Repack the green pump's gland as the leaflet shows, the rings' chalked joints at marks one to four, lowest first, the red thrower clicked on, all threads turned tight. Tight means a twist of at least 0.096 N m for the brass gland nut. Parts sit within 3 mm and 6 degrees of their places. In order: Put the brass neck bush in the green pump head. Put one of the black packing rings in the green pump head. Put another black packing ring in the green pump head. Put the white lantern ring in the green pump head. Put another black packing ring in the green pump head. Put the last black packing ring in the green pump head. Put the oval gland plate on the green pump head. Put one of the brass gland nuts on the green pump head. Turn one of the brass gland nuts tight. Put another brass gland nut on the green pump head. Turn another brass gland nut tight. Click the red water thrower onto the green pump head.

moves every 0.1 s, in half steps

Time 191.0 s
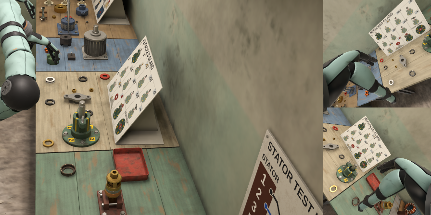C534 R428680564500600500589500545081t513490603i518589604m503590605e432659487 L392680642500600500411500455080t513510603i518411604m503410605e318665675

R498498499 L498496499
B503503498
B511509491
L500500503 B522517483
B532525476
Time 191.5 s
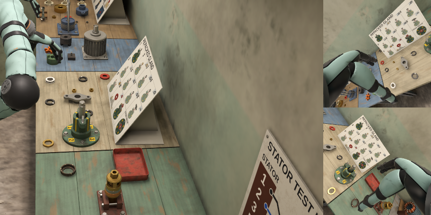C534 R431680566500600501591500542081t513490603i518589604m503590605e433659490 L399679645500600501409500458080t513510603i518411604m503410605e324665681

B540532470
R501498508 B545536466
B546537465
B545535466
B542532469
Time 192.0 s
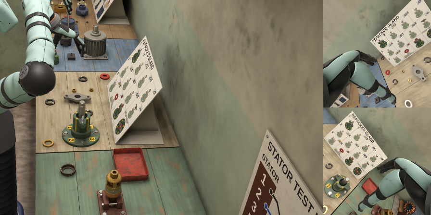C534 R447680583500600500595500530081t513490603i518589604m503590605e438659504 L425680666500600500405500470080t513510603i518411604m503410605e354665707

B535527474
B526521480
B515513488
hold
hold
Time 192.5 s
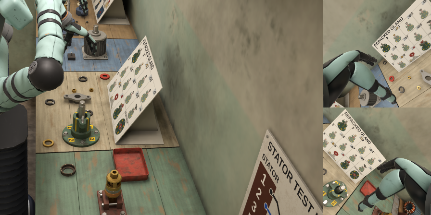C534 R454680588500600500597500525081t513490603i518589604m503590605e441659511 L436680671500600500403500475080t513510603i518411604m503410605e370665719

hold
hold
hold
hold
hold
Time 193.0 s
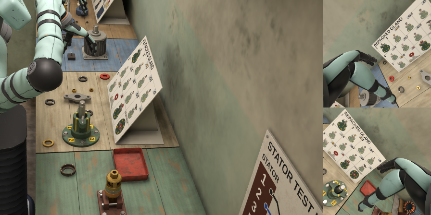C534 R454680588500600500597500525081t513490603i518589604m503590605e442659511 L437680671500600500403499475080t513510603i518411604m503410605e371665719

hold
hold
hold
E496503
E485512
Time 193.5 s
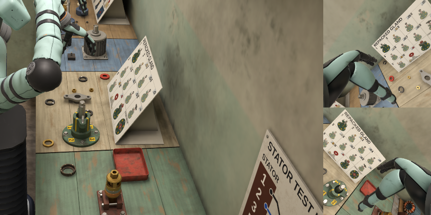C534 R454680587500600500597500525081t513490603i518589604m503590605e442659511 L436680671500600500403500475080t513510603i518411604m503410605e370665719

E473521
E472521
hold
hold
hold
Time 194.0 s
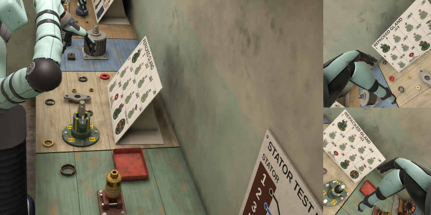C534 R454680587500600500597500525081t513490603i518589604m503590605e442659511 L436680671500600500403500475080t513510603i518411604m503410605e370665719

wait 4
Lm500501500
Li498500500m500513500
Li497500500m500540488
Li496500500m501547471
Li497500500m502537460
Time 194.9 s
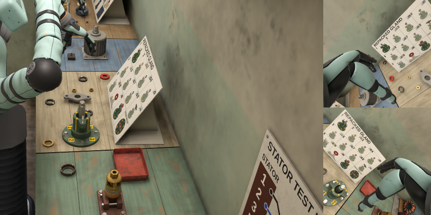C534 R454680587500600500597500525081t513490603i518589604m503590605e442659511 L436680671500600500403500475069t513510603i515411604m503447595e370665719

Li498500500m502516468
hold
hold
hold
R501504485500504500500 L496508486500504500500t500495501i500505501
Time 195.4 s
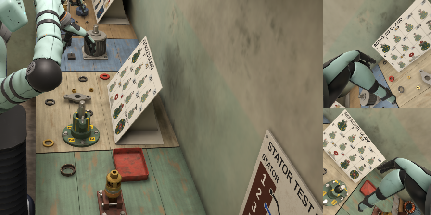C534 R454680587500600500597500525081t513490603i518589604m503590605e442659511 L436680671500600500403500475061t513510603i513411604m505463563e370665719

R507512468500508500500 L495522471500508500500t500491500i499510498
R516524442500512500500 L495540447500516500500t500488495i500511495
R522534419500518500500 L495558424500522500500t500487489i500512488
R527542404500522500500 L494570409500526500500t500489490i500508492
R530546396500524500500 L493578404500530500500t500491499i500509499m500500498
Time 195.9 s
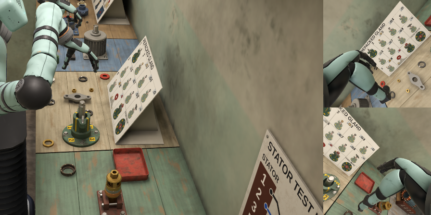C534 R458687573500600501599500514081t513490603i518589604m503590605e436668496 L435692658500600501401500488037t513495598i513427597m505463563e377664717

R531548394498526499500 L493580404498530499500t500500498i500500498m500501500
R531548394498526499500 L493580404498530499500t500498497i500501498
R531548394498526499500 L491582404498532499500t500489496i501510496m500500499
R531548394498526499500 L492582402497532501500t500502498i500499498m500499500
R531548394498526499500 L492582402497530501500t500501498i500498500
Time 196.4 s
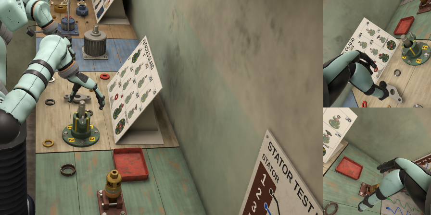C534 R468702541500600501599500487081t513490603i518589604m503590605e419683478 L434717629500600501402500519023t513486593i513436593m505463562e399662706

R530546396498526499500 L491582404498530499500i500495498m500500501
R527544404498524499500 L491580404498530499500t500502498i500498498
R523538415498522499500e457526485 L493580404496530499500
R517526438498516499500 L493582406496530499500
R511514463499510497500 L493582406498530499500
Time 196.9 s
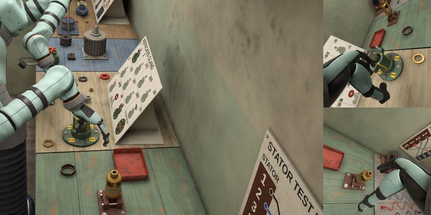C534 R476714517499600500594501467081t513490603i518589604m503590605e404691472 L433740602500600501411499546031t513491591i513431591m505463563e426671682

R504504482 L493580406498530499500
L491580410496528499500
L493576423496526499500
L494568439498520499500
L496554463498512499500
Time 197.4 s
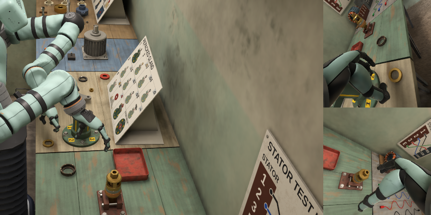C534 R476715514500600500594500465081t513490603i518589604m503590605e402691471 L431761579500600501425499566031t513491591i513431591m505463563e438691660

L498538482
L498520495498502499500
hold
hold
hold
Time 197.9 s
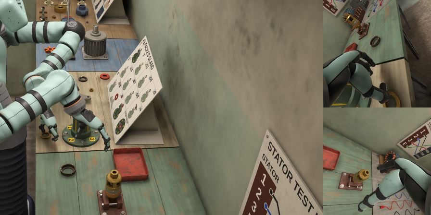C534 R476715514500600500594500465081t513490603i518589604m503590605e402691471 L431767577500600500427500568031t513491591i513431591m505463563e440697658

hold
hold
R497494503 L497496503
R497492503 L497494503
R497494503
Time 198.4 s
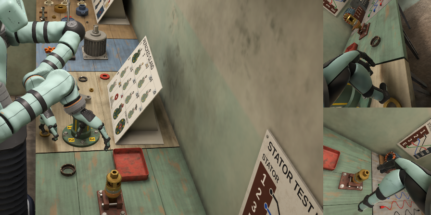C534 R476715514500600500594500465081t513490603i518589604m503590605e403691471 L431767577500600500427500568031t513491591i513431591m505463563e440696659

hold
hold
L495482509498502499500
L488468521498508499500
L475480553500518500500
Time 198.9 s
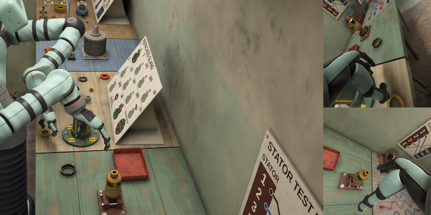C534 R476715514500600500594500465081t513490603i518589604m503590605e403691471 L430763581500600499430501571031t513491591i513431591m505463563e439694662

L464502579500526500500
L471520564500522500500
L484530533502512501500
L492522510
hold
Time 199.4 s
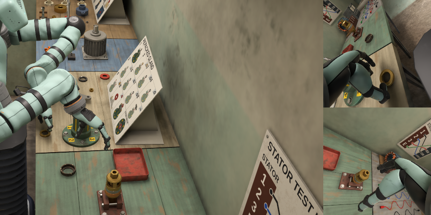C534 R476715514500600500594500465081t513490603i518589604m503590605e403691471 L425768592500600500440500580031t513491591i513431591m505463563e438700676

hold
hold
hold
hold
L499508502
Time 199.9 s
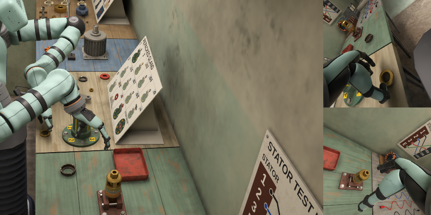C534 R476715514500600500594500465081t513490603i518589604m503590605e403691471 L425768592500600500440500580031t513491591i513431591m505463563e438700676

L499518502
L499524502
L497526501
L497524501
L497520501
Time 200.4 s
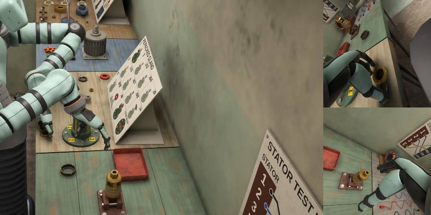C534 R476715514500600500594500465081t513490603i518589604m503590605e403691471 L425775592500600500440500580031t513491591i513431591m505463563e438707676

L497512501
L497502501
hold
hold
Lt500498500i500503500
Lt501495500i500505501
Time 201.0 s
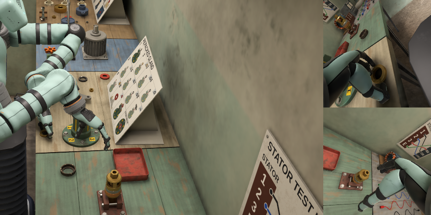C534 R476715514500600500594500465081t513490603i518589604m503590605e403691471 L425776592500600500440500580030t513490591i513432591m505463563e438708676

L500500500
Lt501494500i501505501
Li500505500
Lt500498500i500505500
Li500504499m500500499
Lt500494499i501507498m500500497
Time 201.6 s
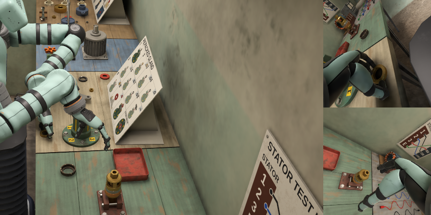C534 R476715514500600500594500465081t513490603i518589604m503590605e403691471 L425776592500600500440500580023t514485591i513436591m505463563e438708676

Lt500490498i501510497
Lm500500497
Lt501489498i502511497m500500497
hold
Lt501489497m500500497
hold
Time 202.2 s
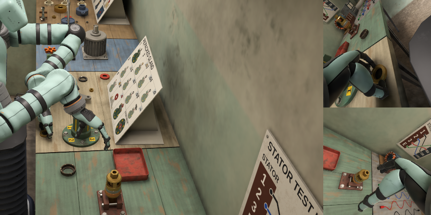C534 R476715514500600500594500465081t513490603i518589604m503590605e403691471 L425776592500600500440500580021t514484591i514437591m505463557e438708676

hold
Lm500500498
L497496501
L496482501e499478497
L496460501m500499498
L497428501
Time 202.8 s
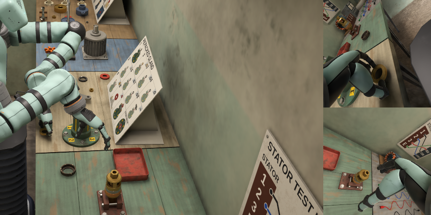C534 R476715514500600500594500465081t513490603i518589604m503590605e402691471 L425772592500600500440500580021t513484590i514437591m505463554e438703675

L497400501
L499380502500498500500
L506372502500492500500
L530380504500474500500
L559396508500454500500
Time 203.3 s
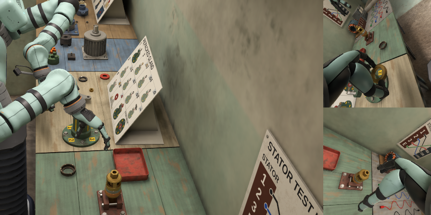C534 R476715514500600500594500465081t513490603i518589604m503590605e403691471 L429742592501600500433500574022t513484590i514437591m505462553e429675679

L581430509500438500500
L596462510500428500500
L600482512500424500500
L592494511501428498500
L564504510501448498500
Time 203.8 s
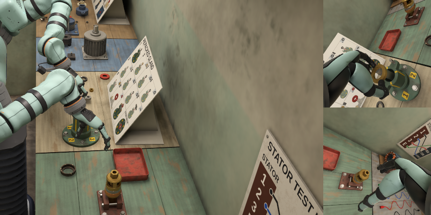C534 R477715514500600500594500465081t513490603i518589604m503590605e403691471 L454732595499600500402499518021t513484590i514437591m505462553e424662669

L536512506499470496500
L515510505499486496500
L503502503501496498500
hold
L497498501
hold
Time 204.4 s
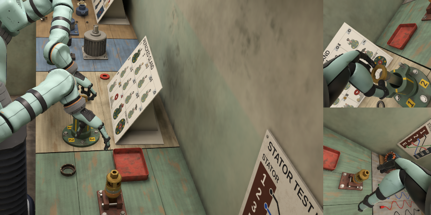C534 R476715514500600500594500465081t513490603i518589604m503590605e403691471 L459734595500600500400500504022t513484590i514437591m505462553e425662665

hold
hold
L495498502
hold
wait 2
L498504499
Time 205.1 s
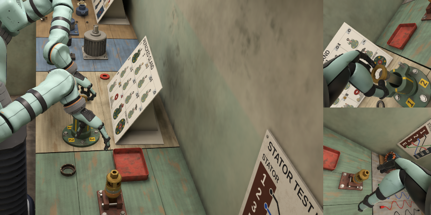C534 R476715514500600500594500465081t513490603i518589604m503590605e403691471 L459735595500600500400500504022t513484590i514437591m505462553e425662666

L501512498t502490498
L501516498
L498516499
L497512501497500501500
L497510503493500502500
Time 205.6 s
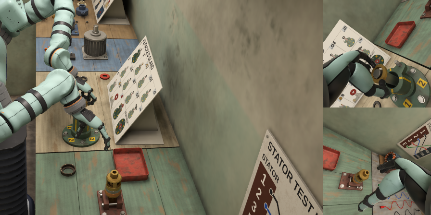C534 R476715514500600500594500465081t513490603i518589604m503590605e403691471 L459739595500600499400500504022t515484591i514438591m505462553e427665665

L497508503485500501500
L497506503477500500500
L497506503472500501500
L497508501470500500500
L497510501468500501500
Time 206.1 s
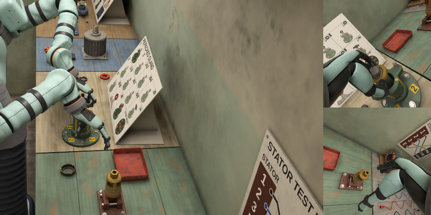C534 R476715515500600500594500465081t513490603i518589604m503590605e403691471 L459742594499597475400500504022t514484591i514438591m505462552e429672674

L497512503468500501500
L497516501470500502500
L497518501470500500500
L499522502475500500500
L497524501480500502500
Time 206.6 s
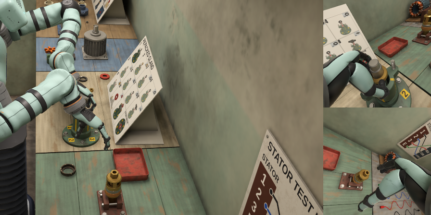C534 R476715514500600500594500465081t513490603i518589604m503590605e402691471 L459747594498587451400500504022t514484591i514438591m505462553e431686687

L497522501487500500500
L498516499
L498508499
hold
hold
hold
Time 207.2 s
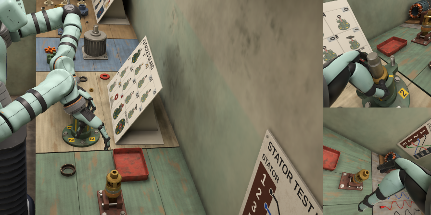C534 R476715514500600500594500465081t513490603i518589604m503590605e402691471 L459751594498585447400500504022t514484591i514438591m505462553e431693689

Lt500495499i500506498
Lt501500500i500501500
Lt500501500i500499500
Lt500502500i500498500
Lt499502500i500498500
Lt499503500i500498500
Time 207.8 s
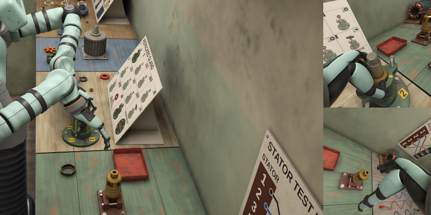C534 R476715514500600500594500465081t513490603i518589604m503590605e402691471 L459751594498585447400500504025t514486591i514436592m505462553e431693689

Lt497505500i499495500m500501504
Lt498504500m500502506
Lt500502500m500502506
Lm500500505
Lm500499505
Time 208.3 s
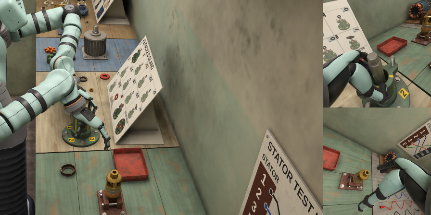C534 R476715515500600500594500465081t513490603i518589604m503590605e402691471 L459751594498585447400500504031t513491591i513431591m505464558e431693689

Lm500499505
hold
Lm499499504
L497490503e496484499
L498476512502500501500m500499503e489470507
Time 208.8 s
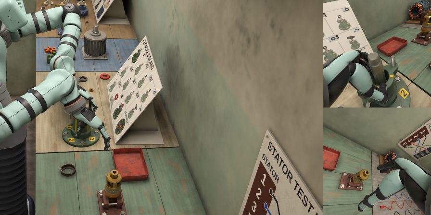C534 R476715514500600500594500465081t513490603i518589604m503590605e402691471 L459750594498585447400500504031t513491591i513431591m505463564e431691689

L498458523506500500500m500500501e480458514
L498442535508500501500m500501499
L499438551511502500500m500501498
L500448566513502500500
L502472585515504499500
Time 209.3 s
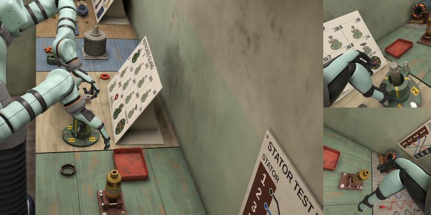C534 R476715514500600500594500465081t513490603i518589604m503590605e403691471 L459737606498589454400500505031t513491591i513431591m505464563e421678697

R497496501 L504502609518508498500
L505520625517508500500
L504526628517508500500
L502528628520508498500e426514559
L503526626520508498500
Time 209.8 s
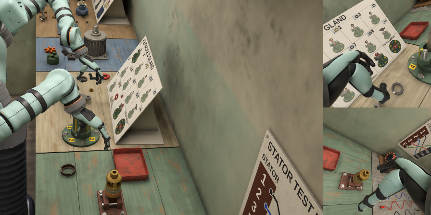C534 R476715515500600500594500465081t513490603i518589604m503590605e402691471 L461742639496595469401500512031t513491591i513431591m505464563e401681717

L505524625520510498500
L505526625520510497500
L503528626520508497500
L503526626520508497500
L507526625518508496500
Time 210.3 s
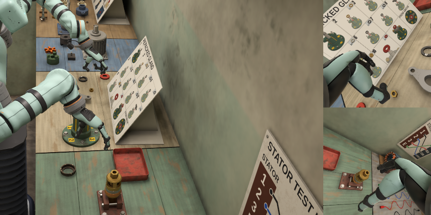C534 R476715515500600500594500465081t513490603i518589604m503590605e403691471 L462750674497599487402500521031t513491591i513431591m505464563e382686727

L514528624518508496500e473512510
L534528614516508497500e503512503
L564526596514506496500e542518496
L592528575510504497500e577526487
L612524550507502498500e600532474
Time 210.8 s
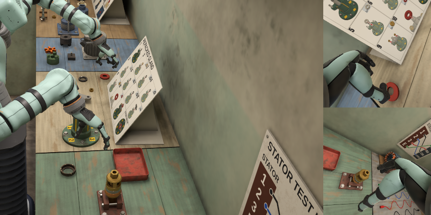C534 R476715515501600500594499465081t513490603i518589604m503590605e403691471 L476758703499600498404500527031t513491591i513431591m505464563e387691727

L622522532e613544463
L625520525e615556451
L617520522e610564439
L604526517e604570426
L577532510
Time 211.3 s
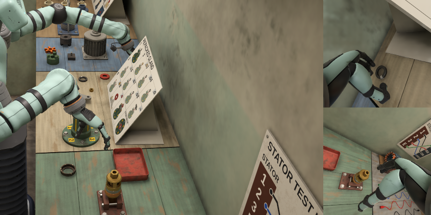C534 R476715515501600500594499465081t513490603i518589604m503590605e402691471 L508765712499600499404499527031t513491591i513431591m505464563e416706713

L541534504
L515526499
hold
hold
hold
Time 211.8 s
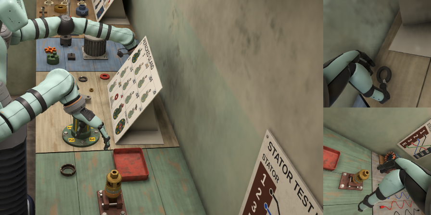C534 R476715515501600500594500465081t513490603i518589604m503590605e402691471 L514771713500600500404500527031t513491591i513431591m505464563e422713707

hold
hold
hold
L497494497
hold
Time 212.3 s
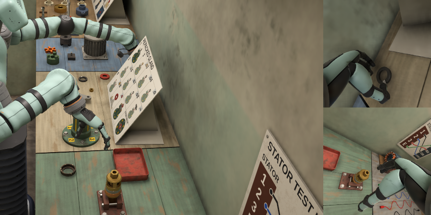C534 R476715515500600500594500465081t513490603i518589604m503590605e402691471 L514771712500600500404500527031t513491591i513431591m505464563e422713707

hold
hold
L498508499
L498520499498500499500
L498522499
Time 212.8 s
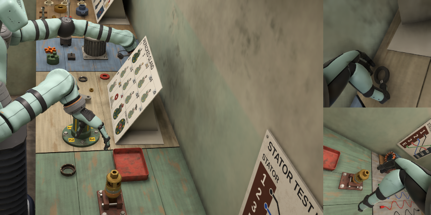C534 R476715514500600500594500465081t513490603i518589604m503590605e402691471 L515774712500600499404500527031t513491591i513431591m505464563e423715706

L496520499
L496510499
hold
L496502499
hold
Lt500498500i500503500
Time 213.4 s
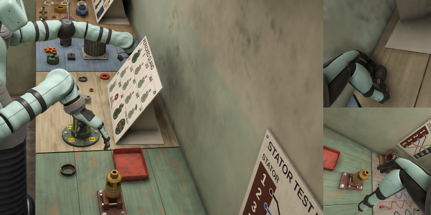C534 R476715514500600500594500465081t513490603i518589604m503590605e402691471 L515776712500600500404500527031t513490591i513430591m505464563e423717705

L498502499500500500500t500496500i500505500
Li501505500
Lt501495500i501505500
L496500501t501495500i501505500
L496500501t501495500i500505500
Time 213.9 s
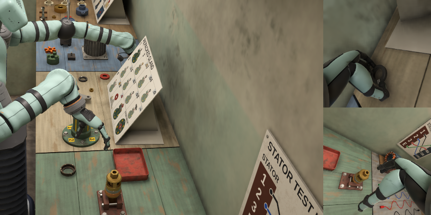C534 R476715514500600500594500465081t513490603i518589604m503590605e402691471 L515776712500600500404500527023t513486591i514437591m505464563e424717704

Lt500499500i500501500
Lt500497499i500504499m500500498
Lt500493499i501508498m500500497
Lt501490498i502510497
Lm500500497
Lt501489498i502511497m500500497
hold
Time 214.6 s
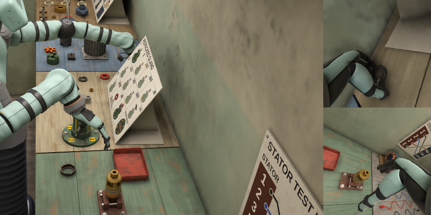C534 R476715514500600500594500465081t513490603i518589604m503590605e402691471 L515776712500600500404500527022t513485590i514438591m505464559e423717705

Lm500500497
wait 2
Lm500500498
hold
L496496499
L496484499m500499498
L492464497
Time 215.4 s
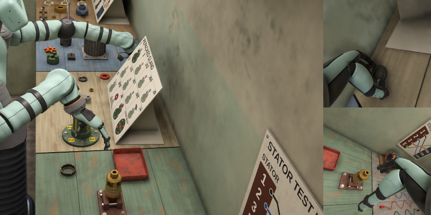C534 R476715515500600500594500465081t513490603i518589604m503590605e402691471 L515775712500600500404500527021t513485591i514438591m505463554e423716705

L476436496
L452420492e452428551
L421428485
L391448479
L380464475
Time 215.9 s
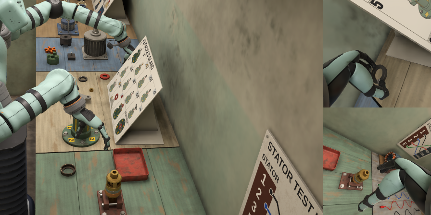C534 R476715514500600500594500465081t513490603i518589604m503590605e402691471 L499759709501600501404501527022t513485591i514438591m505462553e405698720

L376472473
L378474466e403458530
L384474455
L403472432
L427470407499502504500
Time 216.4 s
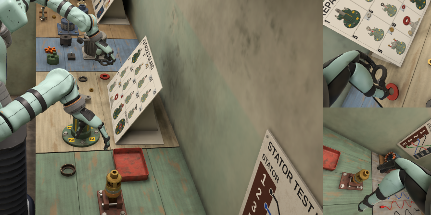C534 R476715515500600500594500465081t513490603i518589604m503590605e402691471 L469752697501600500404501527022t513485591i514438591m505462553e379687728

L456470389
L478472380
L489472375497502501500
L491472374e571470466
L491472376e577464457
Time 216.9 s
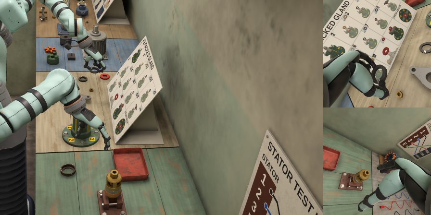C534 R476715515500600500594500465081t513490603i518589604m503590605e403691471 L462745665500600500404500528022t513485591i514438591m505462553e389681723

L492472378500502500500e582468446
L492472377e581462437
L492472377497502501500
L492472378
L492472378498502499500
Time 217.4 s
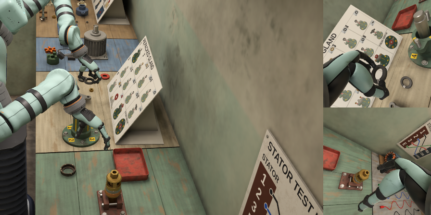C534 R476715514500600500594500465081t513490603i518589604m503590605e403691471 L461738631499600500404499529022t513485591i514438591m505462553e411671704

L492472378
L490474382
L491478393498502499500
L492484408
L494496439
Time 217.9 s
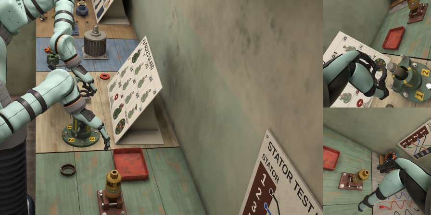C534 R476715514500600500594500465081t513490603i518589604m503590605e403691471 L459732599499600500405499530022t513485591i514438591m505462553e423663676

L497508467
L498508489
hold
hold
L497496501
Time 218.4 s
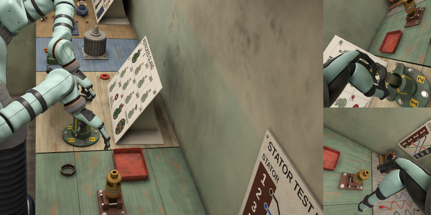C534 R476715514500600500594500465081t513490603i518589604m503590605e403691471 L459734595500600499405500530022t513485591i514438592m505462553e424664672

hold
hold
L499498504
L498498506
hold
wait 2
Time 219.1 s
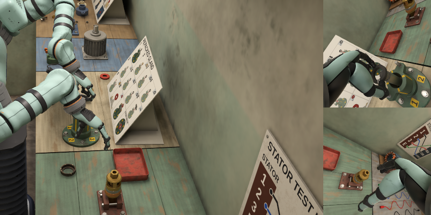C534 R476715514500600500594500465081t513490603i518589604m503590605e403691471 L459734595500600499405500530022t513485591i514438592m505462553e424664672

L498506499503500499500
L499516497503498499500
L499518497
L498516499
L497514501497500501500
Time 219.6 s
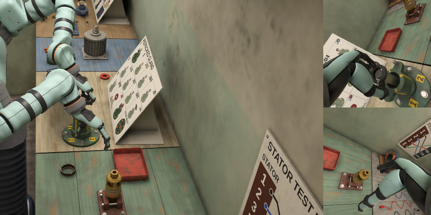C534 R476715514500600500594500465081t513490603i518589604m503590605e403691471 L459738595500600500404500529022t513485591i514438592m505462553e426665670

L497512503493500502500
L499508504486500504500
L499506504476500507500e506526532
L497506503472500507500
L497506503471500509500
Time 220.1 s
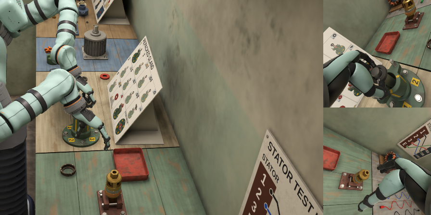C534 R476715514500600500594500465081t513490603i518589604m503590605e403691471 L459741594495599484404500529022t513485591i514438592m505462553e427671677

L497508501471500509500
L497512501470500508500
L497516503470500508500
L497520501471500509500
L499524502476500507500
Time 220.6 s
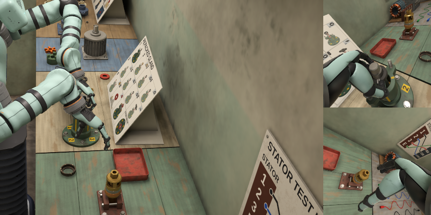C534 R476715514500600500594500465081t513490603i518589604m503590605e402691471 L459745594487590458404500529022t513485591i514438592m505462553e429685690

L497524501482500504500
L497520501488500504500
L497514501
L497506501
hold
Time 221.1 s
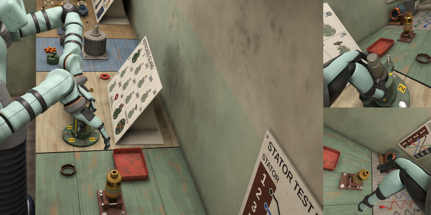C534 R476715514500600500594500465081t513490603i518589604m503590605e402691471 L459750594484585450404500529022t513485591i514438592m505462553e430694693

L497498501
hold
Lt501492498i501509497
Lt500497499i500503499
Lt500501500i500499500
Lt500502500i500499500
Lt499503500i500499500
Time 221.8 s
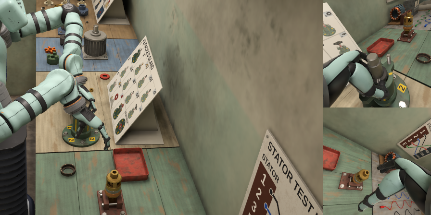C534 R476715514500600500594500465081t513490603i518589604m503590605e402691471 L459750594484585450404500529024t513486591i514436592m505462553e430694693

Li500498500
Lt498505500i499494500m500500501
Lt500504501m500501505
Lt500503500m500502506
Lm500501506
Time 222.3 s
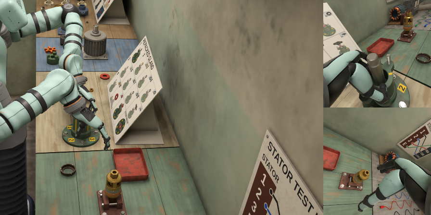C534 R476715514500600500594500465081t513490603i518589604m503590605e402691471 L459751594484585450404500529031t512491591i513431592m505464557e430694693

Lm500500505
Lm500499504
hold
Lm500499504
L497496501
L499484508501500498500
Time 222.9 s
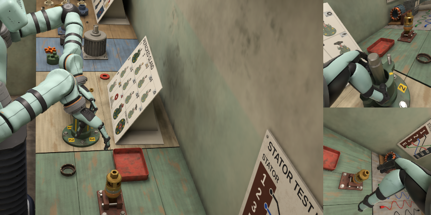C534 R476715514500600500594500465081t513490603i518589604m503590605e402691471 L459750594484585450404500529032t512492591i513430592m505463563e429694693

L503466516503500497500
L505450527507500498500m500500499
L506440536510502497500
L508448545514518496500
L507464547517538495500
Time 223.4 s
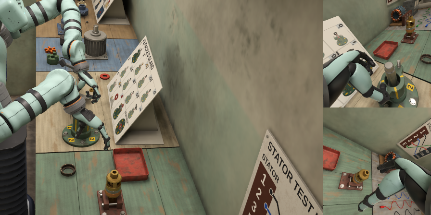C534 R476715514500600500594500465081t513490603i518589604m503590605e402691471 L461739602484589458406500535032t512492591i513430592m505463563e422681697

L506492544516556491500
L503518539517570489500
L499530538515576488500
L496532537512576485500
L496532537510576484500
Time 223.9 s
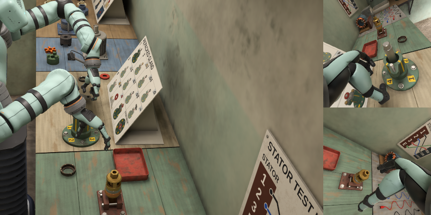C534 R477715514500600500594500465081t513490603i518589604m503590605e402691471 L462743614476596484445500583032t512492591i513430592m505463563e422693704

L494530536508576484500
L494532536507576481500
L495536539505576480500
L494542540500576481500
L494548540498574480500e508542490
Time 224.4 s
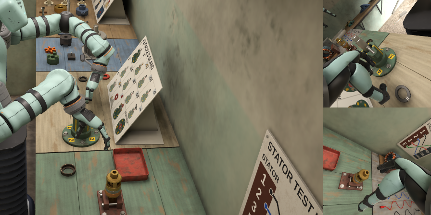C534 R476715514500600500594500465081t513490603i518589604m503590605e402691471 L461753625489599501514500599032t512492591i513430592m505463563e425709703

L495562539498568482500
L497570533496560486500
L497562520497536490500
L497544508499512496500
L497520501
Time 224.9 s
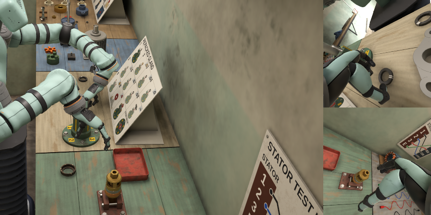C534 R476715514500600500594500465081t513490603i518589604m503590605e402691471 L461770631500600500554500584032t512492591i513430592m505463563e425720701

L497504501
hold
hold
L496508501500500500500
L496518499
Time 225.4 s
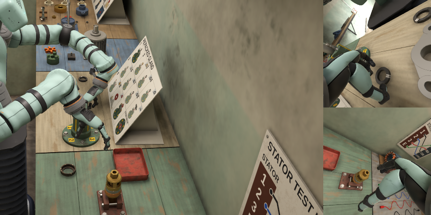C534 R476715514500600500594500465081t513490603i518589604m503590605e402691471 L461773631500600500554500584032t512492591i513430592m505463563e425721701

L496520499
L497520501
L497512501
L497500501500502500500
L497500501t501499500
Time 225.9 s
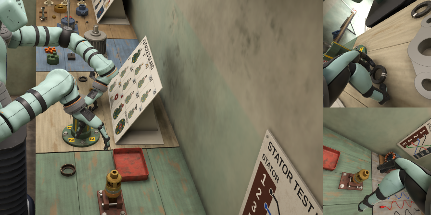C534 R476715514500600500594500465081t513490603i518589604m503590605e402691471 L461776631500600500554500584032t512492591i513430591m505463563e425724700

hold
Lt501497500i500503500
L498500499t500495500i500505500
hold
Li500505500
Lt501495499i501505500
Li501505500
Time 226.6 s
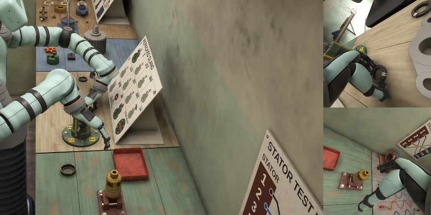C534 R476715514500600500594500465081t513490603i518589604m503590605e402691471 L461776631500600500554500584024t513487591i513436591m505463563e426724700

Lt501500500i500501500
Lt500498500i501504499m500500499
Lt500494499i501508498m500500497
Lt500490498i502511497
Lt500490498m500500497
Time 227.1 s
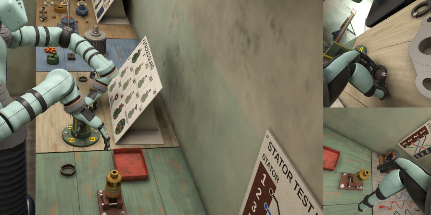C534 R476715514500600500594500465081t513490603i518589604m503590605e402691471 L461776631500600500554500584022t513485590i514438591m505463561e425724700

Lt501488498i502511497m500500497
hold
Li501511497m500500497
Lt501489497
hold
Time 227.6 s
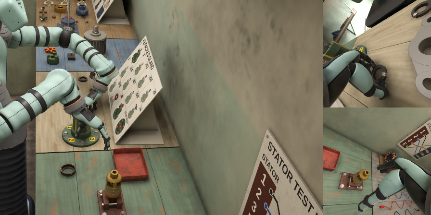C534 R476715514500600500594500465081t513490603i518589604m503590605e402691471 L461776631500600500554500584022t513485591i514438591m505463557e425724700

Lm500500498
hold
L498496499
L498482499m500500498
L497464501
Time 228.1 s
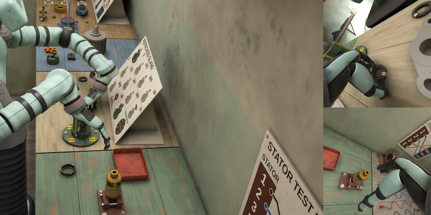C534 R476715514500600500594500465081t513490603i518589604m503590605e402691471 L461775631500600500554500584021t514485590i514438591m505463554e426723700

L497434501
L497408501
L497388501500498500500e503430503
L497380497500492500500e501426503
L496388486499472502500e494434506
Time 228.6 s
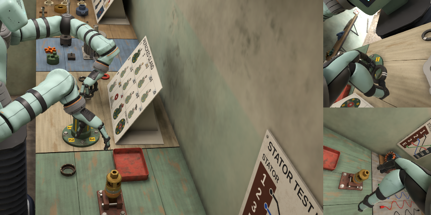C534 R476715514500600500594500465081t513490603i518589604m503590605e402691471 L461750631501600501552499585021t514484590i514438591m505463553e426708702

L496404475499450502500e485440512
L495430466498436499500
L494458464498430499500
L495476465498426499500
L496486463498426499500
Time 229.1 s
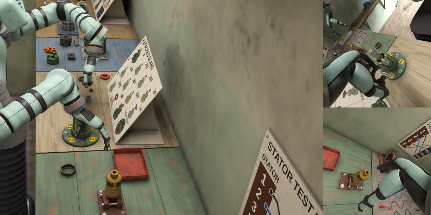C534 R476715514500600500594500465081t513490603i518589604m503590605e402691471 L460733622500600501495499600021t514484590i514438592m505463553e421693705

L496492463498428499500
L496494463498428499500
L494494462498426499500
L494494462501426498500
L494496462501426498500
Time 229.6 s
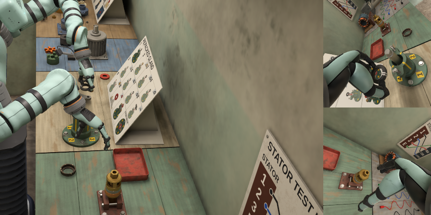C534 R476715514500600500594500465081t513490603i518589604m503590605e402691471 L460732611499600501432499573021t514484590i514438592m505463553e420675697

L495496460499426497500
L495496460501426498500
L494496462501424498500
L495498460501424498500e491438376
L496502463501428498500
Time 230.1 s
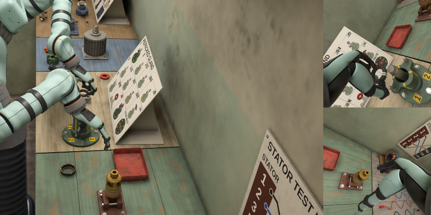C534 R476715514500600500594500465081t513490603i518589604m503590605e403691471 L459732600499600500401499511021t514484590i514438592m505463553e420657670

L497508471501442498500
L496514482501460498500
L498510495501480498500t499490498i502512496m500499500
L497502501
hold
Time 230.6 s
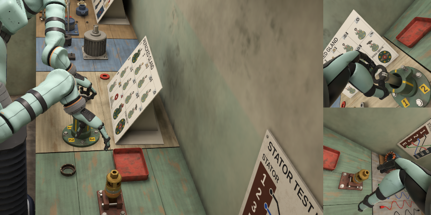C534 R476715514500600500594500465081t513490603i518589604m503590605e403691471 L459734595500600500402500478022t513484591i514438592m505462553e418653653

hold
L498504499502498501500
L499512497
L498516499
L497516501
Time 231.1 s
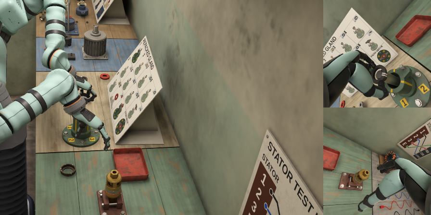C534 R476715514500600500594500465081t513490603i518589604m503590605e403691471 L459737595500600501403500477022t512484591i514438592m505462553e419654651

L497514503496500499500
L497512501492500499500
L497508501484500497500
L497506503477500494500
L497506503472500495500
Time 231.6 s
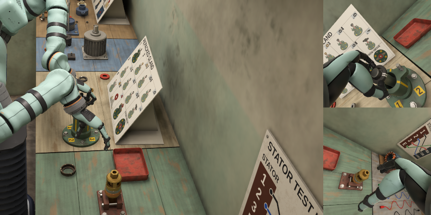C534 R476715514500600500594500465081t513490603i518589604m503590605e403691471 L459741594503599489403500477022t512484591i514438592m505462553e421656655

L499508504472500495500
L499508504471498492500
L497510501469498491500
L497518501468500493500t502489497
L497522501472502495500
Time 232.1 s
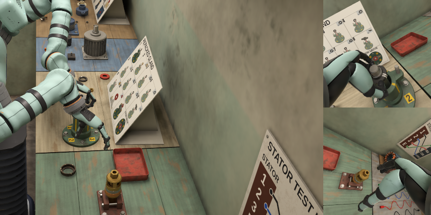C534 R476715514500600500594500465081t513490603i518589604m503590605e403691471 L459744594509592462403500477022t512485591i514438592m505462553e425663666

L497522501477500494500e532562543
L496524501480500495500e534576542
L497520501488500498500e524558529
L497514501494500498500e514538514
L497508501e508522507
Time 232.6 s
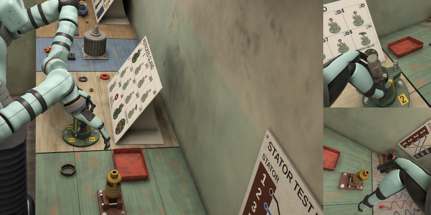C534 R476715514500600500594500465081t513490603i518589604m503590605e403691471 L459750594512585449403500477022t513485591i514438592m505462553e431677675

Le503508503
hold
hold
Lt501492498i501509497
Lt500497499i500503499
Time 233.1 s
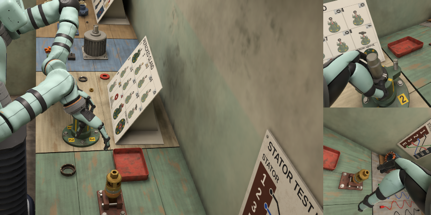C534 R476715514500600500594500465081t513490603i518589604m503590605e402691471 L459750594512585449403500477022t513485591i514438592m505462553e432678675

Lt500501500i500499500
Lt500502500i500499500
Lt500503500i500499500
Lt499503500i500498500
Lt498505500i499494500m500500501
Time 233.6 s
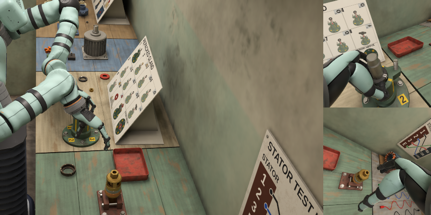C534 R476715514500600500594500465081t513490603i518589604m503590605e402691471 L459750594512585449403500477026t512488591i513436592m505462553e432678675

Lt500504501m500501504
Lt501502500m500502506
Lm500502505
Lm500500503
Lm500500504e503510503
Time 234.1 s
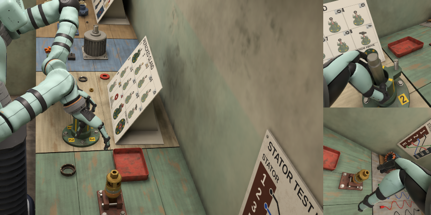C534 R476715515500600500594500465081t513490603i518589604m503590605e402691471 L459750594512585449403500477031t513491591i513430592m505464558e431678675

Lm500500504e506518506
Lm500500505
L498496499m500499506e504518506
L495482507502500501500m500499506
L492466516504500501500m500498505
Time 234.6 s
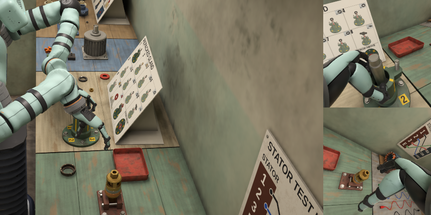C534 R476715514500600500594500465081t513490603i518589604m503590605e402691471 L459749595512585449403500477031t513491591i513430592m505464564e432680678

L490450528508500501500m500499500
L489434537512500502500m500500497
L490418535521500505500
L493408525533500507500
L497404509549500511500
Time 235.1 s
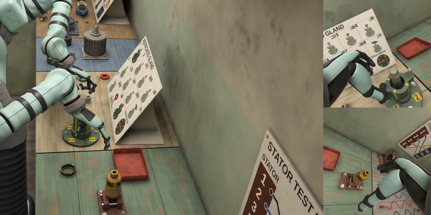C534 R476715515500600500594500465081t513490603i518589604m503590605e403691471 L457731603509593464403500477031t513491591i513430592m505463563e420662681

L499406496559500514500m500500499
L497426490549500513500
L496452494533500509500
L497476501516500503500
L499490504
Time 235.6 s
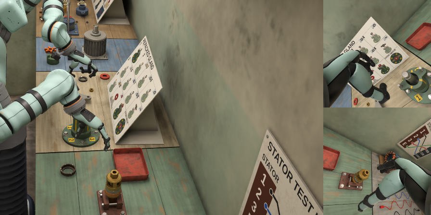C534 R476715514500600500594500465081t513490603i518589604m503590605e403691471 L457715603500600500403500477032t513491591i513430592m505463562e412649667

hold
hold
hold
hold
B497498501
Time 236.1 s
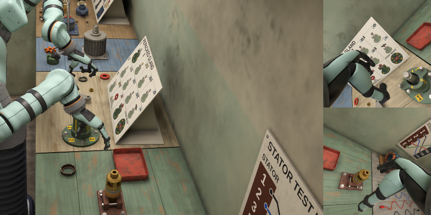C534 R476715514500600500594500465081t513490603i518589604m503590605e403691471 L457715603500600500403500477032t513491591i513430592m505463562e412649666

B489491506
R494496500500500500500 B478481512
R490496492 B468472517
L489492489503500499500 B461465520
B458463522
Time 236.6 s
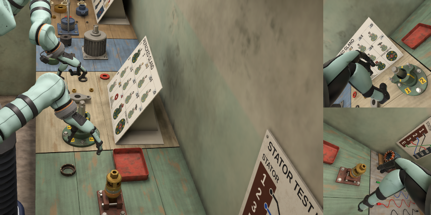C534 R470715506500600500595500470081t513490603i518589604m503590605e398691459 L446715594500600500404500472032t513491591i513430592m505463562e398648654

B459464522
L504502506 B464468519
B471474515
B481484510
hold
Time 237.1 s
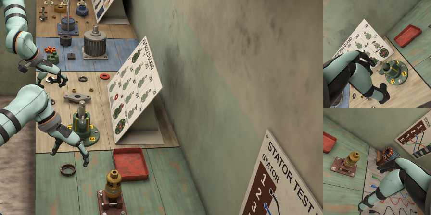C534 R463715493500600500597500476081t513490603i518589604m503590605e395691443 L433715579500600501406500466032t513491591i513430592m505463562e382649638

hold
hold
hold
hold
hold
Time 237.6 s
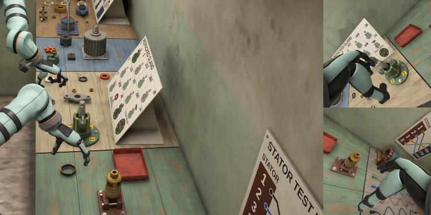C534 R463715495500600500597500476081t513490603i518589604m503590605e394691443 L434715580500600500406500466032t513491591i513430592m505463562e381649637

hold
hold
hold
hold
L494502513
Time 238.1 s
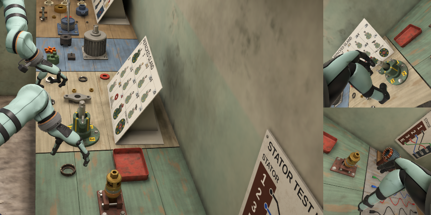C534 R463715494500600500597500476081t513490603i518589604m503590605e395691443 L433715580500600500406500466032t513491591i513430592m505463562e381649637

L490512531
L485524559
L481534584500502500500
L478542600
L474546608
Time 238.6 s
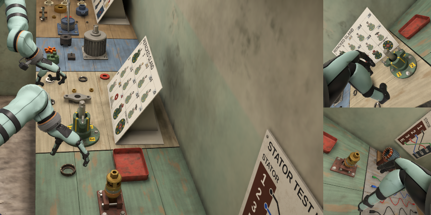C534 R463715494500600500597500476081t513490603i518589604m503590605e395691443 L430723598500600500406500467032t513491591i513430592m505463562e378653654

L473546611
L474548609500502500500
L475548610
L475548612
L475548610502500501500
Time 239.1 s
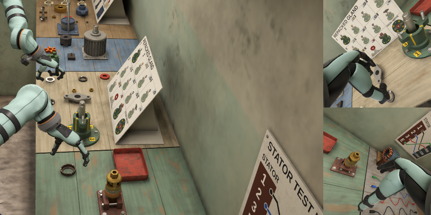C534 R463715494500600500597500476081t513490603i518589604m503590605e394691443 L423737628500600499405500468032t513491591i513430592m505463562e362668681

L475548610502502501500
L475548610
L475548610
L475548610500500500500
L475548610500502500500
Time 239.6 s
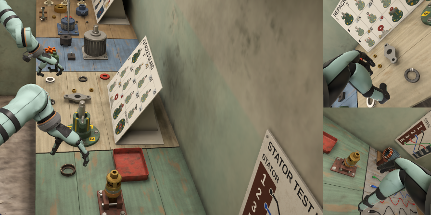C534 R463715494500600500597500476081t513490603i518589604m503590605e394691443 L417751659500600499405500469032t513491591i513430592m505463562e337684694

L474548608
L476546604
L481546591
L484546574
L489540546501502498500
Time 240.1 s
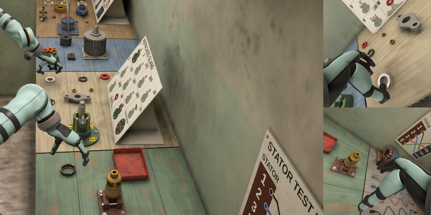C534 R463715494500600500597500476081t513490603i518589604m503590605e394691443 L411765685500600499405499470032t513491591i513430592m505463562e324690695

L493532519
L496516505
hold
hold
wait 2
L501498498
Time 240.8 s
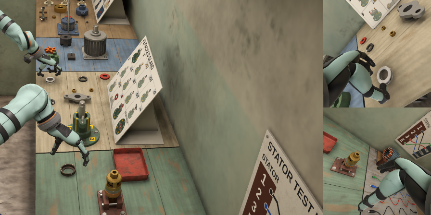C534 R463715494500600500597500476081t513490603i518589604m503590605e395691443 L411770688500600500404500471032t513491591i513430592m505463562e324691695

hold
L499496497
hold
hold
hold
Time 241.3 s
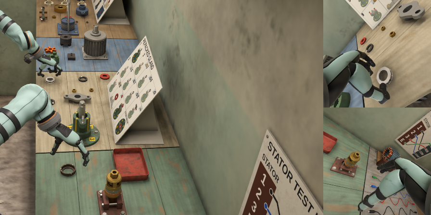C534 R463715494500600500597500476081t513490603i518589604m503590605e395691443 L411770687500600500404500471032t513491591i513430592m505463562e324691695

L498510499
L497524501502498501500
L497528501
L498522499e519500502
L498512499
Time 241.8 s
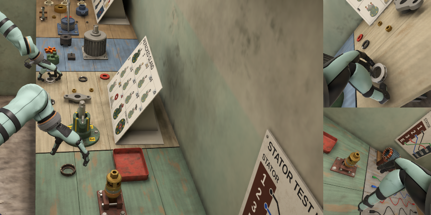C534 R463715494500600500597500476081t513490603i518589604m503590605e395691443 L411776688500600500405500470032t513491591i513430592m505463562e328692696

hold
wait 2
Lt500498500i500503500
Lt501495500i501505500
L499502502
Lt501495500i501505500
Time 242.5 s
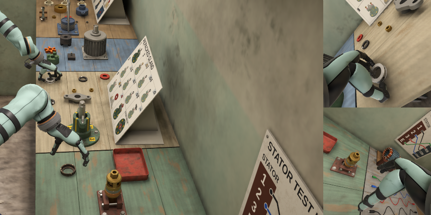C534 R463715494500600500597500476081t513490603i518589604m503590605e395691443 L411776688500600501405500470027t513488591i513434591m505463562e328691696

Lt501495500i501505500
hold
Lt500501500i500501500
Lt500497499i500504499m500500499
Lt500493499i501508498m500500497
Lt500490498i501510497
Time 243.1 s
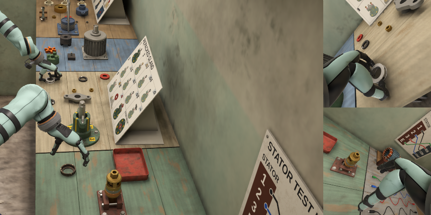C534 R463715494500600500597500476081t513490603i518589604m503590605e395691443 L411776688500600501405500470023t513485590i514437591m505463561e328692696

Lm500500497
Lt501489498i501511497m500500497
hold
Lm500500497
hold
hold
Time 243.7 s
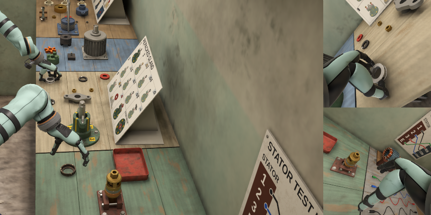C534 R463715494500600500597500476081t513490603i518589604m503590605e395691443 L411776688500600501405500470021t513485590i514438591m505463556e328692696

Li502511497m500500498
hold
L497496501
L497482501m500499498
L500460496
L509432478
L520416454
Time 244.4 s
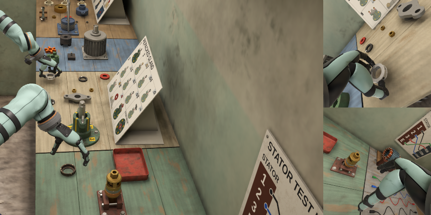C534 R463715494500600500597500476081t513490603i518589604m503590605e395691443 L412768686500600501405500470022t513485591i514438591m505462553e325690695

L536424426
L550440402
L558452390e602468492
L557458387e612462481
L555458387498500499500e613460468
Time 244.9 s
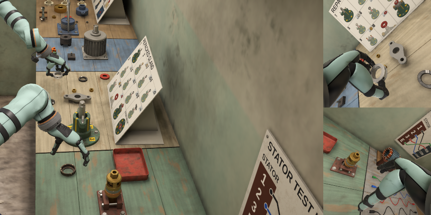C534 R463715494500600500597500476081t513490603i518589604m503590605e395691443 L426752660500600501405500470022t513485591i514438591m505462553e345683693

L555460387
L555458387
L555460387
L557460388
L557460388e587464411
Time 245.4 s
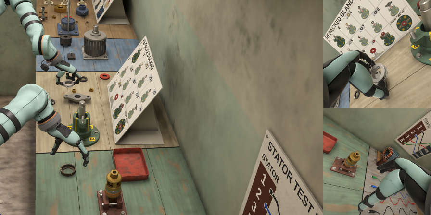C534 R463715494500600500597500476081t513490603i518589604m503590605e394691443 L442742629500600500405500470022t513485591i514438591m505462553e375672676

L555460387
L553462390
L551466400
L545474413
L530490439
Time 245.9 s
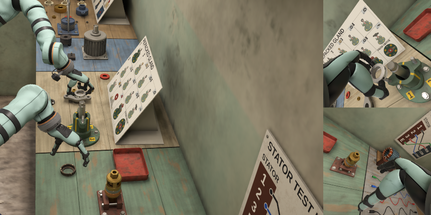C534 R463715494500600500597500476081t513490603i518589604m503590605e394691443 L457733599499600500405499470022t513485591i514438591m505462553e392666651

L516504468
L507504490
L500500500
hold
hold
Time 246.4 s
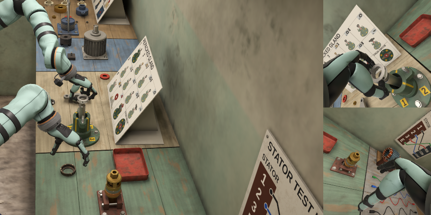C534 R463715494500600500597500476081t513490603i518589604m503590605e395691443 L459735595500600500405500470022t513485591i514438591m505462553e395667647

hold
hold
hold
L496498505
hold
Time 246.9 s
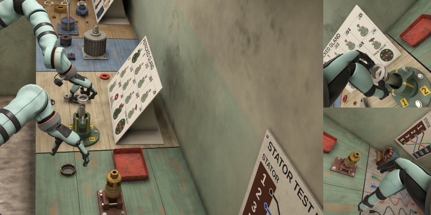C534 R463715494500600500597500476081t513490603i518589604m503590605e394691443 L459735595500600500405500470022t513485591i514438591m505462553e395667647

hold
L497496501
hold
L497500501
L496506500
L496512500
L496516500499500502500
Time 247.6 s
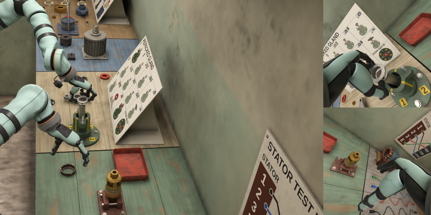C534 R463715494500600500597500476081t513490603i518589604m503590605e394691443 L459737595500600500405500470022t513485591i514438591m505462553e395668647

L496516503
L496512503496500498500
L497510501489500495500
L497508501481500493500
L496506503475500492500
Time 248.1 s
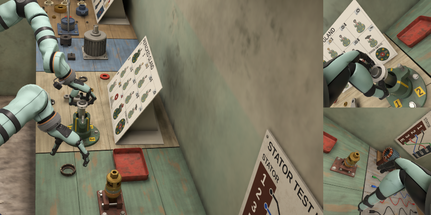C534 R463715494500600500597500476081t513490603i518589604m503590605e394691443 L459741595503599490405500470022t513484591i514438591m505462553e396672651

L498506504471500491500t502489497
L496508503471500491500
L496510503470500492500
L497514501469500491500
L497518501469500490500
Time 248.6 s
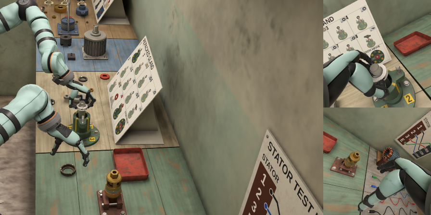C534 R463715494500600500597500476081t513490603i518589604m503590605e394691443 L459744594511592462405499470022t514484590i514438591m505462553e393680663

L496522503473500491500
L497524501478500494500
L497522501485498495500e499532515
L497518501
L497512501496500498500
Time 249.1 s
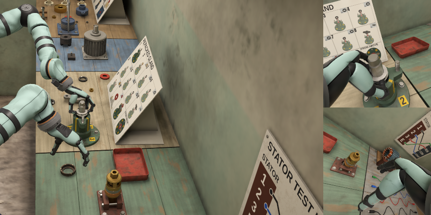C534 R463715494500600500597500476081t513490603i518589604m503590605e394691443 L459750594516585450405500470022t514484591i514438591m505462552e392690669

hold
hold
hold
Lt500495499i500506499
Lt499500500i500501500
Lt500501500i500499500
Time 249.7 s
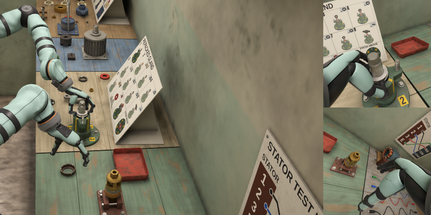C534 R463715494500600500597500476081t513490603i518589604m503590605e394691443 L459751594516585449405500470023t514485591i514437592m505462552e392691670

Lt500502500i500499500
Lt499502500i500498500
Lt499503500i500498500
Lt498506500i499494499m500501504
Lt498504500m500502506
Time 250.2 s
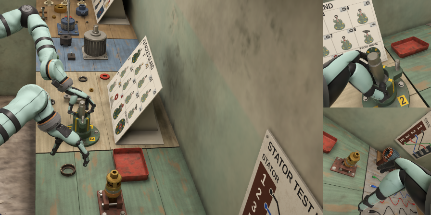C534 R463715494500600500597500476081t513490603i518589604m503590605e394691443 L459751594516585449405500470030t512490591i513432591m505463554e392691670

Lt500502500i499497500m500501507
Lm500500505
Lm500500504
Lm500500502
Lm500500502
Lm500500502
L496490505502500501500m500500502
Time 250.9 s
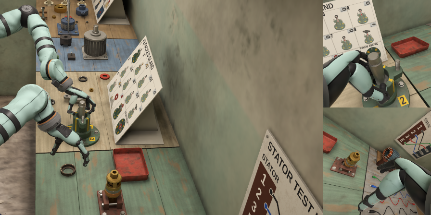C534 R463715494500600500597500476081t513490603i518589604m503590605e394691443 L459751594516585449405500470031t513491591i513430592m505464562e392691670

L494474513504500502500m500500502
L490456524506500501500
L486440533508500502500m500500499
L478444545512504503500m500500499
L465464559515512505500
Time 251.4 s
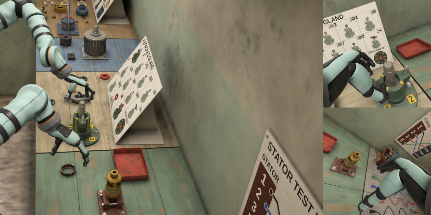C534 R463715494500600500597500476081t513490603i518589604m503590605e394691443 L456740602514588455404500471031t513491591i513430592m505464563e385681673

L448496570522522506500
L432532580526530506500
L423556585529534505500e433514552
L421564586530536503500
L420564583530536501500
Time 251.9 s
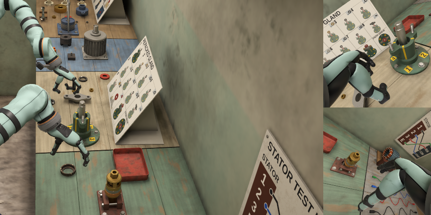C534 R463715494500600500597500476081t513490603i518589604m503590605e394691443 L438749624501597476400501497031t513491591i513430592m505464562e367682687

L420564581529536501500
L425564577527534500500
L434564568523530498500
L452556548517522497500
L472546526510512498500
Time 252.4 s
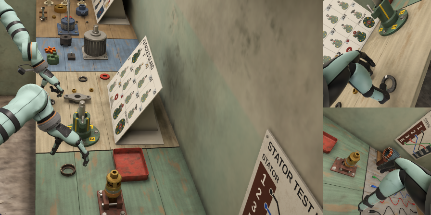C534 R463715494500600500597500476081t513490603i518589604m503590605e394691443 L420766643500600498404500526031t513491591i513430592m505464562e348690695

L486530511
L495512502
hold
hold
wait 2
L500498500
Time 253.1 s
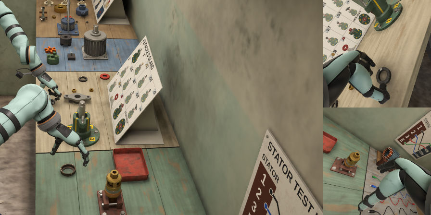C534 R463715494500600500597500476081t513490603i518589604m503590605e394691443 L419771645500600500404500528031t513491591i513430592m505464562e348692696

hold
hold
L498496499
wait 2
L500510500
L500520500502502501500
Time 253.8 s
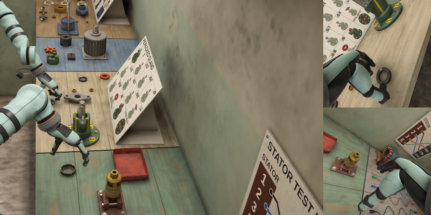C534 R463715494500600500597500476081t513490603i518589604m503590605e394691443 L419772645500600500404500528031t513491591i513430592m505464562e348693696

L500522500e516508499
L497520501e515506501
L498512499
L498502499
hold
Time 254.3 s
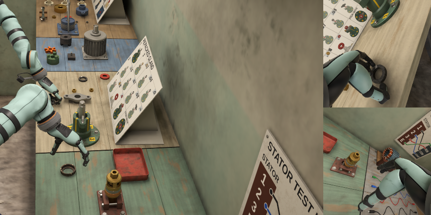C534 R463715494500600500597500476081t513490603i518589604m503590605e394691443 L419776645500600501404499529031t513491591i513431591m505464562e351694695

hold
Lt500498500i500503500
Lt501495499i501505500
L497500501
Lt501495500i501505501
L497500501t500496500i500505500
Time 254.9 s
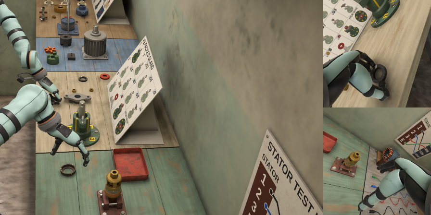C534 R463715494500600500597500476081t513490603i518589604m503590605e395691443 L419776645500600500404499529024t513486590i514435591m505464562e351694695

hold
L496500500500500500500t499500500i500502500
Lt501496499i501506498m500500498
L497500501t501491498i502510497m500500497
Lt501490498
Lt501489498i502511498m500500497
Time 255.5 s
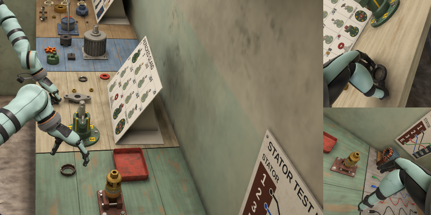C534 R463715494500600500597500476081t513490603i518589604m503590605e395691443 L419776645500600500404500529021t513485590i514437590m505464560e351694696

Lm500500497
hold
Li501511497m500500497
hold
hold
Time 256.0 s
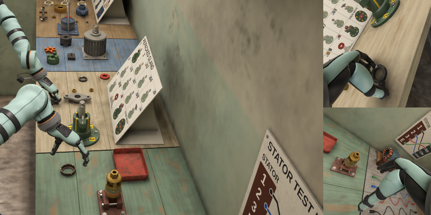C534 R463715494500600500597500476081t513490603i518589604m503590605e395691443 L419776645500600500404500529021t514484591i514438591m505463556e351694696

Lm500500498
hold
L498496499
L499484497m500499499
L505466489
L522444468
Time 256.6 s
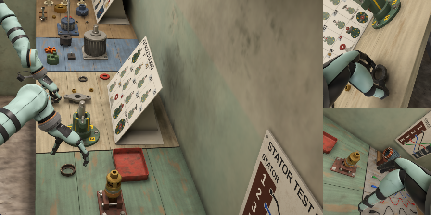C534 R463715494500600500597500476081t513490603i518589604m503590605e395691443 L420773644500600500404499529021t514484591i514438591m505463553e351693695

L539428448
L551420431
L559418424500502500500
L561418421e574446447
L560418418
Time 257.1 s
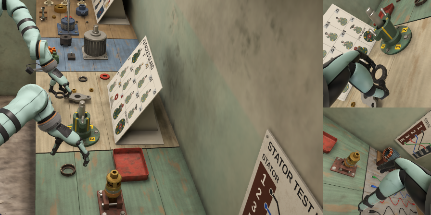C534 R463715494500600500597500476081t513490603i518589604m503590605e395691443 L434752626499600501404499530021t514484591i514438591m505463553e368680685

L560418418
L559420420499502497500
L561420421
L560426422
L555458427
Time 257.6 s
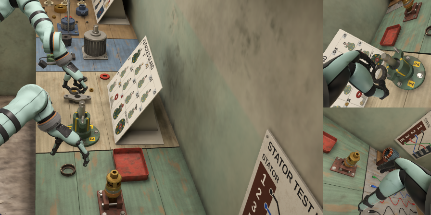C534 R463715494500600500597500476081t513490603i518589604m503590605e394691443 L452731603499600501405499530021t514484591i514438591m505463553e384669666

L548492439
L528516465
L507528490
L496520503
L496506505
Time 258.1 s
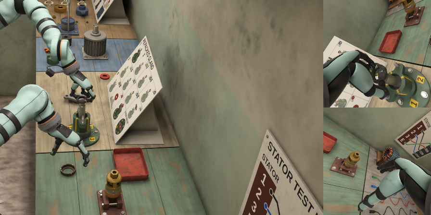C534 R463715494500600500597500476081t513490603i518589604m503590605e395691443 L459734594500600500405500530021t514484591i514438591m505463553e392671658

hold
hold
L498504504
L499512506500496500500e504502497
L500514504e506506496
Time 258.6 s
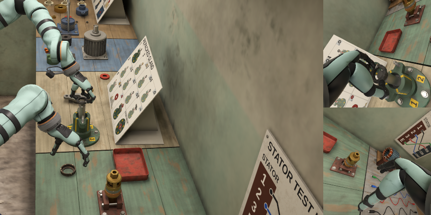C534 R463715494500600500597500476081t513490603i518589604m503590605e394691443 L459736595500600500404500529021t514484591i514438591m505463553e392672658

L497514501e506506496
L497514501497500501500
L497512501493500501500
L496510503485500504500
L498506504477500507500
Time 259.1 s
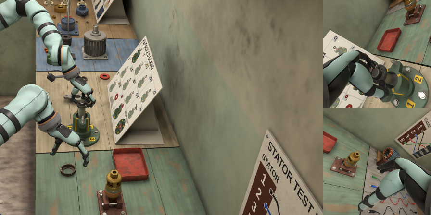C534 R463715494500600500597500476081t513490603i518589604m503590605e394691443 L459740595498600494404500529021t514484591i514438591m505463553e392675660

L498506504472500507500
L496508503471500508500
L497510501471500510500
L497512501469500509500
L497516501470500508500
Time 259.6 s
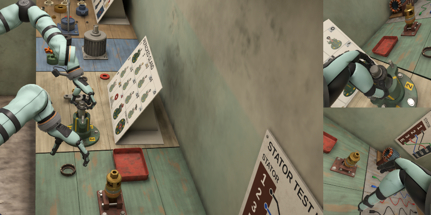C534 R463715494500600500597500476081t513490603i518589604m503590605e394691443 L459743594490594468404499529022t513484591i514438591m505462553e391685668

L499520502472500507500
L498522504477500507500
L497524501481500506500
L497520501488500503500
L497516501
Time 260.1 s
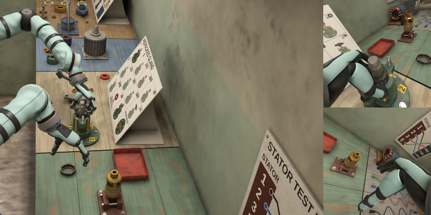C534 R463715494500600500597500476081t513490603i518589604m503590605e394691443 L459749594485585450404500529022t514485591i514438591m505462553e391697673

L497508501498500499500
hold
hold
hold
Lt500494499i501505499
Lt499500500i500501500
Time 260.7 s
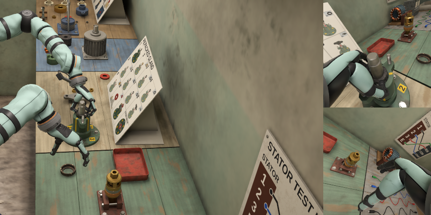C534 R463715494500600500597500476081t513490603i518589604m503590605e394691443 L459751594485585449404500529022t514485591i514438591m505462553e391698673

Lt500501500i500499500
Lt500502500i500499500
Lt499502500i500498500
Lt499503500i500498500
Lt499506500i499493499m500501503
Lt499504500i499495500m500500505
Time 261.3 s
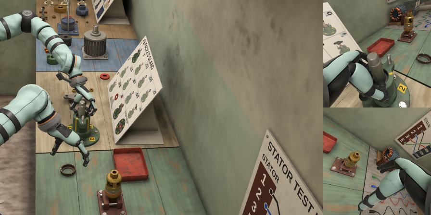C534 R463715494500600500597500476081t513490603i518589604m503590605e394691443 L459751594485585449404500529028t513489591i513434592m505463554e391698673

Lt500502500m500500505
Lm500500505
Lm500500504
Lm500501503
Lm500500503
hold
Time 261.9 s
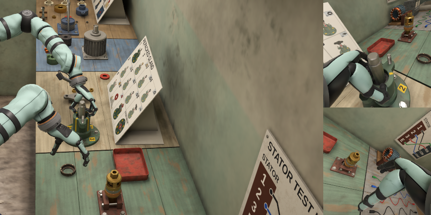C534 R463715494500600500597500476081t513490603i518589604m503590605e394691443 L459751594485585449404500529032t512491591i513430592m505464561e391698673

L498490504m500500503
L499476511503500499500
L503458521505500498500m500500501
L505444531508500497500m500500499
L505440545510496498500
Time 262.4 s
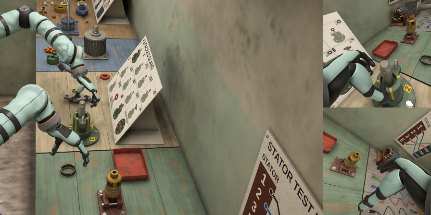C534 R463715494500600500597500476081t513490603i518589604m503590605e394691443 L460743598486587453404500529032t512491591i513430592m505464564e389694675

L503448559512488497500
L495474580514472498500e458454522
L483508603516454499500e446450529
L477528616518444500500
L475534617518442500500
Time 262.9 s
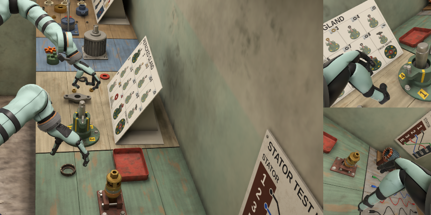C534 R463715494500600500597500476081t513490603i518589604m503590605e394691443 L458741626503593464400499491032t513491591i513430592m505464563e376683681

L476538617519440502500
L478540618518440504500
L478538618517440506500
L478538618518438509500
L478538618516438512500e503502499
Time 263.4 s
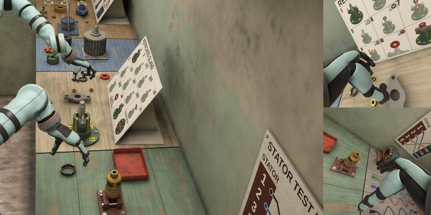C534 R463715494500600500597500476081t513490603i518589604m503590605e394691443 L453751656512598482418500443032t513491591i513430592m505464563e368682686

L478538618515440514500e512502494
L481538617515440514500e519508494
L482538616513440515500e528510489
L483538609509444513500
L484542597507452512500
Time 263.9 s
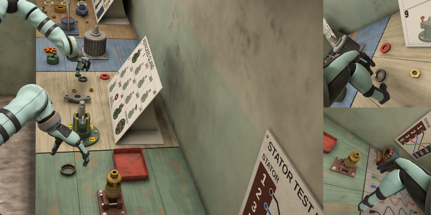C534 R463715494500600500597500476081t513490603i518589604m503590605e394691443 L448763690504600497464499407032t513491591i513430592m505464563e371684685

L487542569506464510500
L491538536504480506500
L496526513503492504500
L497510505
hold
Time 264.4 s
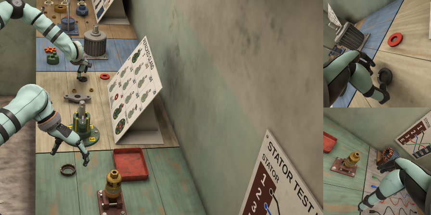C534 R463715494500600500597500476081t513490603i518589604m503590605e394691443 L446771698500600500477500403032t513491591i513430592m505464563e376690684

hold
L496508498
L495520497
L495524497
L496520498499500497500
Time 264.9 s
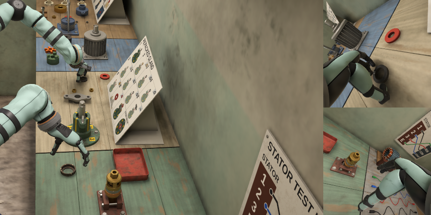C534 R463715494500600500597500476081t513490603i518589604m503590605e394691443 L446775698500600500477500403032t513491591i513430592m505464563e377692684

L498510499
hold
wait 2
Lt500498499i500503499
L499502502t501496499i501505499
Li501505500
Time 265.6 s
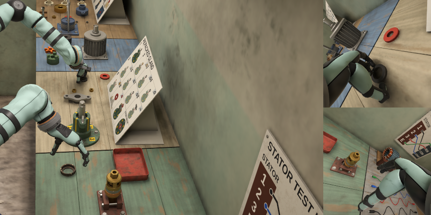C534 R463715494500600500597500476081t513490603i518589604m503590605e394691443 L446776698501600500477500403027t513489590i513434591m505464563e377692684

Lt501494500i500505501
Li501505500
hold
Lt500501500i500502500
Lt500496499i500505499m500500498
Lt500492498i501509497m500500497
Lt501490498i502510497
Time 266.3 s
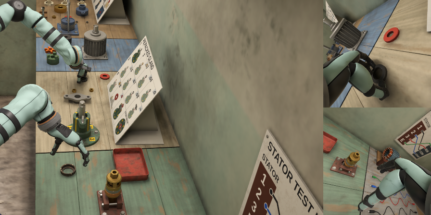C534 R463715494500600500597500476081t513490603i518589604m503590605e394691443 L446776698501600500477500403022t513485590i514437591m505464561e377693684

Lt501490498i502511497m500500497
Lt501490498m500500497
hold
Lm500500497
hold
hold
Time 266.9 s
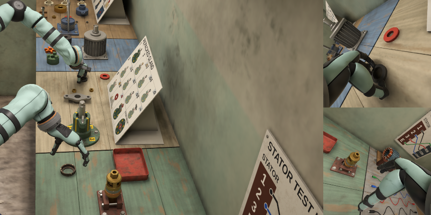C534 R463715494500600500597500476081t513490603i518589604m503590605e394691443 L446776698501600500477500403021t513484590i514437591m505463556e377693684

Lm500500498
hold
L498498499
L497486496500502500500m500499498
L499470488500504500500
L501452461500512500500
L506442432500522500500
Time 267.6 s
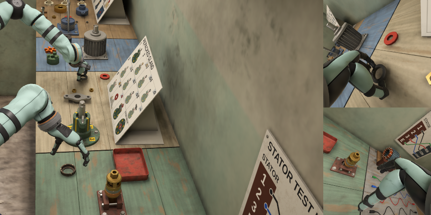C534 R463715494500600500597500476081t513490603i518589604m503590605e394691443 L447771694501600500473500404022t513484590i514437591m505462553e376689684

L509442409500528500500
L511444394499532502500e511462477
L511444390499534502500
L511444390500534500500
L511444390500534500500
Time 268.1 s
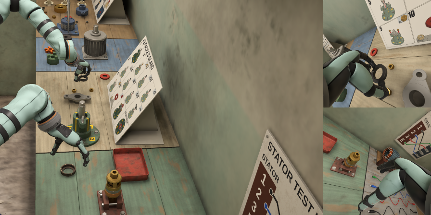C534 R463715494500600500597500476081t513490603i518589604m503590605e394691443 L450756666501600501445501416022t513484590i514437591m505462553e377679679

L511444390497534501500
L511444390497536501500
L511444390500536500500
L510446392500534500500
L510446392499534502500
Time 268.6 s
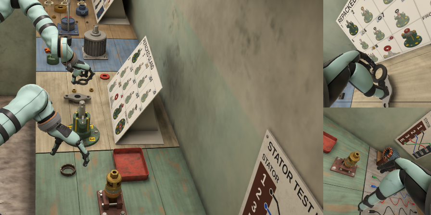C534 R463715494500600500597500476081t513490603i518589604m503590605e394691443 L454741635500600501421501439022t513484590i514437591m505462553e383671669

L510444392497534501500e525478452
L510444392498534499500e524478450
L510448392498536499500e524484450
L509456393498534499500e526492450
L507486408498530499500
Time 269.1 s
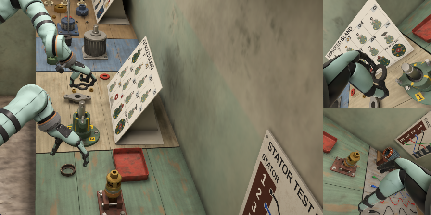C534 R463715494500600500597500476081t513490603i518589604m503590605e394691443 L457728605500600501405500468022t513484590i514437591m505462553e389665655

L506516427498524499500
L504532460498514499500
L501532489
L496520503
hold
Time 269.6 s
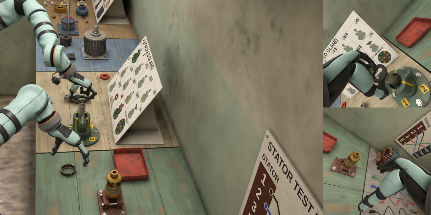C534 R463715494500600500597500476081t513490603i518589604m503590605e395691443 L459734594500600500402500479022t513484590i514437591m505462553e395669650

hold
hold
L499506502500498500500
L500514504500496500500
L500516504
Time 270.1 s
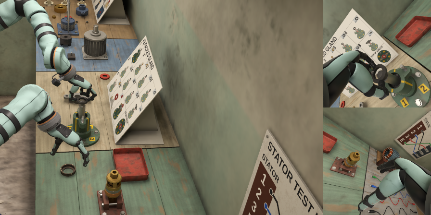C534 R463715494500600500597500476081t513490603i518589604m503590605e394691443 L459736595500600500403500477022t513484590i514437591m505462553e395670650

L498514504t502490498
L496514503496498498500
L495512502492498498500
L496510503486500497500
L497506501478500494500
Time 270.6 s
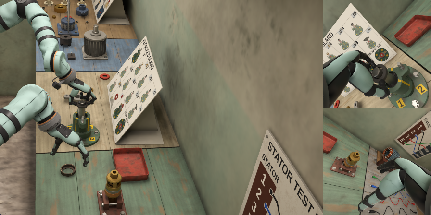C534 R463715494500600500597500476081t513490603i518589604m503590605e394691443 L459740595501600496403500476022t515484591i514438591m505462553e396673652

L497506501472500493500
L496508503470502492500
L496510503470500492500
L497510501468500493500
L497514501470500492500
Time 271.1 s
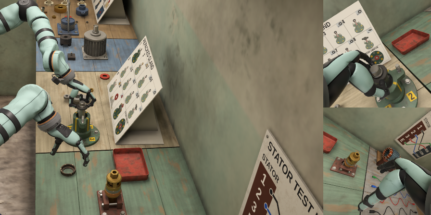C534 R463715494500600500597500476081t513490603i518589604m503590605e394691443 L459743594508594467403500477022t514484591i514438591m505462553e393682664

L497520501472500493500
L497524501474500494500
L497524501480500495500
L497520501488500497500
L497514501
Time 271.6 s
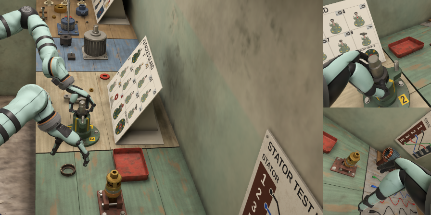C534 R463715494500600500597500476081t513490603i518589604m503590605e394691443 L459750594512585449403500477022t514484591i514438591m505462553e392694672

L497506501498500499500
hold
L497498501
hold
Lt500492498i501508498
Lt500497499i500503499
Lt500501500i500499500
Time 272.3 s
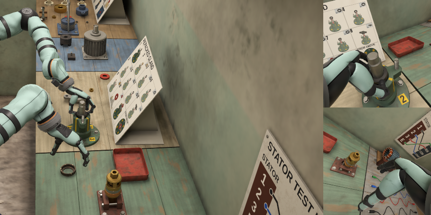C534 R463715494500600500597500476081t513490603i518589604m503590605e394691443 L459751594512585448403500477022t514485591i514438591m505462553e392695672

Lt500501500i500499500
Lt500502500i500499500
Lt499503500i500498500
Lt498505500i499495500m500500501
Lt498505500i499495500m500501505
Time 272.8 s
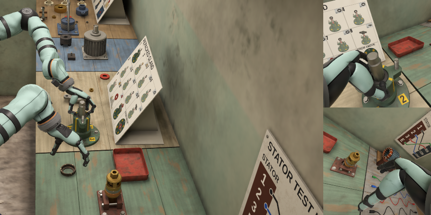C534 R463715494500600500597500476081t513490603i518589604m503590605e394691443 L459751594512585448403500477026t514487591i514435591m505462553e392695672

Lt499503500m500500505
Lm500500505
Lm500500505
hold
Lm500500502
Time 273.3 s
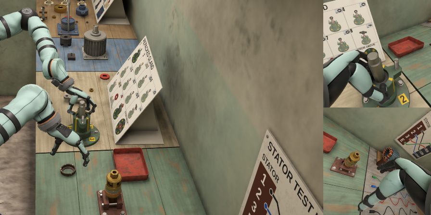C534 R463715494500600500597500476081t513490603i518589604m503590605e394691443 L459751594512585448403500477032t513491591i513430591m505463560e392695672

Lm500500502
L497494501m500500503
L496480509502500501500
L492462521504500500500
L489444532508500502500e473448509
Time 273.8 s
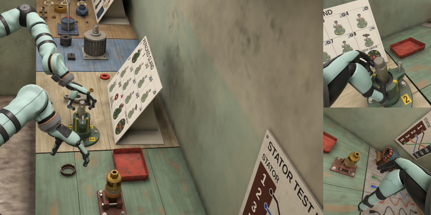C534 R463715494500600500597500476081t513490603i518589604m503590605e394691443 L458746597512586450403500477032t513491591i513430591m505463563e390692673

L489434537510500503500m500500499e469442509
L489440532508500502500e473456509
L491456527506500501500e478468505
L495474515e488482501
hold
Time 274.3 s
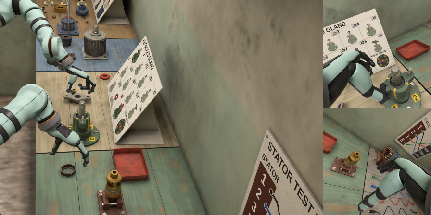C534 R463715494500600500597500476081t513490603i518589604m503590605e394691443 L456734604511589455403500476032t513491591i513430591m505463563e383680675

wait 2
L497496501
Lt501501503i500498504m500500503
Lt502506509i501491511m499496519
Lt501512512i503485513m498476537
Lt499517509i504486508m499456537
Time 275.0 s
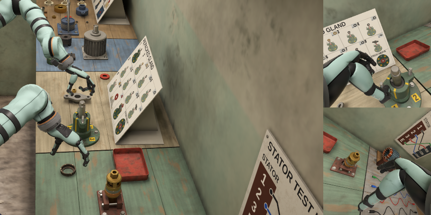C534 R463715494500600500597500476081t513490603i518589604m503590605e394691443 L457734604511589455403500476044t514497599i513420602m504460582e383680675

Lt501513504i504491502m499455523
Lt499508501i503496500m500468508
Lm500483501
hold
hold
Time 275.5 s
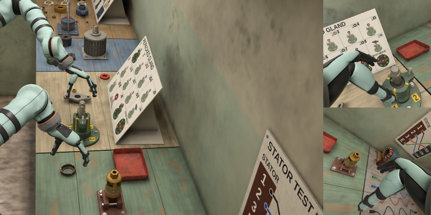C534 R463715494500600500597500476081t513490603i518589604m503590605e394691443 L457734604511589455403500476080t513510603i518410604m504411606e383680675

hold
L497502510504510502500t500492502i500503501m500503500
L494506522505522503500t500490501i500508501m500508499
L492514539510536503500t500494502i500505502m500501500
L490520553513552500500t500490501i500504501m500502500
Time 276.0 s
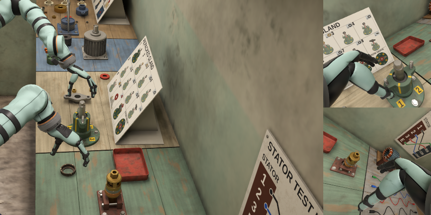C534 R463715494500600500597500476081t513490603i518589604m503590605e394691443 L456736608503591459400499492074t513502605i518417606m504415605e380683678

L487524563517564497500t500498500i500503500m500504500
L487528567520570496500i500502500m500505500
L485530568519572494500i500498499m500505500
L485530568518572491500i500496498m500503500
L483528567517572488500i500496498
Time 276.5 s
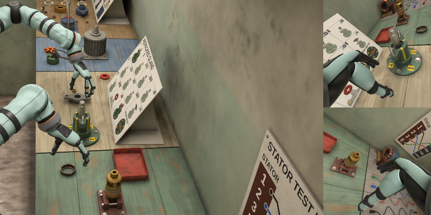C534 R463715494500600500597500476081t513490603i518589604m503590605e394691443 L452745627487597479416500554067t513500605i518422607m504420605e375697686

L483530567515572487500i500496498
L482532569514572485500t500495500i500495499m500502500
L482534569512574484500t500487501i500499500m500504500
L482538569511572483500t500501500i500497498m500501500
L483544563509566482500i500498499m500499500e509530495
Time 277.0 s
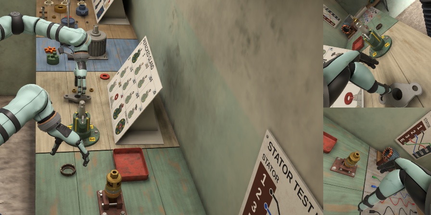C534 R463715494500600500597500476081t513490603i518589604m503590605e394691443 L448755647494600497469501595059t513493605i518420607m504423605e375710688

L486540542506544487500
L492532521503522495500i500497498
L497518507i500497498
L497504501502502501500i500497498
Lt500494500m500502500
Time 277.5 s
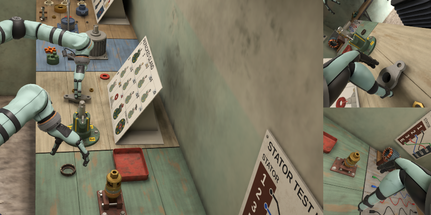C534 R463715494500600500597500476081t513490603i518589604m503590605e394691443 L447762653500600500490500600066t513500605i517421607m504422605e376713687

Lt500486500i500501500m500505500
L498498499t501480500i500506501m500507500
L498506499501500498500t500505500i501496498m500498500
L496514498i501493498
L496518498i500491497
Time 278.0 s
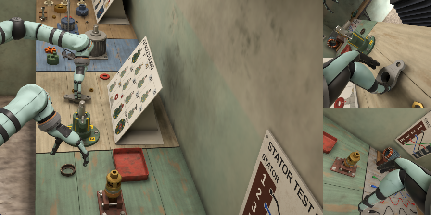C534 R463715494500600500597500476081t513490603i518589604m503590605e394691443 L447764653500600500490500600058t513494605i518423608m504423605e376714687

L498520499i500494498
L497520501i500495498
L497516501500498500500i500496498
L498506499t500495500m500502500
Lt500487500i500501500m500505500
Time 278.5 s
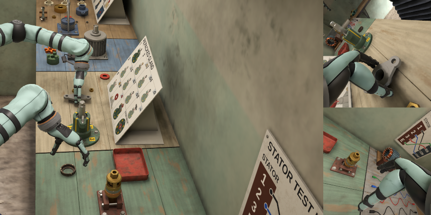C534 R463715494500600500597500476081t513490603i518589604m503590605e394691443 L447769653500600500489500599065t513499605i517421607m504422605e376717687

Lt501480500i500506501m500507500
Lt501483499i500507501
Lt500511499i500499498m500496500
Lt499502499i500489498m500502500
L499498497t500492498i500495499m500505499
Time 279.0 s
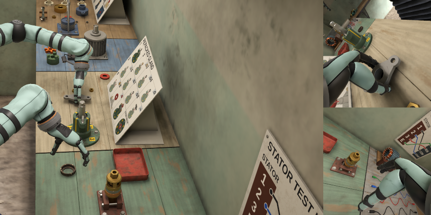C534 R463715494500600500597500476081t513490603i518589604m503590605e394691443 L447769653500600500490500599057t513494605i517424607m504425605e376717687

L497498496t501479497i500504501m500510499
Lt501478497i500511502m500508499
L498496499t501480497i500509501m500510499
Lt500481496i500507500m500512498
hold
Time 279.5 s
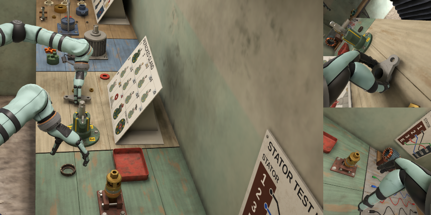C534 R463715494500600500597500476081t513490603i518589604m503590605e394691443 L447769652500600500490500599047t514486604i517426608m503427605e376717687

Lt500481496m501513498
hold
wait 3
L498494499
L498480495500498500500
L500462487500490500500
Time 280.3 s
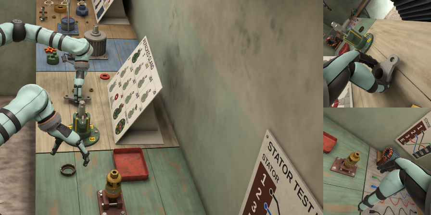C534 R463715494500600500597500476081t513490603i518589604m503590605e394691443 L447767651500600500488500599047t514486604i518426608m503427605e376717687

L505438462501470498500
L510420438501448498500
L512414421498434499500e495438502
L514414411498426499500
L516416408498424499500
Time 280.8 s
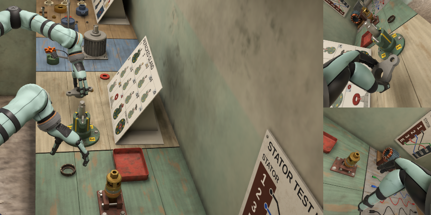C534 R463715494500600500597500476081t513490603i518589604m503590605e394691443 L451747632500600502437499578047t514486604i518426608m503427605e374702688

L517416406498424499500
L515416405498422499500
L514416407499422497500
L516418408499422497500
L518424409499424497500
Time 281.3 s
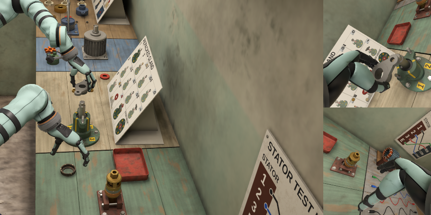C534 R463715494500600500597500476081t513490603i518589604m503590605e394691443 L456726607499600500401499515047t514486604i518426608m503427605e384677671

L514454416501430498500
L513486428501438498500t499481496
L507512459502462496500
L500524487
L496518503
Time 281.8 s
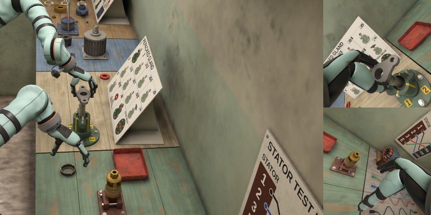C534 R463715494500600500597500476081t513490603i518589604m503590605e395691443 L459727594500600501402500479047t513486604i518426608m503427605e393666649

L496502505498500499500
hold
hold
L498494499
hold
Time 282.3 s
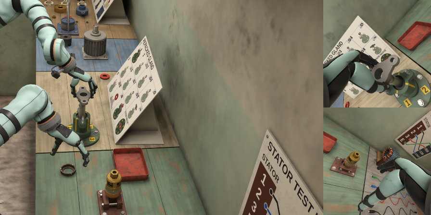C534 R463715494500600500597500476081t513490603i518589604m503590605e394691443 L459727594500600500402500479047t513486604i518426608m503427605e393666649

L496500503
L493510501500498500500
L491518500
L494524499500498500500
L496530500
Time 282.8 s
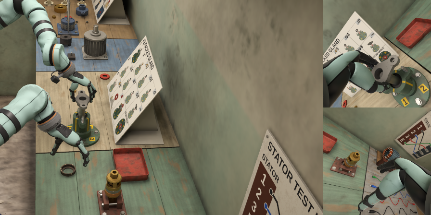C534 R463715494500600500597500476081t513490603i518589604m503590605e394691443 L458733594500600500403500477047t513486604i518426608m503427605e394668649

L497534501
L497534501
L497528501
L497524501
L497520501
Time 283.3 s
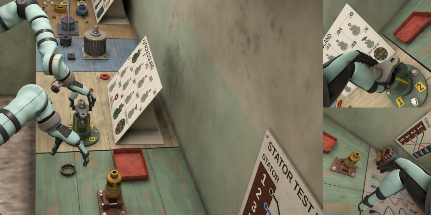C534 R463715494500600500597500476081t513490603i518589604m503590605e395691443 L458743594500600500403500477047t513486604i518426608m503427605e397672649

L497518501
L497516501
L496510503
hold
hold
L497498501t500486498i499504500m501510499
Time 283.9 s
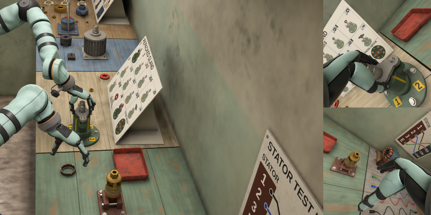C534 R463715494500600500597500476081t513490603i518589604m503590605e394691443 L458746594500600500403500477047t513486604i518426607m503427605e398675649

Lt500495500i500501500m500503500
Lt500501500i500499500m500499500
Lt500501500i500499500m500499500
Lt500501500i500498500m500498500
Lt500502500i500498500m500498500
Lt500503500i500497500m500497500
Li500499500
Lt500506500i500498500m500499500
Lt500508500i500497499
L497494501
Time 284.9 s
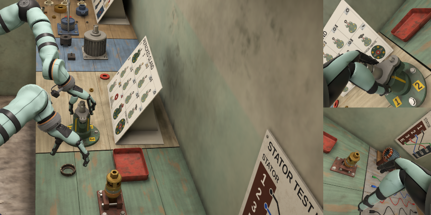C534 R463715494500600500597500476081t513490603i518589604m503590605e395691443 L458747594500600500403500477060t512494605i518421607m503423606e398675649

L497480501t500504500i500498499
L497462501i500496498e491480496
L497438501i500499498
L497424501i500498498
L496434500i500502498
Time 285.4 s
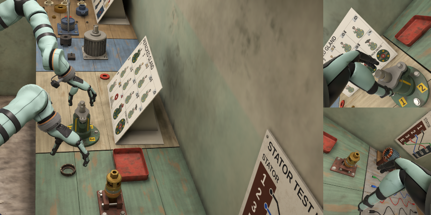C534 R463715494500600500597500476081t513490603i518589604m503590605e394691443 L458735594500600500403500477063t512498605i518422606m503423606e395668649

L497452501
L499474502
L497490501
hold
hold
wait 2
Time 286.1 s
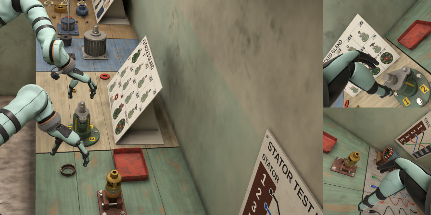C534 R463715494500600500597500476081t513490603i518589604m503590605e394691443 L458729594500600500403500477063t512498605i518423605m503423606e393666649

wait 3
Lm500501500
Lt500503500i498497500m500511497
L496496503t500507500i497492500m501530485
Lt500510499i496489499m501536469
Lt501509498m502528461
Li498496499
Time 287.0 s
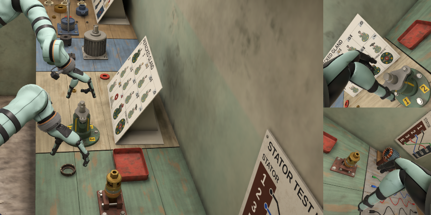C534 R463715494500600500597500476081t513490603i518589604m503590605e394691443 L458729594500600500403500477059t512508604i514412604m504460577e393666649

hold
hold
Lt500501500m500500499
hold
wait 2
L495486506500498500500t500489501i500505501
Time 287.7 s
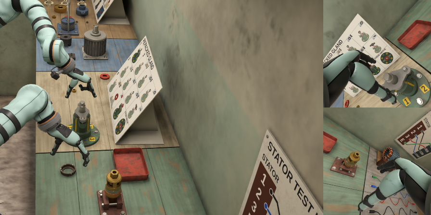C534 R463715494500600500597500476081t513490603i518589604m503590605e394691443 L458729594500600500403500477061t513511603i513411604m505463563e393666649

L493480519500496500500t500484501i500511501
L486494547500490500500t500484501i500511501
L480516577500482500500t500487500i500512500
L475534597500476500500t499487500i499513500
L474546603500474500500t500487500i500512500
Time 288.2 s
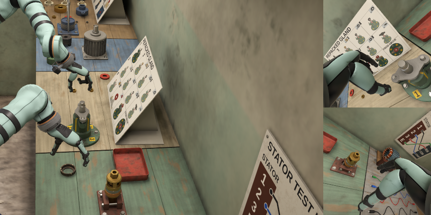C534 R463715494500600500597500476081t513490603i518589604m503590605e395691443 L454731610500600500406500465032t513490604i513428605m505463563e387665658

L475550606500474500500t500490500i500512500
L474550605502476501500t501500500i500502500
L474550605502476501500t501494499i501509499m500500498
L474550605500474500500t500499500i500504500m499500500
L474550605500474500500t500499500i500502500m499500500
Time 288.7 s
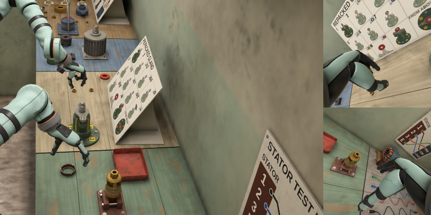C534 R463715494500600500597500476081t513490603i518589604m503590605e394691443 L448745638500600500417500444016t514481604i513441605m505463562e378672674

L475550606502474501500t500493499i500507499m500500499e469528541
L474550603502476501500t499499500i499501500m500500501e469526536
L475548597500476500500t500495499i500505499m501500500
L479548585500478500500t499502501i499497501m500500501
L482548569503484499500
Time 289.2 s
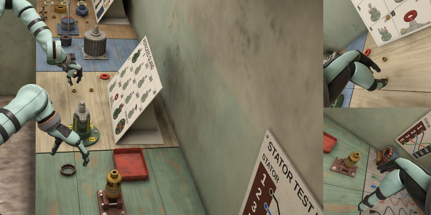C534 R463715494500600500597500476081t513490603i518589604m503590605e394691443 L441760666500600499432499426011t513477604i513444605m505464562e369681684

L489542541503490499500
L495530520i500499500
L497514505
hold
hold
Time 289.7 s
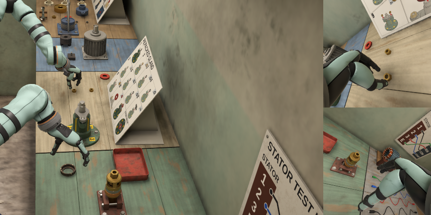C534 R463715494500600500597500476081t513490603i518589604m503590605e394691443 L440767672500600501436500424015t512480605i513441605m505464562e369685686

hold
hold
L498498499
hold
L498496499
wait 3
L498508499498500499500
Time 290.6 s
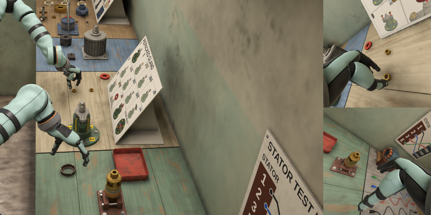C534 R463715494500600500597500476081t513490603i518589604m503590605e394691443 L440768671500600500435500424015t512480605i513441605m505464562e369685686

L498520499
L498522499
L497520501
L497510501
hold
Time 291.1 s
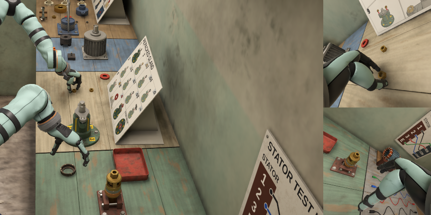C534 R463715494500600500597500476081t513490603i518589604m503590605e394691443 L440772671500600500436500424014t512480605i513441605m505464562e371688686

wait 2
Lt500494500i500505500
hold
Lt500493500i500506500
L499500502t500493500i500506500
Lt500493500i500506500
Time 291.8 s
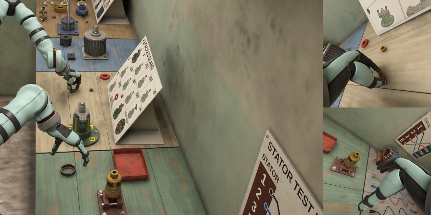C534 R463715494500600500597500476081t513490603i518589604m503590605e394691443 L440772671500600500435500424007t512475606i513447606m505464562e371688686

hold
Lt501492497i501506498
Lt502487495i502511496m500500497
Lt502483493i503514494
Lt502484494
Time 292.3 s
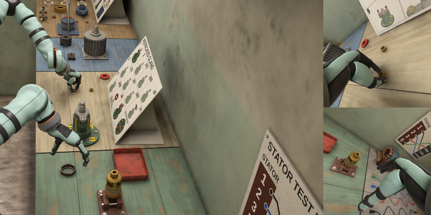C534 R463715494500600500597500476081t513490603i518589604m503590605e395691443 L440772671500600500436500424004t513473605i514449605m505463560e371688686

Li502513495m500500497
hold
Lm500500497
hold
Lt502485495m500500497
hold
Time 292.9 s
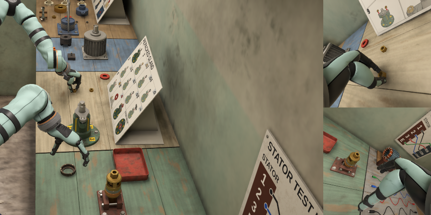C534 R463715494500600500597500476081t513490603i518589604m503590605e394691443 L440773671500600500435500424004t512473604i513449605m505463555e371688686

L498490499
L497476496m500499498
L502460479
L509444449e518464476
L517434424e535454459
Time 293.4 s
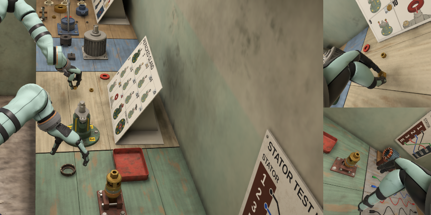C534 R463715494500600500597500476081t513490603i518589604m503590605e394691443 L442763664501600500435500424005t512473604i513449605m505462553e372683684

L520432408
L522434400499502502500
L523436398
L522434400500502500500
L520434399
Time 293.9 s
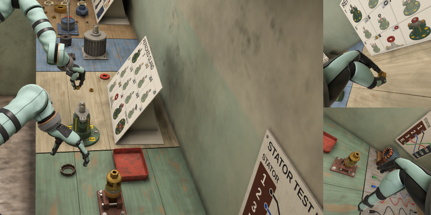C534 R463715494500600500597500476081t513490603i518589604m503590605e394691443 L449745636500600500434500424005t512473604i513449605m505462553e383671668

L521434397500502500500
L523434398
L522434400498502499500
L522434400
L522436400498502499500
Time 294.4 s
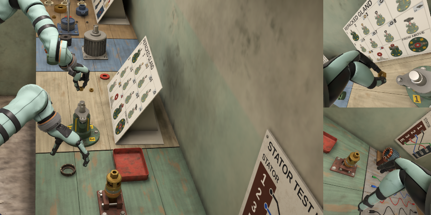C534 R463715494500600500597500476081t513490603i518589604m503590605e394691443 L456728607500600500434500425005t512473604i513449605m505462553e391661645

L520438399500504500500
L520462403
L519502411498502499500
L514540435
L506570470
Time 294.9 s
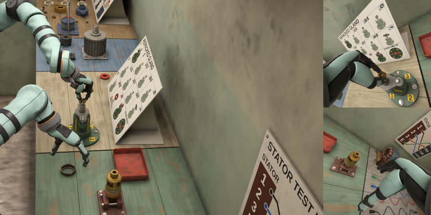C534 R463715494500600500597500476081t513490603i518589604m503590605e395691443 L461728584499600500432499426005t512473604i513449605m505462553e397663623

L499572493
L497552501
L497530501
L496510500
hold
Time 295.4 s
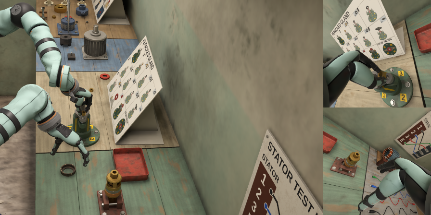C534 R463715494500600500597500476081t513490603i518589604m503590605e394691443 L461739584500600499432499427005t512473604i513449605m505462553e401668622

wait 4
L496496503
hold
L496498503
hold
Lt503486495
hold
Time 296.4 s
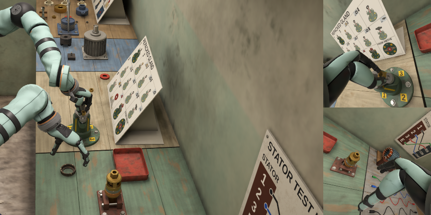C534 R463715494500600500597500476081t513490603i518589604m503590605e394691443 L461739584500600499432499427005t513473604i513449605m505462553e401668622

L497500501
L496506500501500498500
L496508500
L497506501
L497504501
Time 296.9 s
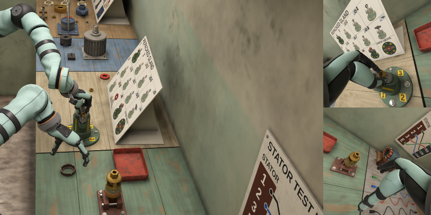C534 R463715494500600500597500476081t513490603i518589604m503590605e394691443 L461741584500600500432500427005t514473604i513449605m505462553e401669622

L497504501
hold
hold
L499496502500544500500t501484495i502515495
L499496502502588501500t501483495i503516494
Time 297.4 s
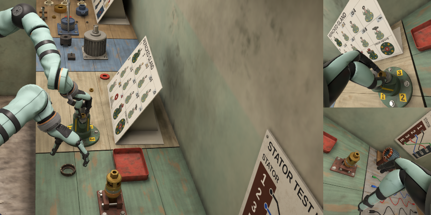C534 R463715494500600500597500476081t513490603i518589604m503590605e395691443 L461741584500600500423500436005t513473604i513449605m505462553e401670626

L496496503500602500500
L497496501497602501500
L498498499497602501500
L498498499500604500500
L497496501502604501500
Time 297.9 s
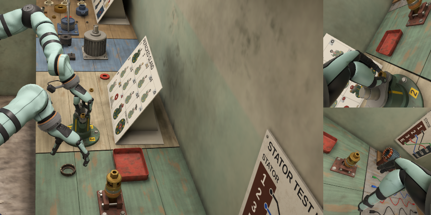C534 R463715494500600500597500476081t513490603i518589604m503590605e394691443 L461742584500600501404499528004t513472605i514449605m505462553e401684653

L497496501501604503500
L498498499501604503500
L496498498501602503500
L496498500501602503500
L496498500498604504500
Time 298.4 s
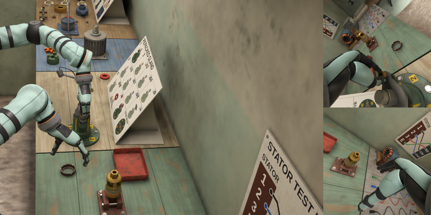C534 R463715494500600500597500476081t513490603i518589604m503590605e394691443 L461741584499600504470496595004t512472605i514448605m505462553e404702655

L496498500498604504500
L496496500497602501500e534526399
L496496500496596500500e528518382
L495496502497590501500t504484494i502517493
L493498501500564500500
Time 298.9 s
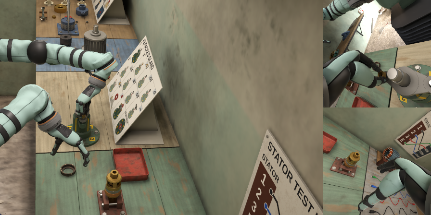C534 R463715494500600500597500476081t513490603i518589604m503590605e394691443 L462741583499600499559501581004t513472605i514448605m505462553e411707628

L493498501501528498500
hold
hold
Li501515494
Lt501492498i500507498
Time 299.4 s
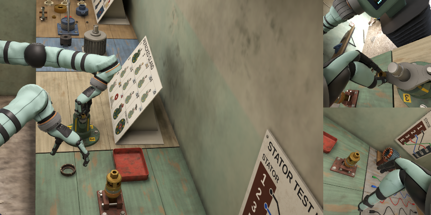C534 R463715494500600500597500476081t513490603i518589604m503590605e395691443 L461742583500600499569501572004t513473605i514449605m505462553e411706621

Lt500501500i501500500
L496498505i501499500
L496498503503492499500t500502500i501499500
L495496502505460498500t500502500i500499500
L495496502507426499500t501504500i501498500
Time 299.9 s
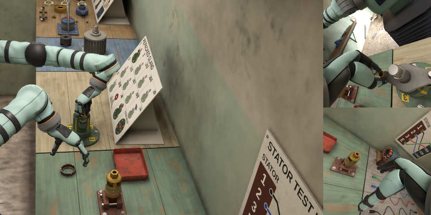C534 R463715494500600500597500476081t513490603i518589604m503590605e395691443 L461742583500600502559498581008t513475605i514446605m505462553e411708628

L496496505507406499500t500505500i499496500m500501504
L496494503506398496500t500503500i499496500m500500505
L496496500504396495500i498496500m500500505
L496496498501396494500m500500505e476494568
L497496501497398492500i499501500m500500502
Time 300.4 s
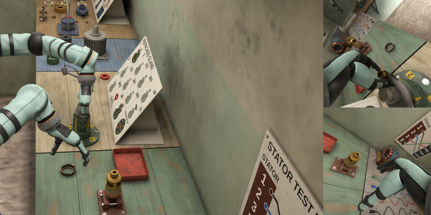C534 R463715494500600500597500476081t513490603i518589604m503590605e394691443 L461742584498600508469492595015t513479605i513441606m505463559e406710652

L496498503493398492500i500502500m500500502
L496498503490398493500m500500502
L495498502489398495500e496458500
L496496500493398497500
L496496500497396496500m500500501
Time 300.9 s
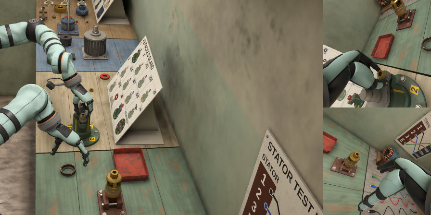C534 R463715494500600500597500476081t513490603i518589604m503590605e394691443 L461742584499600500404499527014t513479605i513442606m505463562e403698656

L496496498501396498500
L498496499500398500500
L498496499504398500500
L496494500512398499500
L496492498512430499500
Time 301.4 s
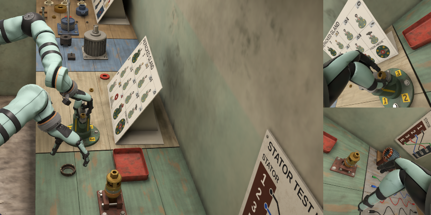C534 R463715494500600500597500476081t513490603i518589604m503590605e395691443 L461742584500600501417500443014t513479605i513442606m505463562e406681631

hold
L495496502502496501500
hold
Lt500497500i500503500
L496498500497500501500t499494500i500506500
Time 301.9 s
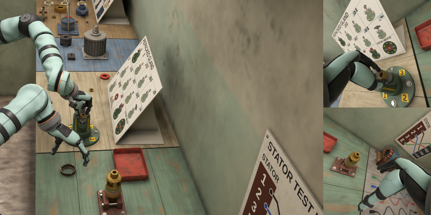C534 R463715494500600500597500476081t513490603i518589604m503590605e395691443 L461741584499600505431503427013t513479605i513443606m505463562e406679626

L496500500496500500500i500506500
Lt499494500i500506500
L496498503498502499500t500494500i500502500
L496498503496534500500t501497499i501505499
L496498503493576501500t501491497i502511497m500500499
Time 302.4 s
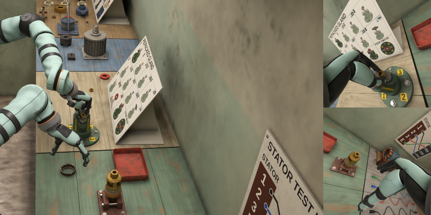C534 R463715494500600500597500476081t513490603i518589604m503590605e395691443 L461742584499600502424501435005t513473605i513447606m505463562e406680631

L498498504496598500500t501486495i503517494m500500497
L498498504498604499500t501484494i503519492
L497498501498604499500t501483494i503520493m500500497
L496498498497602501500i503519493m500500497
L496498500499602502500
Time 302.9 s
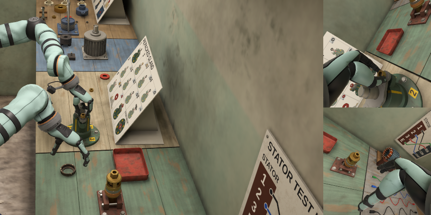C534 R463715494500600500597500476081t513490603i518589604m503590605e394691443 L461742584499600501403499525004t513472604i513448606m505463558e403698656

L497498501502604501500m500500497
L497498501504604502500
L496498500503602504500
L496498500500602504500m500500498
L496498500497604505500
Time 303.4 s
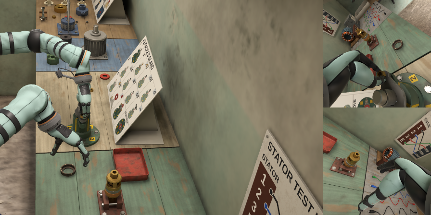C534 R463715494500600500597500476081t513490603i518589604m503590605e394691443 L461742584499600504466496594004t513472604i513448606m506463555e404711655

L496498500497604505500
L496498500496602503500m500499498
L495498502496600500500
L495496502496598498500
L493498501498568499500
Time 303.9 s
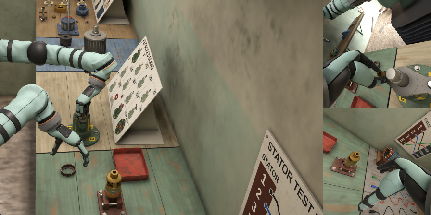C534 R463715494500600500597500476081t513490603i518589604m503590605e394691443 L461742584499600500559501581004t512472604i513448606m506462553e411709628

L493498501501528498500
hold
hold
Lt502484495i503517494
Lt501493498i501508498
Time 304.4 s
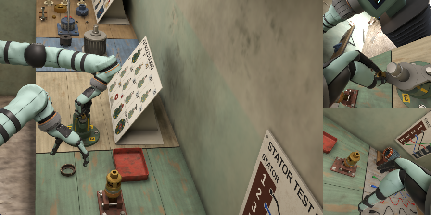C534 R463715494500600500597500476081t513490603i518589604m503590605e395691443 L461742583500600499568501573005t512473605i513449606m506462553e411707622

Lt500501500i500499500
hold
Lt501502500i500499500
Lt501502500i500498500
L495498502t501504500i500497500
Lt500505500i500494499m500502503
Lt500503500i500496499m500501503
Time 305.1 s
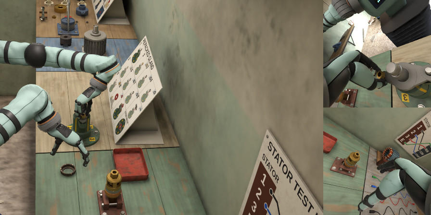C534 R463715494500600500597500476081t513490603i518589604m503590605e394691443 L461742584500600500568500573013t512478605i513443606m506463554e411707622

Li500498500m500500505
Lm500500505
Lt501500500i500501500m500500505
Lm500499503
L495496502502474501500m500500502
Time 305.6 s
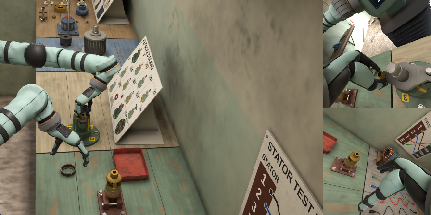C534 R463715494500600500597500476081t513490603i518589604m503590605e394691443 L461742583500600500566500575014t513479605i513442606m506463560e411707622

L495496502506438501500
L496496505509416500500
L496496503508404497500m500500501e481526595
L496496500507398495500
L496496500503396493500
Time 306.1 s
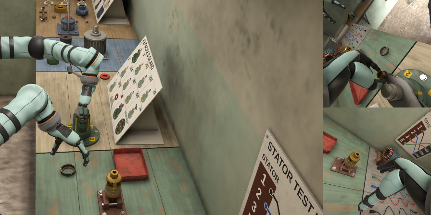C534 R463715494500600500597500476081t513490603i518589604m503590605e394691443 L461742584498600509487491599013t513479605i513442605m506463562e408712647

L497498501499396493500
L496498503493396492500
L496498505491396491500
L496498505492396494500
L497496501491396496500
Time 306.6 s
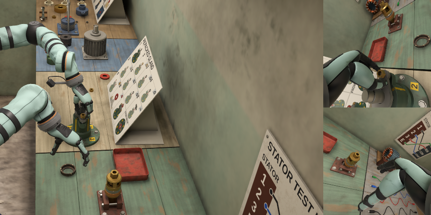C534 R463715494500600500597500476081t513490603i518589604m503590605e394691443 L461742584499600502410498543013t513479605i513442605m506463562e402702658

L496496498495396497500
L496498500498396499500
L497496501503396499500
L497496501504396500500
L496496498512396499500
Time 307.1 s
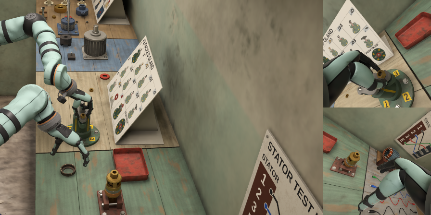C534 R463715494500600500597500476081t513490603i518589604m503590605e395691443 L461743584499600501414500449013t513479605i513442605m506463562e406685640

L496494498513412500500
L496492498509452500500
hold
hold
L496496503500500500500
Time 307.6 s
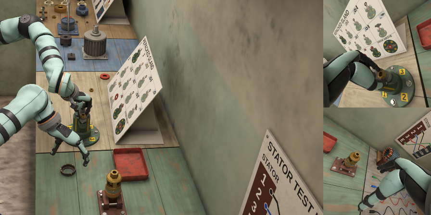C534 R463715494500600500597500476081t513490603i518589604m503590605e395691443 L461742584498600506434503425013t513479605i513442605m506463562e406679624

Lt500495500i500505500
L498498499496500498500i500506500
L497498501495500497500t500495500i500506500
Lt500495500i501506500
L496498503498516499500t500498499i501503499
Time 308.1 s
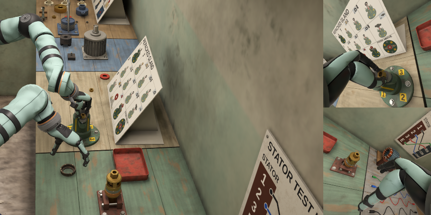C534 R463715494500600500597500476081t513490603i518589604m503590605e395691443 L461742584500600504433502426006t513474605i513448606m506463562e406679626

L497498501496558500500t500492497i501508497m500500499
L496498503493592501500t501487495i502514495m500500497e502558610
L496498503495602502500t501484495i503517494
L496496503497602501500t501486495m500500497
L497496501498604499500m500500497
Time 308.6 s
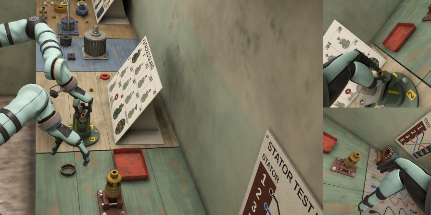C534 R463715494500600500597500476081t513490603i518589604m503590605e395691443 L461742584499600501400499503004t514472604i514448606m506463559e405693650

L497498501500604500500
L496498500502604501500m500500497
L496496500501604503500
L496496500502604505500
L496498498502604505500t501487496m500500498
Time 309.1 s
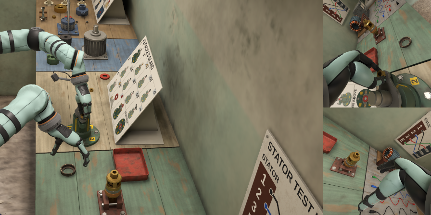C534 R463715494500600500597500476081t513490603i518589604m503590605e394691443 L461742584500600504448496585004t513472604i514447606m506463555e403708658

L496496500500604504500
L496496500498604504500
L496498500496604503500
L495496502496604503500
L495496502497604501500
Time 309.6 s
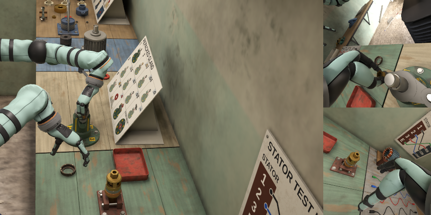C534 R463715494500600500597500476081t513490603i518589604m503590605e394691443 L461742584500600502534499594004t512472604i514448606m506463554e410712639

L493498501496588498500
L493498501498546499500t504487495i502517493m500499499
L494496504503512499500
L494496504
L494496504503500499500
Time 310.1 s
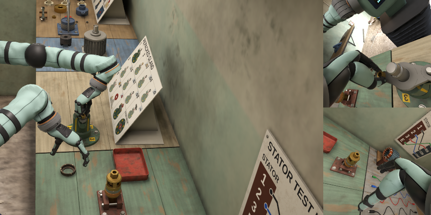C534 R463715494500600500597500476081t513490603i518589604m503590605e395691443 L461742583500600499568500573005t513473604i514449605m506462553e412707623

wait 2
Lt502491497i501509497
Lt500498500i500502500
Lt500501500i500499500
Lt500502500i500499500
Li500499500
Lt500503500i500498500
Li500497500
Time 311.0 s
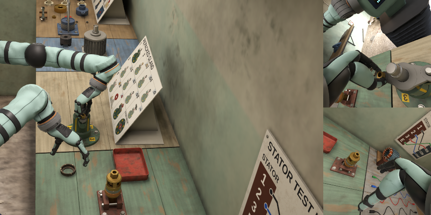C534 R463715494500600500597500476081t513490603i518589604m503590605e395691443 L461742584500600500568500573010t512476604i513445606m506462553e412707623

hold
Lt501502500m500501503
Li500499500m500502506
Lm500502506
Lm499500506
L495498502502486501500
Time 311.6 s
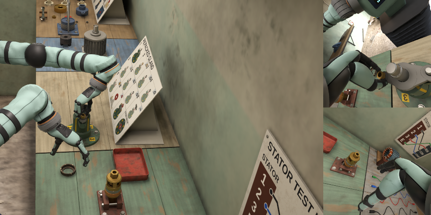C534 R463715494500600500597500476081t513490603i518589604m503590605e395691443 L461742584500600500568500573012t513478604i513443606m506464559e412707623

L496496500504450500500m500500502
L496496503507422499500m500500502
L496496505508406497500
L496496503506400496500
L497496501503398495500
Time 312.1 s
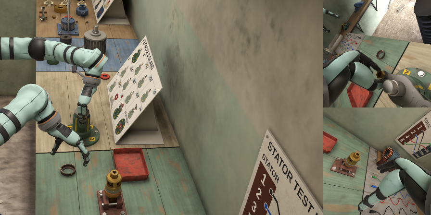C534 R463715494500600500597500476081t513490603i518589604m503590605e394691443 L461742584499600508504492600012t513478604i513443606m505464562e408711646

L497496501499398493500
L496498503495398493500
L496498503493398492500
L495498502490398493500
L495498502489398495500
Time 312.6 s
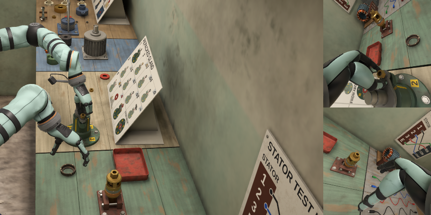C534 R463715494500600500597500476081t513490603i518589604m503590605e394691443 L461743584499600503419497559012t513478604i513443606m505464562e402703659

L496496500495398497500
L498496499498396499500
L498496499501396498500
L497496501503398499500
L497496501507398499500
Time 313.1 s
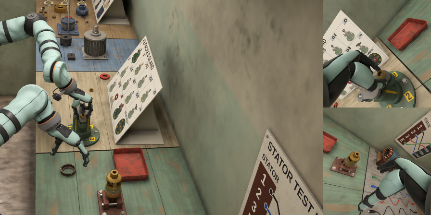C534 R463715494500600500597500476081t513490603i518589604m503590605e395691443 L461743584500600500406500467012t513478604i513443606m505464562e405686643

L496494498512404499500
L496492498509440500500
L496494498503478499500
hold
hold
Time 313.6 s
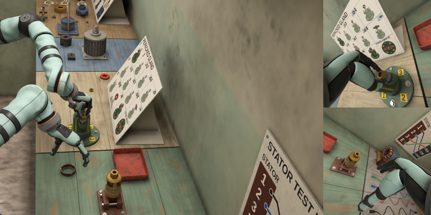C534 R463715494500600500597500476081t513490603i518589604m503590605e395691443 L461742584500600504431503428012t513478604i513443606m505464562e406679626

L496496503499500502500t500498501i500504500
L496496500497500501500t500496501i500506500
Lt500496500i500506500
L497498501497508501500t500494500i500506500
L496498503496544500500t500494499i500501499
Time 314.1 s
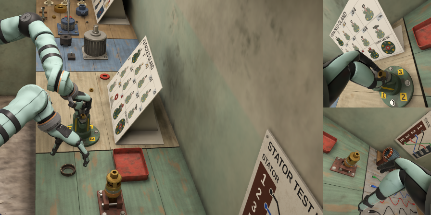C534 R463715494500600500597500476081t513490603i518589604m503590605e395691443 L461742584499600503429501429007t513475605i513447606m505463562e406679628

L496498503495582502500t500498500i500503499
L496498503495598502500t500494498i501510497m500500499
L498498504496602500500t500489496i502517495m500500497
L497498501498604499500t501485494i504521492
L496496500498604499500m500500497
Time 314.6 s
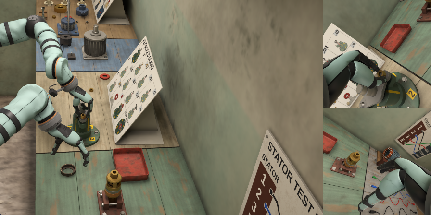C534 R463715494500600500597500476081t513490603i518589604m503590605e394691443 L461743584499600501401499510004t514472604i513448606m505463560e404694653

L496496500499602502500t500486495m500500497
L496498498501604503500i501519492
L496496498503604504500t503487496m500500497
L496496500501602503500
L495498502498604504500t505486495i501519493m500500497
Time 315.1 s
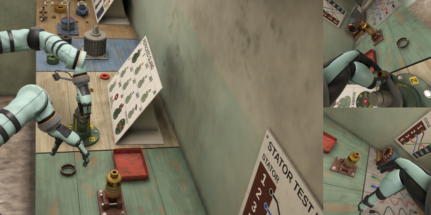C534 R463715494500600500597500476081t513490603i518589604m503590605e394691443 L461743584499600504452496588004t511472604i515448606m505463556e404709657

L495498502497604505500
L495496502497604505500
L495496502496602503500t504486495m500499498
L493496501495600502500
L493496501496594500500
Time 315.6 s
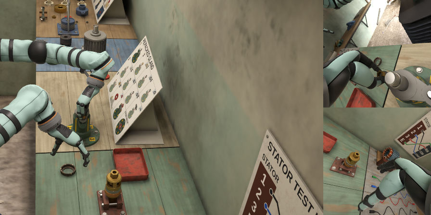C534 R463715494500600500597500476081t513490603i518589604m503590605e394691443 L461743584499600501546500589004t512472604i513448606m505462553e411710634

L493496501498560499500
L492498503501522498500
hold
hold
L494498504500500500500
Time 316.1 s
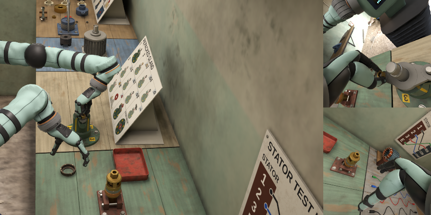C534 R463715494500600500597500476081t513490603i518589604m503590605e395691443 L461743583500600499569501572005t512473604i513449606m505462553e412707622

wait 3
Lt504486495i502516494
Lt502494498i501507498
L494496504503498499500t500501500i501500500
L495496502504496500500t500501500i500499500
Lt500502500i500499500
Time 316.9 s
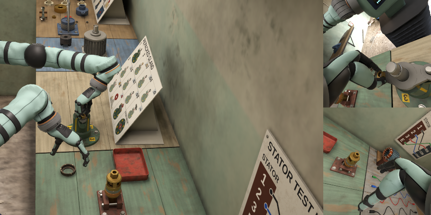C534 R463715494500600500597500476081t513490603i518589604m503590605e395691443 L461743583500600500569500572007t512474604i513447606m505462553e412707621

Lt500502500i500499500
L494496504500500500500t500504500i500497500
Lt500504500i500494499m500502503
Li500496499m500502504
Lm500501507
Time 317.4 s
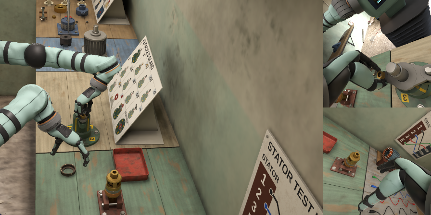C534 R463715494500600500597500476081t513490603i518589604m503590605e395691443 L461742584499600501569500573013t512479604i513442605m505464555e412707621

hold
Lt501500500i500501500m500499505
L494498499500498500500
L496496500503470499500m500500502
L495496502507432499500m500500501
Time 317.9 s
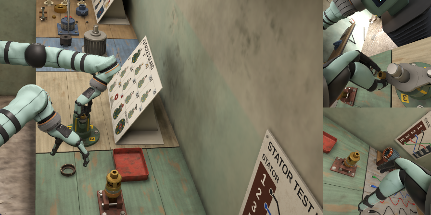C534 R463715494500600500597500476081t513490603i518589604m503590605e395691443 L461742583499600502561499579013t513479604i513442605m505463562e412708625

L494496504508410497500
L496496503506400496500
L497496501504396495500
L496496500503394493500e473498574
L496496500499394493500
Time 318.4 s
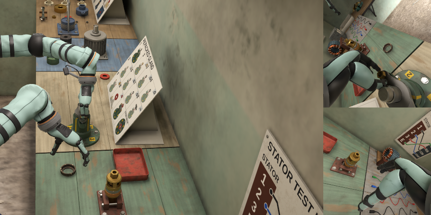C534 R463715494500600500597500476081t513490603i518589604m503590605e394691443 L461742584498600509473491596012t512478604i513442605m505464562e406711651

L496498503493394492500
L496498505491396491500
L495498502490398493500
L496498500493396497500
L496496498496396498500
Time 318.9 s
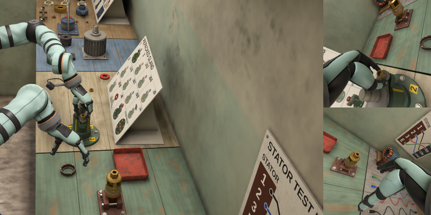C534 R463715494500600500597500476081t513490603i518589604m503590605e394691443 L461743584499600501405498530013t513479604i513442605m505464562e403698656

L496496498501394498500
L497496501503394499500
L497496501505396498500
L496494498512396499500
L496492498514418498500
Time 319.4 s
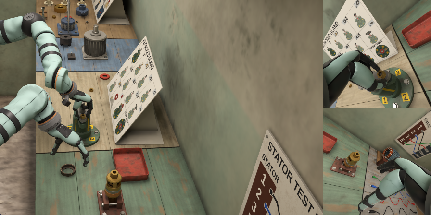C534 R463715494500600500597500476081t513490603i518589604m503590605e395691443 L461743584499600503423501436013t513479604i513442605m505464562e406681631

L496492498509460500500
hold
hold
hold
hold
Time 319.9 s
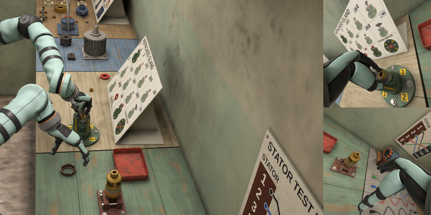C534 R463715494500600500597500476081t513490603i518589604m503590605e395691443 L461742584498600507436504424013t513479604i513442605m505464562e406679623

L496498498
L496498498
hold
L497498501
hold
hold
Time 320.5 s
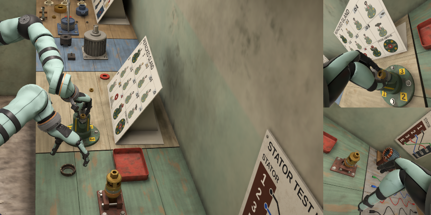C534 R463715494500600500597500476081t513490603i518589604m503590605e395691443 L461742583498600507435504424013t513479604i513442605m505464562e406679623

L497496501496500498500t500498500i500502500
L496496503493500497500t500496500i500504500
Li500504500
L496498503498506499500t500496500i500504500
L497498501496544500500t500497500i500505500
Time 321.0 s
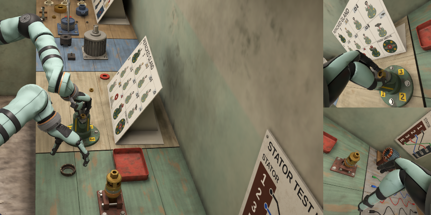C534 R463715494500600500597500476081t513490603i518589604m503590605e395691443 L461743584499600503434502425008t513475604i513446605m505464562e406679625

L497498501493584501500t500497500i499500500
L497498505494602499500t500497500
L496498503496604498500t500501500i501504499
L497496501500604500500t500495498i502511497m500500499
L497498501500604500500t500489496i503517495m500500497
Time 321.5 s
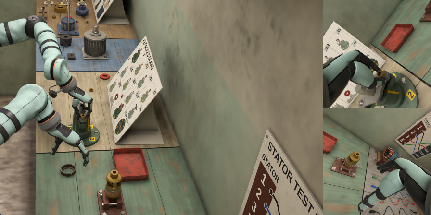C534 R463715494500600500597500476081t513490603i518589604m503590605e394691443 L461743584500600501400500506006t514473604i513445606m505463562e404694652

L497498501500604500500t501485495i503519493
L497496501501604503500m500500497
L497496501503606504500m500500497e504562500
L498498499503606504500i503517494
L496498498500604504500m500500497
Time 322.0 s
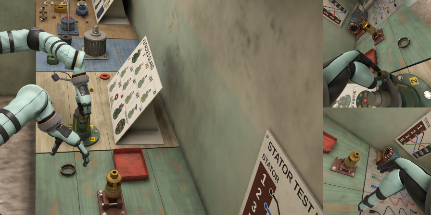C534 R463715494500600500597500476081t513490603i518589604m503590605e394691443 L461743584500600504451496587004t513472604i513448605m505463557e403710657

L496496500500604504500
L496496500498606504500
L496496500496604503500m500500498
L496496500496604500500e525486379
L496496500496598498500
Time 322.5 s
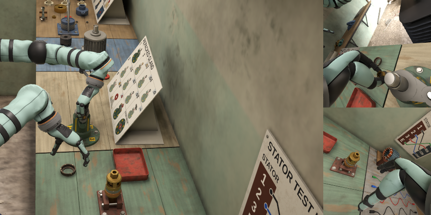C534 R463715494500600500597500476081t513490603i518589604m503590605e394691443 L461743583500600501546499589004t513473604i513448605m506463554e411711634

L494498499498560499500m500499498
L493498501501520498500
hold
L495496502
Lt503484495i502515495
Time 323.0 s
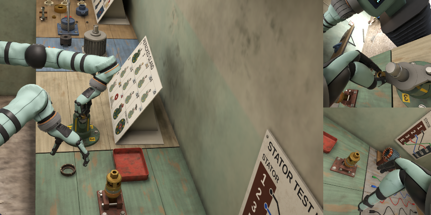C534 R463715494500600500597500476081t513490603i518589604m503590605e395691443 L461743583500600499569500573005t513473604i514449605m506462553e412708623

Lt503489497i501510497
Lt502493498i500506498
hold
L494496504m500500501
hold
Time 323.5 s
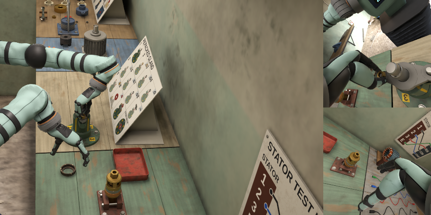C534 R463715494500600500597500476081t513490603i518589604m503590605e394691443 L461743583501600500568500573006t513474604i513448605m506462553e412708623

hold
Lt502495499i501505499
L494496504502500501500t500498500i500502500
Lt500501500i500499500
Lt500502500
Lt500503500i500499500
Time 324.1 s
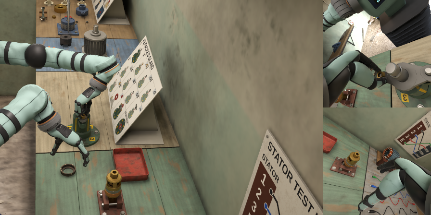C534 R463715494500600500597500476081t513490603i518589604m503590605e394691443 L461743584500600501568500573009t513476604i513446606m506462553e412708622

Lt500503500i500498500
Lt500503500i500497500
hold
Li500498500m500501502
Lt500501500m500501505
Lm500501506
Lm500501504
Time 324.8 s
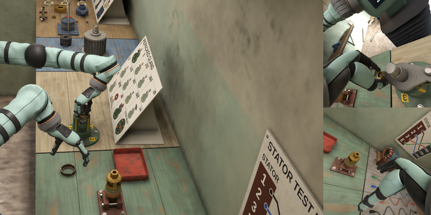C534 R463715494500600500597500476081t513490603i518589604m503590605e394691443 L461743584500600501568500573013t513478604i513442606m506464558e412708622

L493496501500492500500m500501503
L496496500503456499500m500500502
L496496503507418499500
L496496505508398497500m500500502
L496496503506392496500m500500502
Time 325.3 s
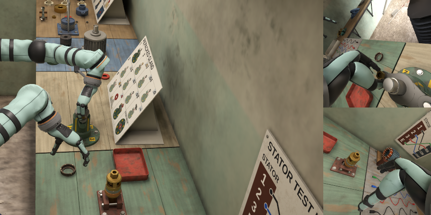C534 R463715494500600500597500476081t513490603i518589604m503590605e395691443 L461742584499600507512493599013t513478604i513442606m506464561e409713641

L497496501503392495500m500499501
L497496501500390491500t500501500
L496498503495390491500e475484557
L496498505491392491500
L496496503490392493500
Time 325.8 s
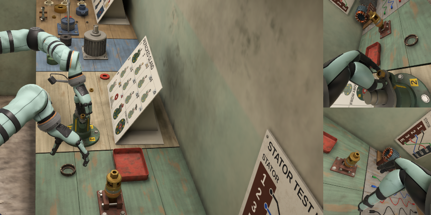C534 R463715494500600500597500476081t513490603i518589604m503590605e394691443 L461743584499600504421497561014t513479604i513442606m506463562e403709658

L496496500491392496500
L496496500493392497500i500501499
L497496501497392496500
L498496499500392500500
L498496499502392501500
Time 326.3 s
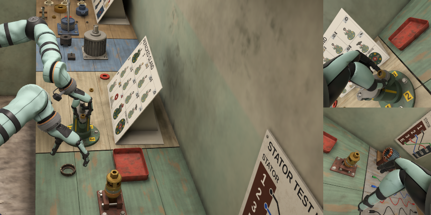C534 R463715494500600500597500476081t513490603i518589604m503590605e394691443 L461743584500600499407499464013t513479604i513443605m506463562e406692646

L496496498512390499500
L496494498521394499500
L497490496516432499500
L496492498507476499500
L495496502
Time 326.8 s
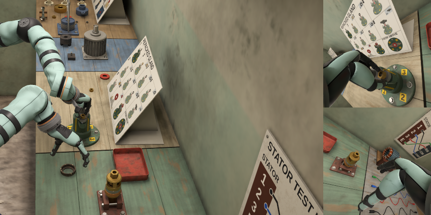C534 R463715494500600500597500476081t513490603i518589604m503590605e395691443 L461742584499600509445507417013t513479604i513443605m506463562e406681620

hold
Lt500499500i500501500
L498498499496500500500t500496500i500503500
L500498500493500501500
L498498504494500499500t500496500i500504500
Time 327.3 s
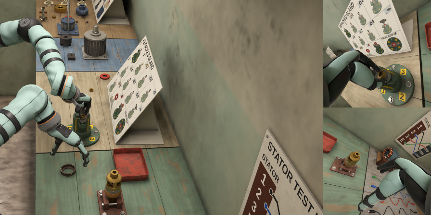C534 R463715494500600500597500476081t513490603i518589604m503590605e395691443 L461743584498600506445504417009t513476604i513445605m506463562e406681621

L496498503496506498500t500497500i500504500
L496498503494542499500t500497500
L496498503490584502500t500501500i500499500
L496498503492604503500t500495498i501506498e501568621
L498498504496608500500t501489497i502513496m500500497
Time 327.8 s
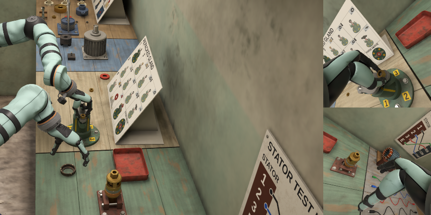C534 R463715494500600500597500476081t513490603i518589604m503590605e395691443 L461743584499600501406499465006t513473604i513446605m506463562e407688640

L499498502498608499500t501485495i503517494
L496496498498608499500
L497496496499608502500m500500497
L496496498501608503500t503487496
L495496497501608503500m500500497
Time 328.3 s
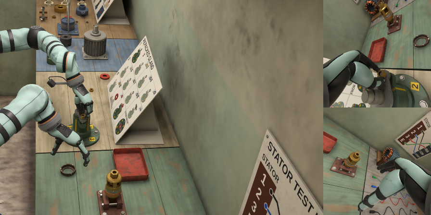C534 R463715494500600500597500476081t513490603i518589604m503590605e394692443 L461743584499600503422497562003t511471603i513447605m506463557e403707658

L495498497501610503500m500500497
L495498497500610504500
L493496497500610504500
L492496498498610504500t504488496m500500498
L492496498496610505500
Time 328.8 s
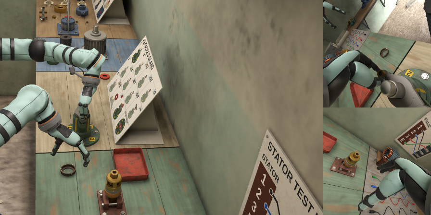C534 R463715494500600500597500476081t513490603i518589604m503590605e394692443 L462743584500600503514497599004t511471604i513447605m506463554e408715647

L491496500496608503500
L488496501496602500500
L488496501498568499500
L490496502500528500500t506487495m500499499
hold
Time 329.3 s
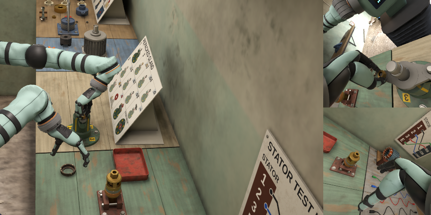C534 R463715494500600500597500476081t513490603i518589604m503590605e395691443 L462743583500600499568501573004t511473604i513449605m506462553e412708623

hold
L492496503500500500500
L492496503
Lt505485495i502513495
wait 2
L492496503503500499500
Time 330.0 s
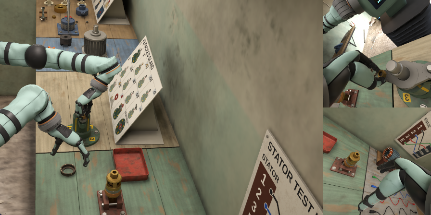C534 R463715494500600500597500476081t513490603i518589604m503590605e395691443 L462743583500600498569502573004t512472604i513449605m506462552e412708622

L492496503504500500500
Lt506486496i502512496e499504484
L489496504t503493498i501506498
L488496506t499500500i500500499
Lt500501500i500499500
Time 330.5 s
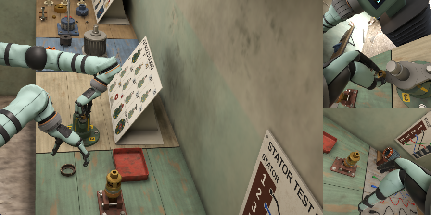C534 R463715494500600500597500476081t513490603i518589604m503590605e395692443 L462743583500600499569501573006t511473604i513447605m506462552e412709621

Lt501501500i500499500
Lt501502500i500499500
Lt502501500i500499500
Li500499500
hold
Lt501500499
Li500501500
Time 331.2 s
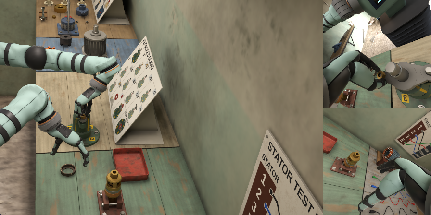C534 R463715494500600500597500476081t513490603i518589604m503590605e395692443 L461743583499600500569501573010t512476604i513445605m506462552e412709622

L495496502504476500500
L495496502507440499500
L495496502507416499500e489548592
L496496503508400497500t500501500i500499500m500500501
L497496501507390495500t500502501i500498500m500501504
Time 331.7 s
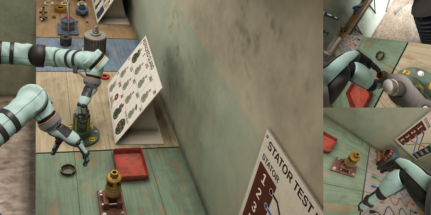C534 R463715494500600500597500476081t513490603i518589604m503590605e395692443 L461743584498600508506492600011t512477603i513445605m506462553e409717640

L497496501503388493500m500501505
L496496503497388492500
L496498503493388492500e480496550
L496500503490390493500m500500501
L495498502492390494500m499500502
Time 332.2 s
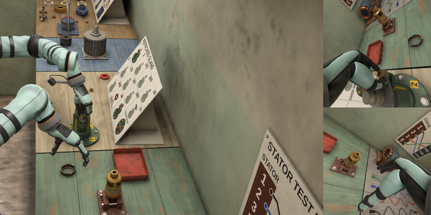C534 R463715494500600500597500476081t513490603i518589604m503590605e395692443 L461743584498600503416497554013t512478604i513443605m506463557e404716656

L496498500494390495500i500499500
L496496498496388498500
L496496498500388500500m500500502
L497496501503388499500
L497496501507388499500m500500502
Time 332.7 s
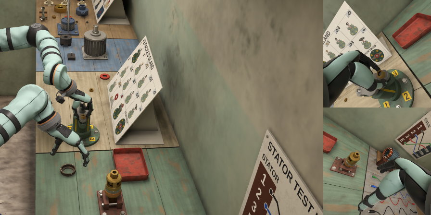C534 R463715494500600500597500476081t513490603i518589604m503590605e395692443 L461743584499600500412499453013t512478604i513442605m505463560e408697644

L496494498517388497500t501501500m500500502
L497492496523400498500
L497492496516440499500
Lm500500501
L495496502500496500500
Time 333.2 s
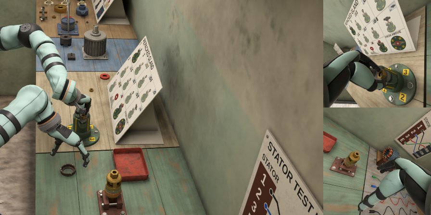C534 R463715494500600500597500476081t513490603i518589604m503590605e395692443 L461743583497599511453509412014t513479604i513442605m505463562e408685617

hold
hold
hold
hold
hold
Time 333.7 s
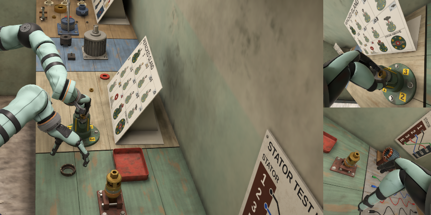C534 R463715494500600500597500476081t513490603i518589604m503590605e395692443 L461743583497599511453509412014t513479604i513442605m505463562e408684617

L500498500
hold
L497496501
hold
Li500499500
L496498503496500498500t500496500i500503500
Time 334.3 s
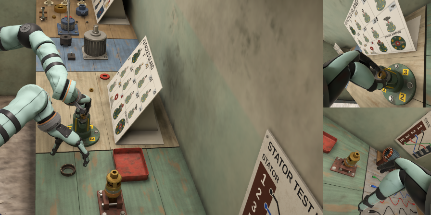C534 R463715494500600500597500476081t513490603i518589604m503590605e395692443 L461743583497599511453508412014t513479604i513442605m505463562e408685617

L496498505491500496500e500496513
L496496505491502496500e497490514
Lt500497500i500503500
L496498503495528502500t500497500i500503500
L496498503490574502500i500503500
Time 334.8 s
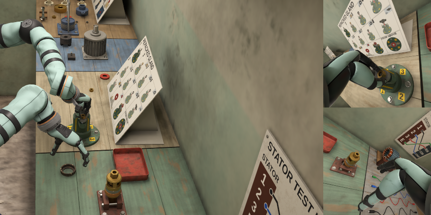C534 R463715494500600500597500476081t513490603i518589604m503590605e395691443 L461743583499600504438503421007t513475604i513445605m505463562e407683623

L498498504488604501500t500501500i500499500
L498498504493610501500t500496499i501506499m500500499
L496496503497610501500t500489497i502512496m500500497
L497496501498612499500t501485495i502516495
L498498499500612500500m500500497
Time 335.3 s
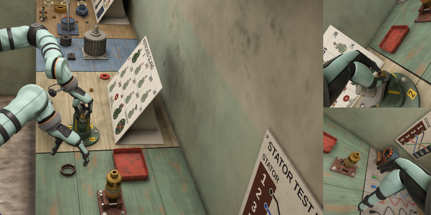C534 R463715494500600500597500476081t513490603i518589604m503590605e394692443 L461743584499600501401499514004t513472604i513447605m505463560e405702652

L497498501500612500500t501487496i503515495m500500497e484576543
L497496501501612503500
L498496499503612504500m500500497
L496498498503612504500
L496498500501612503500
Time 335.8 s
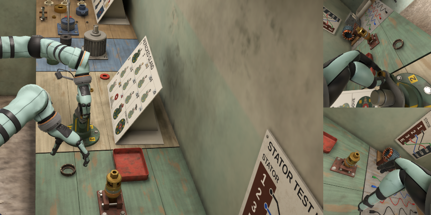C534 R463715494500600500597500476081t513490603i518589604m503590605e394692443 L461743584499600504464496593003t512471604i514447605m505463556e404716655

L496496500499612502500m500500498
L496496500496612503500
L494496499496610503500
L494496499496608500500t503487495m500499498
L493496501496582498500
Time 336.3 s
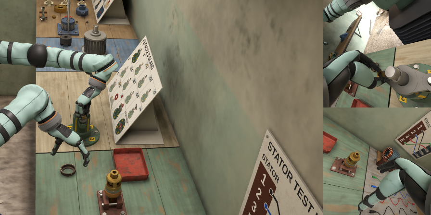C534 R463715494500600500597500476081t513490603i518589604m503590605e394691443 L461743583499600499561501579004t512472604i514448605m505463553e411711630

L493496501501538498500
L493496501504510497500
L494496504
L494496504t503484495i501512496
Lt501492498i500506498
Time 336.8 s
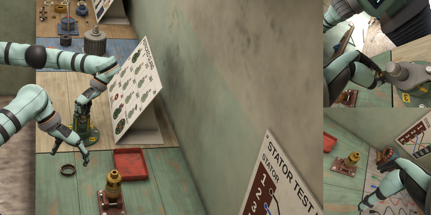C534 R463715494500600500597500476081t513490603i518589604m503590605e395691443 L461743583500600499569501573005t513473604i514449605m505462553e412709622

Lt500501500i500501500
Lt500501500i501499500
Lt500502500i501499500
L495496502502500501500t500502500i500498500
Lt500502500i500498500
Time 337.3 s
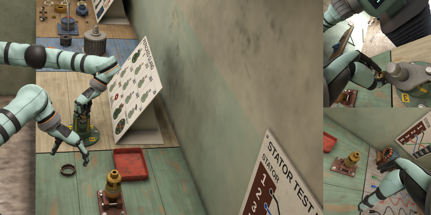C534 R463715494500600500597500476081t513490603i518589604m503590605e394691443 L461743583500600500569500573009t512476604i514446605m505462553e412708622

Li500498500
Lt501502500m500501502
Lt500502500i499498500m500501506
Lt500502500m500501507
Lm500501506
L495498502i499499500m500500504
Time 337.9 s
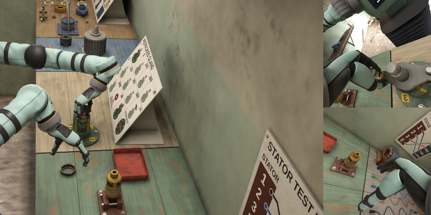C534 R463715494500600500597500476081t513490603i518589604m503590605e395691443 L461743583500600500569500573012t513478604i514443605m505464559e412708621

L495498502503478499500
L495496502505440498500
L496494503507412499500m500500501
L496496503506396496500m500500501
L496496500505388494500
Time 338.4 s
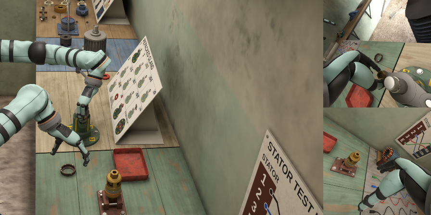C534 R463715494500600500597500476081t513490603i518589604m503590605e395691443 L461743584499600507516493599013t513479604i513443605m505464562e409714642

L496496500501386494500
L496496503497386492500e476492564
L496498503493386492500
L495498502488386492500
L495498502490386493500
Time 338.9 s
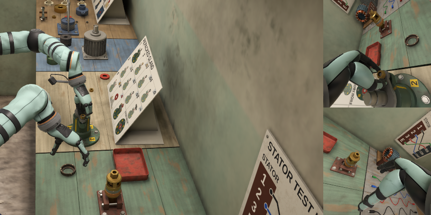C534 R463715494500600500597500476081t513490603i518589604m503590605e395692443 L461743584499600504420497559013t512479604i513443605m505464562e403709658

L496496500493386497500
L496496498496386498500
L496496498501386498500
L498496499504386500500
L497494501507396499500
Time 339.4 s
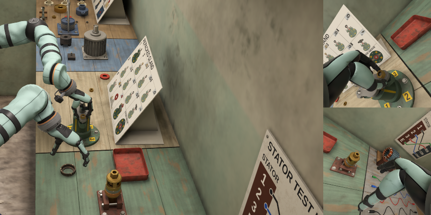C534 R463715494500600500597500476081t513490603i518589604m503590605e395692443 L461743584500600500410500457013t512479604i513443605m505464562e407690641

L496492500507438499500
L496494500503478499500
hold
hold
hold
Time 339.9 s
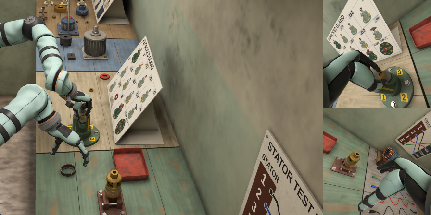C534 R463715494500600500597500476081t513490603i518589604m503590605e395692443 L461743584500600503425502433013t512479604i513443605m505464562e407685632

hold
L498496499t500496500i500504500
L498498499499500502500
L498498499t500496500i500504500
L497496501497508501500t500497500i500505500
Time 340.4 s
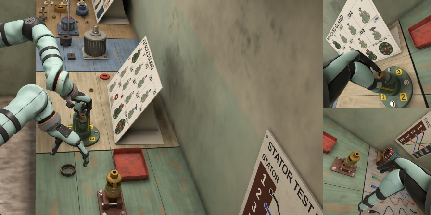C534 R463715494500600500597500476081t513490603i518589604m503590605e395692443 L461743583499600503425501433008t513475604i513446605m505464562e407685631

L497498501496550500500t500497500i499500500
L497498501496592500500t500497501i500499500
L496498503496610500500t500496500
L496496503497614501500t500496499i501509498
L498496504500614500500t500490496i502516496m500500498
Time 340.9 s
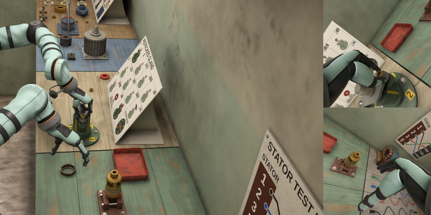C534 R463715494500600500597500476081t513490603i518589604m503590605e395692443 L461743583498600501400498507006t513473605i513445606m505464562e405700652

L499498502500616500500t501485494i503519494m500500497
L500498500501616503500e495568515
L500498500501614503500t501485495i503517494m500500497
L498496499500614504500m500500497
L498496499499614506500t500484494
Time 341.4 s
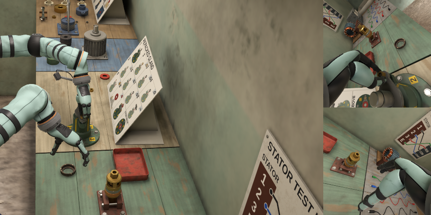C534 R463715494500600500597500476081t513490603i518589604m503590605e395692443 L461743583499600505460495591004t514473604i513448605m506464558e405715654

L498498499496616505500m500500497
L496496500494614504500
L496496500495604502500
L496496498496596500500m500500498
L495496497498572499500
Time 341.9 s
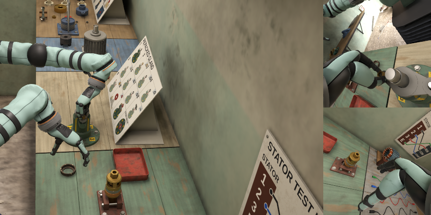C534 R463715494500600500597500476081t513490603i518589604m503590605e395692443 L461743583499600500557500582004t515472604i513448605m506463555e412711628

L494496499500534500500
Lt498485495m500499499
hold
hold
Lt499492498i501508498
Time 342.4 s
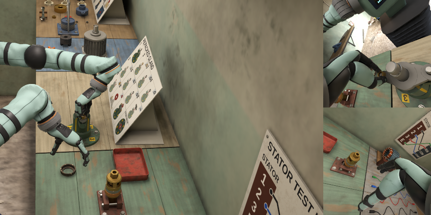C534 R463715494500600500597500476081t513490603i518589604m503590605e395692443 L461743583499600500569501573004t515473604i513449605m506462553e412708620

Lt501500500i500500501m500501500
Lt500501500i500499500
Lt500501500i500499500
Lt500502499i500498499
Lt500502499i500497499
Lt500504500i500496500
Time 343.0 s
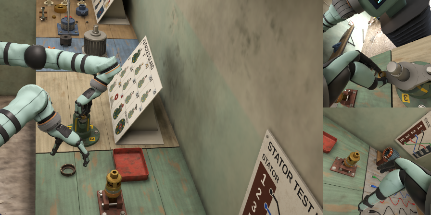C534 R463715494500600500597500476081t513490603i518589604m503590605e395692443 L461743583499600500569500573008t515476604i513446605m506463553e412708620

Lt500503500i500497500
Lt499502500i500498500m500500504
Lt498501500m500500505
Lm500501506
Lm499500505
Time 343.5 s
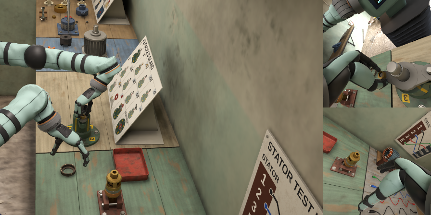C534 R463715494500600500597500476081t513490603i518589604m503590605e395692443 L461743583499600500569500573013t514479604i513443605m506464558e412708620

L496496500503482499500m499500504
L496496500507446499500t499500500
L494496504507420499500
L496496505506406496500m500499501
L496496503506398496500
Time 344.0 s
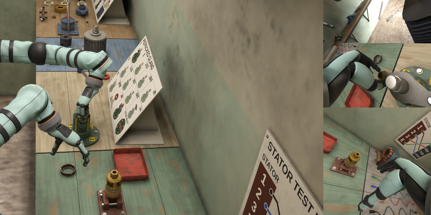C534 R463715494500600500597500476081t513490603i518589604m503590605e395692443 L461743583499600507522494597013t513479604i513442605m505464562e410713640

L496496500503396495500
L496496498499396493500
L497498501497396492500
L496500503493396492500
L496498503490398493500
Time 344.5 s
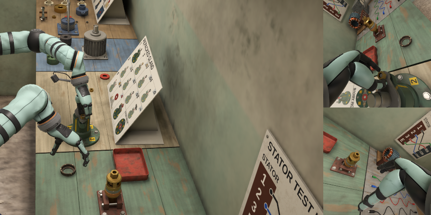C534 R463715494500600500597500476081t513490603i518589604m503590605e395692443 L461743583498600505430495571014t513479604i513442605m505463562e404709657

L496498503492398494500e500460496
L495498502495396496500
L496496500498396499500
L498496499500396500500
L498496499503396499500
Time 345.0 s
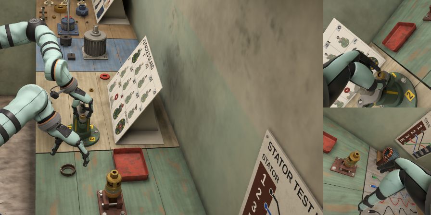C534 R463715494500600500597500476081t513490603i518589604m503590605e395692443 L461743583499600500402499481014t513479604i513442605m505463562e406693647

L496494498510396498500
L496494500514406498500
L496494500510444498500
L496494500
hold
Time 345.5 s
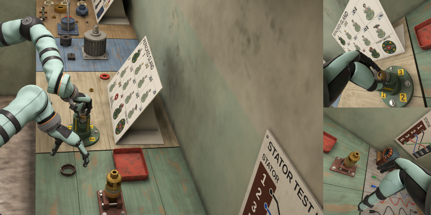C534 R463715494500600500597500476081t513490603i518589604m503590605e395692443 L461743583499600506433504426014t513479604i513442605m505463562e407682626

hold
hold
hold
L498498499497500501500t500496500i500505500
L497498501495498502500
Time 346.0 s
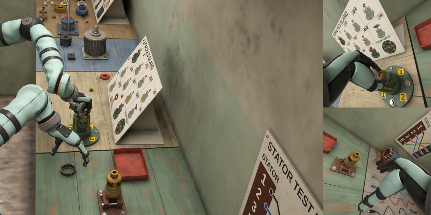C534 R463715494500600500597500476081t513490603i518589604m503590605e395692443 L461743583499600505432503426013t513479604i513443605m505463562e407682626

L496498503496500500500t500496500
L496498503496508498500t500497500i500501500
L497498501496544500500t500497500
L496498503493582501500t500497501
L496496503494598499500t500497501
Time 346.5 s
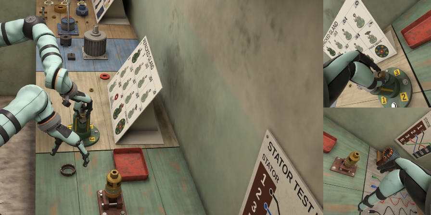C534 R463715494500600500597500476081t513490603i518589604m503590605e395692443 L461743583499600501413499451007t513473604i513444606m505463562e407687638

L496496503496602500500t500499500
L496498503498604499500t500494498i501508498m500500499
L499498502498604499500t500488496i501514496m500500497
L499498502500604500500t501484494i502517494
L499498502502604501500m500500497
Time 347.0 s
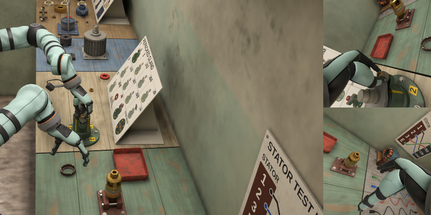C534 R463715494500600500597500476081t513490603i518589604m503590605e395692443 L461743583499600501411498546004t514472604i513447605m505463560e403705658

L500498500503604504500t501484494i503516495m500500497
L500496500502602505500t500484494
L500496500500602504500m500500497
L498498499497604505500t499484494
L498496499496604505500
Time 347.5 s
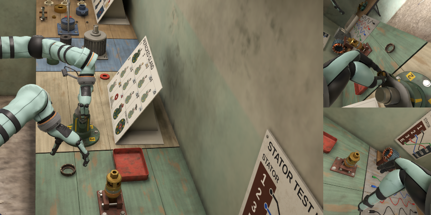C534 R463715494500600500597500476081t513490603i518589604m503590605e395692443 L461743584499600504489496599004t514472604i514448606m505463556e407714650

L496496498495604502500m500500498
L496496498495602502500
L496496498495596502500
L495498497498562499500m500499498
L493496497501524498500
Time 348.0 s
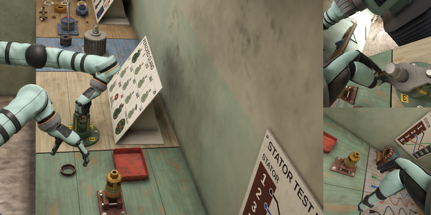C534 R463715494500600500597500476081t513490603i518589604m503590605e395692443 L461743583499600500566501575004t515472604i514448606m505463554e412708623

L494496499
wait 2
Lt498487496i501512496
Lt499495499i500505499
Lt500501500i500499500
Lt500501500i500499500
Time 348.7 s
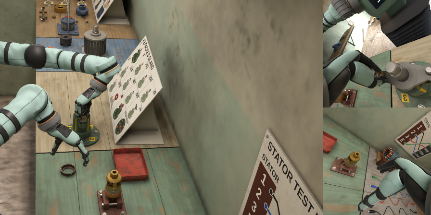C534 R463715494500600500597500476081t513490603i518589604m503590605e395692443 L461743583500600500568500573006t515473605i514447606m505462553e412708621

Lt500501500i500498500
Lt500501500i500498500
Lt499504500i500495500m500500501
Lt499505499m500501504
Lt498504499i499498499m500502506
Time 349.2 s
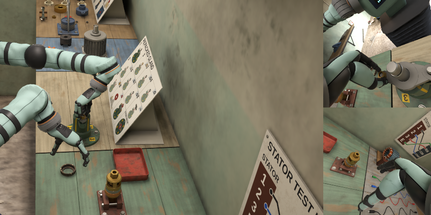C534 R463715494500600500597500476081t513490603i518589604m503590605e395692443 L461743583499600500568500573012t515478605i514443606m505462554e412708621

Lt498502500m500501506
Li499500500m500500505
Lm500500502
L496496500500496500500t500499500m500500502
L496496500504466500500m500500502
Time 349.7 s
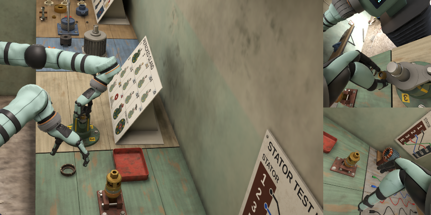C534 R463715494500600500597500476081t513490603i518589604m503590605e395692443 L461743583499600500567500574014t513480605i513442606m505464560e412708621

L495496502507430499500
L496496505507410499500
L496496505508400497500
L496496500505396494500
L496496498502396492500
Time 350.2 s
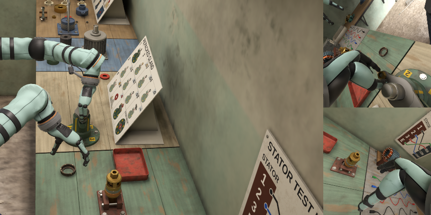C534 R463715494500600500597500476081t513490603i518589604m503590605e395692443 L461743583498600508491492599014t513479605i513442606m505464562e408712648

L497498501496398494500
L496498503493398492500
L496498505492398494500
L495498502491398496500
L496498500494396495500
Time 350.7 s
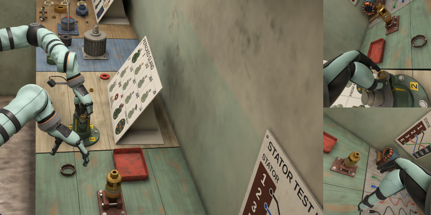C534 R463715494500600500597500476081t513490603i518589604m503590605e395692443 L461743583498600502412497548014t513479605i513442606m505464562e403702658

L496496500497396496500
L497496501500396500500
L498496499502396501500
L496496498505396498500
L496496498512396499500
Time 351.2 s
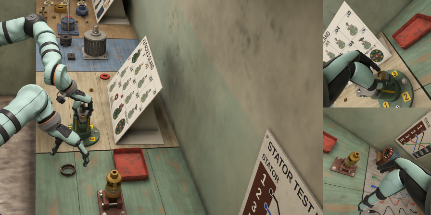C534 R463715494500600500597500476081t513490603i518589604m503590605e395692443 L461743583499600500407499462014t513479605i513442606m505464562e406685638

L496494498512424499500
L496492498507466499500
hold
hold
hold
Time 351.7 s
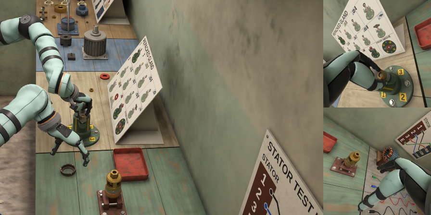C534 R463715494500600500597500476081t513490603i518589604m503590605e395692443 L461743583499600505433503426014t513479605i513442606m505464562e406680625

hold
L496498500498500499500t500496500i500504500
L496498503496500500500t500495500i500506500
L496498505496500500500t500495500i501506500
L496498503498508499500t500495500i501506500
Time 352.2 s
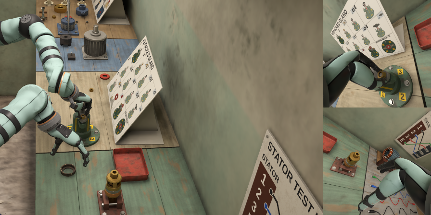C534 R463715494500600500597500476081t513490603i518589604m503590605e395692443 L461743583499600503433502426007t513475605i513446606m505464562e406680626

L497498501496548500500t500496500i500502500
L497498501493590501500t500499500i500503499
L496498503493608501500t500495498i501510497
L496498503496610500500t501489496i503517494m500500497
L497496501498610499500t501485495i504520493
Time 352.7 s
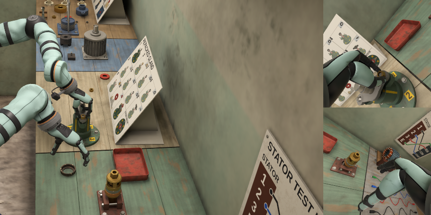C534 R463715494500600500597500476081t513490603i518589604m503590605e395692443 L461743583499600500400499494004t513472604i513447606m505463562e405693649

L496496500500612500500i503519493
L496496500500612500500t501485495m500500497
L497496501501612503500
L497496501501612503500m500500497
L498496499500612504500
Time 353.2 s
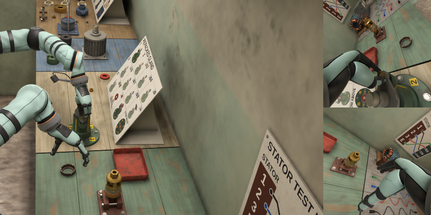C534 R463715494500600500597500476081t513490603i518589604m503590605e394692443 L461743583499600504446496584004t513472604i513448606m505463557e403709657

L498496499498612504500
L496496500496604503500m500500498
L496496500497564501500
L496496498500522500500
Lm500499498
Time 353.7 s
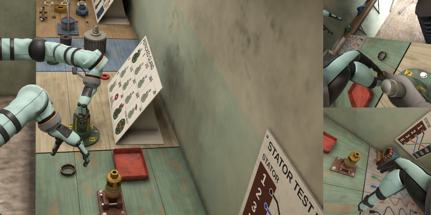C534 R463715494500600500597500476081t513490603i518589604m503590605e395692443 L461743583499600502514498599004t513473605i513449605m505463555e408713645

hold
Lt501488496i502513496
L496494500504500500500t501496499i501504499m500501501
L496492500506500501500t500501500i500499500m500501501
Lt500501500i500499500
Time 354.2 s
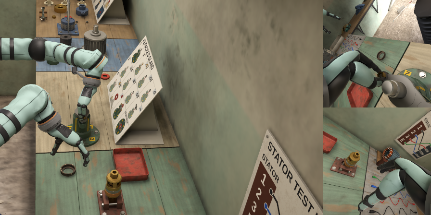C534 R463715494500600500597500476081t513490603i518589604m503590605e395692443 L461743583499600505514495599006t513475605i513448606m505463554e409712644

L497494501502494501500t500501500i499498500
L497496501504460497500t500502500i499498500
L496496503504422495500t500504500i500495500m500500502
L496498503501406494500
L496498503497404492500m500500506e478482549
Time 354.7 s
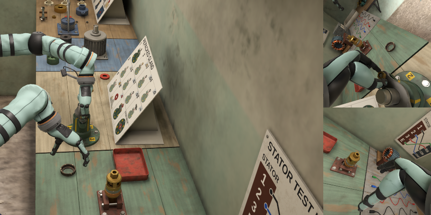C534 R463715494500600500597500476081t513490603i518589604m503590605e395692443 L461743583498600507466492594013t513479605i513443606m505463555e405710653

L496498503495404493500
L497498501492404494500m500500503
L496498500494404495500m500500502
L495498502495402497500m500500502
L497496501496402498500t500499500
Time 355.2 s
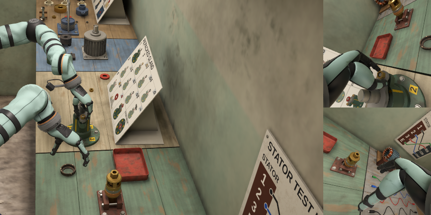C534 R463715494500600500597500476081t513490603i518589604m503590605e395692443 L461743584499600501404499530014t513480605i513442606m505464561e403697656

L497496501498402499500m500500502
L497496501501402498500
L497496501503410499500
L497494501503444499500
hold
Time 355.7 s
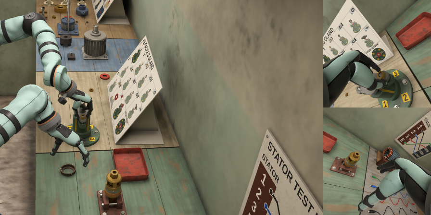C534 R463715494500600500597500476081t513490603i518589604m503590605e395692443 L461743583500600500411500455013t513479605i513442606m506464562e406683638

L496496503500496500500
hold
L496498500
Lt500496500i500505500
Lt500494500i500507500
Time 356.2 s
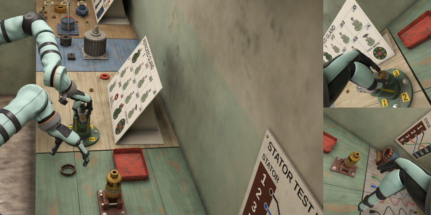C534 R463715494500600500597500476081t513490603i518589604m503590605e395692443 L461743583500600500413500451012t513478605i513443606m506464562e406683637

Li500507500
L497496501t500494499i500504499
Lt500494500i500502499
L496496500502500501500t501494498i502510497
L496496500502504501500t502482493i504522492m500500498
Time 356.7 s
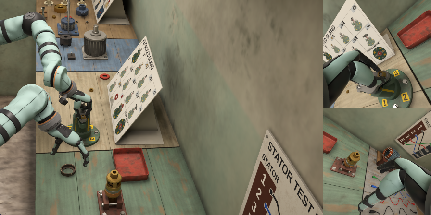C534 R463715494500600500597500476081t513490603i518589604m503590605e395692443 L461743583500600501413500451005t513472605i513446606m505464562e406683637

L497498501500526500500t503472486i506533484m500500497
L497496501498550499500t504469484i506535481
L497496501497560501500m500500497
L496498500499562502500m500500497
L496496500500562500500
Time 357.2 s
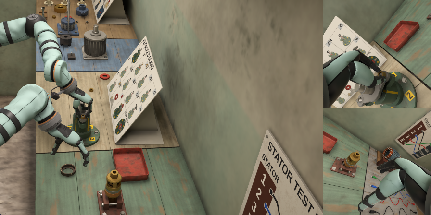C534 R463715494500600500597500476081t513490603i518589604m503590605e395692443 L461743584499600501400499492002t514471604i513448606m506463558e405691649

L496496500498562499500m500500497
L496496498497562501500
L496496498499562502500
L495496497500562500500t499471484m500500498
L495496496498558499500
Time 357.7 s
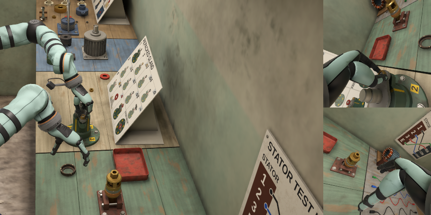C534 R463715494500600500597500476081t513490603i518589604m503590605e394692443 L461743584500600501413499549002t519470604i513448606m506463555e402702659

L494496495497536501500
L493496497499514502500t495471485m500499498
hold
hold
hold
Lt493471485
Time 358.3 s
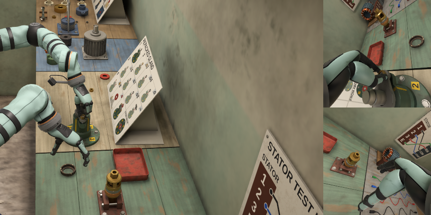C534 R463715494500600500597500476081t513490603i518589604m503590605e394692443 L461743584500600501422500562002t520470604i513448606m506462553e402705660

hold
hold
hold
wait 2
L496496500500500500500t492471485i507535480
hold
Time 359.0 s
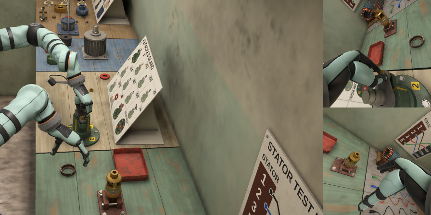C534 R463715494500600500597500476081t513490603i518589604m503590605e394692443 L461743584500600501422500562003t519471604i513448606m506462553e402705660

hold
hold
L497496501500500500500
Lt491471484i507535479
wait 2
Lt495478491i505526488
L495496497t497493498i501508498
L493496497499502502500t500501500i500499500
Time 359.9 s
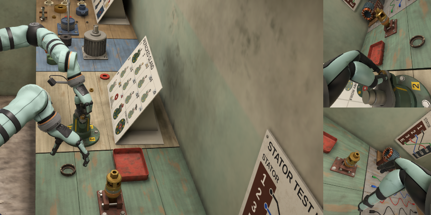C534 R463715494500600500597500476081t513490603i518589604m503590605e395692443 L461743584501600501421500562004t519472604i513448606m506462553e402705660

L493496497t500501500i500499500
Lt500502500i500499500
Lt500502500i500499500
Lt499506500i500496499m500500502
Lt496506500i500495498m500501504
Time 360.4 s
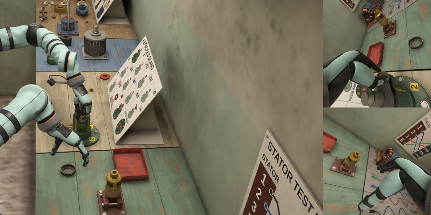C534 R463715494500600500597500476081t513490603i518589604m503590605e395692443 L461743583500600500422499562009t518475604i512444606m506462553e402705660

Li500496499
Lt496503500i500498500m500501506
Lt497501500m500500505
Li500501500m500500505
Lm500500502
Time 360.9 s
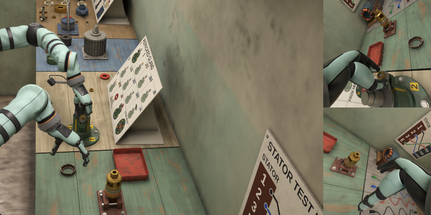C534 R463715494500600500597500476081t513490603i518589604m503590605e395692443 L461743583500600500422499562015t513480604i512441605m506464561e402705660

Lm499500502
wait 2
L497494501
L497478501
L497458501
L496432500
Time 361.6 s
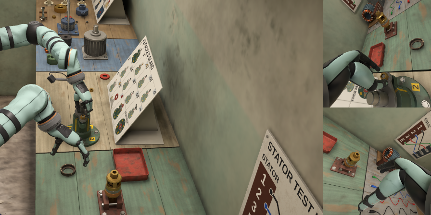C534 R463715494500600500597500476081t513490603i518589604m503590605e395692443 L461739583500600500422499562015t513480604i513441605m505464562e402702659

L497412505500498500500
L496410527500492500500
L496428554500484500500
L496478587500474500500
L495526611500466500500
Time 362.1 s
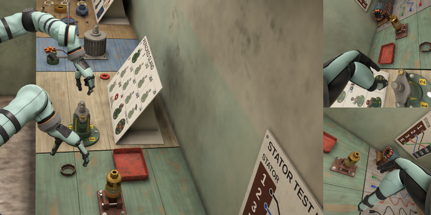C534 R463715494500600500597500476081t513490603i518589604m503590605e395692443 L461722595500600500415499552015t513480604i513441605m505464562e396692665

L494550617500464500500
L494554617500462500500
L495554615502462501500
L496556614502464501500
L496556614502464501500
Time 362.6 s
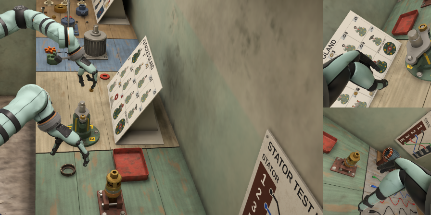C534 R463715494500600500597500476081t513490603i518589604m503590605e394692443 L460737627500600500402500519015t513480604i513441605m505464562e382698682

L495554615500464500500
L494556617500464500500
L493556615502464501500
L494554613503464499500
L495554607501466498500
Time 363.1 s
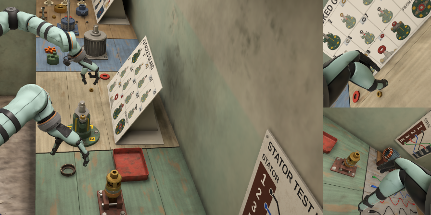C534 R463715494500600500597500476081t513490603i518589604m503590605e394692443 L459753659499600500401499485015t513480604i513441605m505464562e370705690

L496554596503470499500
L496552576502474501500
L498544546500484500500
L498532519501494498500
L497514505
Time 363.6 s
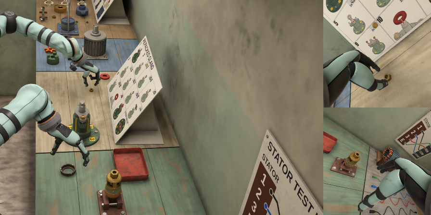C534 R463715494500600500597500476081t513490603i518589604m503590605e395692443 L459767676499600500406499466015t513480604i513441605m505464562e367711692

hold
hold
L498498499
hold
L498504499
L500514500
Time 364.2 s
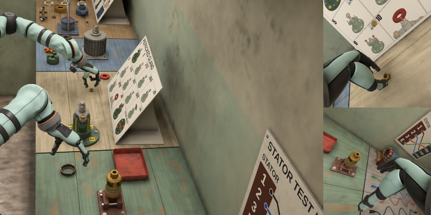C534 R463715494500600500597500476081t513490603i518589604m503590605e395692443 L459768676500600500406500466015t513480604i513441605m505464562e367712692

L500520500e506506496
L498520499
L498514499
hold
hold
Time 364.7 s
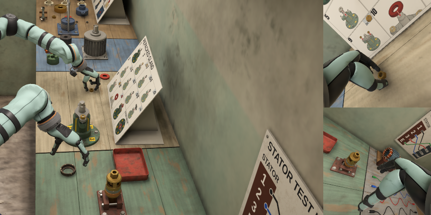C534 R463715494500600500597500476081t513490603i518589604m503590605e394692443 L459773676500600500406500466015t513480604i513441605m505464562e367713692

hold
Lt500497500i500503500
L497498501t500496500i500504500
Lt500496500
Lt499496500i500505500
Lt499496500i500505500
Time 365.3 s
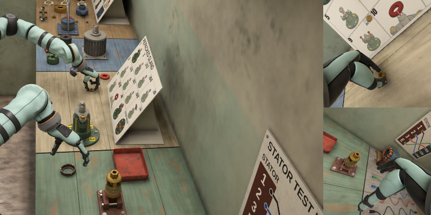C534 R463715494500600500597500476081t513490603i518589604m503590605e395692443 L459772676500600500406500466009t513475604i512443606m505464562e367713692

Li501506500
Lt500496500i501506500
Lt500496500i501507500
Lt501498499i501505498
Lt501493498i501510497m500500498
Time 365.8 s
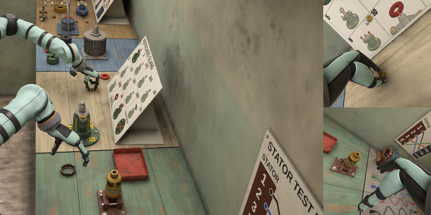C534 R463715494500600500597500476081t513490603i518589604m503590605e394692443 L459772676500600500406500466005t512473605i513446606m505464562e367713692

Lt501488496i502514495m501500497
Lt501486495
Lt501485495i502514495m500500497
Lm500500497
Lt501487496
Lm500500497
hold
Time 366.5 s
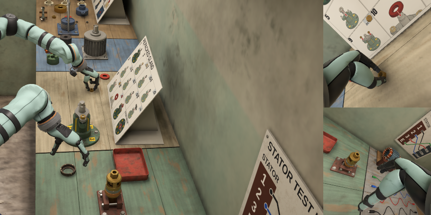C534 R463715494500600500597500476081t513490603i518589604m503590605e394692443 L459772676500600500406500466004t512472604i513448605m506463556e367713692

hold
L496496500m500500498
L496482498
L498460495500498500500
L497434479500494500500m500499498
L497418456500488500500
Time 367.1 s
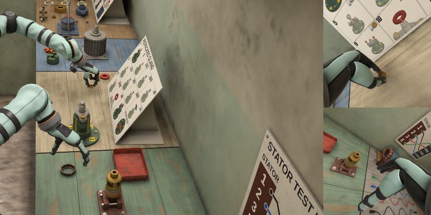C534 R463715494500600500597500476081t513490603i518589604m503590605e394692443 L459765674500600500407500464004t512472604i513448605m506463554e367709692

L495422424500480500500
L494436397500474500500
L496450385500470500500
L496458380499468502500e578456440
L493460377499468502500
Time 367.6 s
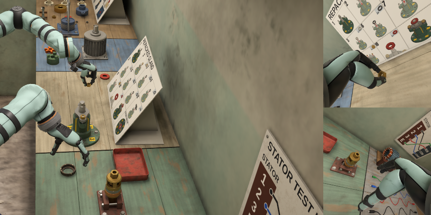C534 R463715494500600500597500476081t513490603i518589604m503590605e395692443 L458749647500600500418500442004t512472604i513448605m506462553e381699683

L492458378502468501500
L494458379502468501500
L492460383500468500500
L492466394500472500500
L494476411500476500500
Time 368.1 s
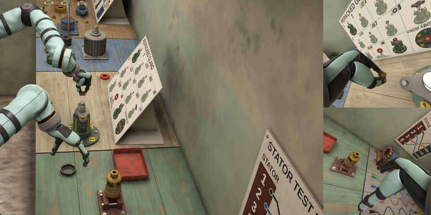C534 R463715494500600500597500476081t513490603i518589604m503590605e395692443 L457739615500600501439501421004t512472604i513448605m506462553e399682656

L496494440498484499500
L496506467498490499500
L497504488
hold
hold
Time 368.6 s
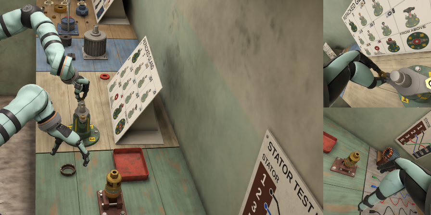C534 R463715494500600500597500476081t513490603i518589604m503590605e395691443 L456739606500600500446500416004t512472604i513448605m506462553e402679646

hold
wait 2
L498498504
hold
Lt502486495
hold
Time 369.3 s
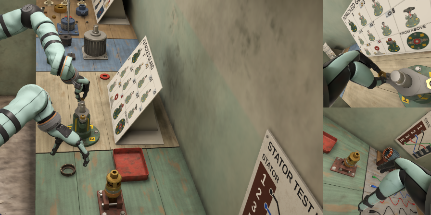C534 R463715494500600500597500476081t513490603i518589604m503590605e395692443 L457739606500600500446500416004t512472604i513448605m506462553e402680646

hold
L494500499
L492504498
L496504500
L496504503
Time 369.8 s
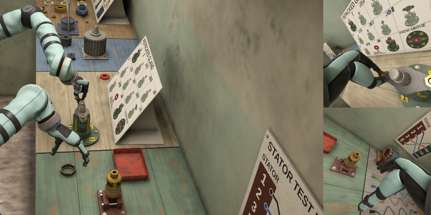C534 R463715494500600500597500476081t513490603i518589604m503590605e395692443 L456740605500600500446500416004t513472604i513448605m506462553e402680646

L496504503
L497502501
hold
hold
L497498501499544502500t502484495i503516495
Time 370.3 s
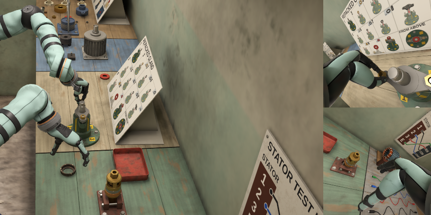C534 R463715494500600500597500476081t513490603i518589604m503590605e395691443 L456741605500600500442500419004t513472604i513448605m506462553e402680646

L497498501499588502500i503516494
L496498503498602499500i503517494e478586596
L497498501498604499500t501485494
L498498499498604499500
L498498499496604498500
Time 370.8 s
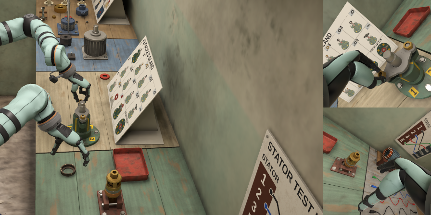C534 R463715494500600500597500476081t513490603i518589604m503590605e394692443 L456741606499600500400499501004t513471604i513447606m506462553e396700669

L496498500493604497500
L496498503489604495500
L496498503486604491500
L496496503487604489500
L497498501494604490500
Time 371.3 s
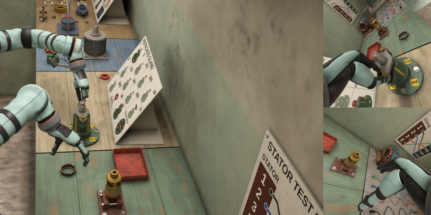C534 R463715494500600500597500476081t513490603i518589604m503590605e394692443 L456741606501600493438507578003t512471604i513447606m506462553e390717676

L496498498498602490500
L496496498500602491500
L496496498502604492500
L495496497506604492500
L495496497510596494500
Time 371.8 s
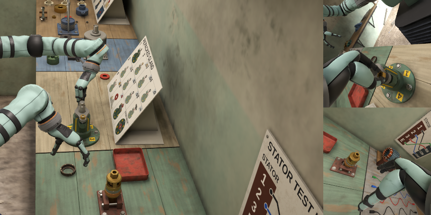C534 R463715494500600500597500476081t513490603i518589604m503590605e394692443 L456742606501600492540507592004t511472604i513448606m506462552e402717660

L495496497508558497500
L494496499505520498500t505484495
hold
hold
L495496502500500500500
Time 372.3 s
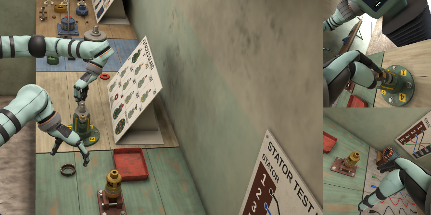C534 R463715494500600500597500476081t513490603i518589604m503590605e394692443 L456742605501600494555504583005t512473604i513449605m506462552e406713653

hold
hold
hold
L495498502498498499500t503486495i502513495
L495498502495498497500t501494498i501505498
Lt500501500i500499500
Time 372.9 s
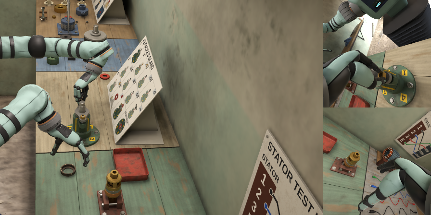C534 R463715494500600500597500476081t513490603i518589604m503590605e394692443 L456742605502600491555507583005t512474604i513448605m506462552e405714653

L495496502497492501500t500501500i500499500
L495496502491456505500t501502500i500498500
L496498505485420508500t501502500i500498500
L497498505486404511500t501503500i500495500
L498496504491400514500t501503500m500500502
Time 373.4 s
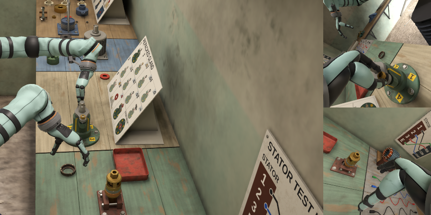C534 R463715494500600500597500476081t513490603i518589604m503590605e394692443 L456742606503599484499516599012t512478604i513444605m506462552e397722666

L497496501495398515500t501502500m500502506
L497498501497398516500m500502507
L497498501504400515500m500501506
L496496498511400514500m500500503
L495496496516400512500m500500502
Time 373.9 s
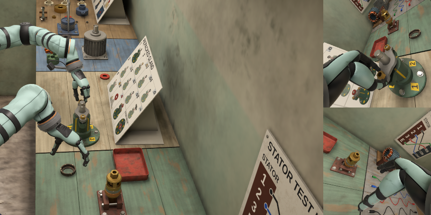C534 R463715494500600500597500476081t513490603i518589604m503590605e394692443 L456742606501600491417506555013t513479604i513442605m506464560e388714678

L497496496517400511500m500500502
L499496497513398506500
L498496499508398502500m500499501
L497494501504398500500
L497494501503398499500
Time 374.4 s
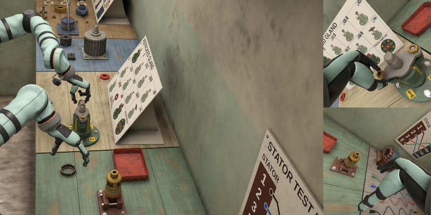C534 R463715494500600500597500476081t513490603i518589604m503590605e395692443 L456742605499600499407498464013t513479604i513442605m506464562e397694665

L497494501503398499500
L497494501501406498500
L497494501501442498500
L496494503503478499500
hold
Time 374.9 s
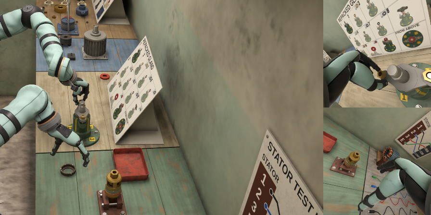C534 R463715494500600500597500476081t513490603i518589604m503590605e395692443 L456742605500600499440500420014t513479604i513442605m506464562e401681649

L498496504500500500500
hold
hold
L498498499t500497500i500503500
L498498499t500495500i500505500
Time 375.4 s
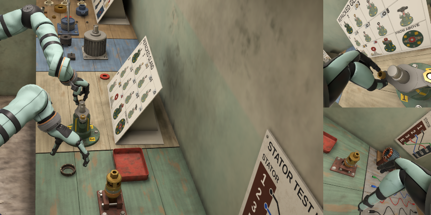C534 R463715494500600500597500476081t513490603i518589604m503590605e395692443 L456742605500600499440499420012t513478604i513444605m506464562e401681648

Li500505500
L497498501500508500500t500496500i500505500
L497498501502544501500t500496500i500501500e496534540
L496498500502580501500t500496500
L496498503500596500500t500499500i500503499
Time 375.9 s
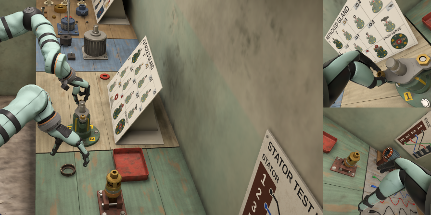C534 R463715494500600500597500476081t513490603i518589604m503590605e395692443 L456742605499600500418499443006t513473605i513445606m506463562e400687657

L496498503498600499500t500496498i501511497
L497498501498602499500t500489496i502516495m500500497
L497498501496602498500t501485494i504520493
L497498501492602494500t501485495
L496496503488602492500i503517494m500500497
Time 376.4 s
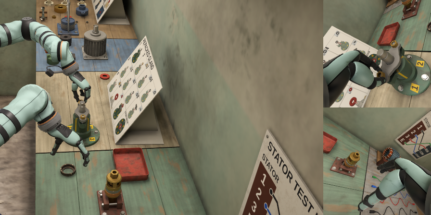C534 R463715494500600500597500476081t513490603i518589604m503590605e394692443 L456742605501600498410502544004t511472604i516448606m506463559e391707675

L496496503488600492500t503485495
L497498501490600493500t504485495m500500497e504562491
L497496501495600491500
L497496501498600490500t504485495m500500497
L498498499500602491500
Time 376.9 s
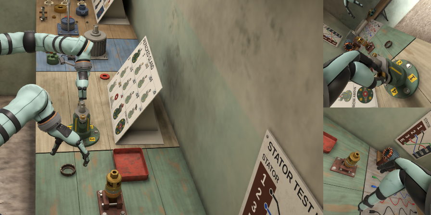C534 R463715494500600500597500476081t513490603i518589604m503590605e394692443 L456742606502600491484509598004t512472604i514448606m506463555e394719671

L498498499502602492500
L496496498506600492500m500499498
L497496496510594494500
L497496496509558495500
L496496498505520498500
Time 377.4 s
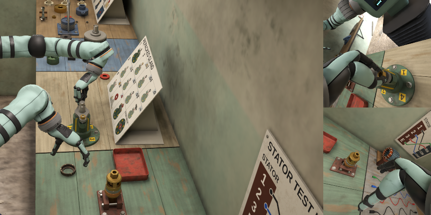C534 R463715494500600500597500476081t513490603i518589604m503590605e394692443 L457742605501600494555505584005t514473604i514449606m506462553e405714653

hold
hold
L496496500498498499500t501488496i501512496
L495496502494500499500t500496499i500504499
Lt500501500i500499500
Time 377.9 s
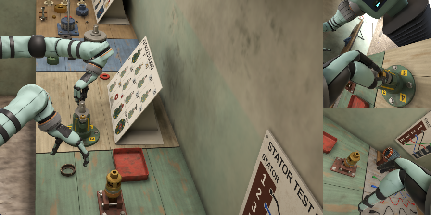C534 R463715494500600500597500476081t513490603i518589604m503590605e394692443 L456742605501600491555506583006t514474604i514448606m506462553e405714653

L496496500496492498500t500501500i500499500
L496498503489454504500t500501500i500498500
L497498505482414509500t500501500i500497500
L497498507486396511500t500503500i500495500m500500502
L496496505493392514500t500503500i499496500m500501505
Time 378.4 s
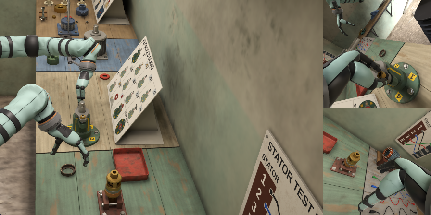C534 R463715494500600500597500476081t513490603i518589604m503590605e394692443 L456742606503599484494516599012t514478605i514444606m506462553e397722667

L496496500494394517500m500502506
L496498498497394516500t499501500m500501506
L498498499506392516500m500500505
L498498499515392516500
L497498496519392511500
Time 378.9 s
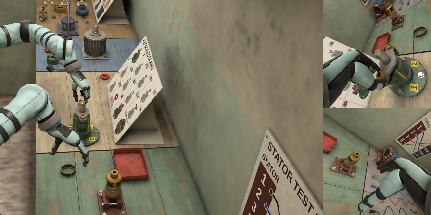C534 R463715494500600500597500476081t513490603i518589604m503590605e394692443 L456743605500600493411503546014t513480605i513442606m506464561e389711677

L499496497519392507500
L498494499512392503500
L497494501504390500500
L499494502503390499500
L499494502503390499500m499500501
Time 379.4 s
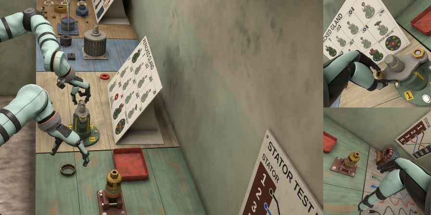C534 R463715494500600500597500476081t513490603i518589604m503590605e395692443 L456743605499600499415498448014t513480605i513442606m506464562e398690661

L496494503500392500500
L496492503498400499500
L496492503498436499500
hold
hold
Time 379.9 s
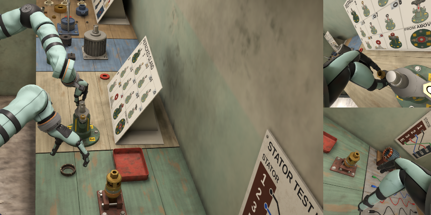C534 R463715494500600500597500476081t513490603i518589604m503590605e395692443 L456742605500600497458497409014t513480605i513442606m505464562e402678643

L498496504501500498500
hold
L498496499
hold
hold
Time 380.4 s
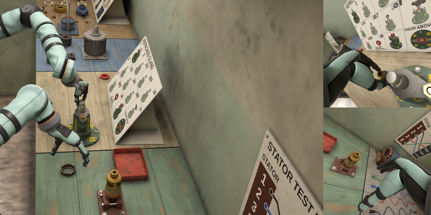C534 R463715494500600500597500476081t513490603i518589604m503590605e395692443 L456742605501600497458498409014t513480605i513442606m505464562e402678643

L496498503502500501500t500494500i500506500
L496498503504500502500
Lt500494500i500507500
L497496501502508501500t500495500i500505500
Re504498502 L497498501502546501500i500502499e498532546
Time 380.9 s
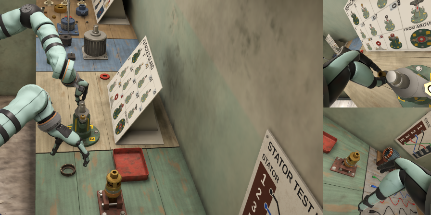C534 R463715494500600500597500476081t513490603i518589604m503590605e395692443 L456742605499600499452499413006t513474605i513447607m505464562e402678642

L497498501502586501500t500494498i501509497m500500499
L496498503500604500500t501489496i503515495m501500497
L496498503498608499500t501484494i503520493
L497498501498608499500m500500497
L497498501498608499500m500500497
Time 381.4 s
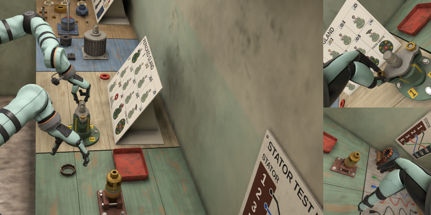C534 R463715494500600500597500476081t513490603i518589604m503590605e394692443 L456742606498600501400498491004t513472604i513448606m505463559e396696667

L496498500493608497500i503518493
L495498502489608495500m500500497
L496498503488608492500
L496498503486608491500
L496496503491608491500t502486495m500500498
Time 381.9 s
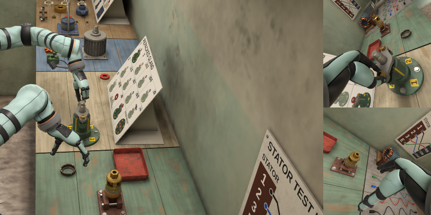C534 R463715494500600500597500476081t513490603i518589604m503590605e394692443 L456742606501600493441506581003t512471604i513447606m505463556e390714676

L497496501495608491500
L497498501498608490500
L496498498501608489500m500499498
L496496498506606492500
L496496498510600494500
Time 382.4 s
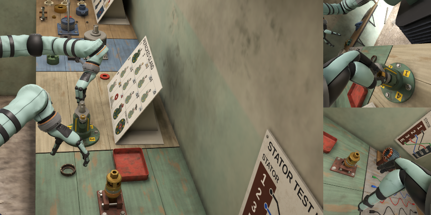C534 R463715494500600500597500476081t513490603i518589604m503590605e394692443 L456742606501600492538507592004t512472604i513448606m505462553e402717660

L496496498508562497500
L496496500505520498500
L495496502503502499500
hold
Lt501488496i502513495
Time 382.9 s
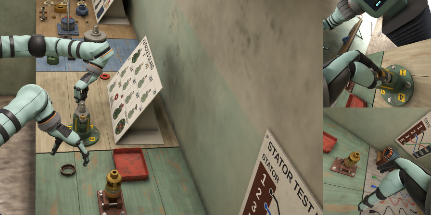C534 R463715494500600500597500476081t513490603i518589604m503590605e394692443 L456742605501600495555504584005t513473604i513449606m506462553e406713653

L495496502496500498500t501496499i501505499
L494494504492500498500t500501500i500499500
Lt500501500
L496496503497492501500t501501500i500498500
L496498503489454504500t501502500i500498500
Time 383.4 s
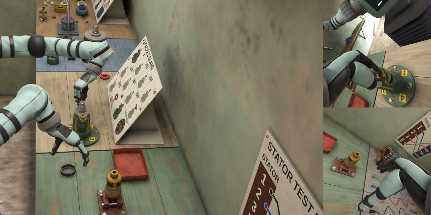C534 R463715494500600500597500476081t513490603i518589604m503590605e394692443 L456742606501600491553507585008t512475604i513447606m506462553e405714654

L496498503483416507500t501505500i500495500m500500501
L497496505486398511500t500505500m500499503
L497496505491394514500m500501506
L496496503495396515500t500501500m500500505
L496496498497396516500t500499500
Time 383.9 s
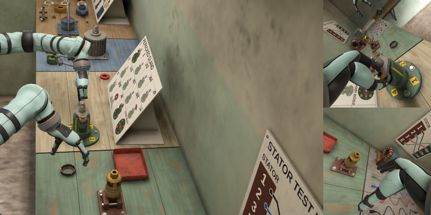C534 R463715494500600500597500476081t513490603i518589604m503590605e394692443 L456742606503599485456515589015t513480605i513442606m506463558e391721674

L497498496504394515500i500501499m500500502e476454531
L497498496513394515500
L497496496518394513500m500500502
L497496496518394509500
L498496499513394504500
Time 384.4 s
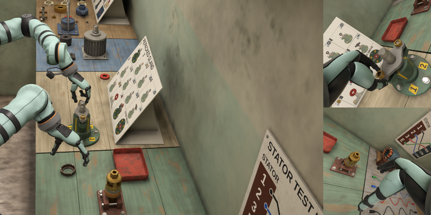C534 R463715494500600500597500476081t513490603i518589604m503590605e395692443 L456743605499600499401499511014t513479605i513443605m506462561e392703674

L498494499506394501500m500500501
L497494501503392499500
L497496501503392499500
L497494501501394498500m500501501
L497492501498402499500
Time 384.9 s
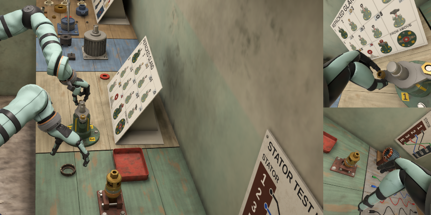C534 R463715494500600500597500476081t513490603i518589604m503590605e395692443 L456743605499600498437498422013t513479605i513442605m506463562e401683652

L497492501498438499500
L496494503501478498500
hold
hold
L498498499502500501500t500497500i500501500
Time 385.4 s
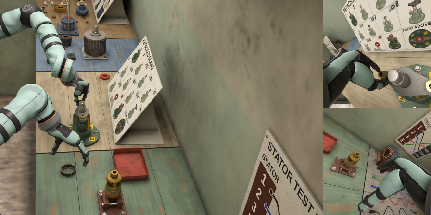C534 R463715494500600500597500476081t513490603i518589604m503590605e395692443 L456742606500600498453498412013t513479605i513443605m506463562e402678645

Lt500495500i500503500
L498498499502500501500t500495500
L497498501503508499500t500495500i500504500
L496498503503544499500t500495500i500504500e496532545
L496498503502584501500
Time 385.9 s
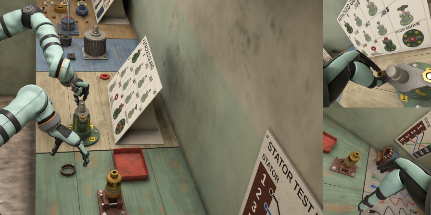C534 R463715494500600500597500476081t513490603i518589604m503590605e395692443 L456742605499600500434500425006t513473605i513446605m506464562e402681648

L498498504500602500500
L498498504498606499500t500492497i502508497m500500498
L497498501498606499500t500485494i502514495m500500497
L497498501498606499500t500484494i502515495
L499498502495608497500m500500497
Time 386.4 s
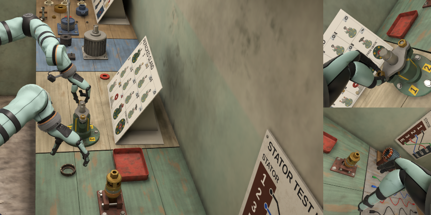C534 R463715494500600500597500476081t513490603i518589604m503590605e394692443 L456743605499600501400499505003t513471604i513447605m506463560e394700671

L498496504489608495500t501485495i503515495m500500497
L498496504486606491500
L498498504487604489500m500500497
L499498502491606491500
L498496499497606492500
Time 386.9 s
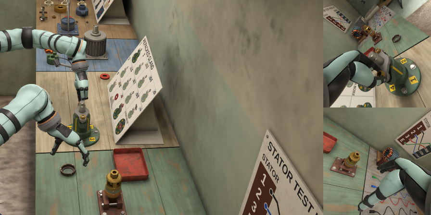C534 R463715494500600500597500476081t513490603i518589604m503590605e394692443 L456743606501600492461508592003t512471604i514447605m506463555e391717675

L498496499500606491500t502486495m500500498
L496496498503606490500
L496496498506606492500
L497496496509598495500t503486495m500499499
L497496496508560497500
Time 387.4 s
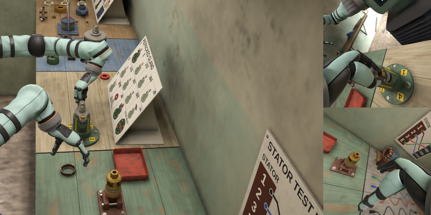C534 R463715494500600500597500476081t513490603i518589604m503590605e394692443 L457743606501600494551505586004t513472604i514448605m506463553e404714656

L496496498505522498500
L495496502503504499500t503484494i501514495
hold
Lt502488496i501511496
L496496500496500498500t501496499i501504499
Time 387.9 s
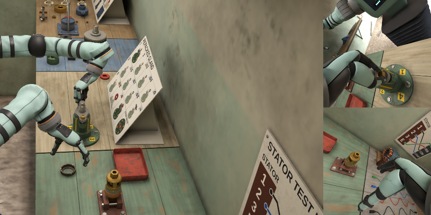C534 R463715494500600500597500476081t513490603i518589604m503590605e394692443 L457743606501600495555504584004t513472604i513448605m506462553e406713653

L495494502492500498500t500501500i501500500
Lt500501500i501498500
L495496502497492501500t500501500
L496498503489456504500t500502500i500498500
L496498505483416507500t500503500i500497500
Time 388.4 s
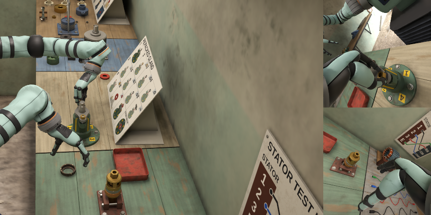C534 R463715494500600500597500476081t513490603i518589604m503590605e394692443 L456742605502599487534511593009t512476605i514445605m506462553e403717658

L497496507486398511500i500499500
L497496505491396514500
L497496501495396515500t501502500i499500500m500501503
L498498499497396516500
L496498498504396515500t500501500m500501503
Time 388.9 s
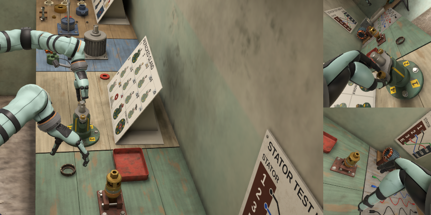C534 R463715494500600500597500476081t513490603i518589604m503590605e394692443 L456743606502599486440512579012t513479605i513444605m506463556e389719677

L496498498513394515500i500499500m500500504
L497498496518394513500m500500505
L497496496518394509500
L499494497513394504500
L500494500506394501500m499500501
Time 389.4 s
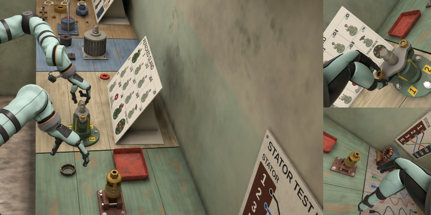C534 R463715494500600500597500476081t513490603i518589604m503590605e395692443 L456743605498600499400498502013t513479605i513443605m506463561e394698670

L497496501503394499500m499500501
L496496503503394499500
L496494503501394498500m500500501
L497492501500402500500i499500500
L497492501500438500500
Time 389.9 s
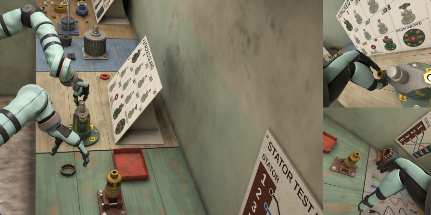C534 R463715494500600500597500476081t513490603i518589604m503590605e395692443 L456743605500600497447498415013t513479605i513443605m505464562e401680648

L499494502501478498500
L498496504
hold
Lt500496500i500502500
L496496500502500501500t500494500i500504500
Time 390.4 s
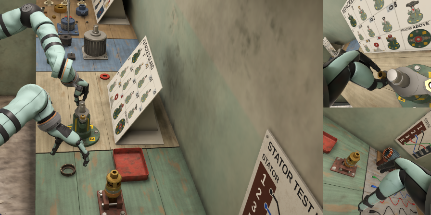C534 R463715494500600500597500476081t513490603i518589604m503590605e395692443 L456742606500600498451498413011t513477605i513443605m505464562e402678645

L496496500504500500500i500504500
Lt500495500i500504500
L497498501500506500500t500499500i501504500
Re504496502 L496498503500544500500i501505500e498532546
L496498503502584501500t501493498i501505499
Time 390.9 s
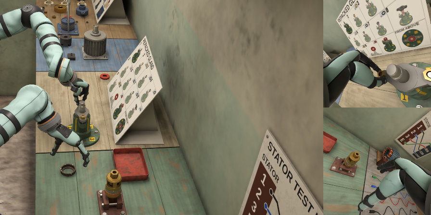C534 R463715494500600500597500476081t513490603i518589604m503590605e395691443 L456742606500600500432500426006t513474605i513447606m505464562e401680648

L498498504500602500500t501487496i502511496m500500498
L497498501500606500500t501482494i502516494m500500497
L497498501500606500500
L497498501498606499500m500500497
L497498501493606497500i503516494
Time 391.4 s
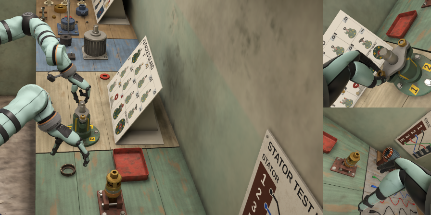C534 R463715494500600500597500476081t513490603i518589604m503590605e394691443 L456743606499600501401499517003t513471604i513447605m505463558e394699671

L496498503489606495500m500500497
L496496503487606494500
L498496504486606491500
L497498501491604491500m500500498
L497498501498604490500
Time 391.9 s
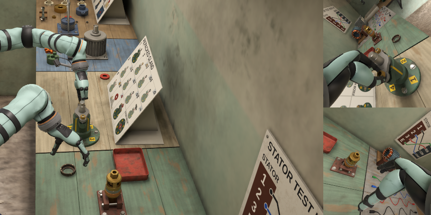C534 R463715494500600500597500476081t513490603i518589604m503590605e394692443 L456743606501600492461508592003t511470604i513446605m505463555e391716675

L496496498501604489500
L496496498503606490500t504486495m500499498
L496496498505606494500
L495496497509598495500
L495496497509560495500
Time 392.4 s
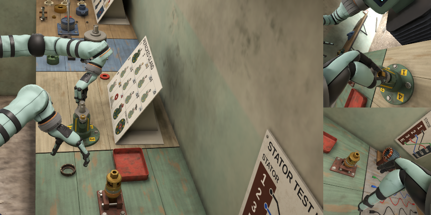C534 R463715494500600500597500476081t513490603i518589604m503590605e394691443 L457743606501600493551505586004t512472604i513448605m505462553e404714656

L494496499505520498500
Lt504483494
hold
L496496500500500500500
hold
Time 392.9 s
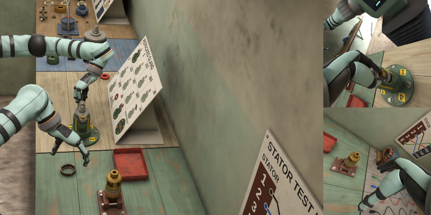C534 R463715494500600500597500476081t513490603i518589604m503590605e394691443 L457743605501600493555505583004t512472604i513448605m505462553e405713653

L495496502
hold
L496496500500500500500
hold
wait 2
Lt504484494i502514495
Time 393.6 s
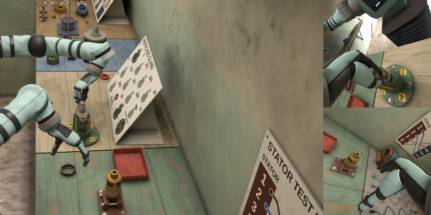C534 R463715494500600500597500476081t513490603i518589604m503590605e394691443 L457743605501600493556506583004t512472604i513448605m505462553e406713653

L494496504498498499500t502492498i501507498
L491494505496496498500t500501500i500499500
hold
L494496504500492500500t501501500i500498500
L496498503492456503500t501501500i500498500
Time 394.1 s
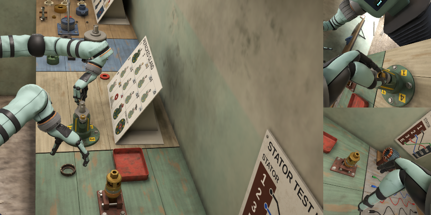C534 R463715494500600500597500476081t513490603i518589604m503590605e394691443 L456742606502600490549508587008t512475605i513446605m505462553e404714655

L498498504483416507500t500503500i500497500
L497496507486398511500t500503500i500498500
L496496505491396514500
L497496501495396515500t500503500m500500501
L497496501497396516500
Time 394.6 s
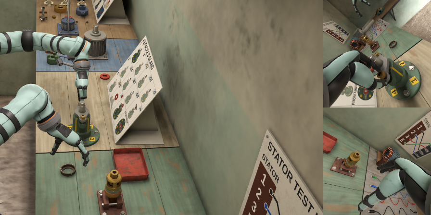C534 R463715494500600500597500476081t513490603i518589604m503590605e394691443 L456742606503599485457515589013t512479605i513443605m505462553e391720675

L498498499504396515500t500501500
L497498496513396515500m500500501
L497496496519396511500
L497496496519394507500
L498496499512394503500
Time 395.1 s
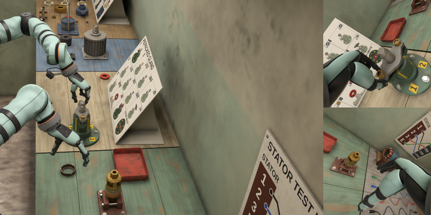C534 R463715494500600500597500476081t513490603i518589604m503590605e394691443 L456743606499600499401499513014t512479605i513443605m505462555e391701674

L497494501504394500500m500501501
L497494501504394497500t501500500i500499500m500501504
L497494501503394499500m500500505
L497494501501394498500m500500504
L497492501499402497500i499500500m500501503
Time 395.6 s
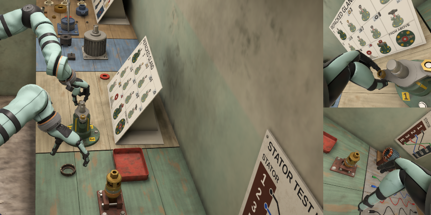C534 R463715494500600500597500476081t513490603i518589604m503590605e394691443 L456743606500600498435498424014t513479605i513442605m505463559e400682653

L499492502499438497500m500500503
L499494502501478498500m500500502
hold
L496496503m500500501
Lt500496500i500503500
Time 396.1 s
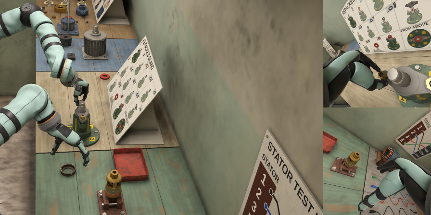C534 R463715494500600500597500476081t513490603i518589604m503590605e395691443 L456743606501600498449499414013t513479605i513442605m505464562e401678645

L496496498502500501500t500494500i500505500
Lt500494500i500505500
L497498501t500494500i501505500
L497498501500506500500t500494500
L497498501500544500500t500496499i500504499
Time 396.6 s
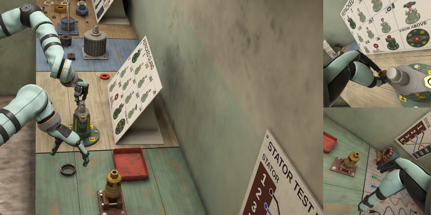C534 R463715494500600500597500476081t513490603i518589604m503590605e394691443 L456742605500600499444499417005t513473605i513446606m505464562e401678645

L497500501502584501500t501490496i501510496m500500498
L498498504500600500500t501485494i502517494m500500497
L498498504498604499500
L496498503499606497500t501485495i503517494m500500497
L497498501499606497500m500500497
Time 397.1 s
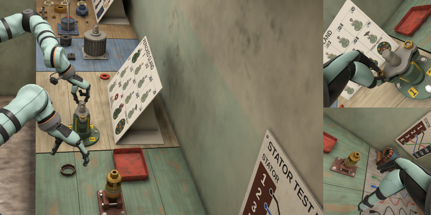C534 R463715494500600500597500476081t513490603i518589604m503590605e394691443 L456743606499600500400499498003t513471604i513447605m506463559e395694668

L497498501495606497500
L496498503489606495500m500500497
L496498503486604491500
L496498503489604490500
L496498503493606492500m500500498e519562478
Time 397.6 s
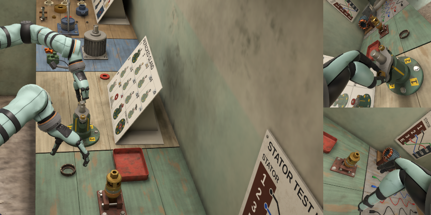C534 R463715494500600500597500476081t513490603i518589604m503590605e394691443 L456743606502600493444507583003t512471604i513447605m506463555e389712677

L497496501497604492500
L497496501500604491500
L496498500501604489500t503486495m500499499
L495496497506604492500
L495496497510598494500
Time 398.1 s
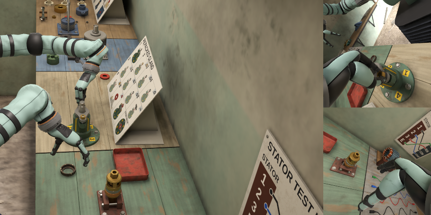C534 R463715494500600500597500476081t513490603i518589604m503590605e394692443 L456743606501600493539506592004t511472604i513448605m506463553e401716661

L496496498508560497500
L496496500504520500500
hold
hold
L496496503500500500500
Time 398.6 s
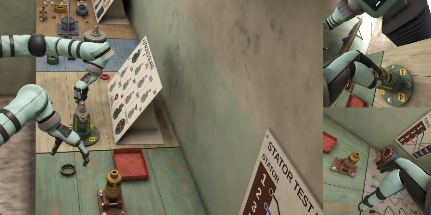C534 R463715494500600500597500476081t513490603i518589604m503590605e394692443 L457743606501600494555505583004t512472604i513448605m506462553e405713653

hold
hold
L495498502
L496496503500500500500
L497496501
hold
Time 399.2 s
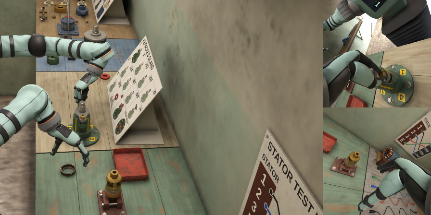C534 R463715494500600500597500476081t513490603i518589604m503590605e394692443 L457743605500600494556505583004t513472604i513448605m506462553e406713652

hold
L495496502t503485495i503515495
L494496504496498498500t501493498i501507498
L494496504495498497500t500501500i499500500
L494496504496498498500i499499500
L494496504496492500500t501502500i500499500
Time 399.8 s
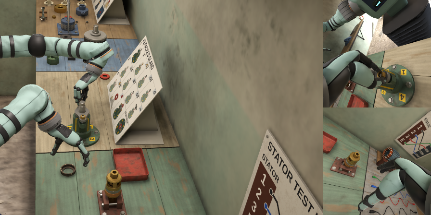C534 R463715494500600500597500476081t513490603i518589604m503590605e394692443 L456743606502600491555506584007t512474605i513446606m506462553e405714654

L495496502489456504500i500498500
L496496503483418507500t500503500i500497500
L497496505486400511500t500505500m500501504
L497496505491396514500m500501503
L497496501495396515500t500502500m500500505
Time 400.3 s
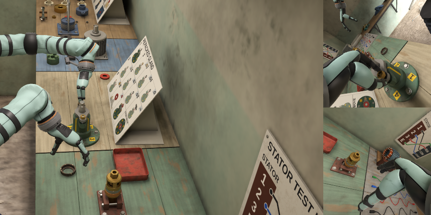C534 R463715494500600500597500476081t513490603i518589604m503590605e394692443 L456743606503599484485516598013t512479605i513443606m506463556e393721672

L496496500497396516500m500500504
L496498498504396515500
L497498496511396514500m499499503
L497496496516396512500m500500502
L497496496520396510500m500500502
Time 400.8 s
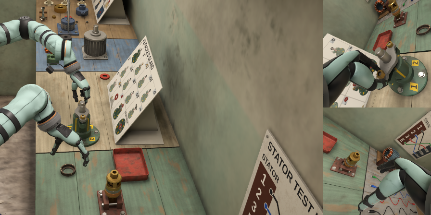C534 R463715494500600500597500476081t513490603i518589604m503590605e394692443 L456743606500600494409503542014t512479605i513443606m505463560e389705677

L499496497513394504500
L498494499506394501500m500500501
L497494501503394499500
L497494501503394499500
L499494502501394498500
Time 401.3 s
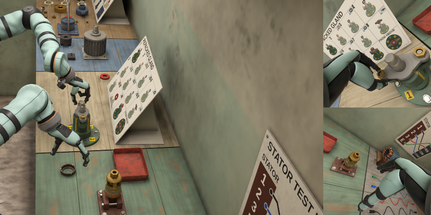C534 R463715494500600500597500476081t513490603i518589604m503590605e395692443 L456743606499600499416498446013t512479605i513443606m506463562e399686658

L497494501499402497500
L497492501499438497500
hold
L496496505502496501500
hold
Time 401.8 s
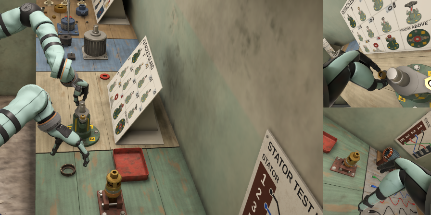C534 R463715494500600500597500476081t513490603i518589604m503590605e395691443 L456743606500600498450498414013t512479605i513443606m506463562e401678645

hold
L498496499
hold
L498498499t500494500i500507500
hold
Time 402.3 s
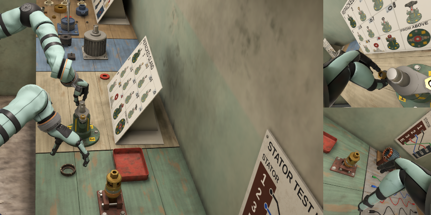C534 R463715494500600500597500476081t513490603i518589604m503590605e395692443 L456743606500600498450499414012t512478605i513444606m506463562e401678644

L498498499i500507500
L498498499t500495500i500503499
L498498499502524501500t501496499i501507498
L498498499503566499500t501491497i502513496m500500498
L497498501501594498500t502486495i503519493m500500497
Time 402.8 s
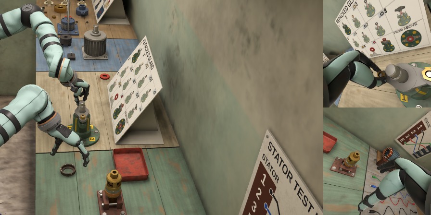C534 R463715494500600500597500476081t513490603i518589604m503590605e395692443 L456743605500600500431500428005t512473604i513447606m506463562e401681650

L496498503500604500500t502485495i504520493
L497498501500606500500m500500497
L497498501498604499500i503518493
L496498500495604497500t503485495m500500497
L496498500491606496500t505485495
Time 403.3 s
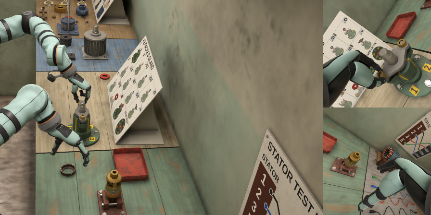C534 R463715494500600500597500476081t513490603i518589604m503590605e394692443 L456743605500600500402500518004t511473604i516449606m506463557e392700673

L496498503487606494500
L497498505486604491500m500500498
L496498503491602491500
L497498501495604491500
L498498499500606491500t503486495m500499498
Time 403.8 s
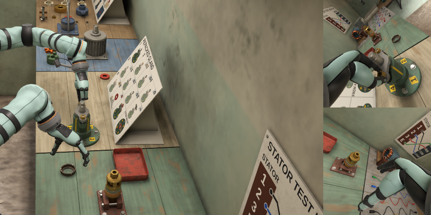C534 R463715494500600500597500476081t513490603i518589604m503590605e394692443 L456743606502600491462509592004t513472604i514448606m506463555e392715674

L496496498501604489500
L496496498504604491500
L496498498510604494500
L496496498509580495500
L496496500506538496500
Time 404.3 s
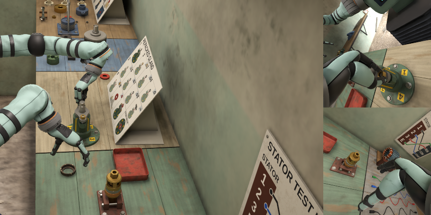C534 R463715494500600500597500476081t513490603i518589604m503590605e394692443 L457743605501600493551506586005t514473604i514449606m506462553e405713654

hold
L496496503503502499500
L496496503
hold
L496496503498498499500t501492498i501509497
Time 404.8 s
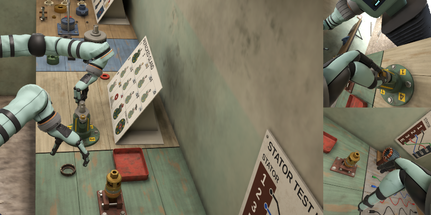C534 R463715494500600500597500476081t513490603i518589604m503590605e394692443 L457743605501600494555504583005t514473604i514449606m506462553e406712653

L496496503494498499500t500499500i500500501
L496496505494500499500t500501500i500499500
L495496502t500502500i500499500
L496496500493476501500t500502500i500499499
L496496503484434506500t500503500i500498499
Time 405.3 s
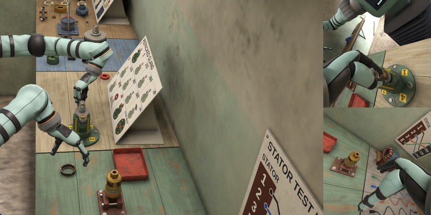C534 R463715494500600500597500476081t513490603i518589604m503590605e394692443 L456743605502599490549508587009t514476605i514447606m506462553e404714656

L497496507484406510500t500505500i500495500m500501503
L497496507489398513500t499505500i499495500m500500505
L496496503493396514500t499502500i499497500m500500505
L496498498494396517500t499499500m500500505
L496498498499396515500m500501504
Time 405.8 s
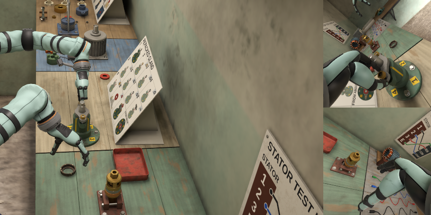C534 R463715494500600500597500476081t513490603i518589604m503590605e394692443 L456743606503599484457515589015t513480605i513442606m506463558e390718676

L497496496508396515500m500501504
L497496496515398514500
L497498496519396511500i499500500
L499496497514394507500
L498496499508394502500
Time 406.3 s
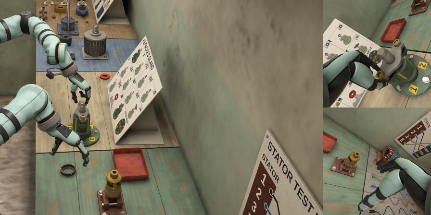C534 R463715494500600500597500476081t513490603i518589604m503590605e394692443 L456743605499600498401500513013t513479605i513442606m506464562e392698672

L497496501504394500500
L497494501503394499500
L497494501500394500500
L497494501500394500500
L497494501500418500500
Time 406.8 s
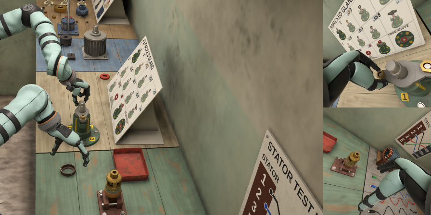C534 R463715494500600500597500476081t513490603i518589604m503590605e395692443 L456743605500600497435498424013t513479605i512442606m506464562e401680649

L497492501501460498500
hold
hold
hold
L497498501502500501500t500495500i501507500
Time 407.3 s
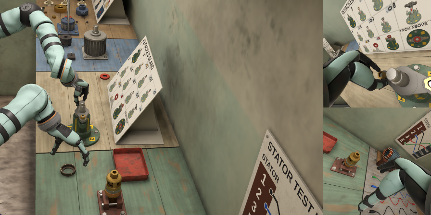C534 R463715494500600500597500476081t513490603i518589604m503590605e395691443 L456743606501600498449498414013t513479605i512442606m506464562e401677644

L497500501504500502500
Lt500495500i501507500
L496498503500508500500t500495500i500506500
L496496503500544500500t500499500i500503499
L497498501502584501500t500494498i501509497m500500499
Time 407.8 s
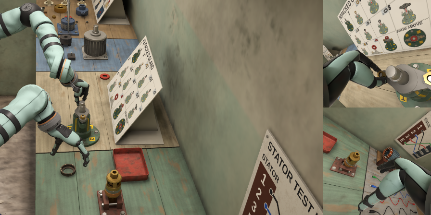C534 R463715494500600500597500476081t513490603i518589604m503590605e395691443 L456743606500600499438499422006t513474605i513447607m506464562e401679648

L497498501502602501500t501488495i503515494m500500497
L497498501498604499500t501484494i504519493
L497496501498604499500i503518493m500500497
L496496500498604499500m500500497
L496496500493604497500
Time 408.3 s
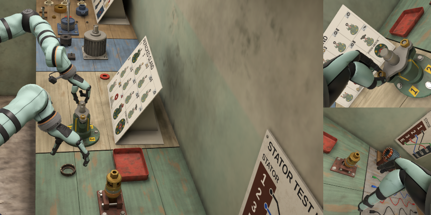C534 R463715494500600500597500476081t513490603i518589604m503590605e394692443 L456743606499600501400499509004t513473604i514448606m506463558e393697671

L496496503487606494500m500500497
L496496505486606493500
L494496499488604492500
L493496492493604492500t497488496m500500498
L490494488497606492500t499492498i504520493m500500498
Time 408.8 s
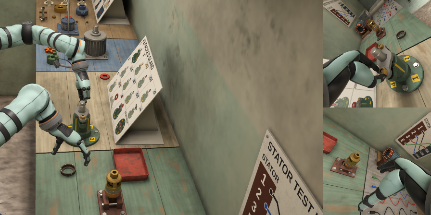C534 R464715495500600500597500476081t513490603i518589604m503590605e394692443 L458743608502600492452508587000t513466602i513448606m506463555e390714676

L485494486499608493500t501492497
L479494488502608492500t502494498m500499498
L480496495507606495500
L485496504511598496500t507494498
L491496509508562497500t508494499i500516493
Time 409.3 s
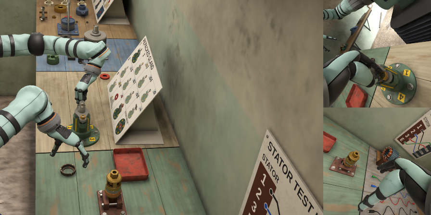C534 R463715493500600500597500476081t513490603i518589604m503590605e394692443 L457743604501600494547505588000t506459599i517453605m506462553e404713656

L494498513503522499500
L496498513502504501500
hold
hold
L496498503500500500500
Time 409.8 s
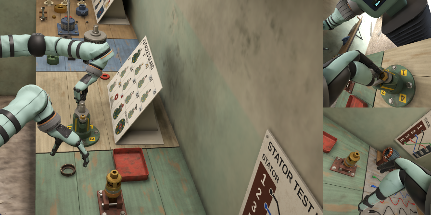C534 R463715494500600500597500476081t513490603i518589604m503590605e395691443 L456743604501600494555504583000t505457599i514453605m506462553e406712653

hold
hold
hold
L496498503500500500500
hold
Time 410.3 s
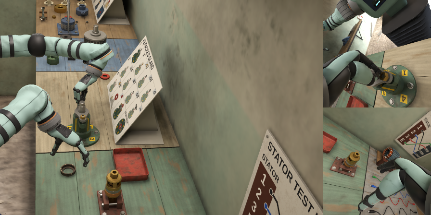C534 R463715494500600500597500476081t513490603i518589604m503590605e395691443 L456743603501600494556505583000t508456599i514456604m506462553e406712652

hold
Lt505501500i503512495
Li503513495
L497496510498498499500t505503500i501510496m500500501
L498496517496498498500t502513503i494500499m500501504
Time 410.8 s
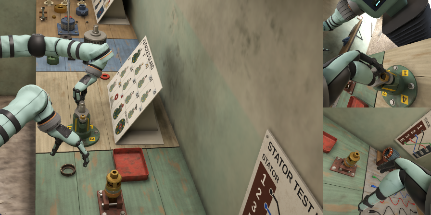C534 R463715494500600500597500476081t513490603i518589604m503590605e395691443 L456743603502600493556505583000t511454597i523458604m506462553e405713653

L499496520496498500500t501523506i491488501m499499506
Lt501526508i494487501m499501508
L501502507496470505500t502528508i496488500m500501506
L500504504488428507500t502524506i497493499m500501504
L498504508486402511500t502526505i499498499
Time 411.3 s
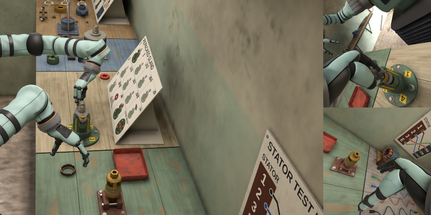C534 R463715493500600500597500476081t513490603i518589604m503590605e395691443 L456742605503599487532512594001t513466600i513441605m505464562e401716661

L498506513489392514500t502527505
L499508511492392516500t502530505i500502501
L498508508496392518500t502532505
L495510506502392519500t502534504i500501500
L493512505511394519500t502534503
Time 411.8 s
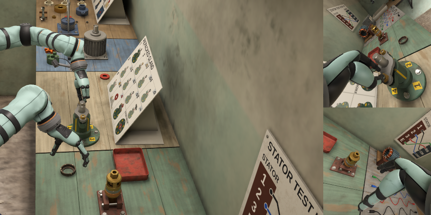C534 R463715494500600500597500476081t513490603i518589604m503590605e395691443 L457741605503599487436512576002t514467601i513442606m505464562e388713678

L492512503516392517500t502536503
L491512500519390511500t502538503
L490510502513390506500t502539503
L488510501505390503500t501540503
L487512500502392501500t501541502
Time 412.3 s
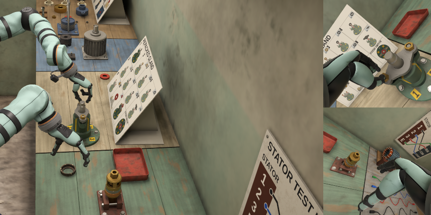C534 R463715494500600500597500476081t513490603i518589604m503590605e395691443 L458741606500600500401500485003t514469601i513442605m505463562e395691667

L486512497502392501500t501542501
L487512496499390502500t500543501
L487512494496390503500t500544500
L488510492497420501500t501545499
L490512488500464500500t500544499
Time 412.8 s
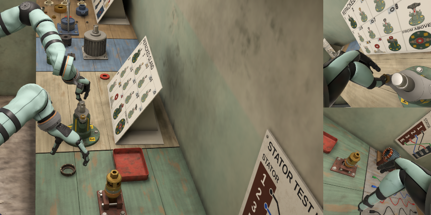C534 R463715494500600500597500476081t513490603i518589604m503590605e394692443 L457741608500600497454498411006t515471603i513442605m505463562e401676644

L491512487500490500500t501543499
Lt501542499
Lt500541499
Lt500539499
L490518480t498514502i500504500
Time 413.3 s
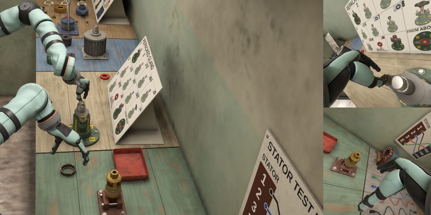C534 R463715495500600500597500476081t513490603i518589604m503590605e394692443 L457741608501600497457498410006t515472603i513442605m505463562e401675642

L487526472501500503500t498509501
L488528474503500504500t498509502i500504500
L492522485t498513505i500505500
L497518492502526501500t499514507i500502499
L498518495502568501500t498515508i500503499
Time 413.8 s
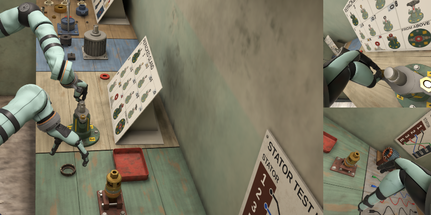C534 R462715494500600500597500476081t513490603i518589604m503590605e395691443 L456742604501600499450500414000t513458597i512441606m505463562e402676642

L495518496501594503500t499514508
L495518496499602502500t500514508
L497516496499604502500t501514508i501503500
L496516498499604502500t502513507
L496518498497604501500t503512507
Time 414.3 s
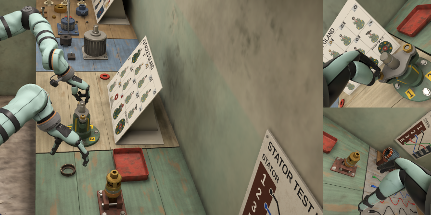C534 R462715494500600500597500476081t513490603i518589604m503590605e395692443 L456742604500600501401500490000t509455598i513443606m505463562e395692666

L496518500492604498500t503511506
L497518501488604497500
L499518502488602497500t505509506
L500518500491602496500
L501520498494602495500t505510504i500505499
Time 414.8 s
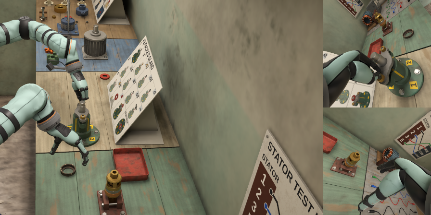C534 R462715494500600500597500476081t513490603i518589604m503590605e395691443 L455742604503600493436507577000t508456600i513444606m505463562e389709677

L502522496498604495500t505504501i501511497m500500498
L501522494501604494500t505498499i502516495m500500497
L500520491500576496500t505495498i502515494
L500520491500536500500i502512495m500500497
Li501509497m500500497
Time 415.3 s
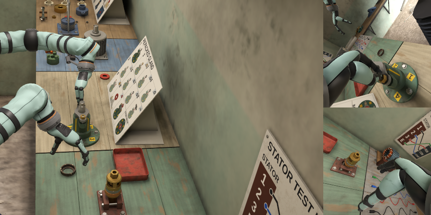C534 R462715494500600500597500476081t513490603i518589604m503590605e395691443 L455742605503599490505510599000t511459601i514454603m505463559e397716667

hold
Lm500500498
L498520495496500503500t503495499i501506498
L500520496488500501500t503505502i500499500m500500502
L500518496489500499500t503516503i499491501m500499503
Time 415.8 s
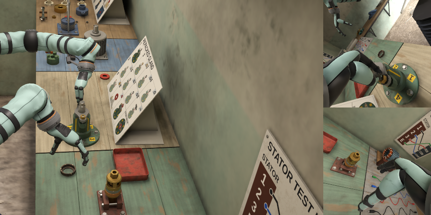C534 R462715494500600500597500476081t513490603i518589604m503590605e395691443 L455742604504599485505514599000t510460601i514453604m505463557e397717668

Lt502519504i498489502m500499504
L498518495497476505500t503522504i499491501
L499518497497436514500t503524505
L497518501498412519500t503526505m500500502
L497518501498406519500t504528506
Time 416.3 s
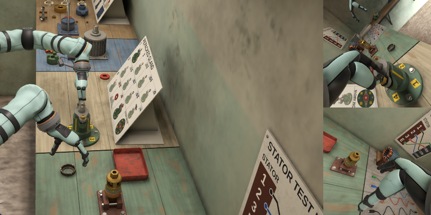C534 R462715494500600500597500476081t513490603i518589604m503590605e395691443 L456742604504599484465517592000t510464599i514447604m505462561e391717675

L496518500503406517500t506532506i499495501
L495518497512404517500t507535506i499494502m500501501
L493520497516404517500t507538505i499497501
L490520497518404513500t509540505i499500500
L488520497514402509500t511541504i500501499
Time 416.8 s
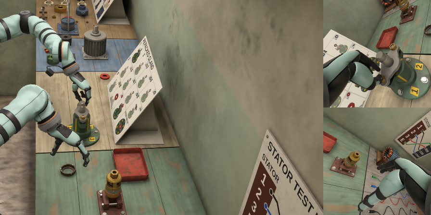C534 R463715494500600500597500476081t513490603i518589604m503590605e395691443 L457742604501600497405502531000t509465599i512441606m505463563e391698674

L486520497506402505500t512543504
L484520497501402503500t514544503
L484520492502402501500t514545503
L485520490502428501500t513548502
L486520489500466500500t513550501
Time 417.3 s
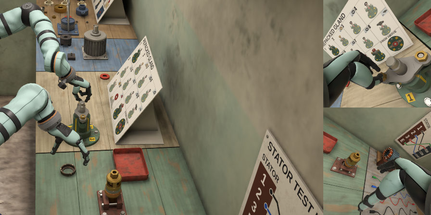C534 R463715495500600500597500476081t513490603i518589604m503590605e394692443 L457742606500600500414500450000t513464600i513442605m505463563e398682656

Lt513551500
Lt512552500
Lt510552500
Lt508547501
L485526481498500504500t501518505i500504500
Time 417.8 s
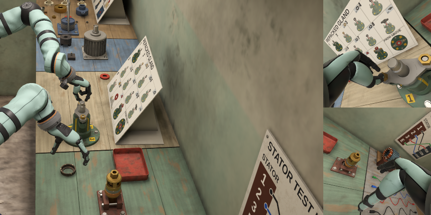C534 R463715495500600500597500476081t513490603i518589604m503590605e394692443 L457742606501600500416501446000t514465601i513442605m505463563e398681655

L483530481499500506500t499512504
L484532483t499512504i500504500
L492528489t500515506i500501500
Lt501515508i501503500
Li501504499
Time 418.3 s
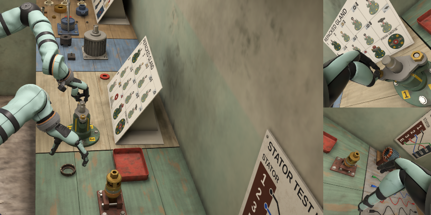C534 R462715494500600500597500476081t513490603i518589604m503590605e395691443 L455743604500600500415500447000t511454596i512439606m505464562e399682654

L495524497498516504500t502515509
L495522497498540504500t502515508
L496524498498552504500i500503499
L496524498496558503500t502514508
L497524496496560503500
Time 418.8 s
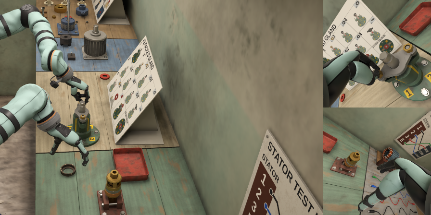C534 R462715494500600500597500476081t513490603i518589604m503590605e395691443 L455743604500600500402500480000t510452596i512439605m505463563e396689664

L497524496498558504500i501501500
L499524497498558504500
L499524497498560504500t504513508
L499524497498560504500
L497526496497558505500t505511507
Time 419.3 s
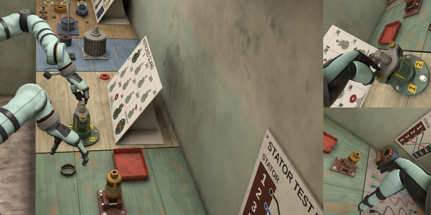C534 R462714494500600500597500476081t513490603i518589604m503590605e395691443 L455742604501600500406501535000t507453598i513440605m505463563e391698673

L499526497499542506500t506509504i500507499
L499528497499520506500t507497499i502520494m500500497
Lt509487492i504529488
L500526496i504522490
Lt509485492i503522489m500500497
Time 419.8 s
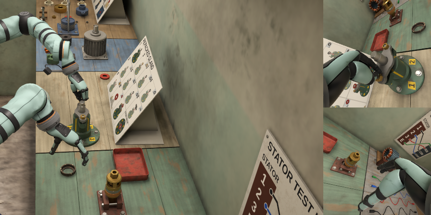C534 R462714494500600500597500476081t513490603i518589604m503590605e395691443 L454743604500600500415500553000t506453598i514451603m505462561e390701675

hold
hold
Li500505498m500500498
Lt509488493i500501500m500500498
Lt508488494
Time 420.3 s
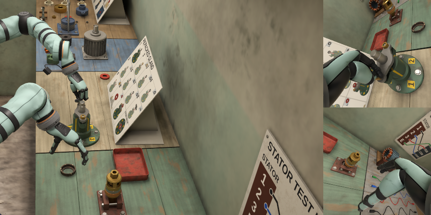C534 R462714495501600500597499476081t513490603i518589604m503590605e395691443 L454743604500600500415500553000t507451596i517468596m505460560e390702675

L504522491500500504500t508489494m500500498
Lm500500498
L506522492m500500498
Lt508490495i500500499m500500498
L504500497500500500500t507496499i499494503m500500498
Lt506503503i498487506m500500498
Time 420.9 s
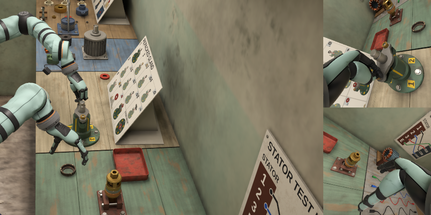C534 R462715494500600500597500476081t513490603i518589604m503590605e395691443 L454743605501600500415501553000t508451597i517466596m505459558e390701676

Lt505510506i497482508m500500498
Lt504511505i497481507m500500498
Li498482506m500502499
L497498501500500500500t505507503i498486505m500503500
Lt507494498i500498501m500503501
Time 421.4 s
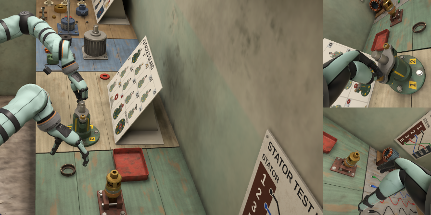C534 R463715494500600500597500476081t513490603i518589604m503590605e395692443 L454742604502600500415501553000t508454598i516461599m505461556e389701676

Lt508485492i501509495m500502500
Lt508484491i502511494m500501499
Lt508484490m500500498
L498498499i501505497
hold
Lt507486491i501503497
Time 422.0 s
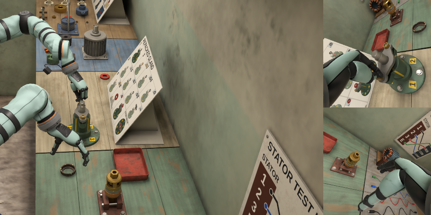C534 R463715494500600500597500476081t513490603i518589604m503590605e394692443 L454742605502600500415501553000t508451598i516466597m505461555e389701676

Lt507486492
Li502502497
L498496499t506487493
L498498499
L499502497501500503500t503497498i500495502m500501500
L500506496500500504500t500514505i499483507m500501502
Lt502528508i498476508m500503505
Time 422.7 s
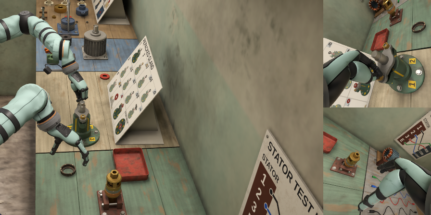C534 R462715494500600500597500476081t513490603i518589604m503590605e394691443 L454742604500600500415500553000t507454599i516459598m505461556e390701675

Lt503532508i498477507
Lt505533507i499481505m500501503
Lt507534505i499488503m500501503
Lt508535504i499498501
L489510504501498503500t510537503
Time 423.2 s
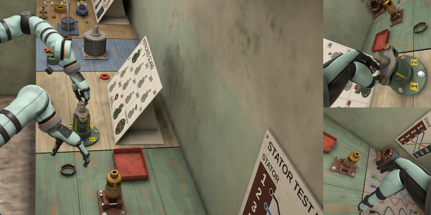C534 R463715494500600500597500476081t513490603i518589604m503590605e395691443 L456742604500600501415500553000t507464600i514439604m505464562e390700675

Lt513536503i499502500
Lt514536503
L486510502499500502500t515536503
Lt514534504i499499501
L485512504499472502500t505518505i499502501
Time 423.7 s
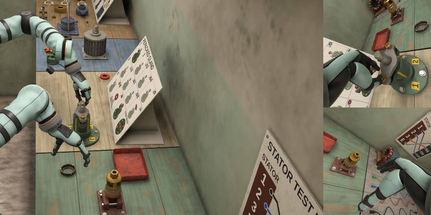C534 R463715494500600500597500476081t513490603i518589604m503590605e394692443 L457742604500600501413499550002t511466600i513439605m505464562e390700675

L486518511499430502500t503514505
L488520512499402502500t502510505i500504500
L493518505499394502500t502504504i502513497m500500498
L496516503502394501500t499523508i500501500m500499500
L499514502502394501500t499529508
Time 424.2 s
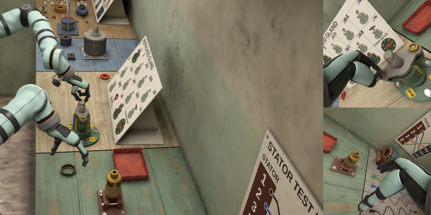C534 R462715494500600500597500476081t513490603i518589604m503590605e395691443 L455743606499600499407499462000t515459598i513443605m505464561e396687664

L496512503502420501500t498534508m500500501
L494514504502464501500t497537507
L493514501502490501500t497539506
Lt496541505
L488516497t495537506
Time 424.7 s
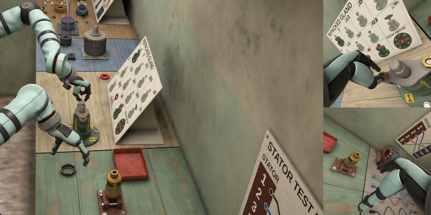C534 R463715494500600500597500476081t513490603i518589604m503590605e395691443 L457742607500600500421500439000t516465600i513442605m505464562e399681655

L487520494t496515506i500505500
L486522489t496510505
L486524491t497510504i500505500
Lt498511506i500502500
Lt498512506i500502499
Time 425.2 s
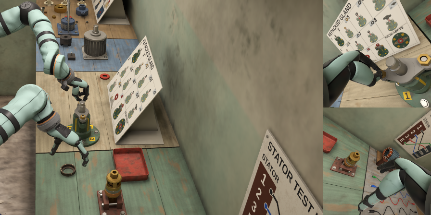C534 R462715494500600500597500476081t513490603i518589604m503590605e395691443 L455742605500600500420500439000t515457598i512443606m505464562e399681654

L496522500501500503500t498512506
L496522500501516503500t498511506
L497522501501542503500i500503499
L496522503500558504500i500503499
L498522504500564504500t499511506
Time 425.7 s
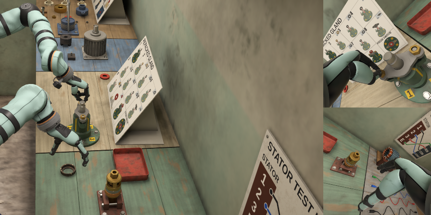C534 R462715494500600500597500476081t513490603i518589604m503590605e395691443 L455742605500600501405500468000t514454598i512441606m505464562e397685661

L499522502500564504500i501502500
L497522501498564504500
L497522501498564504500t499511506
L497520501499564502500
L497520501501564503500
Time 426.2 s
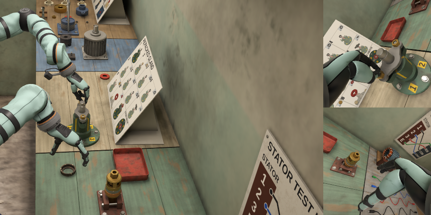C534 R462715494500600500597500476081t513490603i518589604m503590605e395691443 L455743605501600501404500528000t512452598i513442606m505464562e391696673

L499520502500562504500t501516506i500504499
L500520500498546504500t502504502i502516495m500500499
L498520499499522502500t503494496i504527489m500500497
L497520501t505486492i506531485
Li505529485m500500497
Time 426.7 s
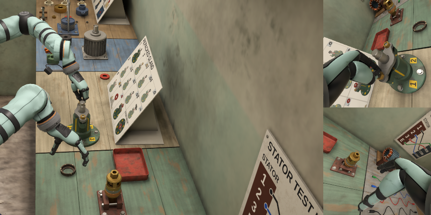C534 R462715494500600500597500476081t513490603i518589604m503590605e395691443 L455743605501600500415501553000t510453598i514447605m505463560e390701676

Lm500500497
hold
Li505527486m500500497
hold
hold
Lm500500498
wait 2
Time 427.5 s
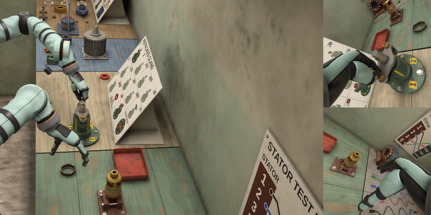C534 R462715494500600500597500476081t513490603i518589604m503590605e395691443 L455743605501600500415501553000t510453598i514448604m505462556e390701676

L501498503500500500500m500500498
hold
Lt506484490i504525487m500500498
hold
hold
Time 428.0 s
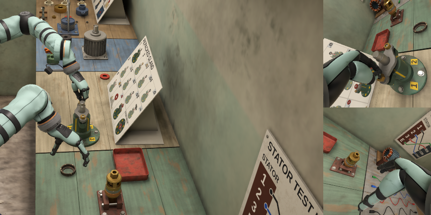C534 R463715494500600500597500476081t513490603i518589604m503590605e395692443 L455742604501600500415501553000t509455600i515452603m505462554e390701676

L496496503500500500500
hold
Lt507484489i503521488m500500499
hold
Lt507485490i503520489
Lt506495496i502512495m500501501
Lt505513503i500497501m500502504
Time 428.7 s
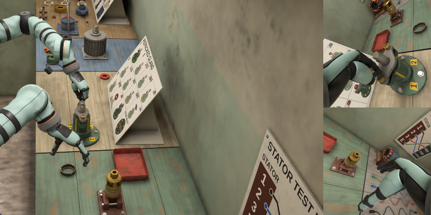C534 R463715494500600500597500476081t513490603i518589604m503590605e394692443 L455742604501600500416501554000t508455599i515453603m505462553e390701676

Lt503525505i499487503m500501507
Lt502525505i497486503m500500505
Lt502522504i497488502m500500505
Lt503517503i499496500
Lt501505501i499500500m500500502
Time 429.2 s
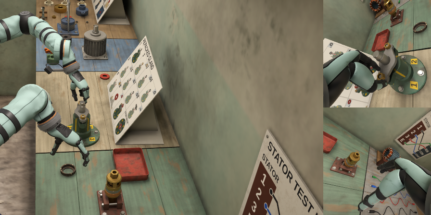C534 R463715494500600500597500476081t513490603i518589604m503590605e394692443 L455742604501600500415501553016t512480604i514440606m505463561e390701676

Lt501499500m500500501
Lt500497500
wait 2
L498516508502452505500t500498500i500501499
L502532514503404508500
L500524509503388504500i499501500
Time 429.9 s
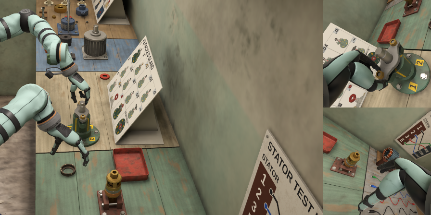C534 R462715494500600500597500476081t513490603i518589604m503590605e394691443 L456744605498600500402499521014t513480604i514443605m505464562e392696672

L498522508504386502500
L500508504503388499500
L497496501504396500500
L496492500505434498500
L496492500504476497500
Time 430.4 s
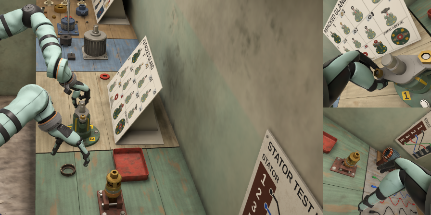C534 R463715494500600500597500476081t513490603i518589604m503590605e395692443 L456747606498600500424498435014t513479604i512442606m505464562e400682653

hold
hold
hold
hold
L496496498
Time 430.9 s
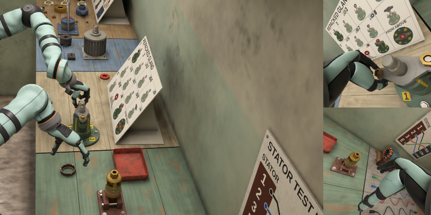C534 R463715494500600500597500476081t513490603i518589604m503590605e394692443 L456747606498600501425499434014t513479604i512442606m505464562e400682652

hold
L497498501
hold
hold
hold
L498482499499500497500t500496500i501507499
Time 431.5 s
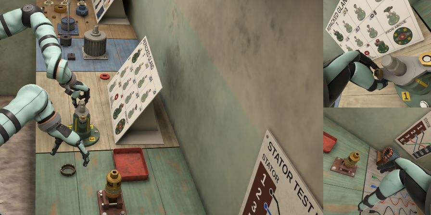C534 R463715494500600500597500476081t513490603i518589604m503590605e395692443 L456746606498600501425499434014t513479604i512442606m505464562e400682652

L497472496
L497478496499500497500t500501500i500504500
L498490499498508499500t500497499i500505499
L497498501500546500500t501493499i501508498m500500498
L497498501500586500500t501491498i502509497m500500497
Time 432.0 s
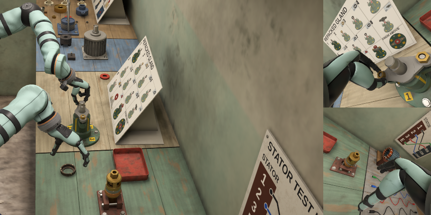C534 R463715494500600500597500476081t513490603i518589604m503590605e395692443 L456743605499600500416500446007t513475604i513447605m505464562e398682656

L496498503498602499500t501492498i502510497
L496498503498606499500t501492498i502511497m500500497
L496498500495608497500t500491497i501512496
L497498501489608495500t500491497i502513495m500500497
L496498503486608491500t500490497i502515495
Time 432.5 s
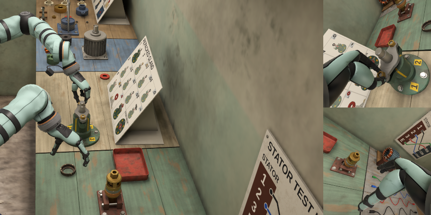C534 R463715494500600500597500476081t513490603i518589604m503590605e394692443 L456743606500600498409501542004t513472603i513448605m505463558e390701676

L496496503486608491500t501489497m500500497
L498496504493608492500t502488496i503516494
L497498501498608490500i503516494m500500498
L496498500498606490500
L496496500500608491500m500499498
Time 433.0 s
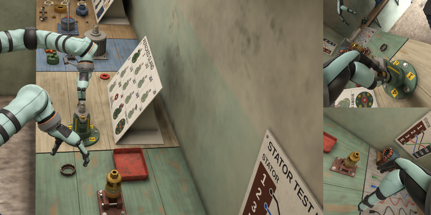C534 R463715494500600500597500476081t513490603i518589604m503590605e394692443 L456743606501600491499509600004t513472603i513447605m505463554e395715671

L496496498506608492500
L496496498510600494500
L496496498508562497500
hold
L495496502503502499500t501490497i501512496
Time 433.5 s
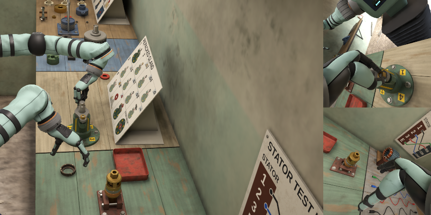C534 R463715494500600500597500476081t513490603i518589604m503590605e394692443 L456743605501600494555504584005t513473603i514449605m505462553e405711653

Lt501491498i501510497
Lt501493498i501509497
L497494501496500498500t501497499i501503499
L496494503492500498500t501500500i501500500e500516500
Lt500501500i501499500e501518498
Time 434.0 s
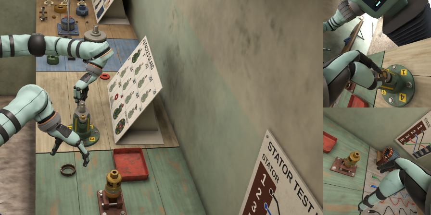C534 R463715494500600500597500476081t513490603i518589604m503590605e394692443 L456743605502600491555507583007t513474604i513447605m505462553e405713654

L496498503496492500500t500502500i500498500
L496498503489456504500t500502500i500498500
L496496505483416507500t500502500
L496496505486398511500
L496496505492394516500i500499500
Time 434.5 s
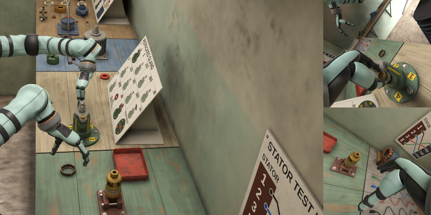C534 R463715494500600500597500476081t513490603i518589604m503590605e394692443 L456743606503599484494516599010t513477604i514445605m505462553e396721668

L497496501494394517500m500500502
L498498499497396516500e457484548
L496498498504396515500
L497498496513396515500t500501500i500499500m500501504
L497498496518394513500i499499500m500501506
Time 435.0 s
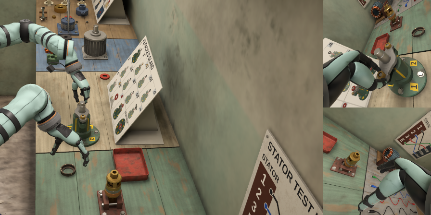C534 R463715494500600500597500476081t513490603i518589604m503590605e394692443 L456743606500600492413504549011t513477604i514444605m505463556e388711678

L497496496518394509500t499502501i499499500m500501506
L499496497513394504500
L498496499506394501500i500499500
L497494501503392499500m500500501
L497496501503394499500m500500501e534420403
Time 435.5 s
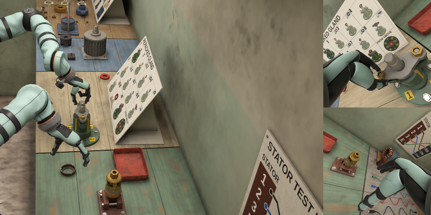C534 R463715494500600500597500476081t513490603i518589604m503590605e395692443 L456743605499600498412498452013t512479605i513442605m505464561e398690662

L496496503500394500500
L496492503498400499500
L497492501500438500500
L497494501500478500500
hold
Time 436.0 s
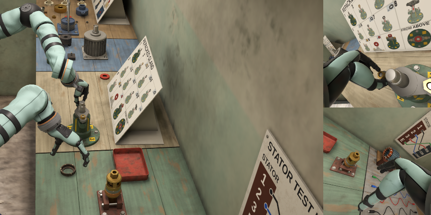C534 R463715494500600500597500476081t513490603i518589604m503590605e395692443 L456743605500600497453497412013t512479605i513442605m505464562e402678644

hold
hold
hold
L497498501504500500500t501493500i500505500
L497498501506500501500
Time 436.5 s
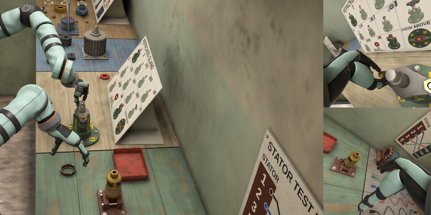C534 R463715494500600500597500476081t513490603i518589604m503590605e395692443 L456743605500600499452499412010t513476605i513444606m505464562e402677643

L497498501504500500500i500505500
L497498501t500494500i500505500
Lt500498500i500503500
L497498501500504500500t501487496i502512496m500500499
L497498501500526500500t502475489i504524489m500500498
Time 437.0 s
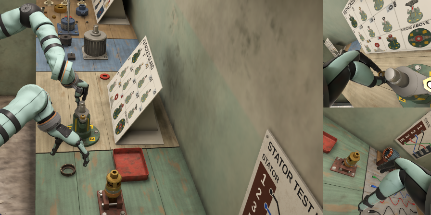C534 R463715494500600500597500476081t513490603i518589604m503590605e395692443 L456743605500600501451501413004t513473605i513447606m505464562e402677642

L497498501500548500500t504467482i506531482m500500497
L496496503500558500500i506530483
L497496501500560500500t505468483i505531483m500500497
L497496501500560500500e488550561
L497496501500560500500m500500497
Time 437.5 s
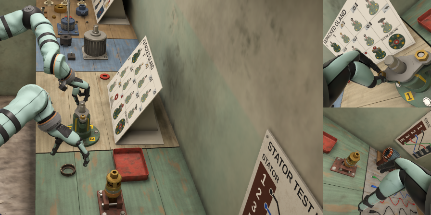C534 R463715494500600500597500476081t513490603i518589604m503590605e394692443 L456743605500600501411501454002t513471604i513448605m505464557e399686658

L497496501497560501500
L497496501497562501500
L497496501500562500500m500500498
L497496501500560500500
L498496499500560500500
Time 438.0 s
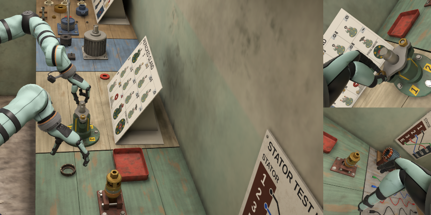C534 R463715494500600500597500476081t513490603i518589604m503590605e394691443 L456743606500600501401500510002t517471604i513448605m506464554e394698671

L496496498500562500500t500468484m500499498
L496496498497562501500
L497496496497558501500
L495496496500536500500t496470484
hold
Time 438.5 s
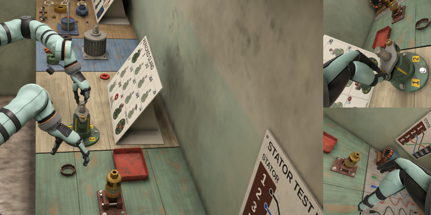C534 R463715494500600500597500476081t513490603i518589604m503590605e394692443 L456743606501600501415500552001t521469604i513448605m506463553e390705676

Lt493470484i507532482
hold
Lt492470484
hold
hold
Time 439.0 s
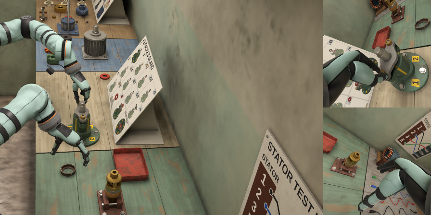C534 R463715494500600500597500476081t513490603i518589604m503590605e394692443 L456743606501600501415500552002t521470604i513448605m506463553e390705676

Lt491470484
hold
hold
Lt490470484i506533481
hold
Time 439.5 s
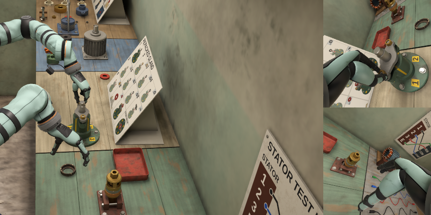C534 R463715494500600500597500476081t513490603i518589604m503590605e394692443 L456743606501600501415500552002t519470604i513448605m506463553e390706676

hold
L495496496499510502500
L495496496499520502500
hold
L495496496500506500500t490469483
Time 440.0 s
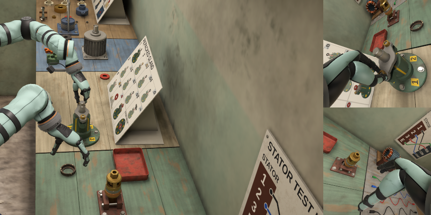C534 R463715494500600500597500476081t513490603i518589604m503590605e394692443 L456743606500600501419500559002t519470605i513448605m506463553e390707676

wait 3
Lt488469483i506534480
hold
hold
Lt493483494i504519493
Lt501500500i500500501
Lt500501500i499499500
Lt503501500i497496500
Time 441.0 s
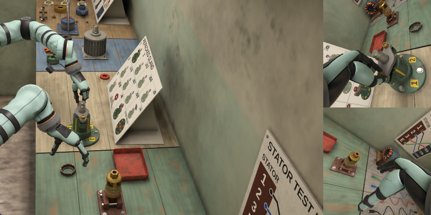C534 R462715494500600500597500476081t513490603i518589604m503590605e394691443 L456743605501600500420500560004t518472605i514447606m506463553e390707676

Lt501502499i499497499
Lt500502499i499497499
Lt497509499i499493499m500501504
Lt495508500i499494500m500500505
Lt495505500i500498500m500500505
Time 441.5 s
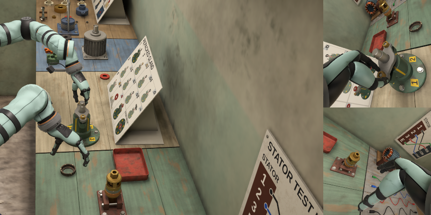C534 R463715494500600500597500476081t513490603i518589604m503590605e394691443 L456743605500600501420500560015t517479604i512440605m506463556e390707676

Lm500500505
Lm500500505
Li500501500
hold
hold
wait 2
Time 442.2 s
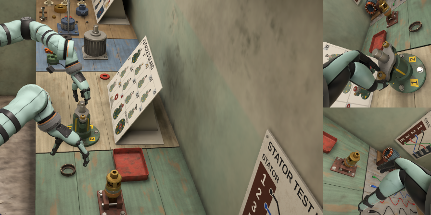C534 R463715494500600500597500476081t513490603i518589604m503590605e394691443 L456743605500600501420500560016t513481604i513441605m506463562e390707676

L496492503
L497480501
L497464501
L497446501
L497444501
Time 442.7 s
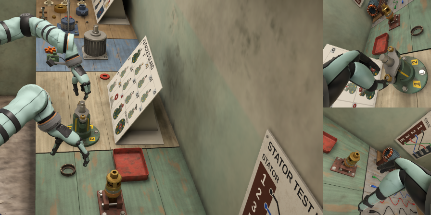C534 R463715494500600500597500476081t513490603i518589604m503590605e394691443 L456734605500600501420500560016t513480604i513441605m506463562e390703675

L497456501
L497474501
L497488501
hold
hold
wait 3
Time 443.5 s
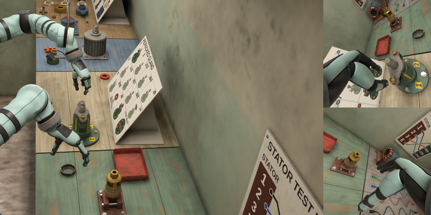C534 R463715494500600500597500476081t513490603i518589604m503590605e394691443 L456730605500600501420500560016t513480604i513441605m506463562e390699674

L496498503
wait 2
L497496501
hold
Lt499500501i500499501
Lt499507502i500492502
Lt499517501i499481501
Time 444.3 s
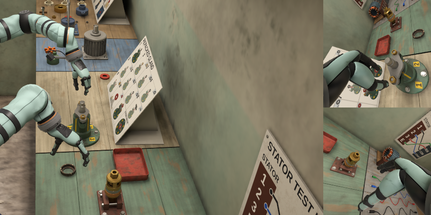C534 R463715494500600500597500476081t513490603i518589604m503590605e394691443 L456730606500600501420500560022t513484606i513436607m506463562e390699675

Lt500525499i500475498
Lt500524498i500478497
Li501487497
hold
hold
hold
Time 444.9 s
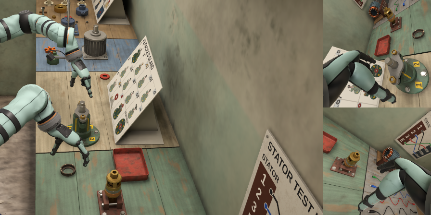C534 R463715494500600500597500476081t513490603i518589604m503590605e394691443 L456730606500600501420500560061t513510603i513411604m506463562e390699675

hold
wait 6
L498502517500496500500t500494502i500507502
L501506538500490500500t500490499i500513496
L507514568500482500500t500486494i500516490
L510522594500476500500t501487490i500510491
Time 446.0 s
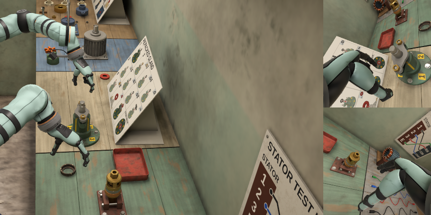C534 R463715494500600500597500476081t513490603i518589604m503590605e394691443 L458733616500600501414500551040t513498601i513427598m506463562e387700678

L512526613500472500500t500488498i500505501m500500499
L515528621500468500500t500501499i500500498m499500500
L514530622500468500500t500500496
L514530622501468498500t501493496i501508497m500500499
L513528624503468499500t501481495i502517497m500500497
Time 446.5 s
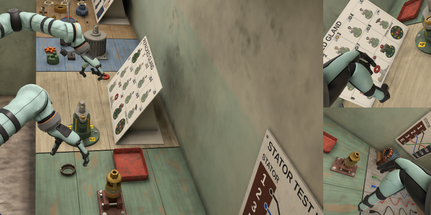C534 R463715494500600500597500476081t513490603i518589604m503590605e394691443 L462742650500600500403500524029t513489595i513432596m505463561e375705688

L515528625502468501500t500501498i500499499m500500501
L516530623500466500500t500499500i500502498m500501500
L516530623501466498500t500506497i499494497m500500502
L514530622503468499500t499506498i499494499
L515530621503468499500i499493500
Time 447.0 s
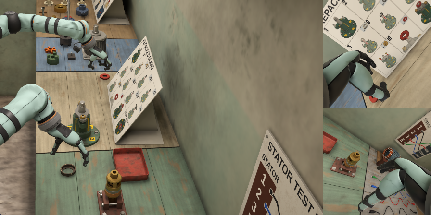C534 R463715494500600500597500476081t513490603i518589604m503590605e394691443 L467751684499600500400499493029t513489592i513432593m505463562e370709691

L516532619501468498500
L515540612501470498500
L512554590503476499500
L506566565503482499500
L504558533503490499500
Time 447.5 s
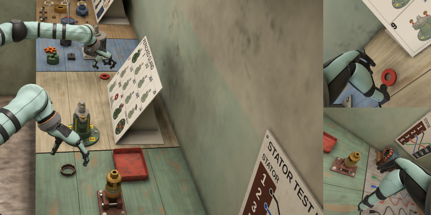C534 R463715494500600500597500476081t513490603i518589604m503590605e394691443 L470766709499600499404499471034t512492592i513429593m505463562e375717688

L500540509
L499520497
Le505498498
hold
hold
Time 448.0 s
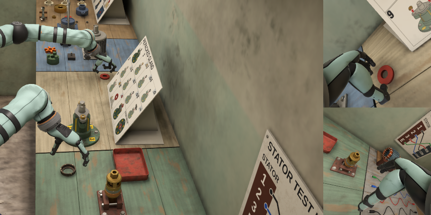C534 R463715494500600500597500476081t513490603i518589604m503590605e394692443 L470770709499600500404500471034t512492592i513429593m505463562e376719687

L502508496499500497500
L503520495
L499522497
L498520499
L498512499
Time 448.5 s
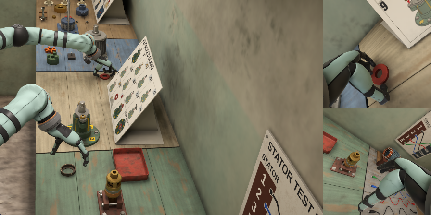C534 R463715494500600500597500476081t513490603i518589604m503590605e394692443 L471776709500600500404500471034t512492592i513429593m505463562e377722686

hold
hold
L496500498t501495498i501505498
L496504498
hold
Lt500495500i500504500
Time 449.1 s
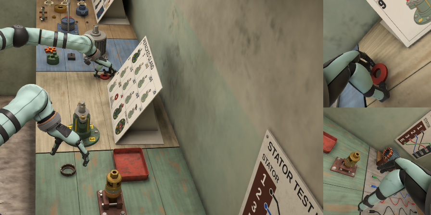C534 R463715494500600500597500476081t513490603i518589604m503590605e395692443 L471776709501600500404501471027t513488590i513433591m505463562e377722686

Lt500498500i500502500
Lt500494499i500507499m500500498
Lt501490498i502511497m500500497
Lt501489498i502511497
Lt501489498i502511497m500500497
L496496498
L496482498m500500497
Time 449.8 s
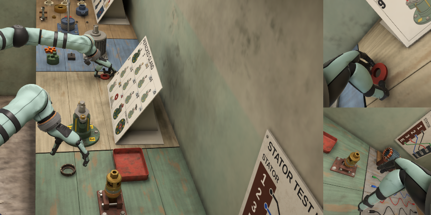C534 R463715494500600500597500476081t513490603i518589604m503590605e395692443 L471776709500600500404500471024t513486590i514434591m505463558e377722686

L497460496
L495434478
L491418454m500500498
L489422421
L487438394
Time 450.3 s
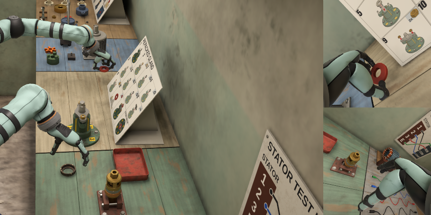C534 R463715494500600500597500476081t513490603i518589604m503590605e394692443 L469759696501600500404501471024t513485590i514434591m505463555e373714689

L484452381m500500498
L486460378e507470495
L485464375
L485464375
L485464375497500501500
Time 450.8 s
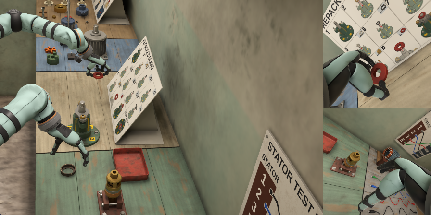C534 R463715494500600500597500476081t513490603i518589604m503590605e394692443 L466749662501600501404501470024t513485590i514434591m505463553e374706688

L486462373
L486462373
L484464377
L484464377
L484462377
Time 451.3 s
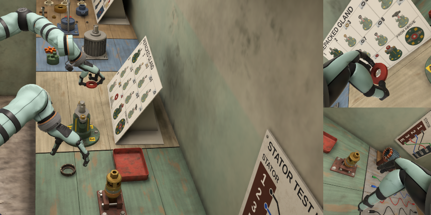C534 R463715494500600500597500476081t513490603i518589604m503590605e394692443 L462739628501600500405501470024t513485590i514434591m505463553e387698678

L484462377
L485464379
L486470391
L486478404
L489494435
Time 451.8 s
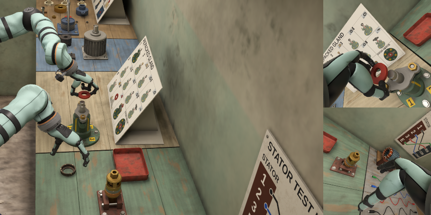C534 R463715494500600500597500476081t513490603i518589604m503590605e395692443 L459732598501600500404501470024t513485590i514434591m505463553e399688658

L493506463
L495506487
L496500498
hold
hold
L495502502t501487497i501513497m500499500
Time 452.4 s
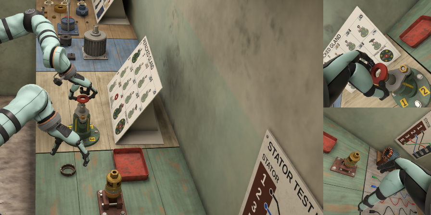C534 R463715494500600500597500476081t513490603i518589604m503590605e395692443 L459734594501600500404500470024t513485590i514434591m505463553e401688655

L493508501502498501500t502480494i503520493
L495514502t502479493i503521492
L496516503500500500500t502478493i504522492
L496514503
L497514501
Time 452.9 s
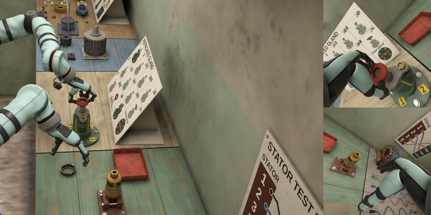C534 R463715494500600500597500476081t513490603i518589604m503590605e395692443 L458738595500600500405500470024t513484591i514434591m505462553e402690655

L497512501
L497508501
L497508501
L497512501
L497514501
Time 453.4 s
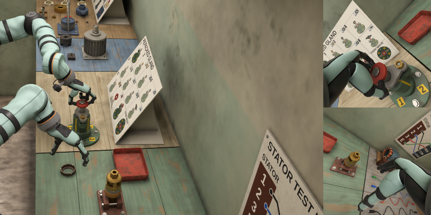C534 R462715494500600500597500476081t513490603i518589604m503590605e395692443 L458740595501600500405501470023t513484590i514434591m505462553e402691655

L497514501
L497514501
hold
hold
hold
L497508501
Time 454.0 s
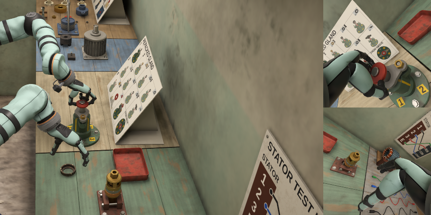C534 R463715494500600500597500476081t513490603i518589604m503590605e395692443 L458740595501600500405501470023t513484589i514434591m505462553e402692655

L497504501
L497500501
L497494501
L497492501
L496490500
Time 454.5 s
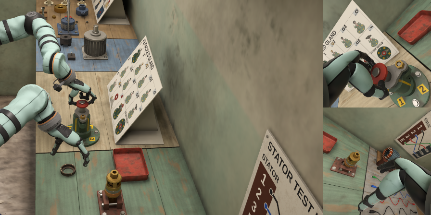C534 R463715494500600500597500476081t513490603i518589604m503590605e395692443 L458740595500600500405500470024t513484591i514434591m505462553e402691655

hold
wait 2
Lt501489497i501512496
L497494501t500500499i500501500
Lt500501500i500499500
L496492500t500501500i500499500
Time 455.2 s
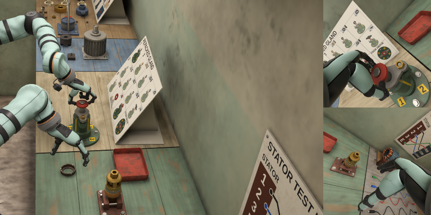C534 R463715494500600500597500476081t513490603i518589604m503590605e394692443 L458739595500600500405500470026t513486591i514432592m505462553e402690655

L497476501t499502500i500499500
L496456503t499503500i500499500
L489430513t500508503i500494504m500501503
L480412528i499496503m500500505
L464416551m500500505
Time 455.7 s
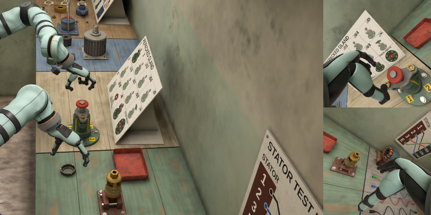C534 R463715494500600500597500476081t513490603i518589604m503590605e395692443 L455723599500600500405500470036t512493594i513427595m505463557e398682657

L453432570m500500505
L459452562m500501504
L473468542m500501504
L486484520
hold
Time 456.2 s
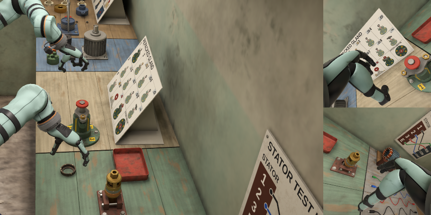C534 R463715494500600500597500476081t513490603i518589604m503590605e395692443 L448714610500600500405500470036t513494594i513427595m505464562e387676668

hold
hold
hold
hold
hold
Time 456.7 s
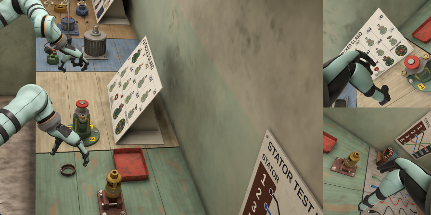C534 R463715494500600500597500476081t513490603i518589604m503590605e395692443 L448714610500600500405500470036t513494594i513427595m505464562e387676668

hold
hold
hold
hold
hold
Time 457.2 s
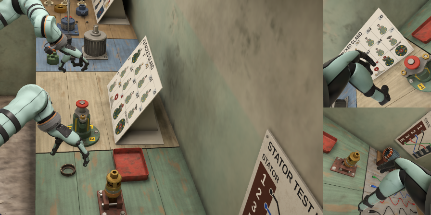C534 R463715494500600500597500476081t513490603i518589604m503590605e395692443 L448714610500600500405500470036t513494594i513427595m505464562e387676668

done
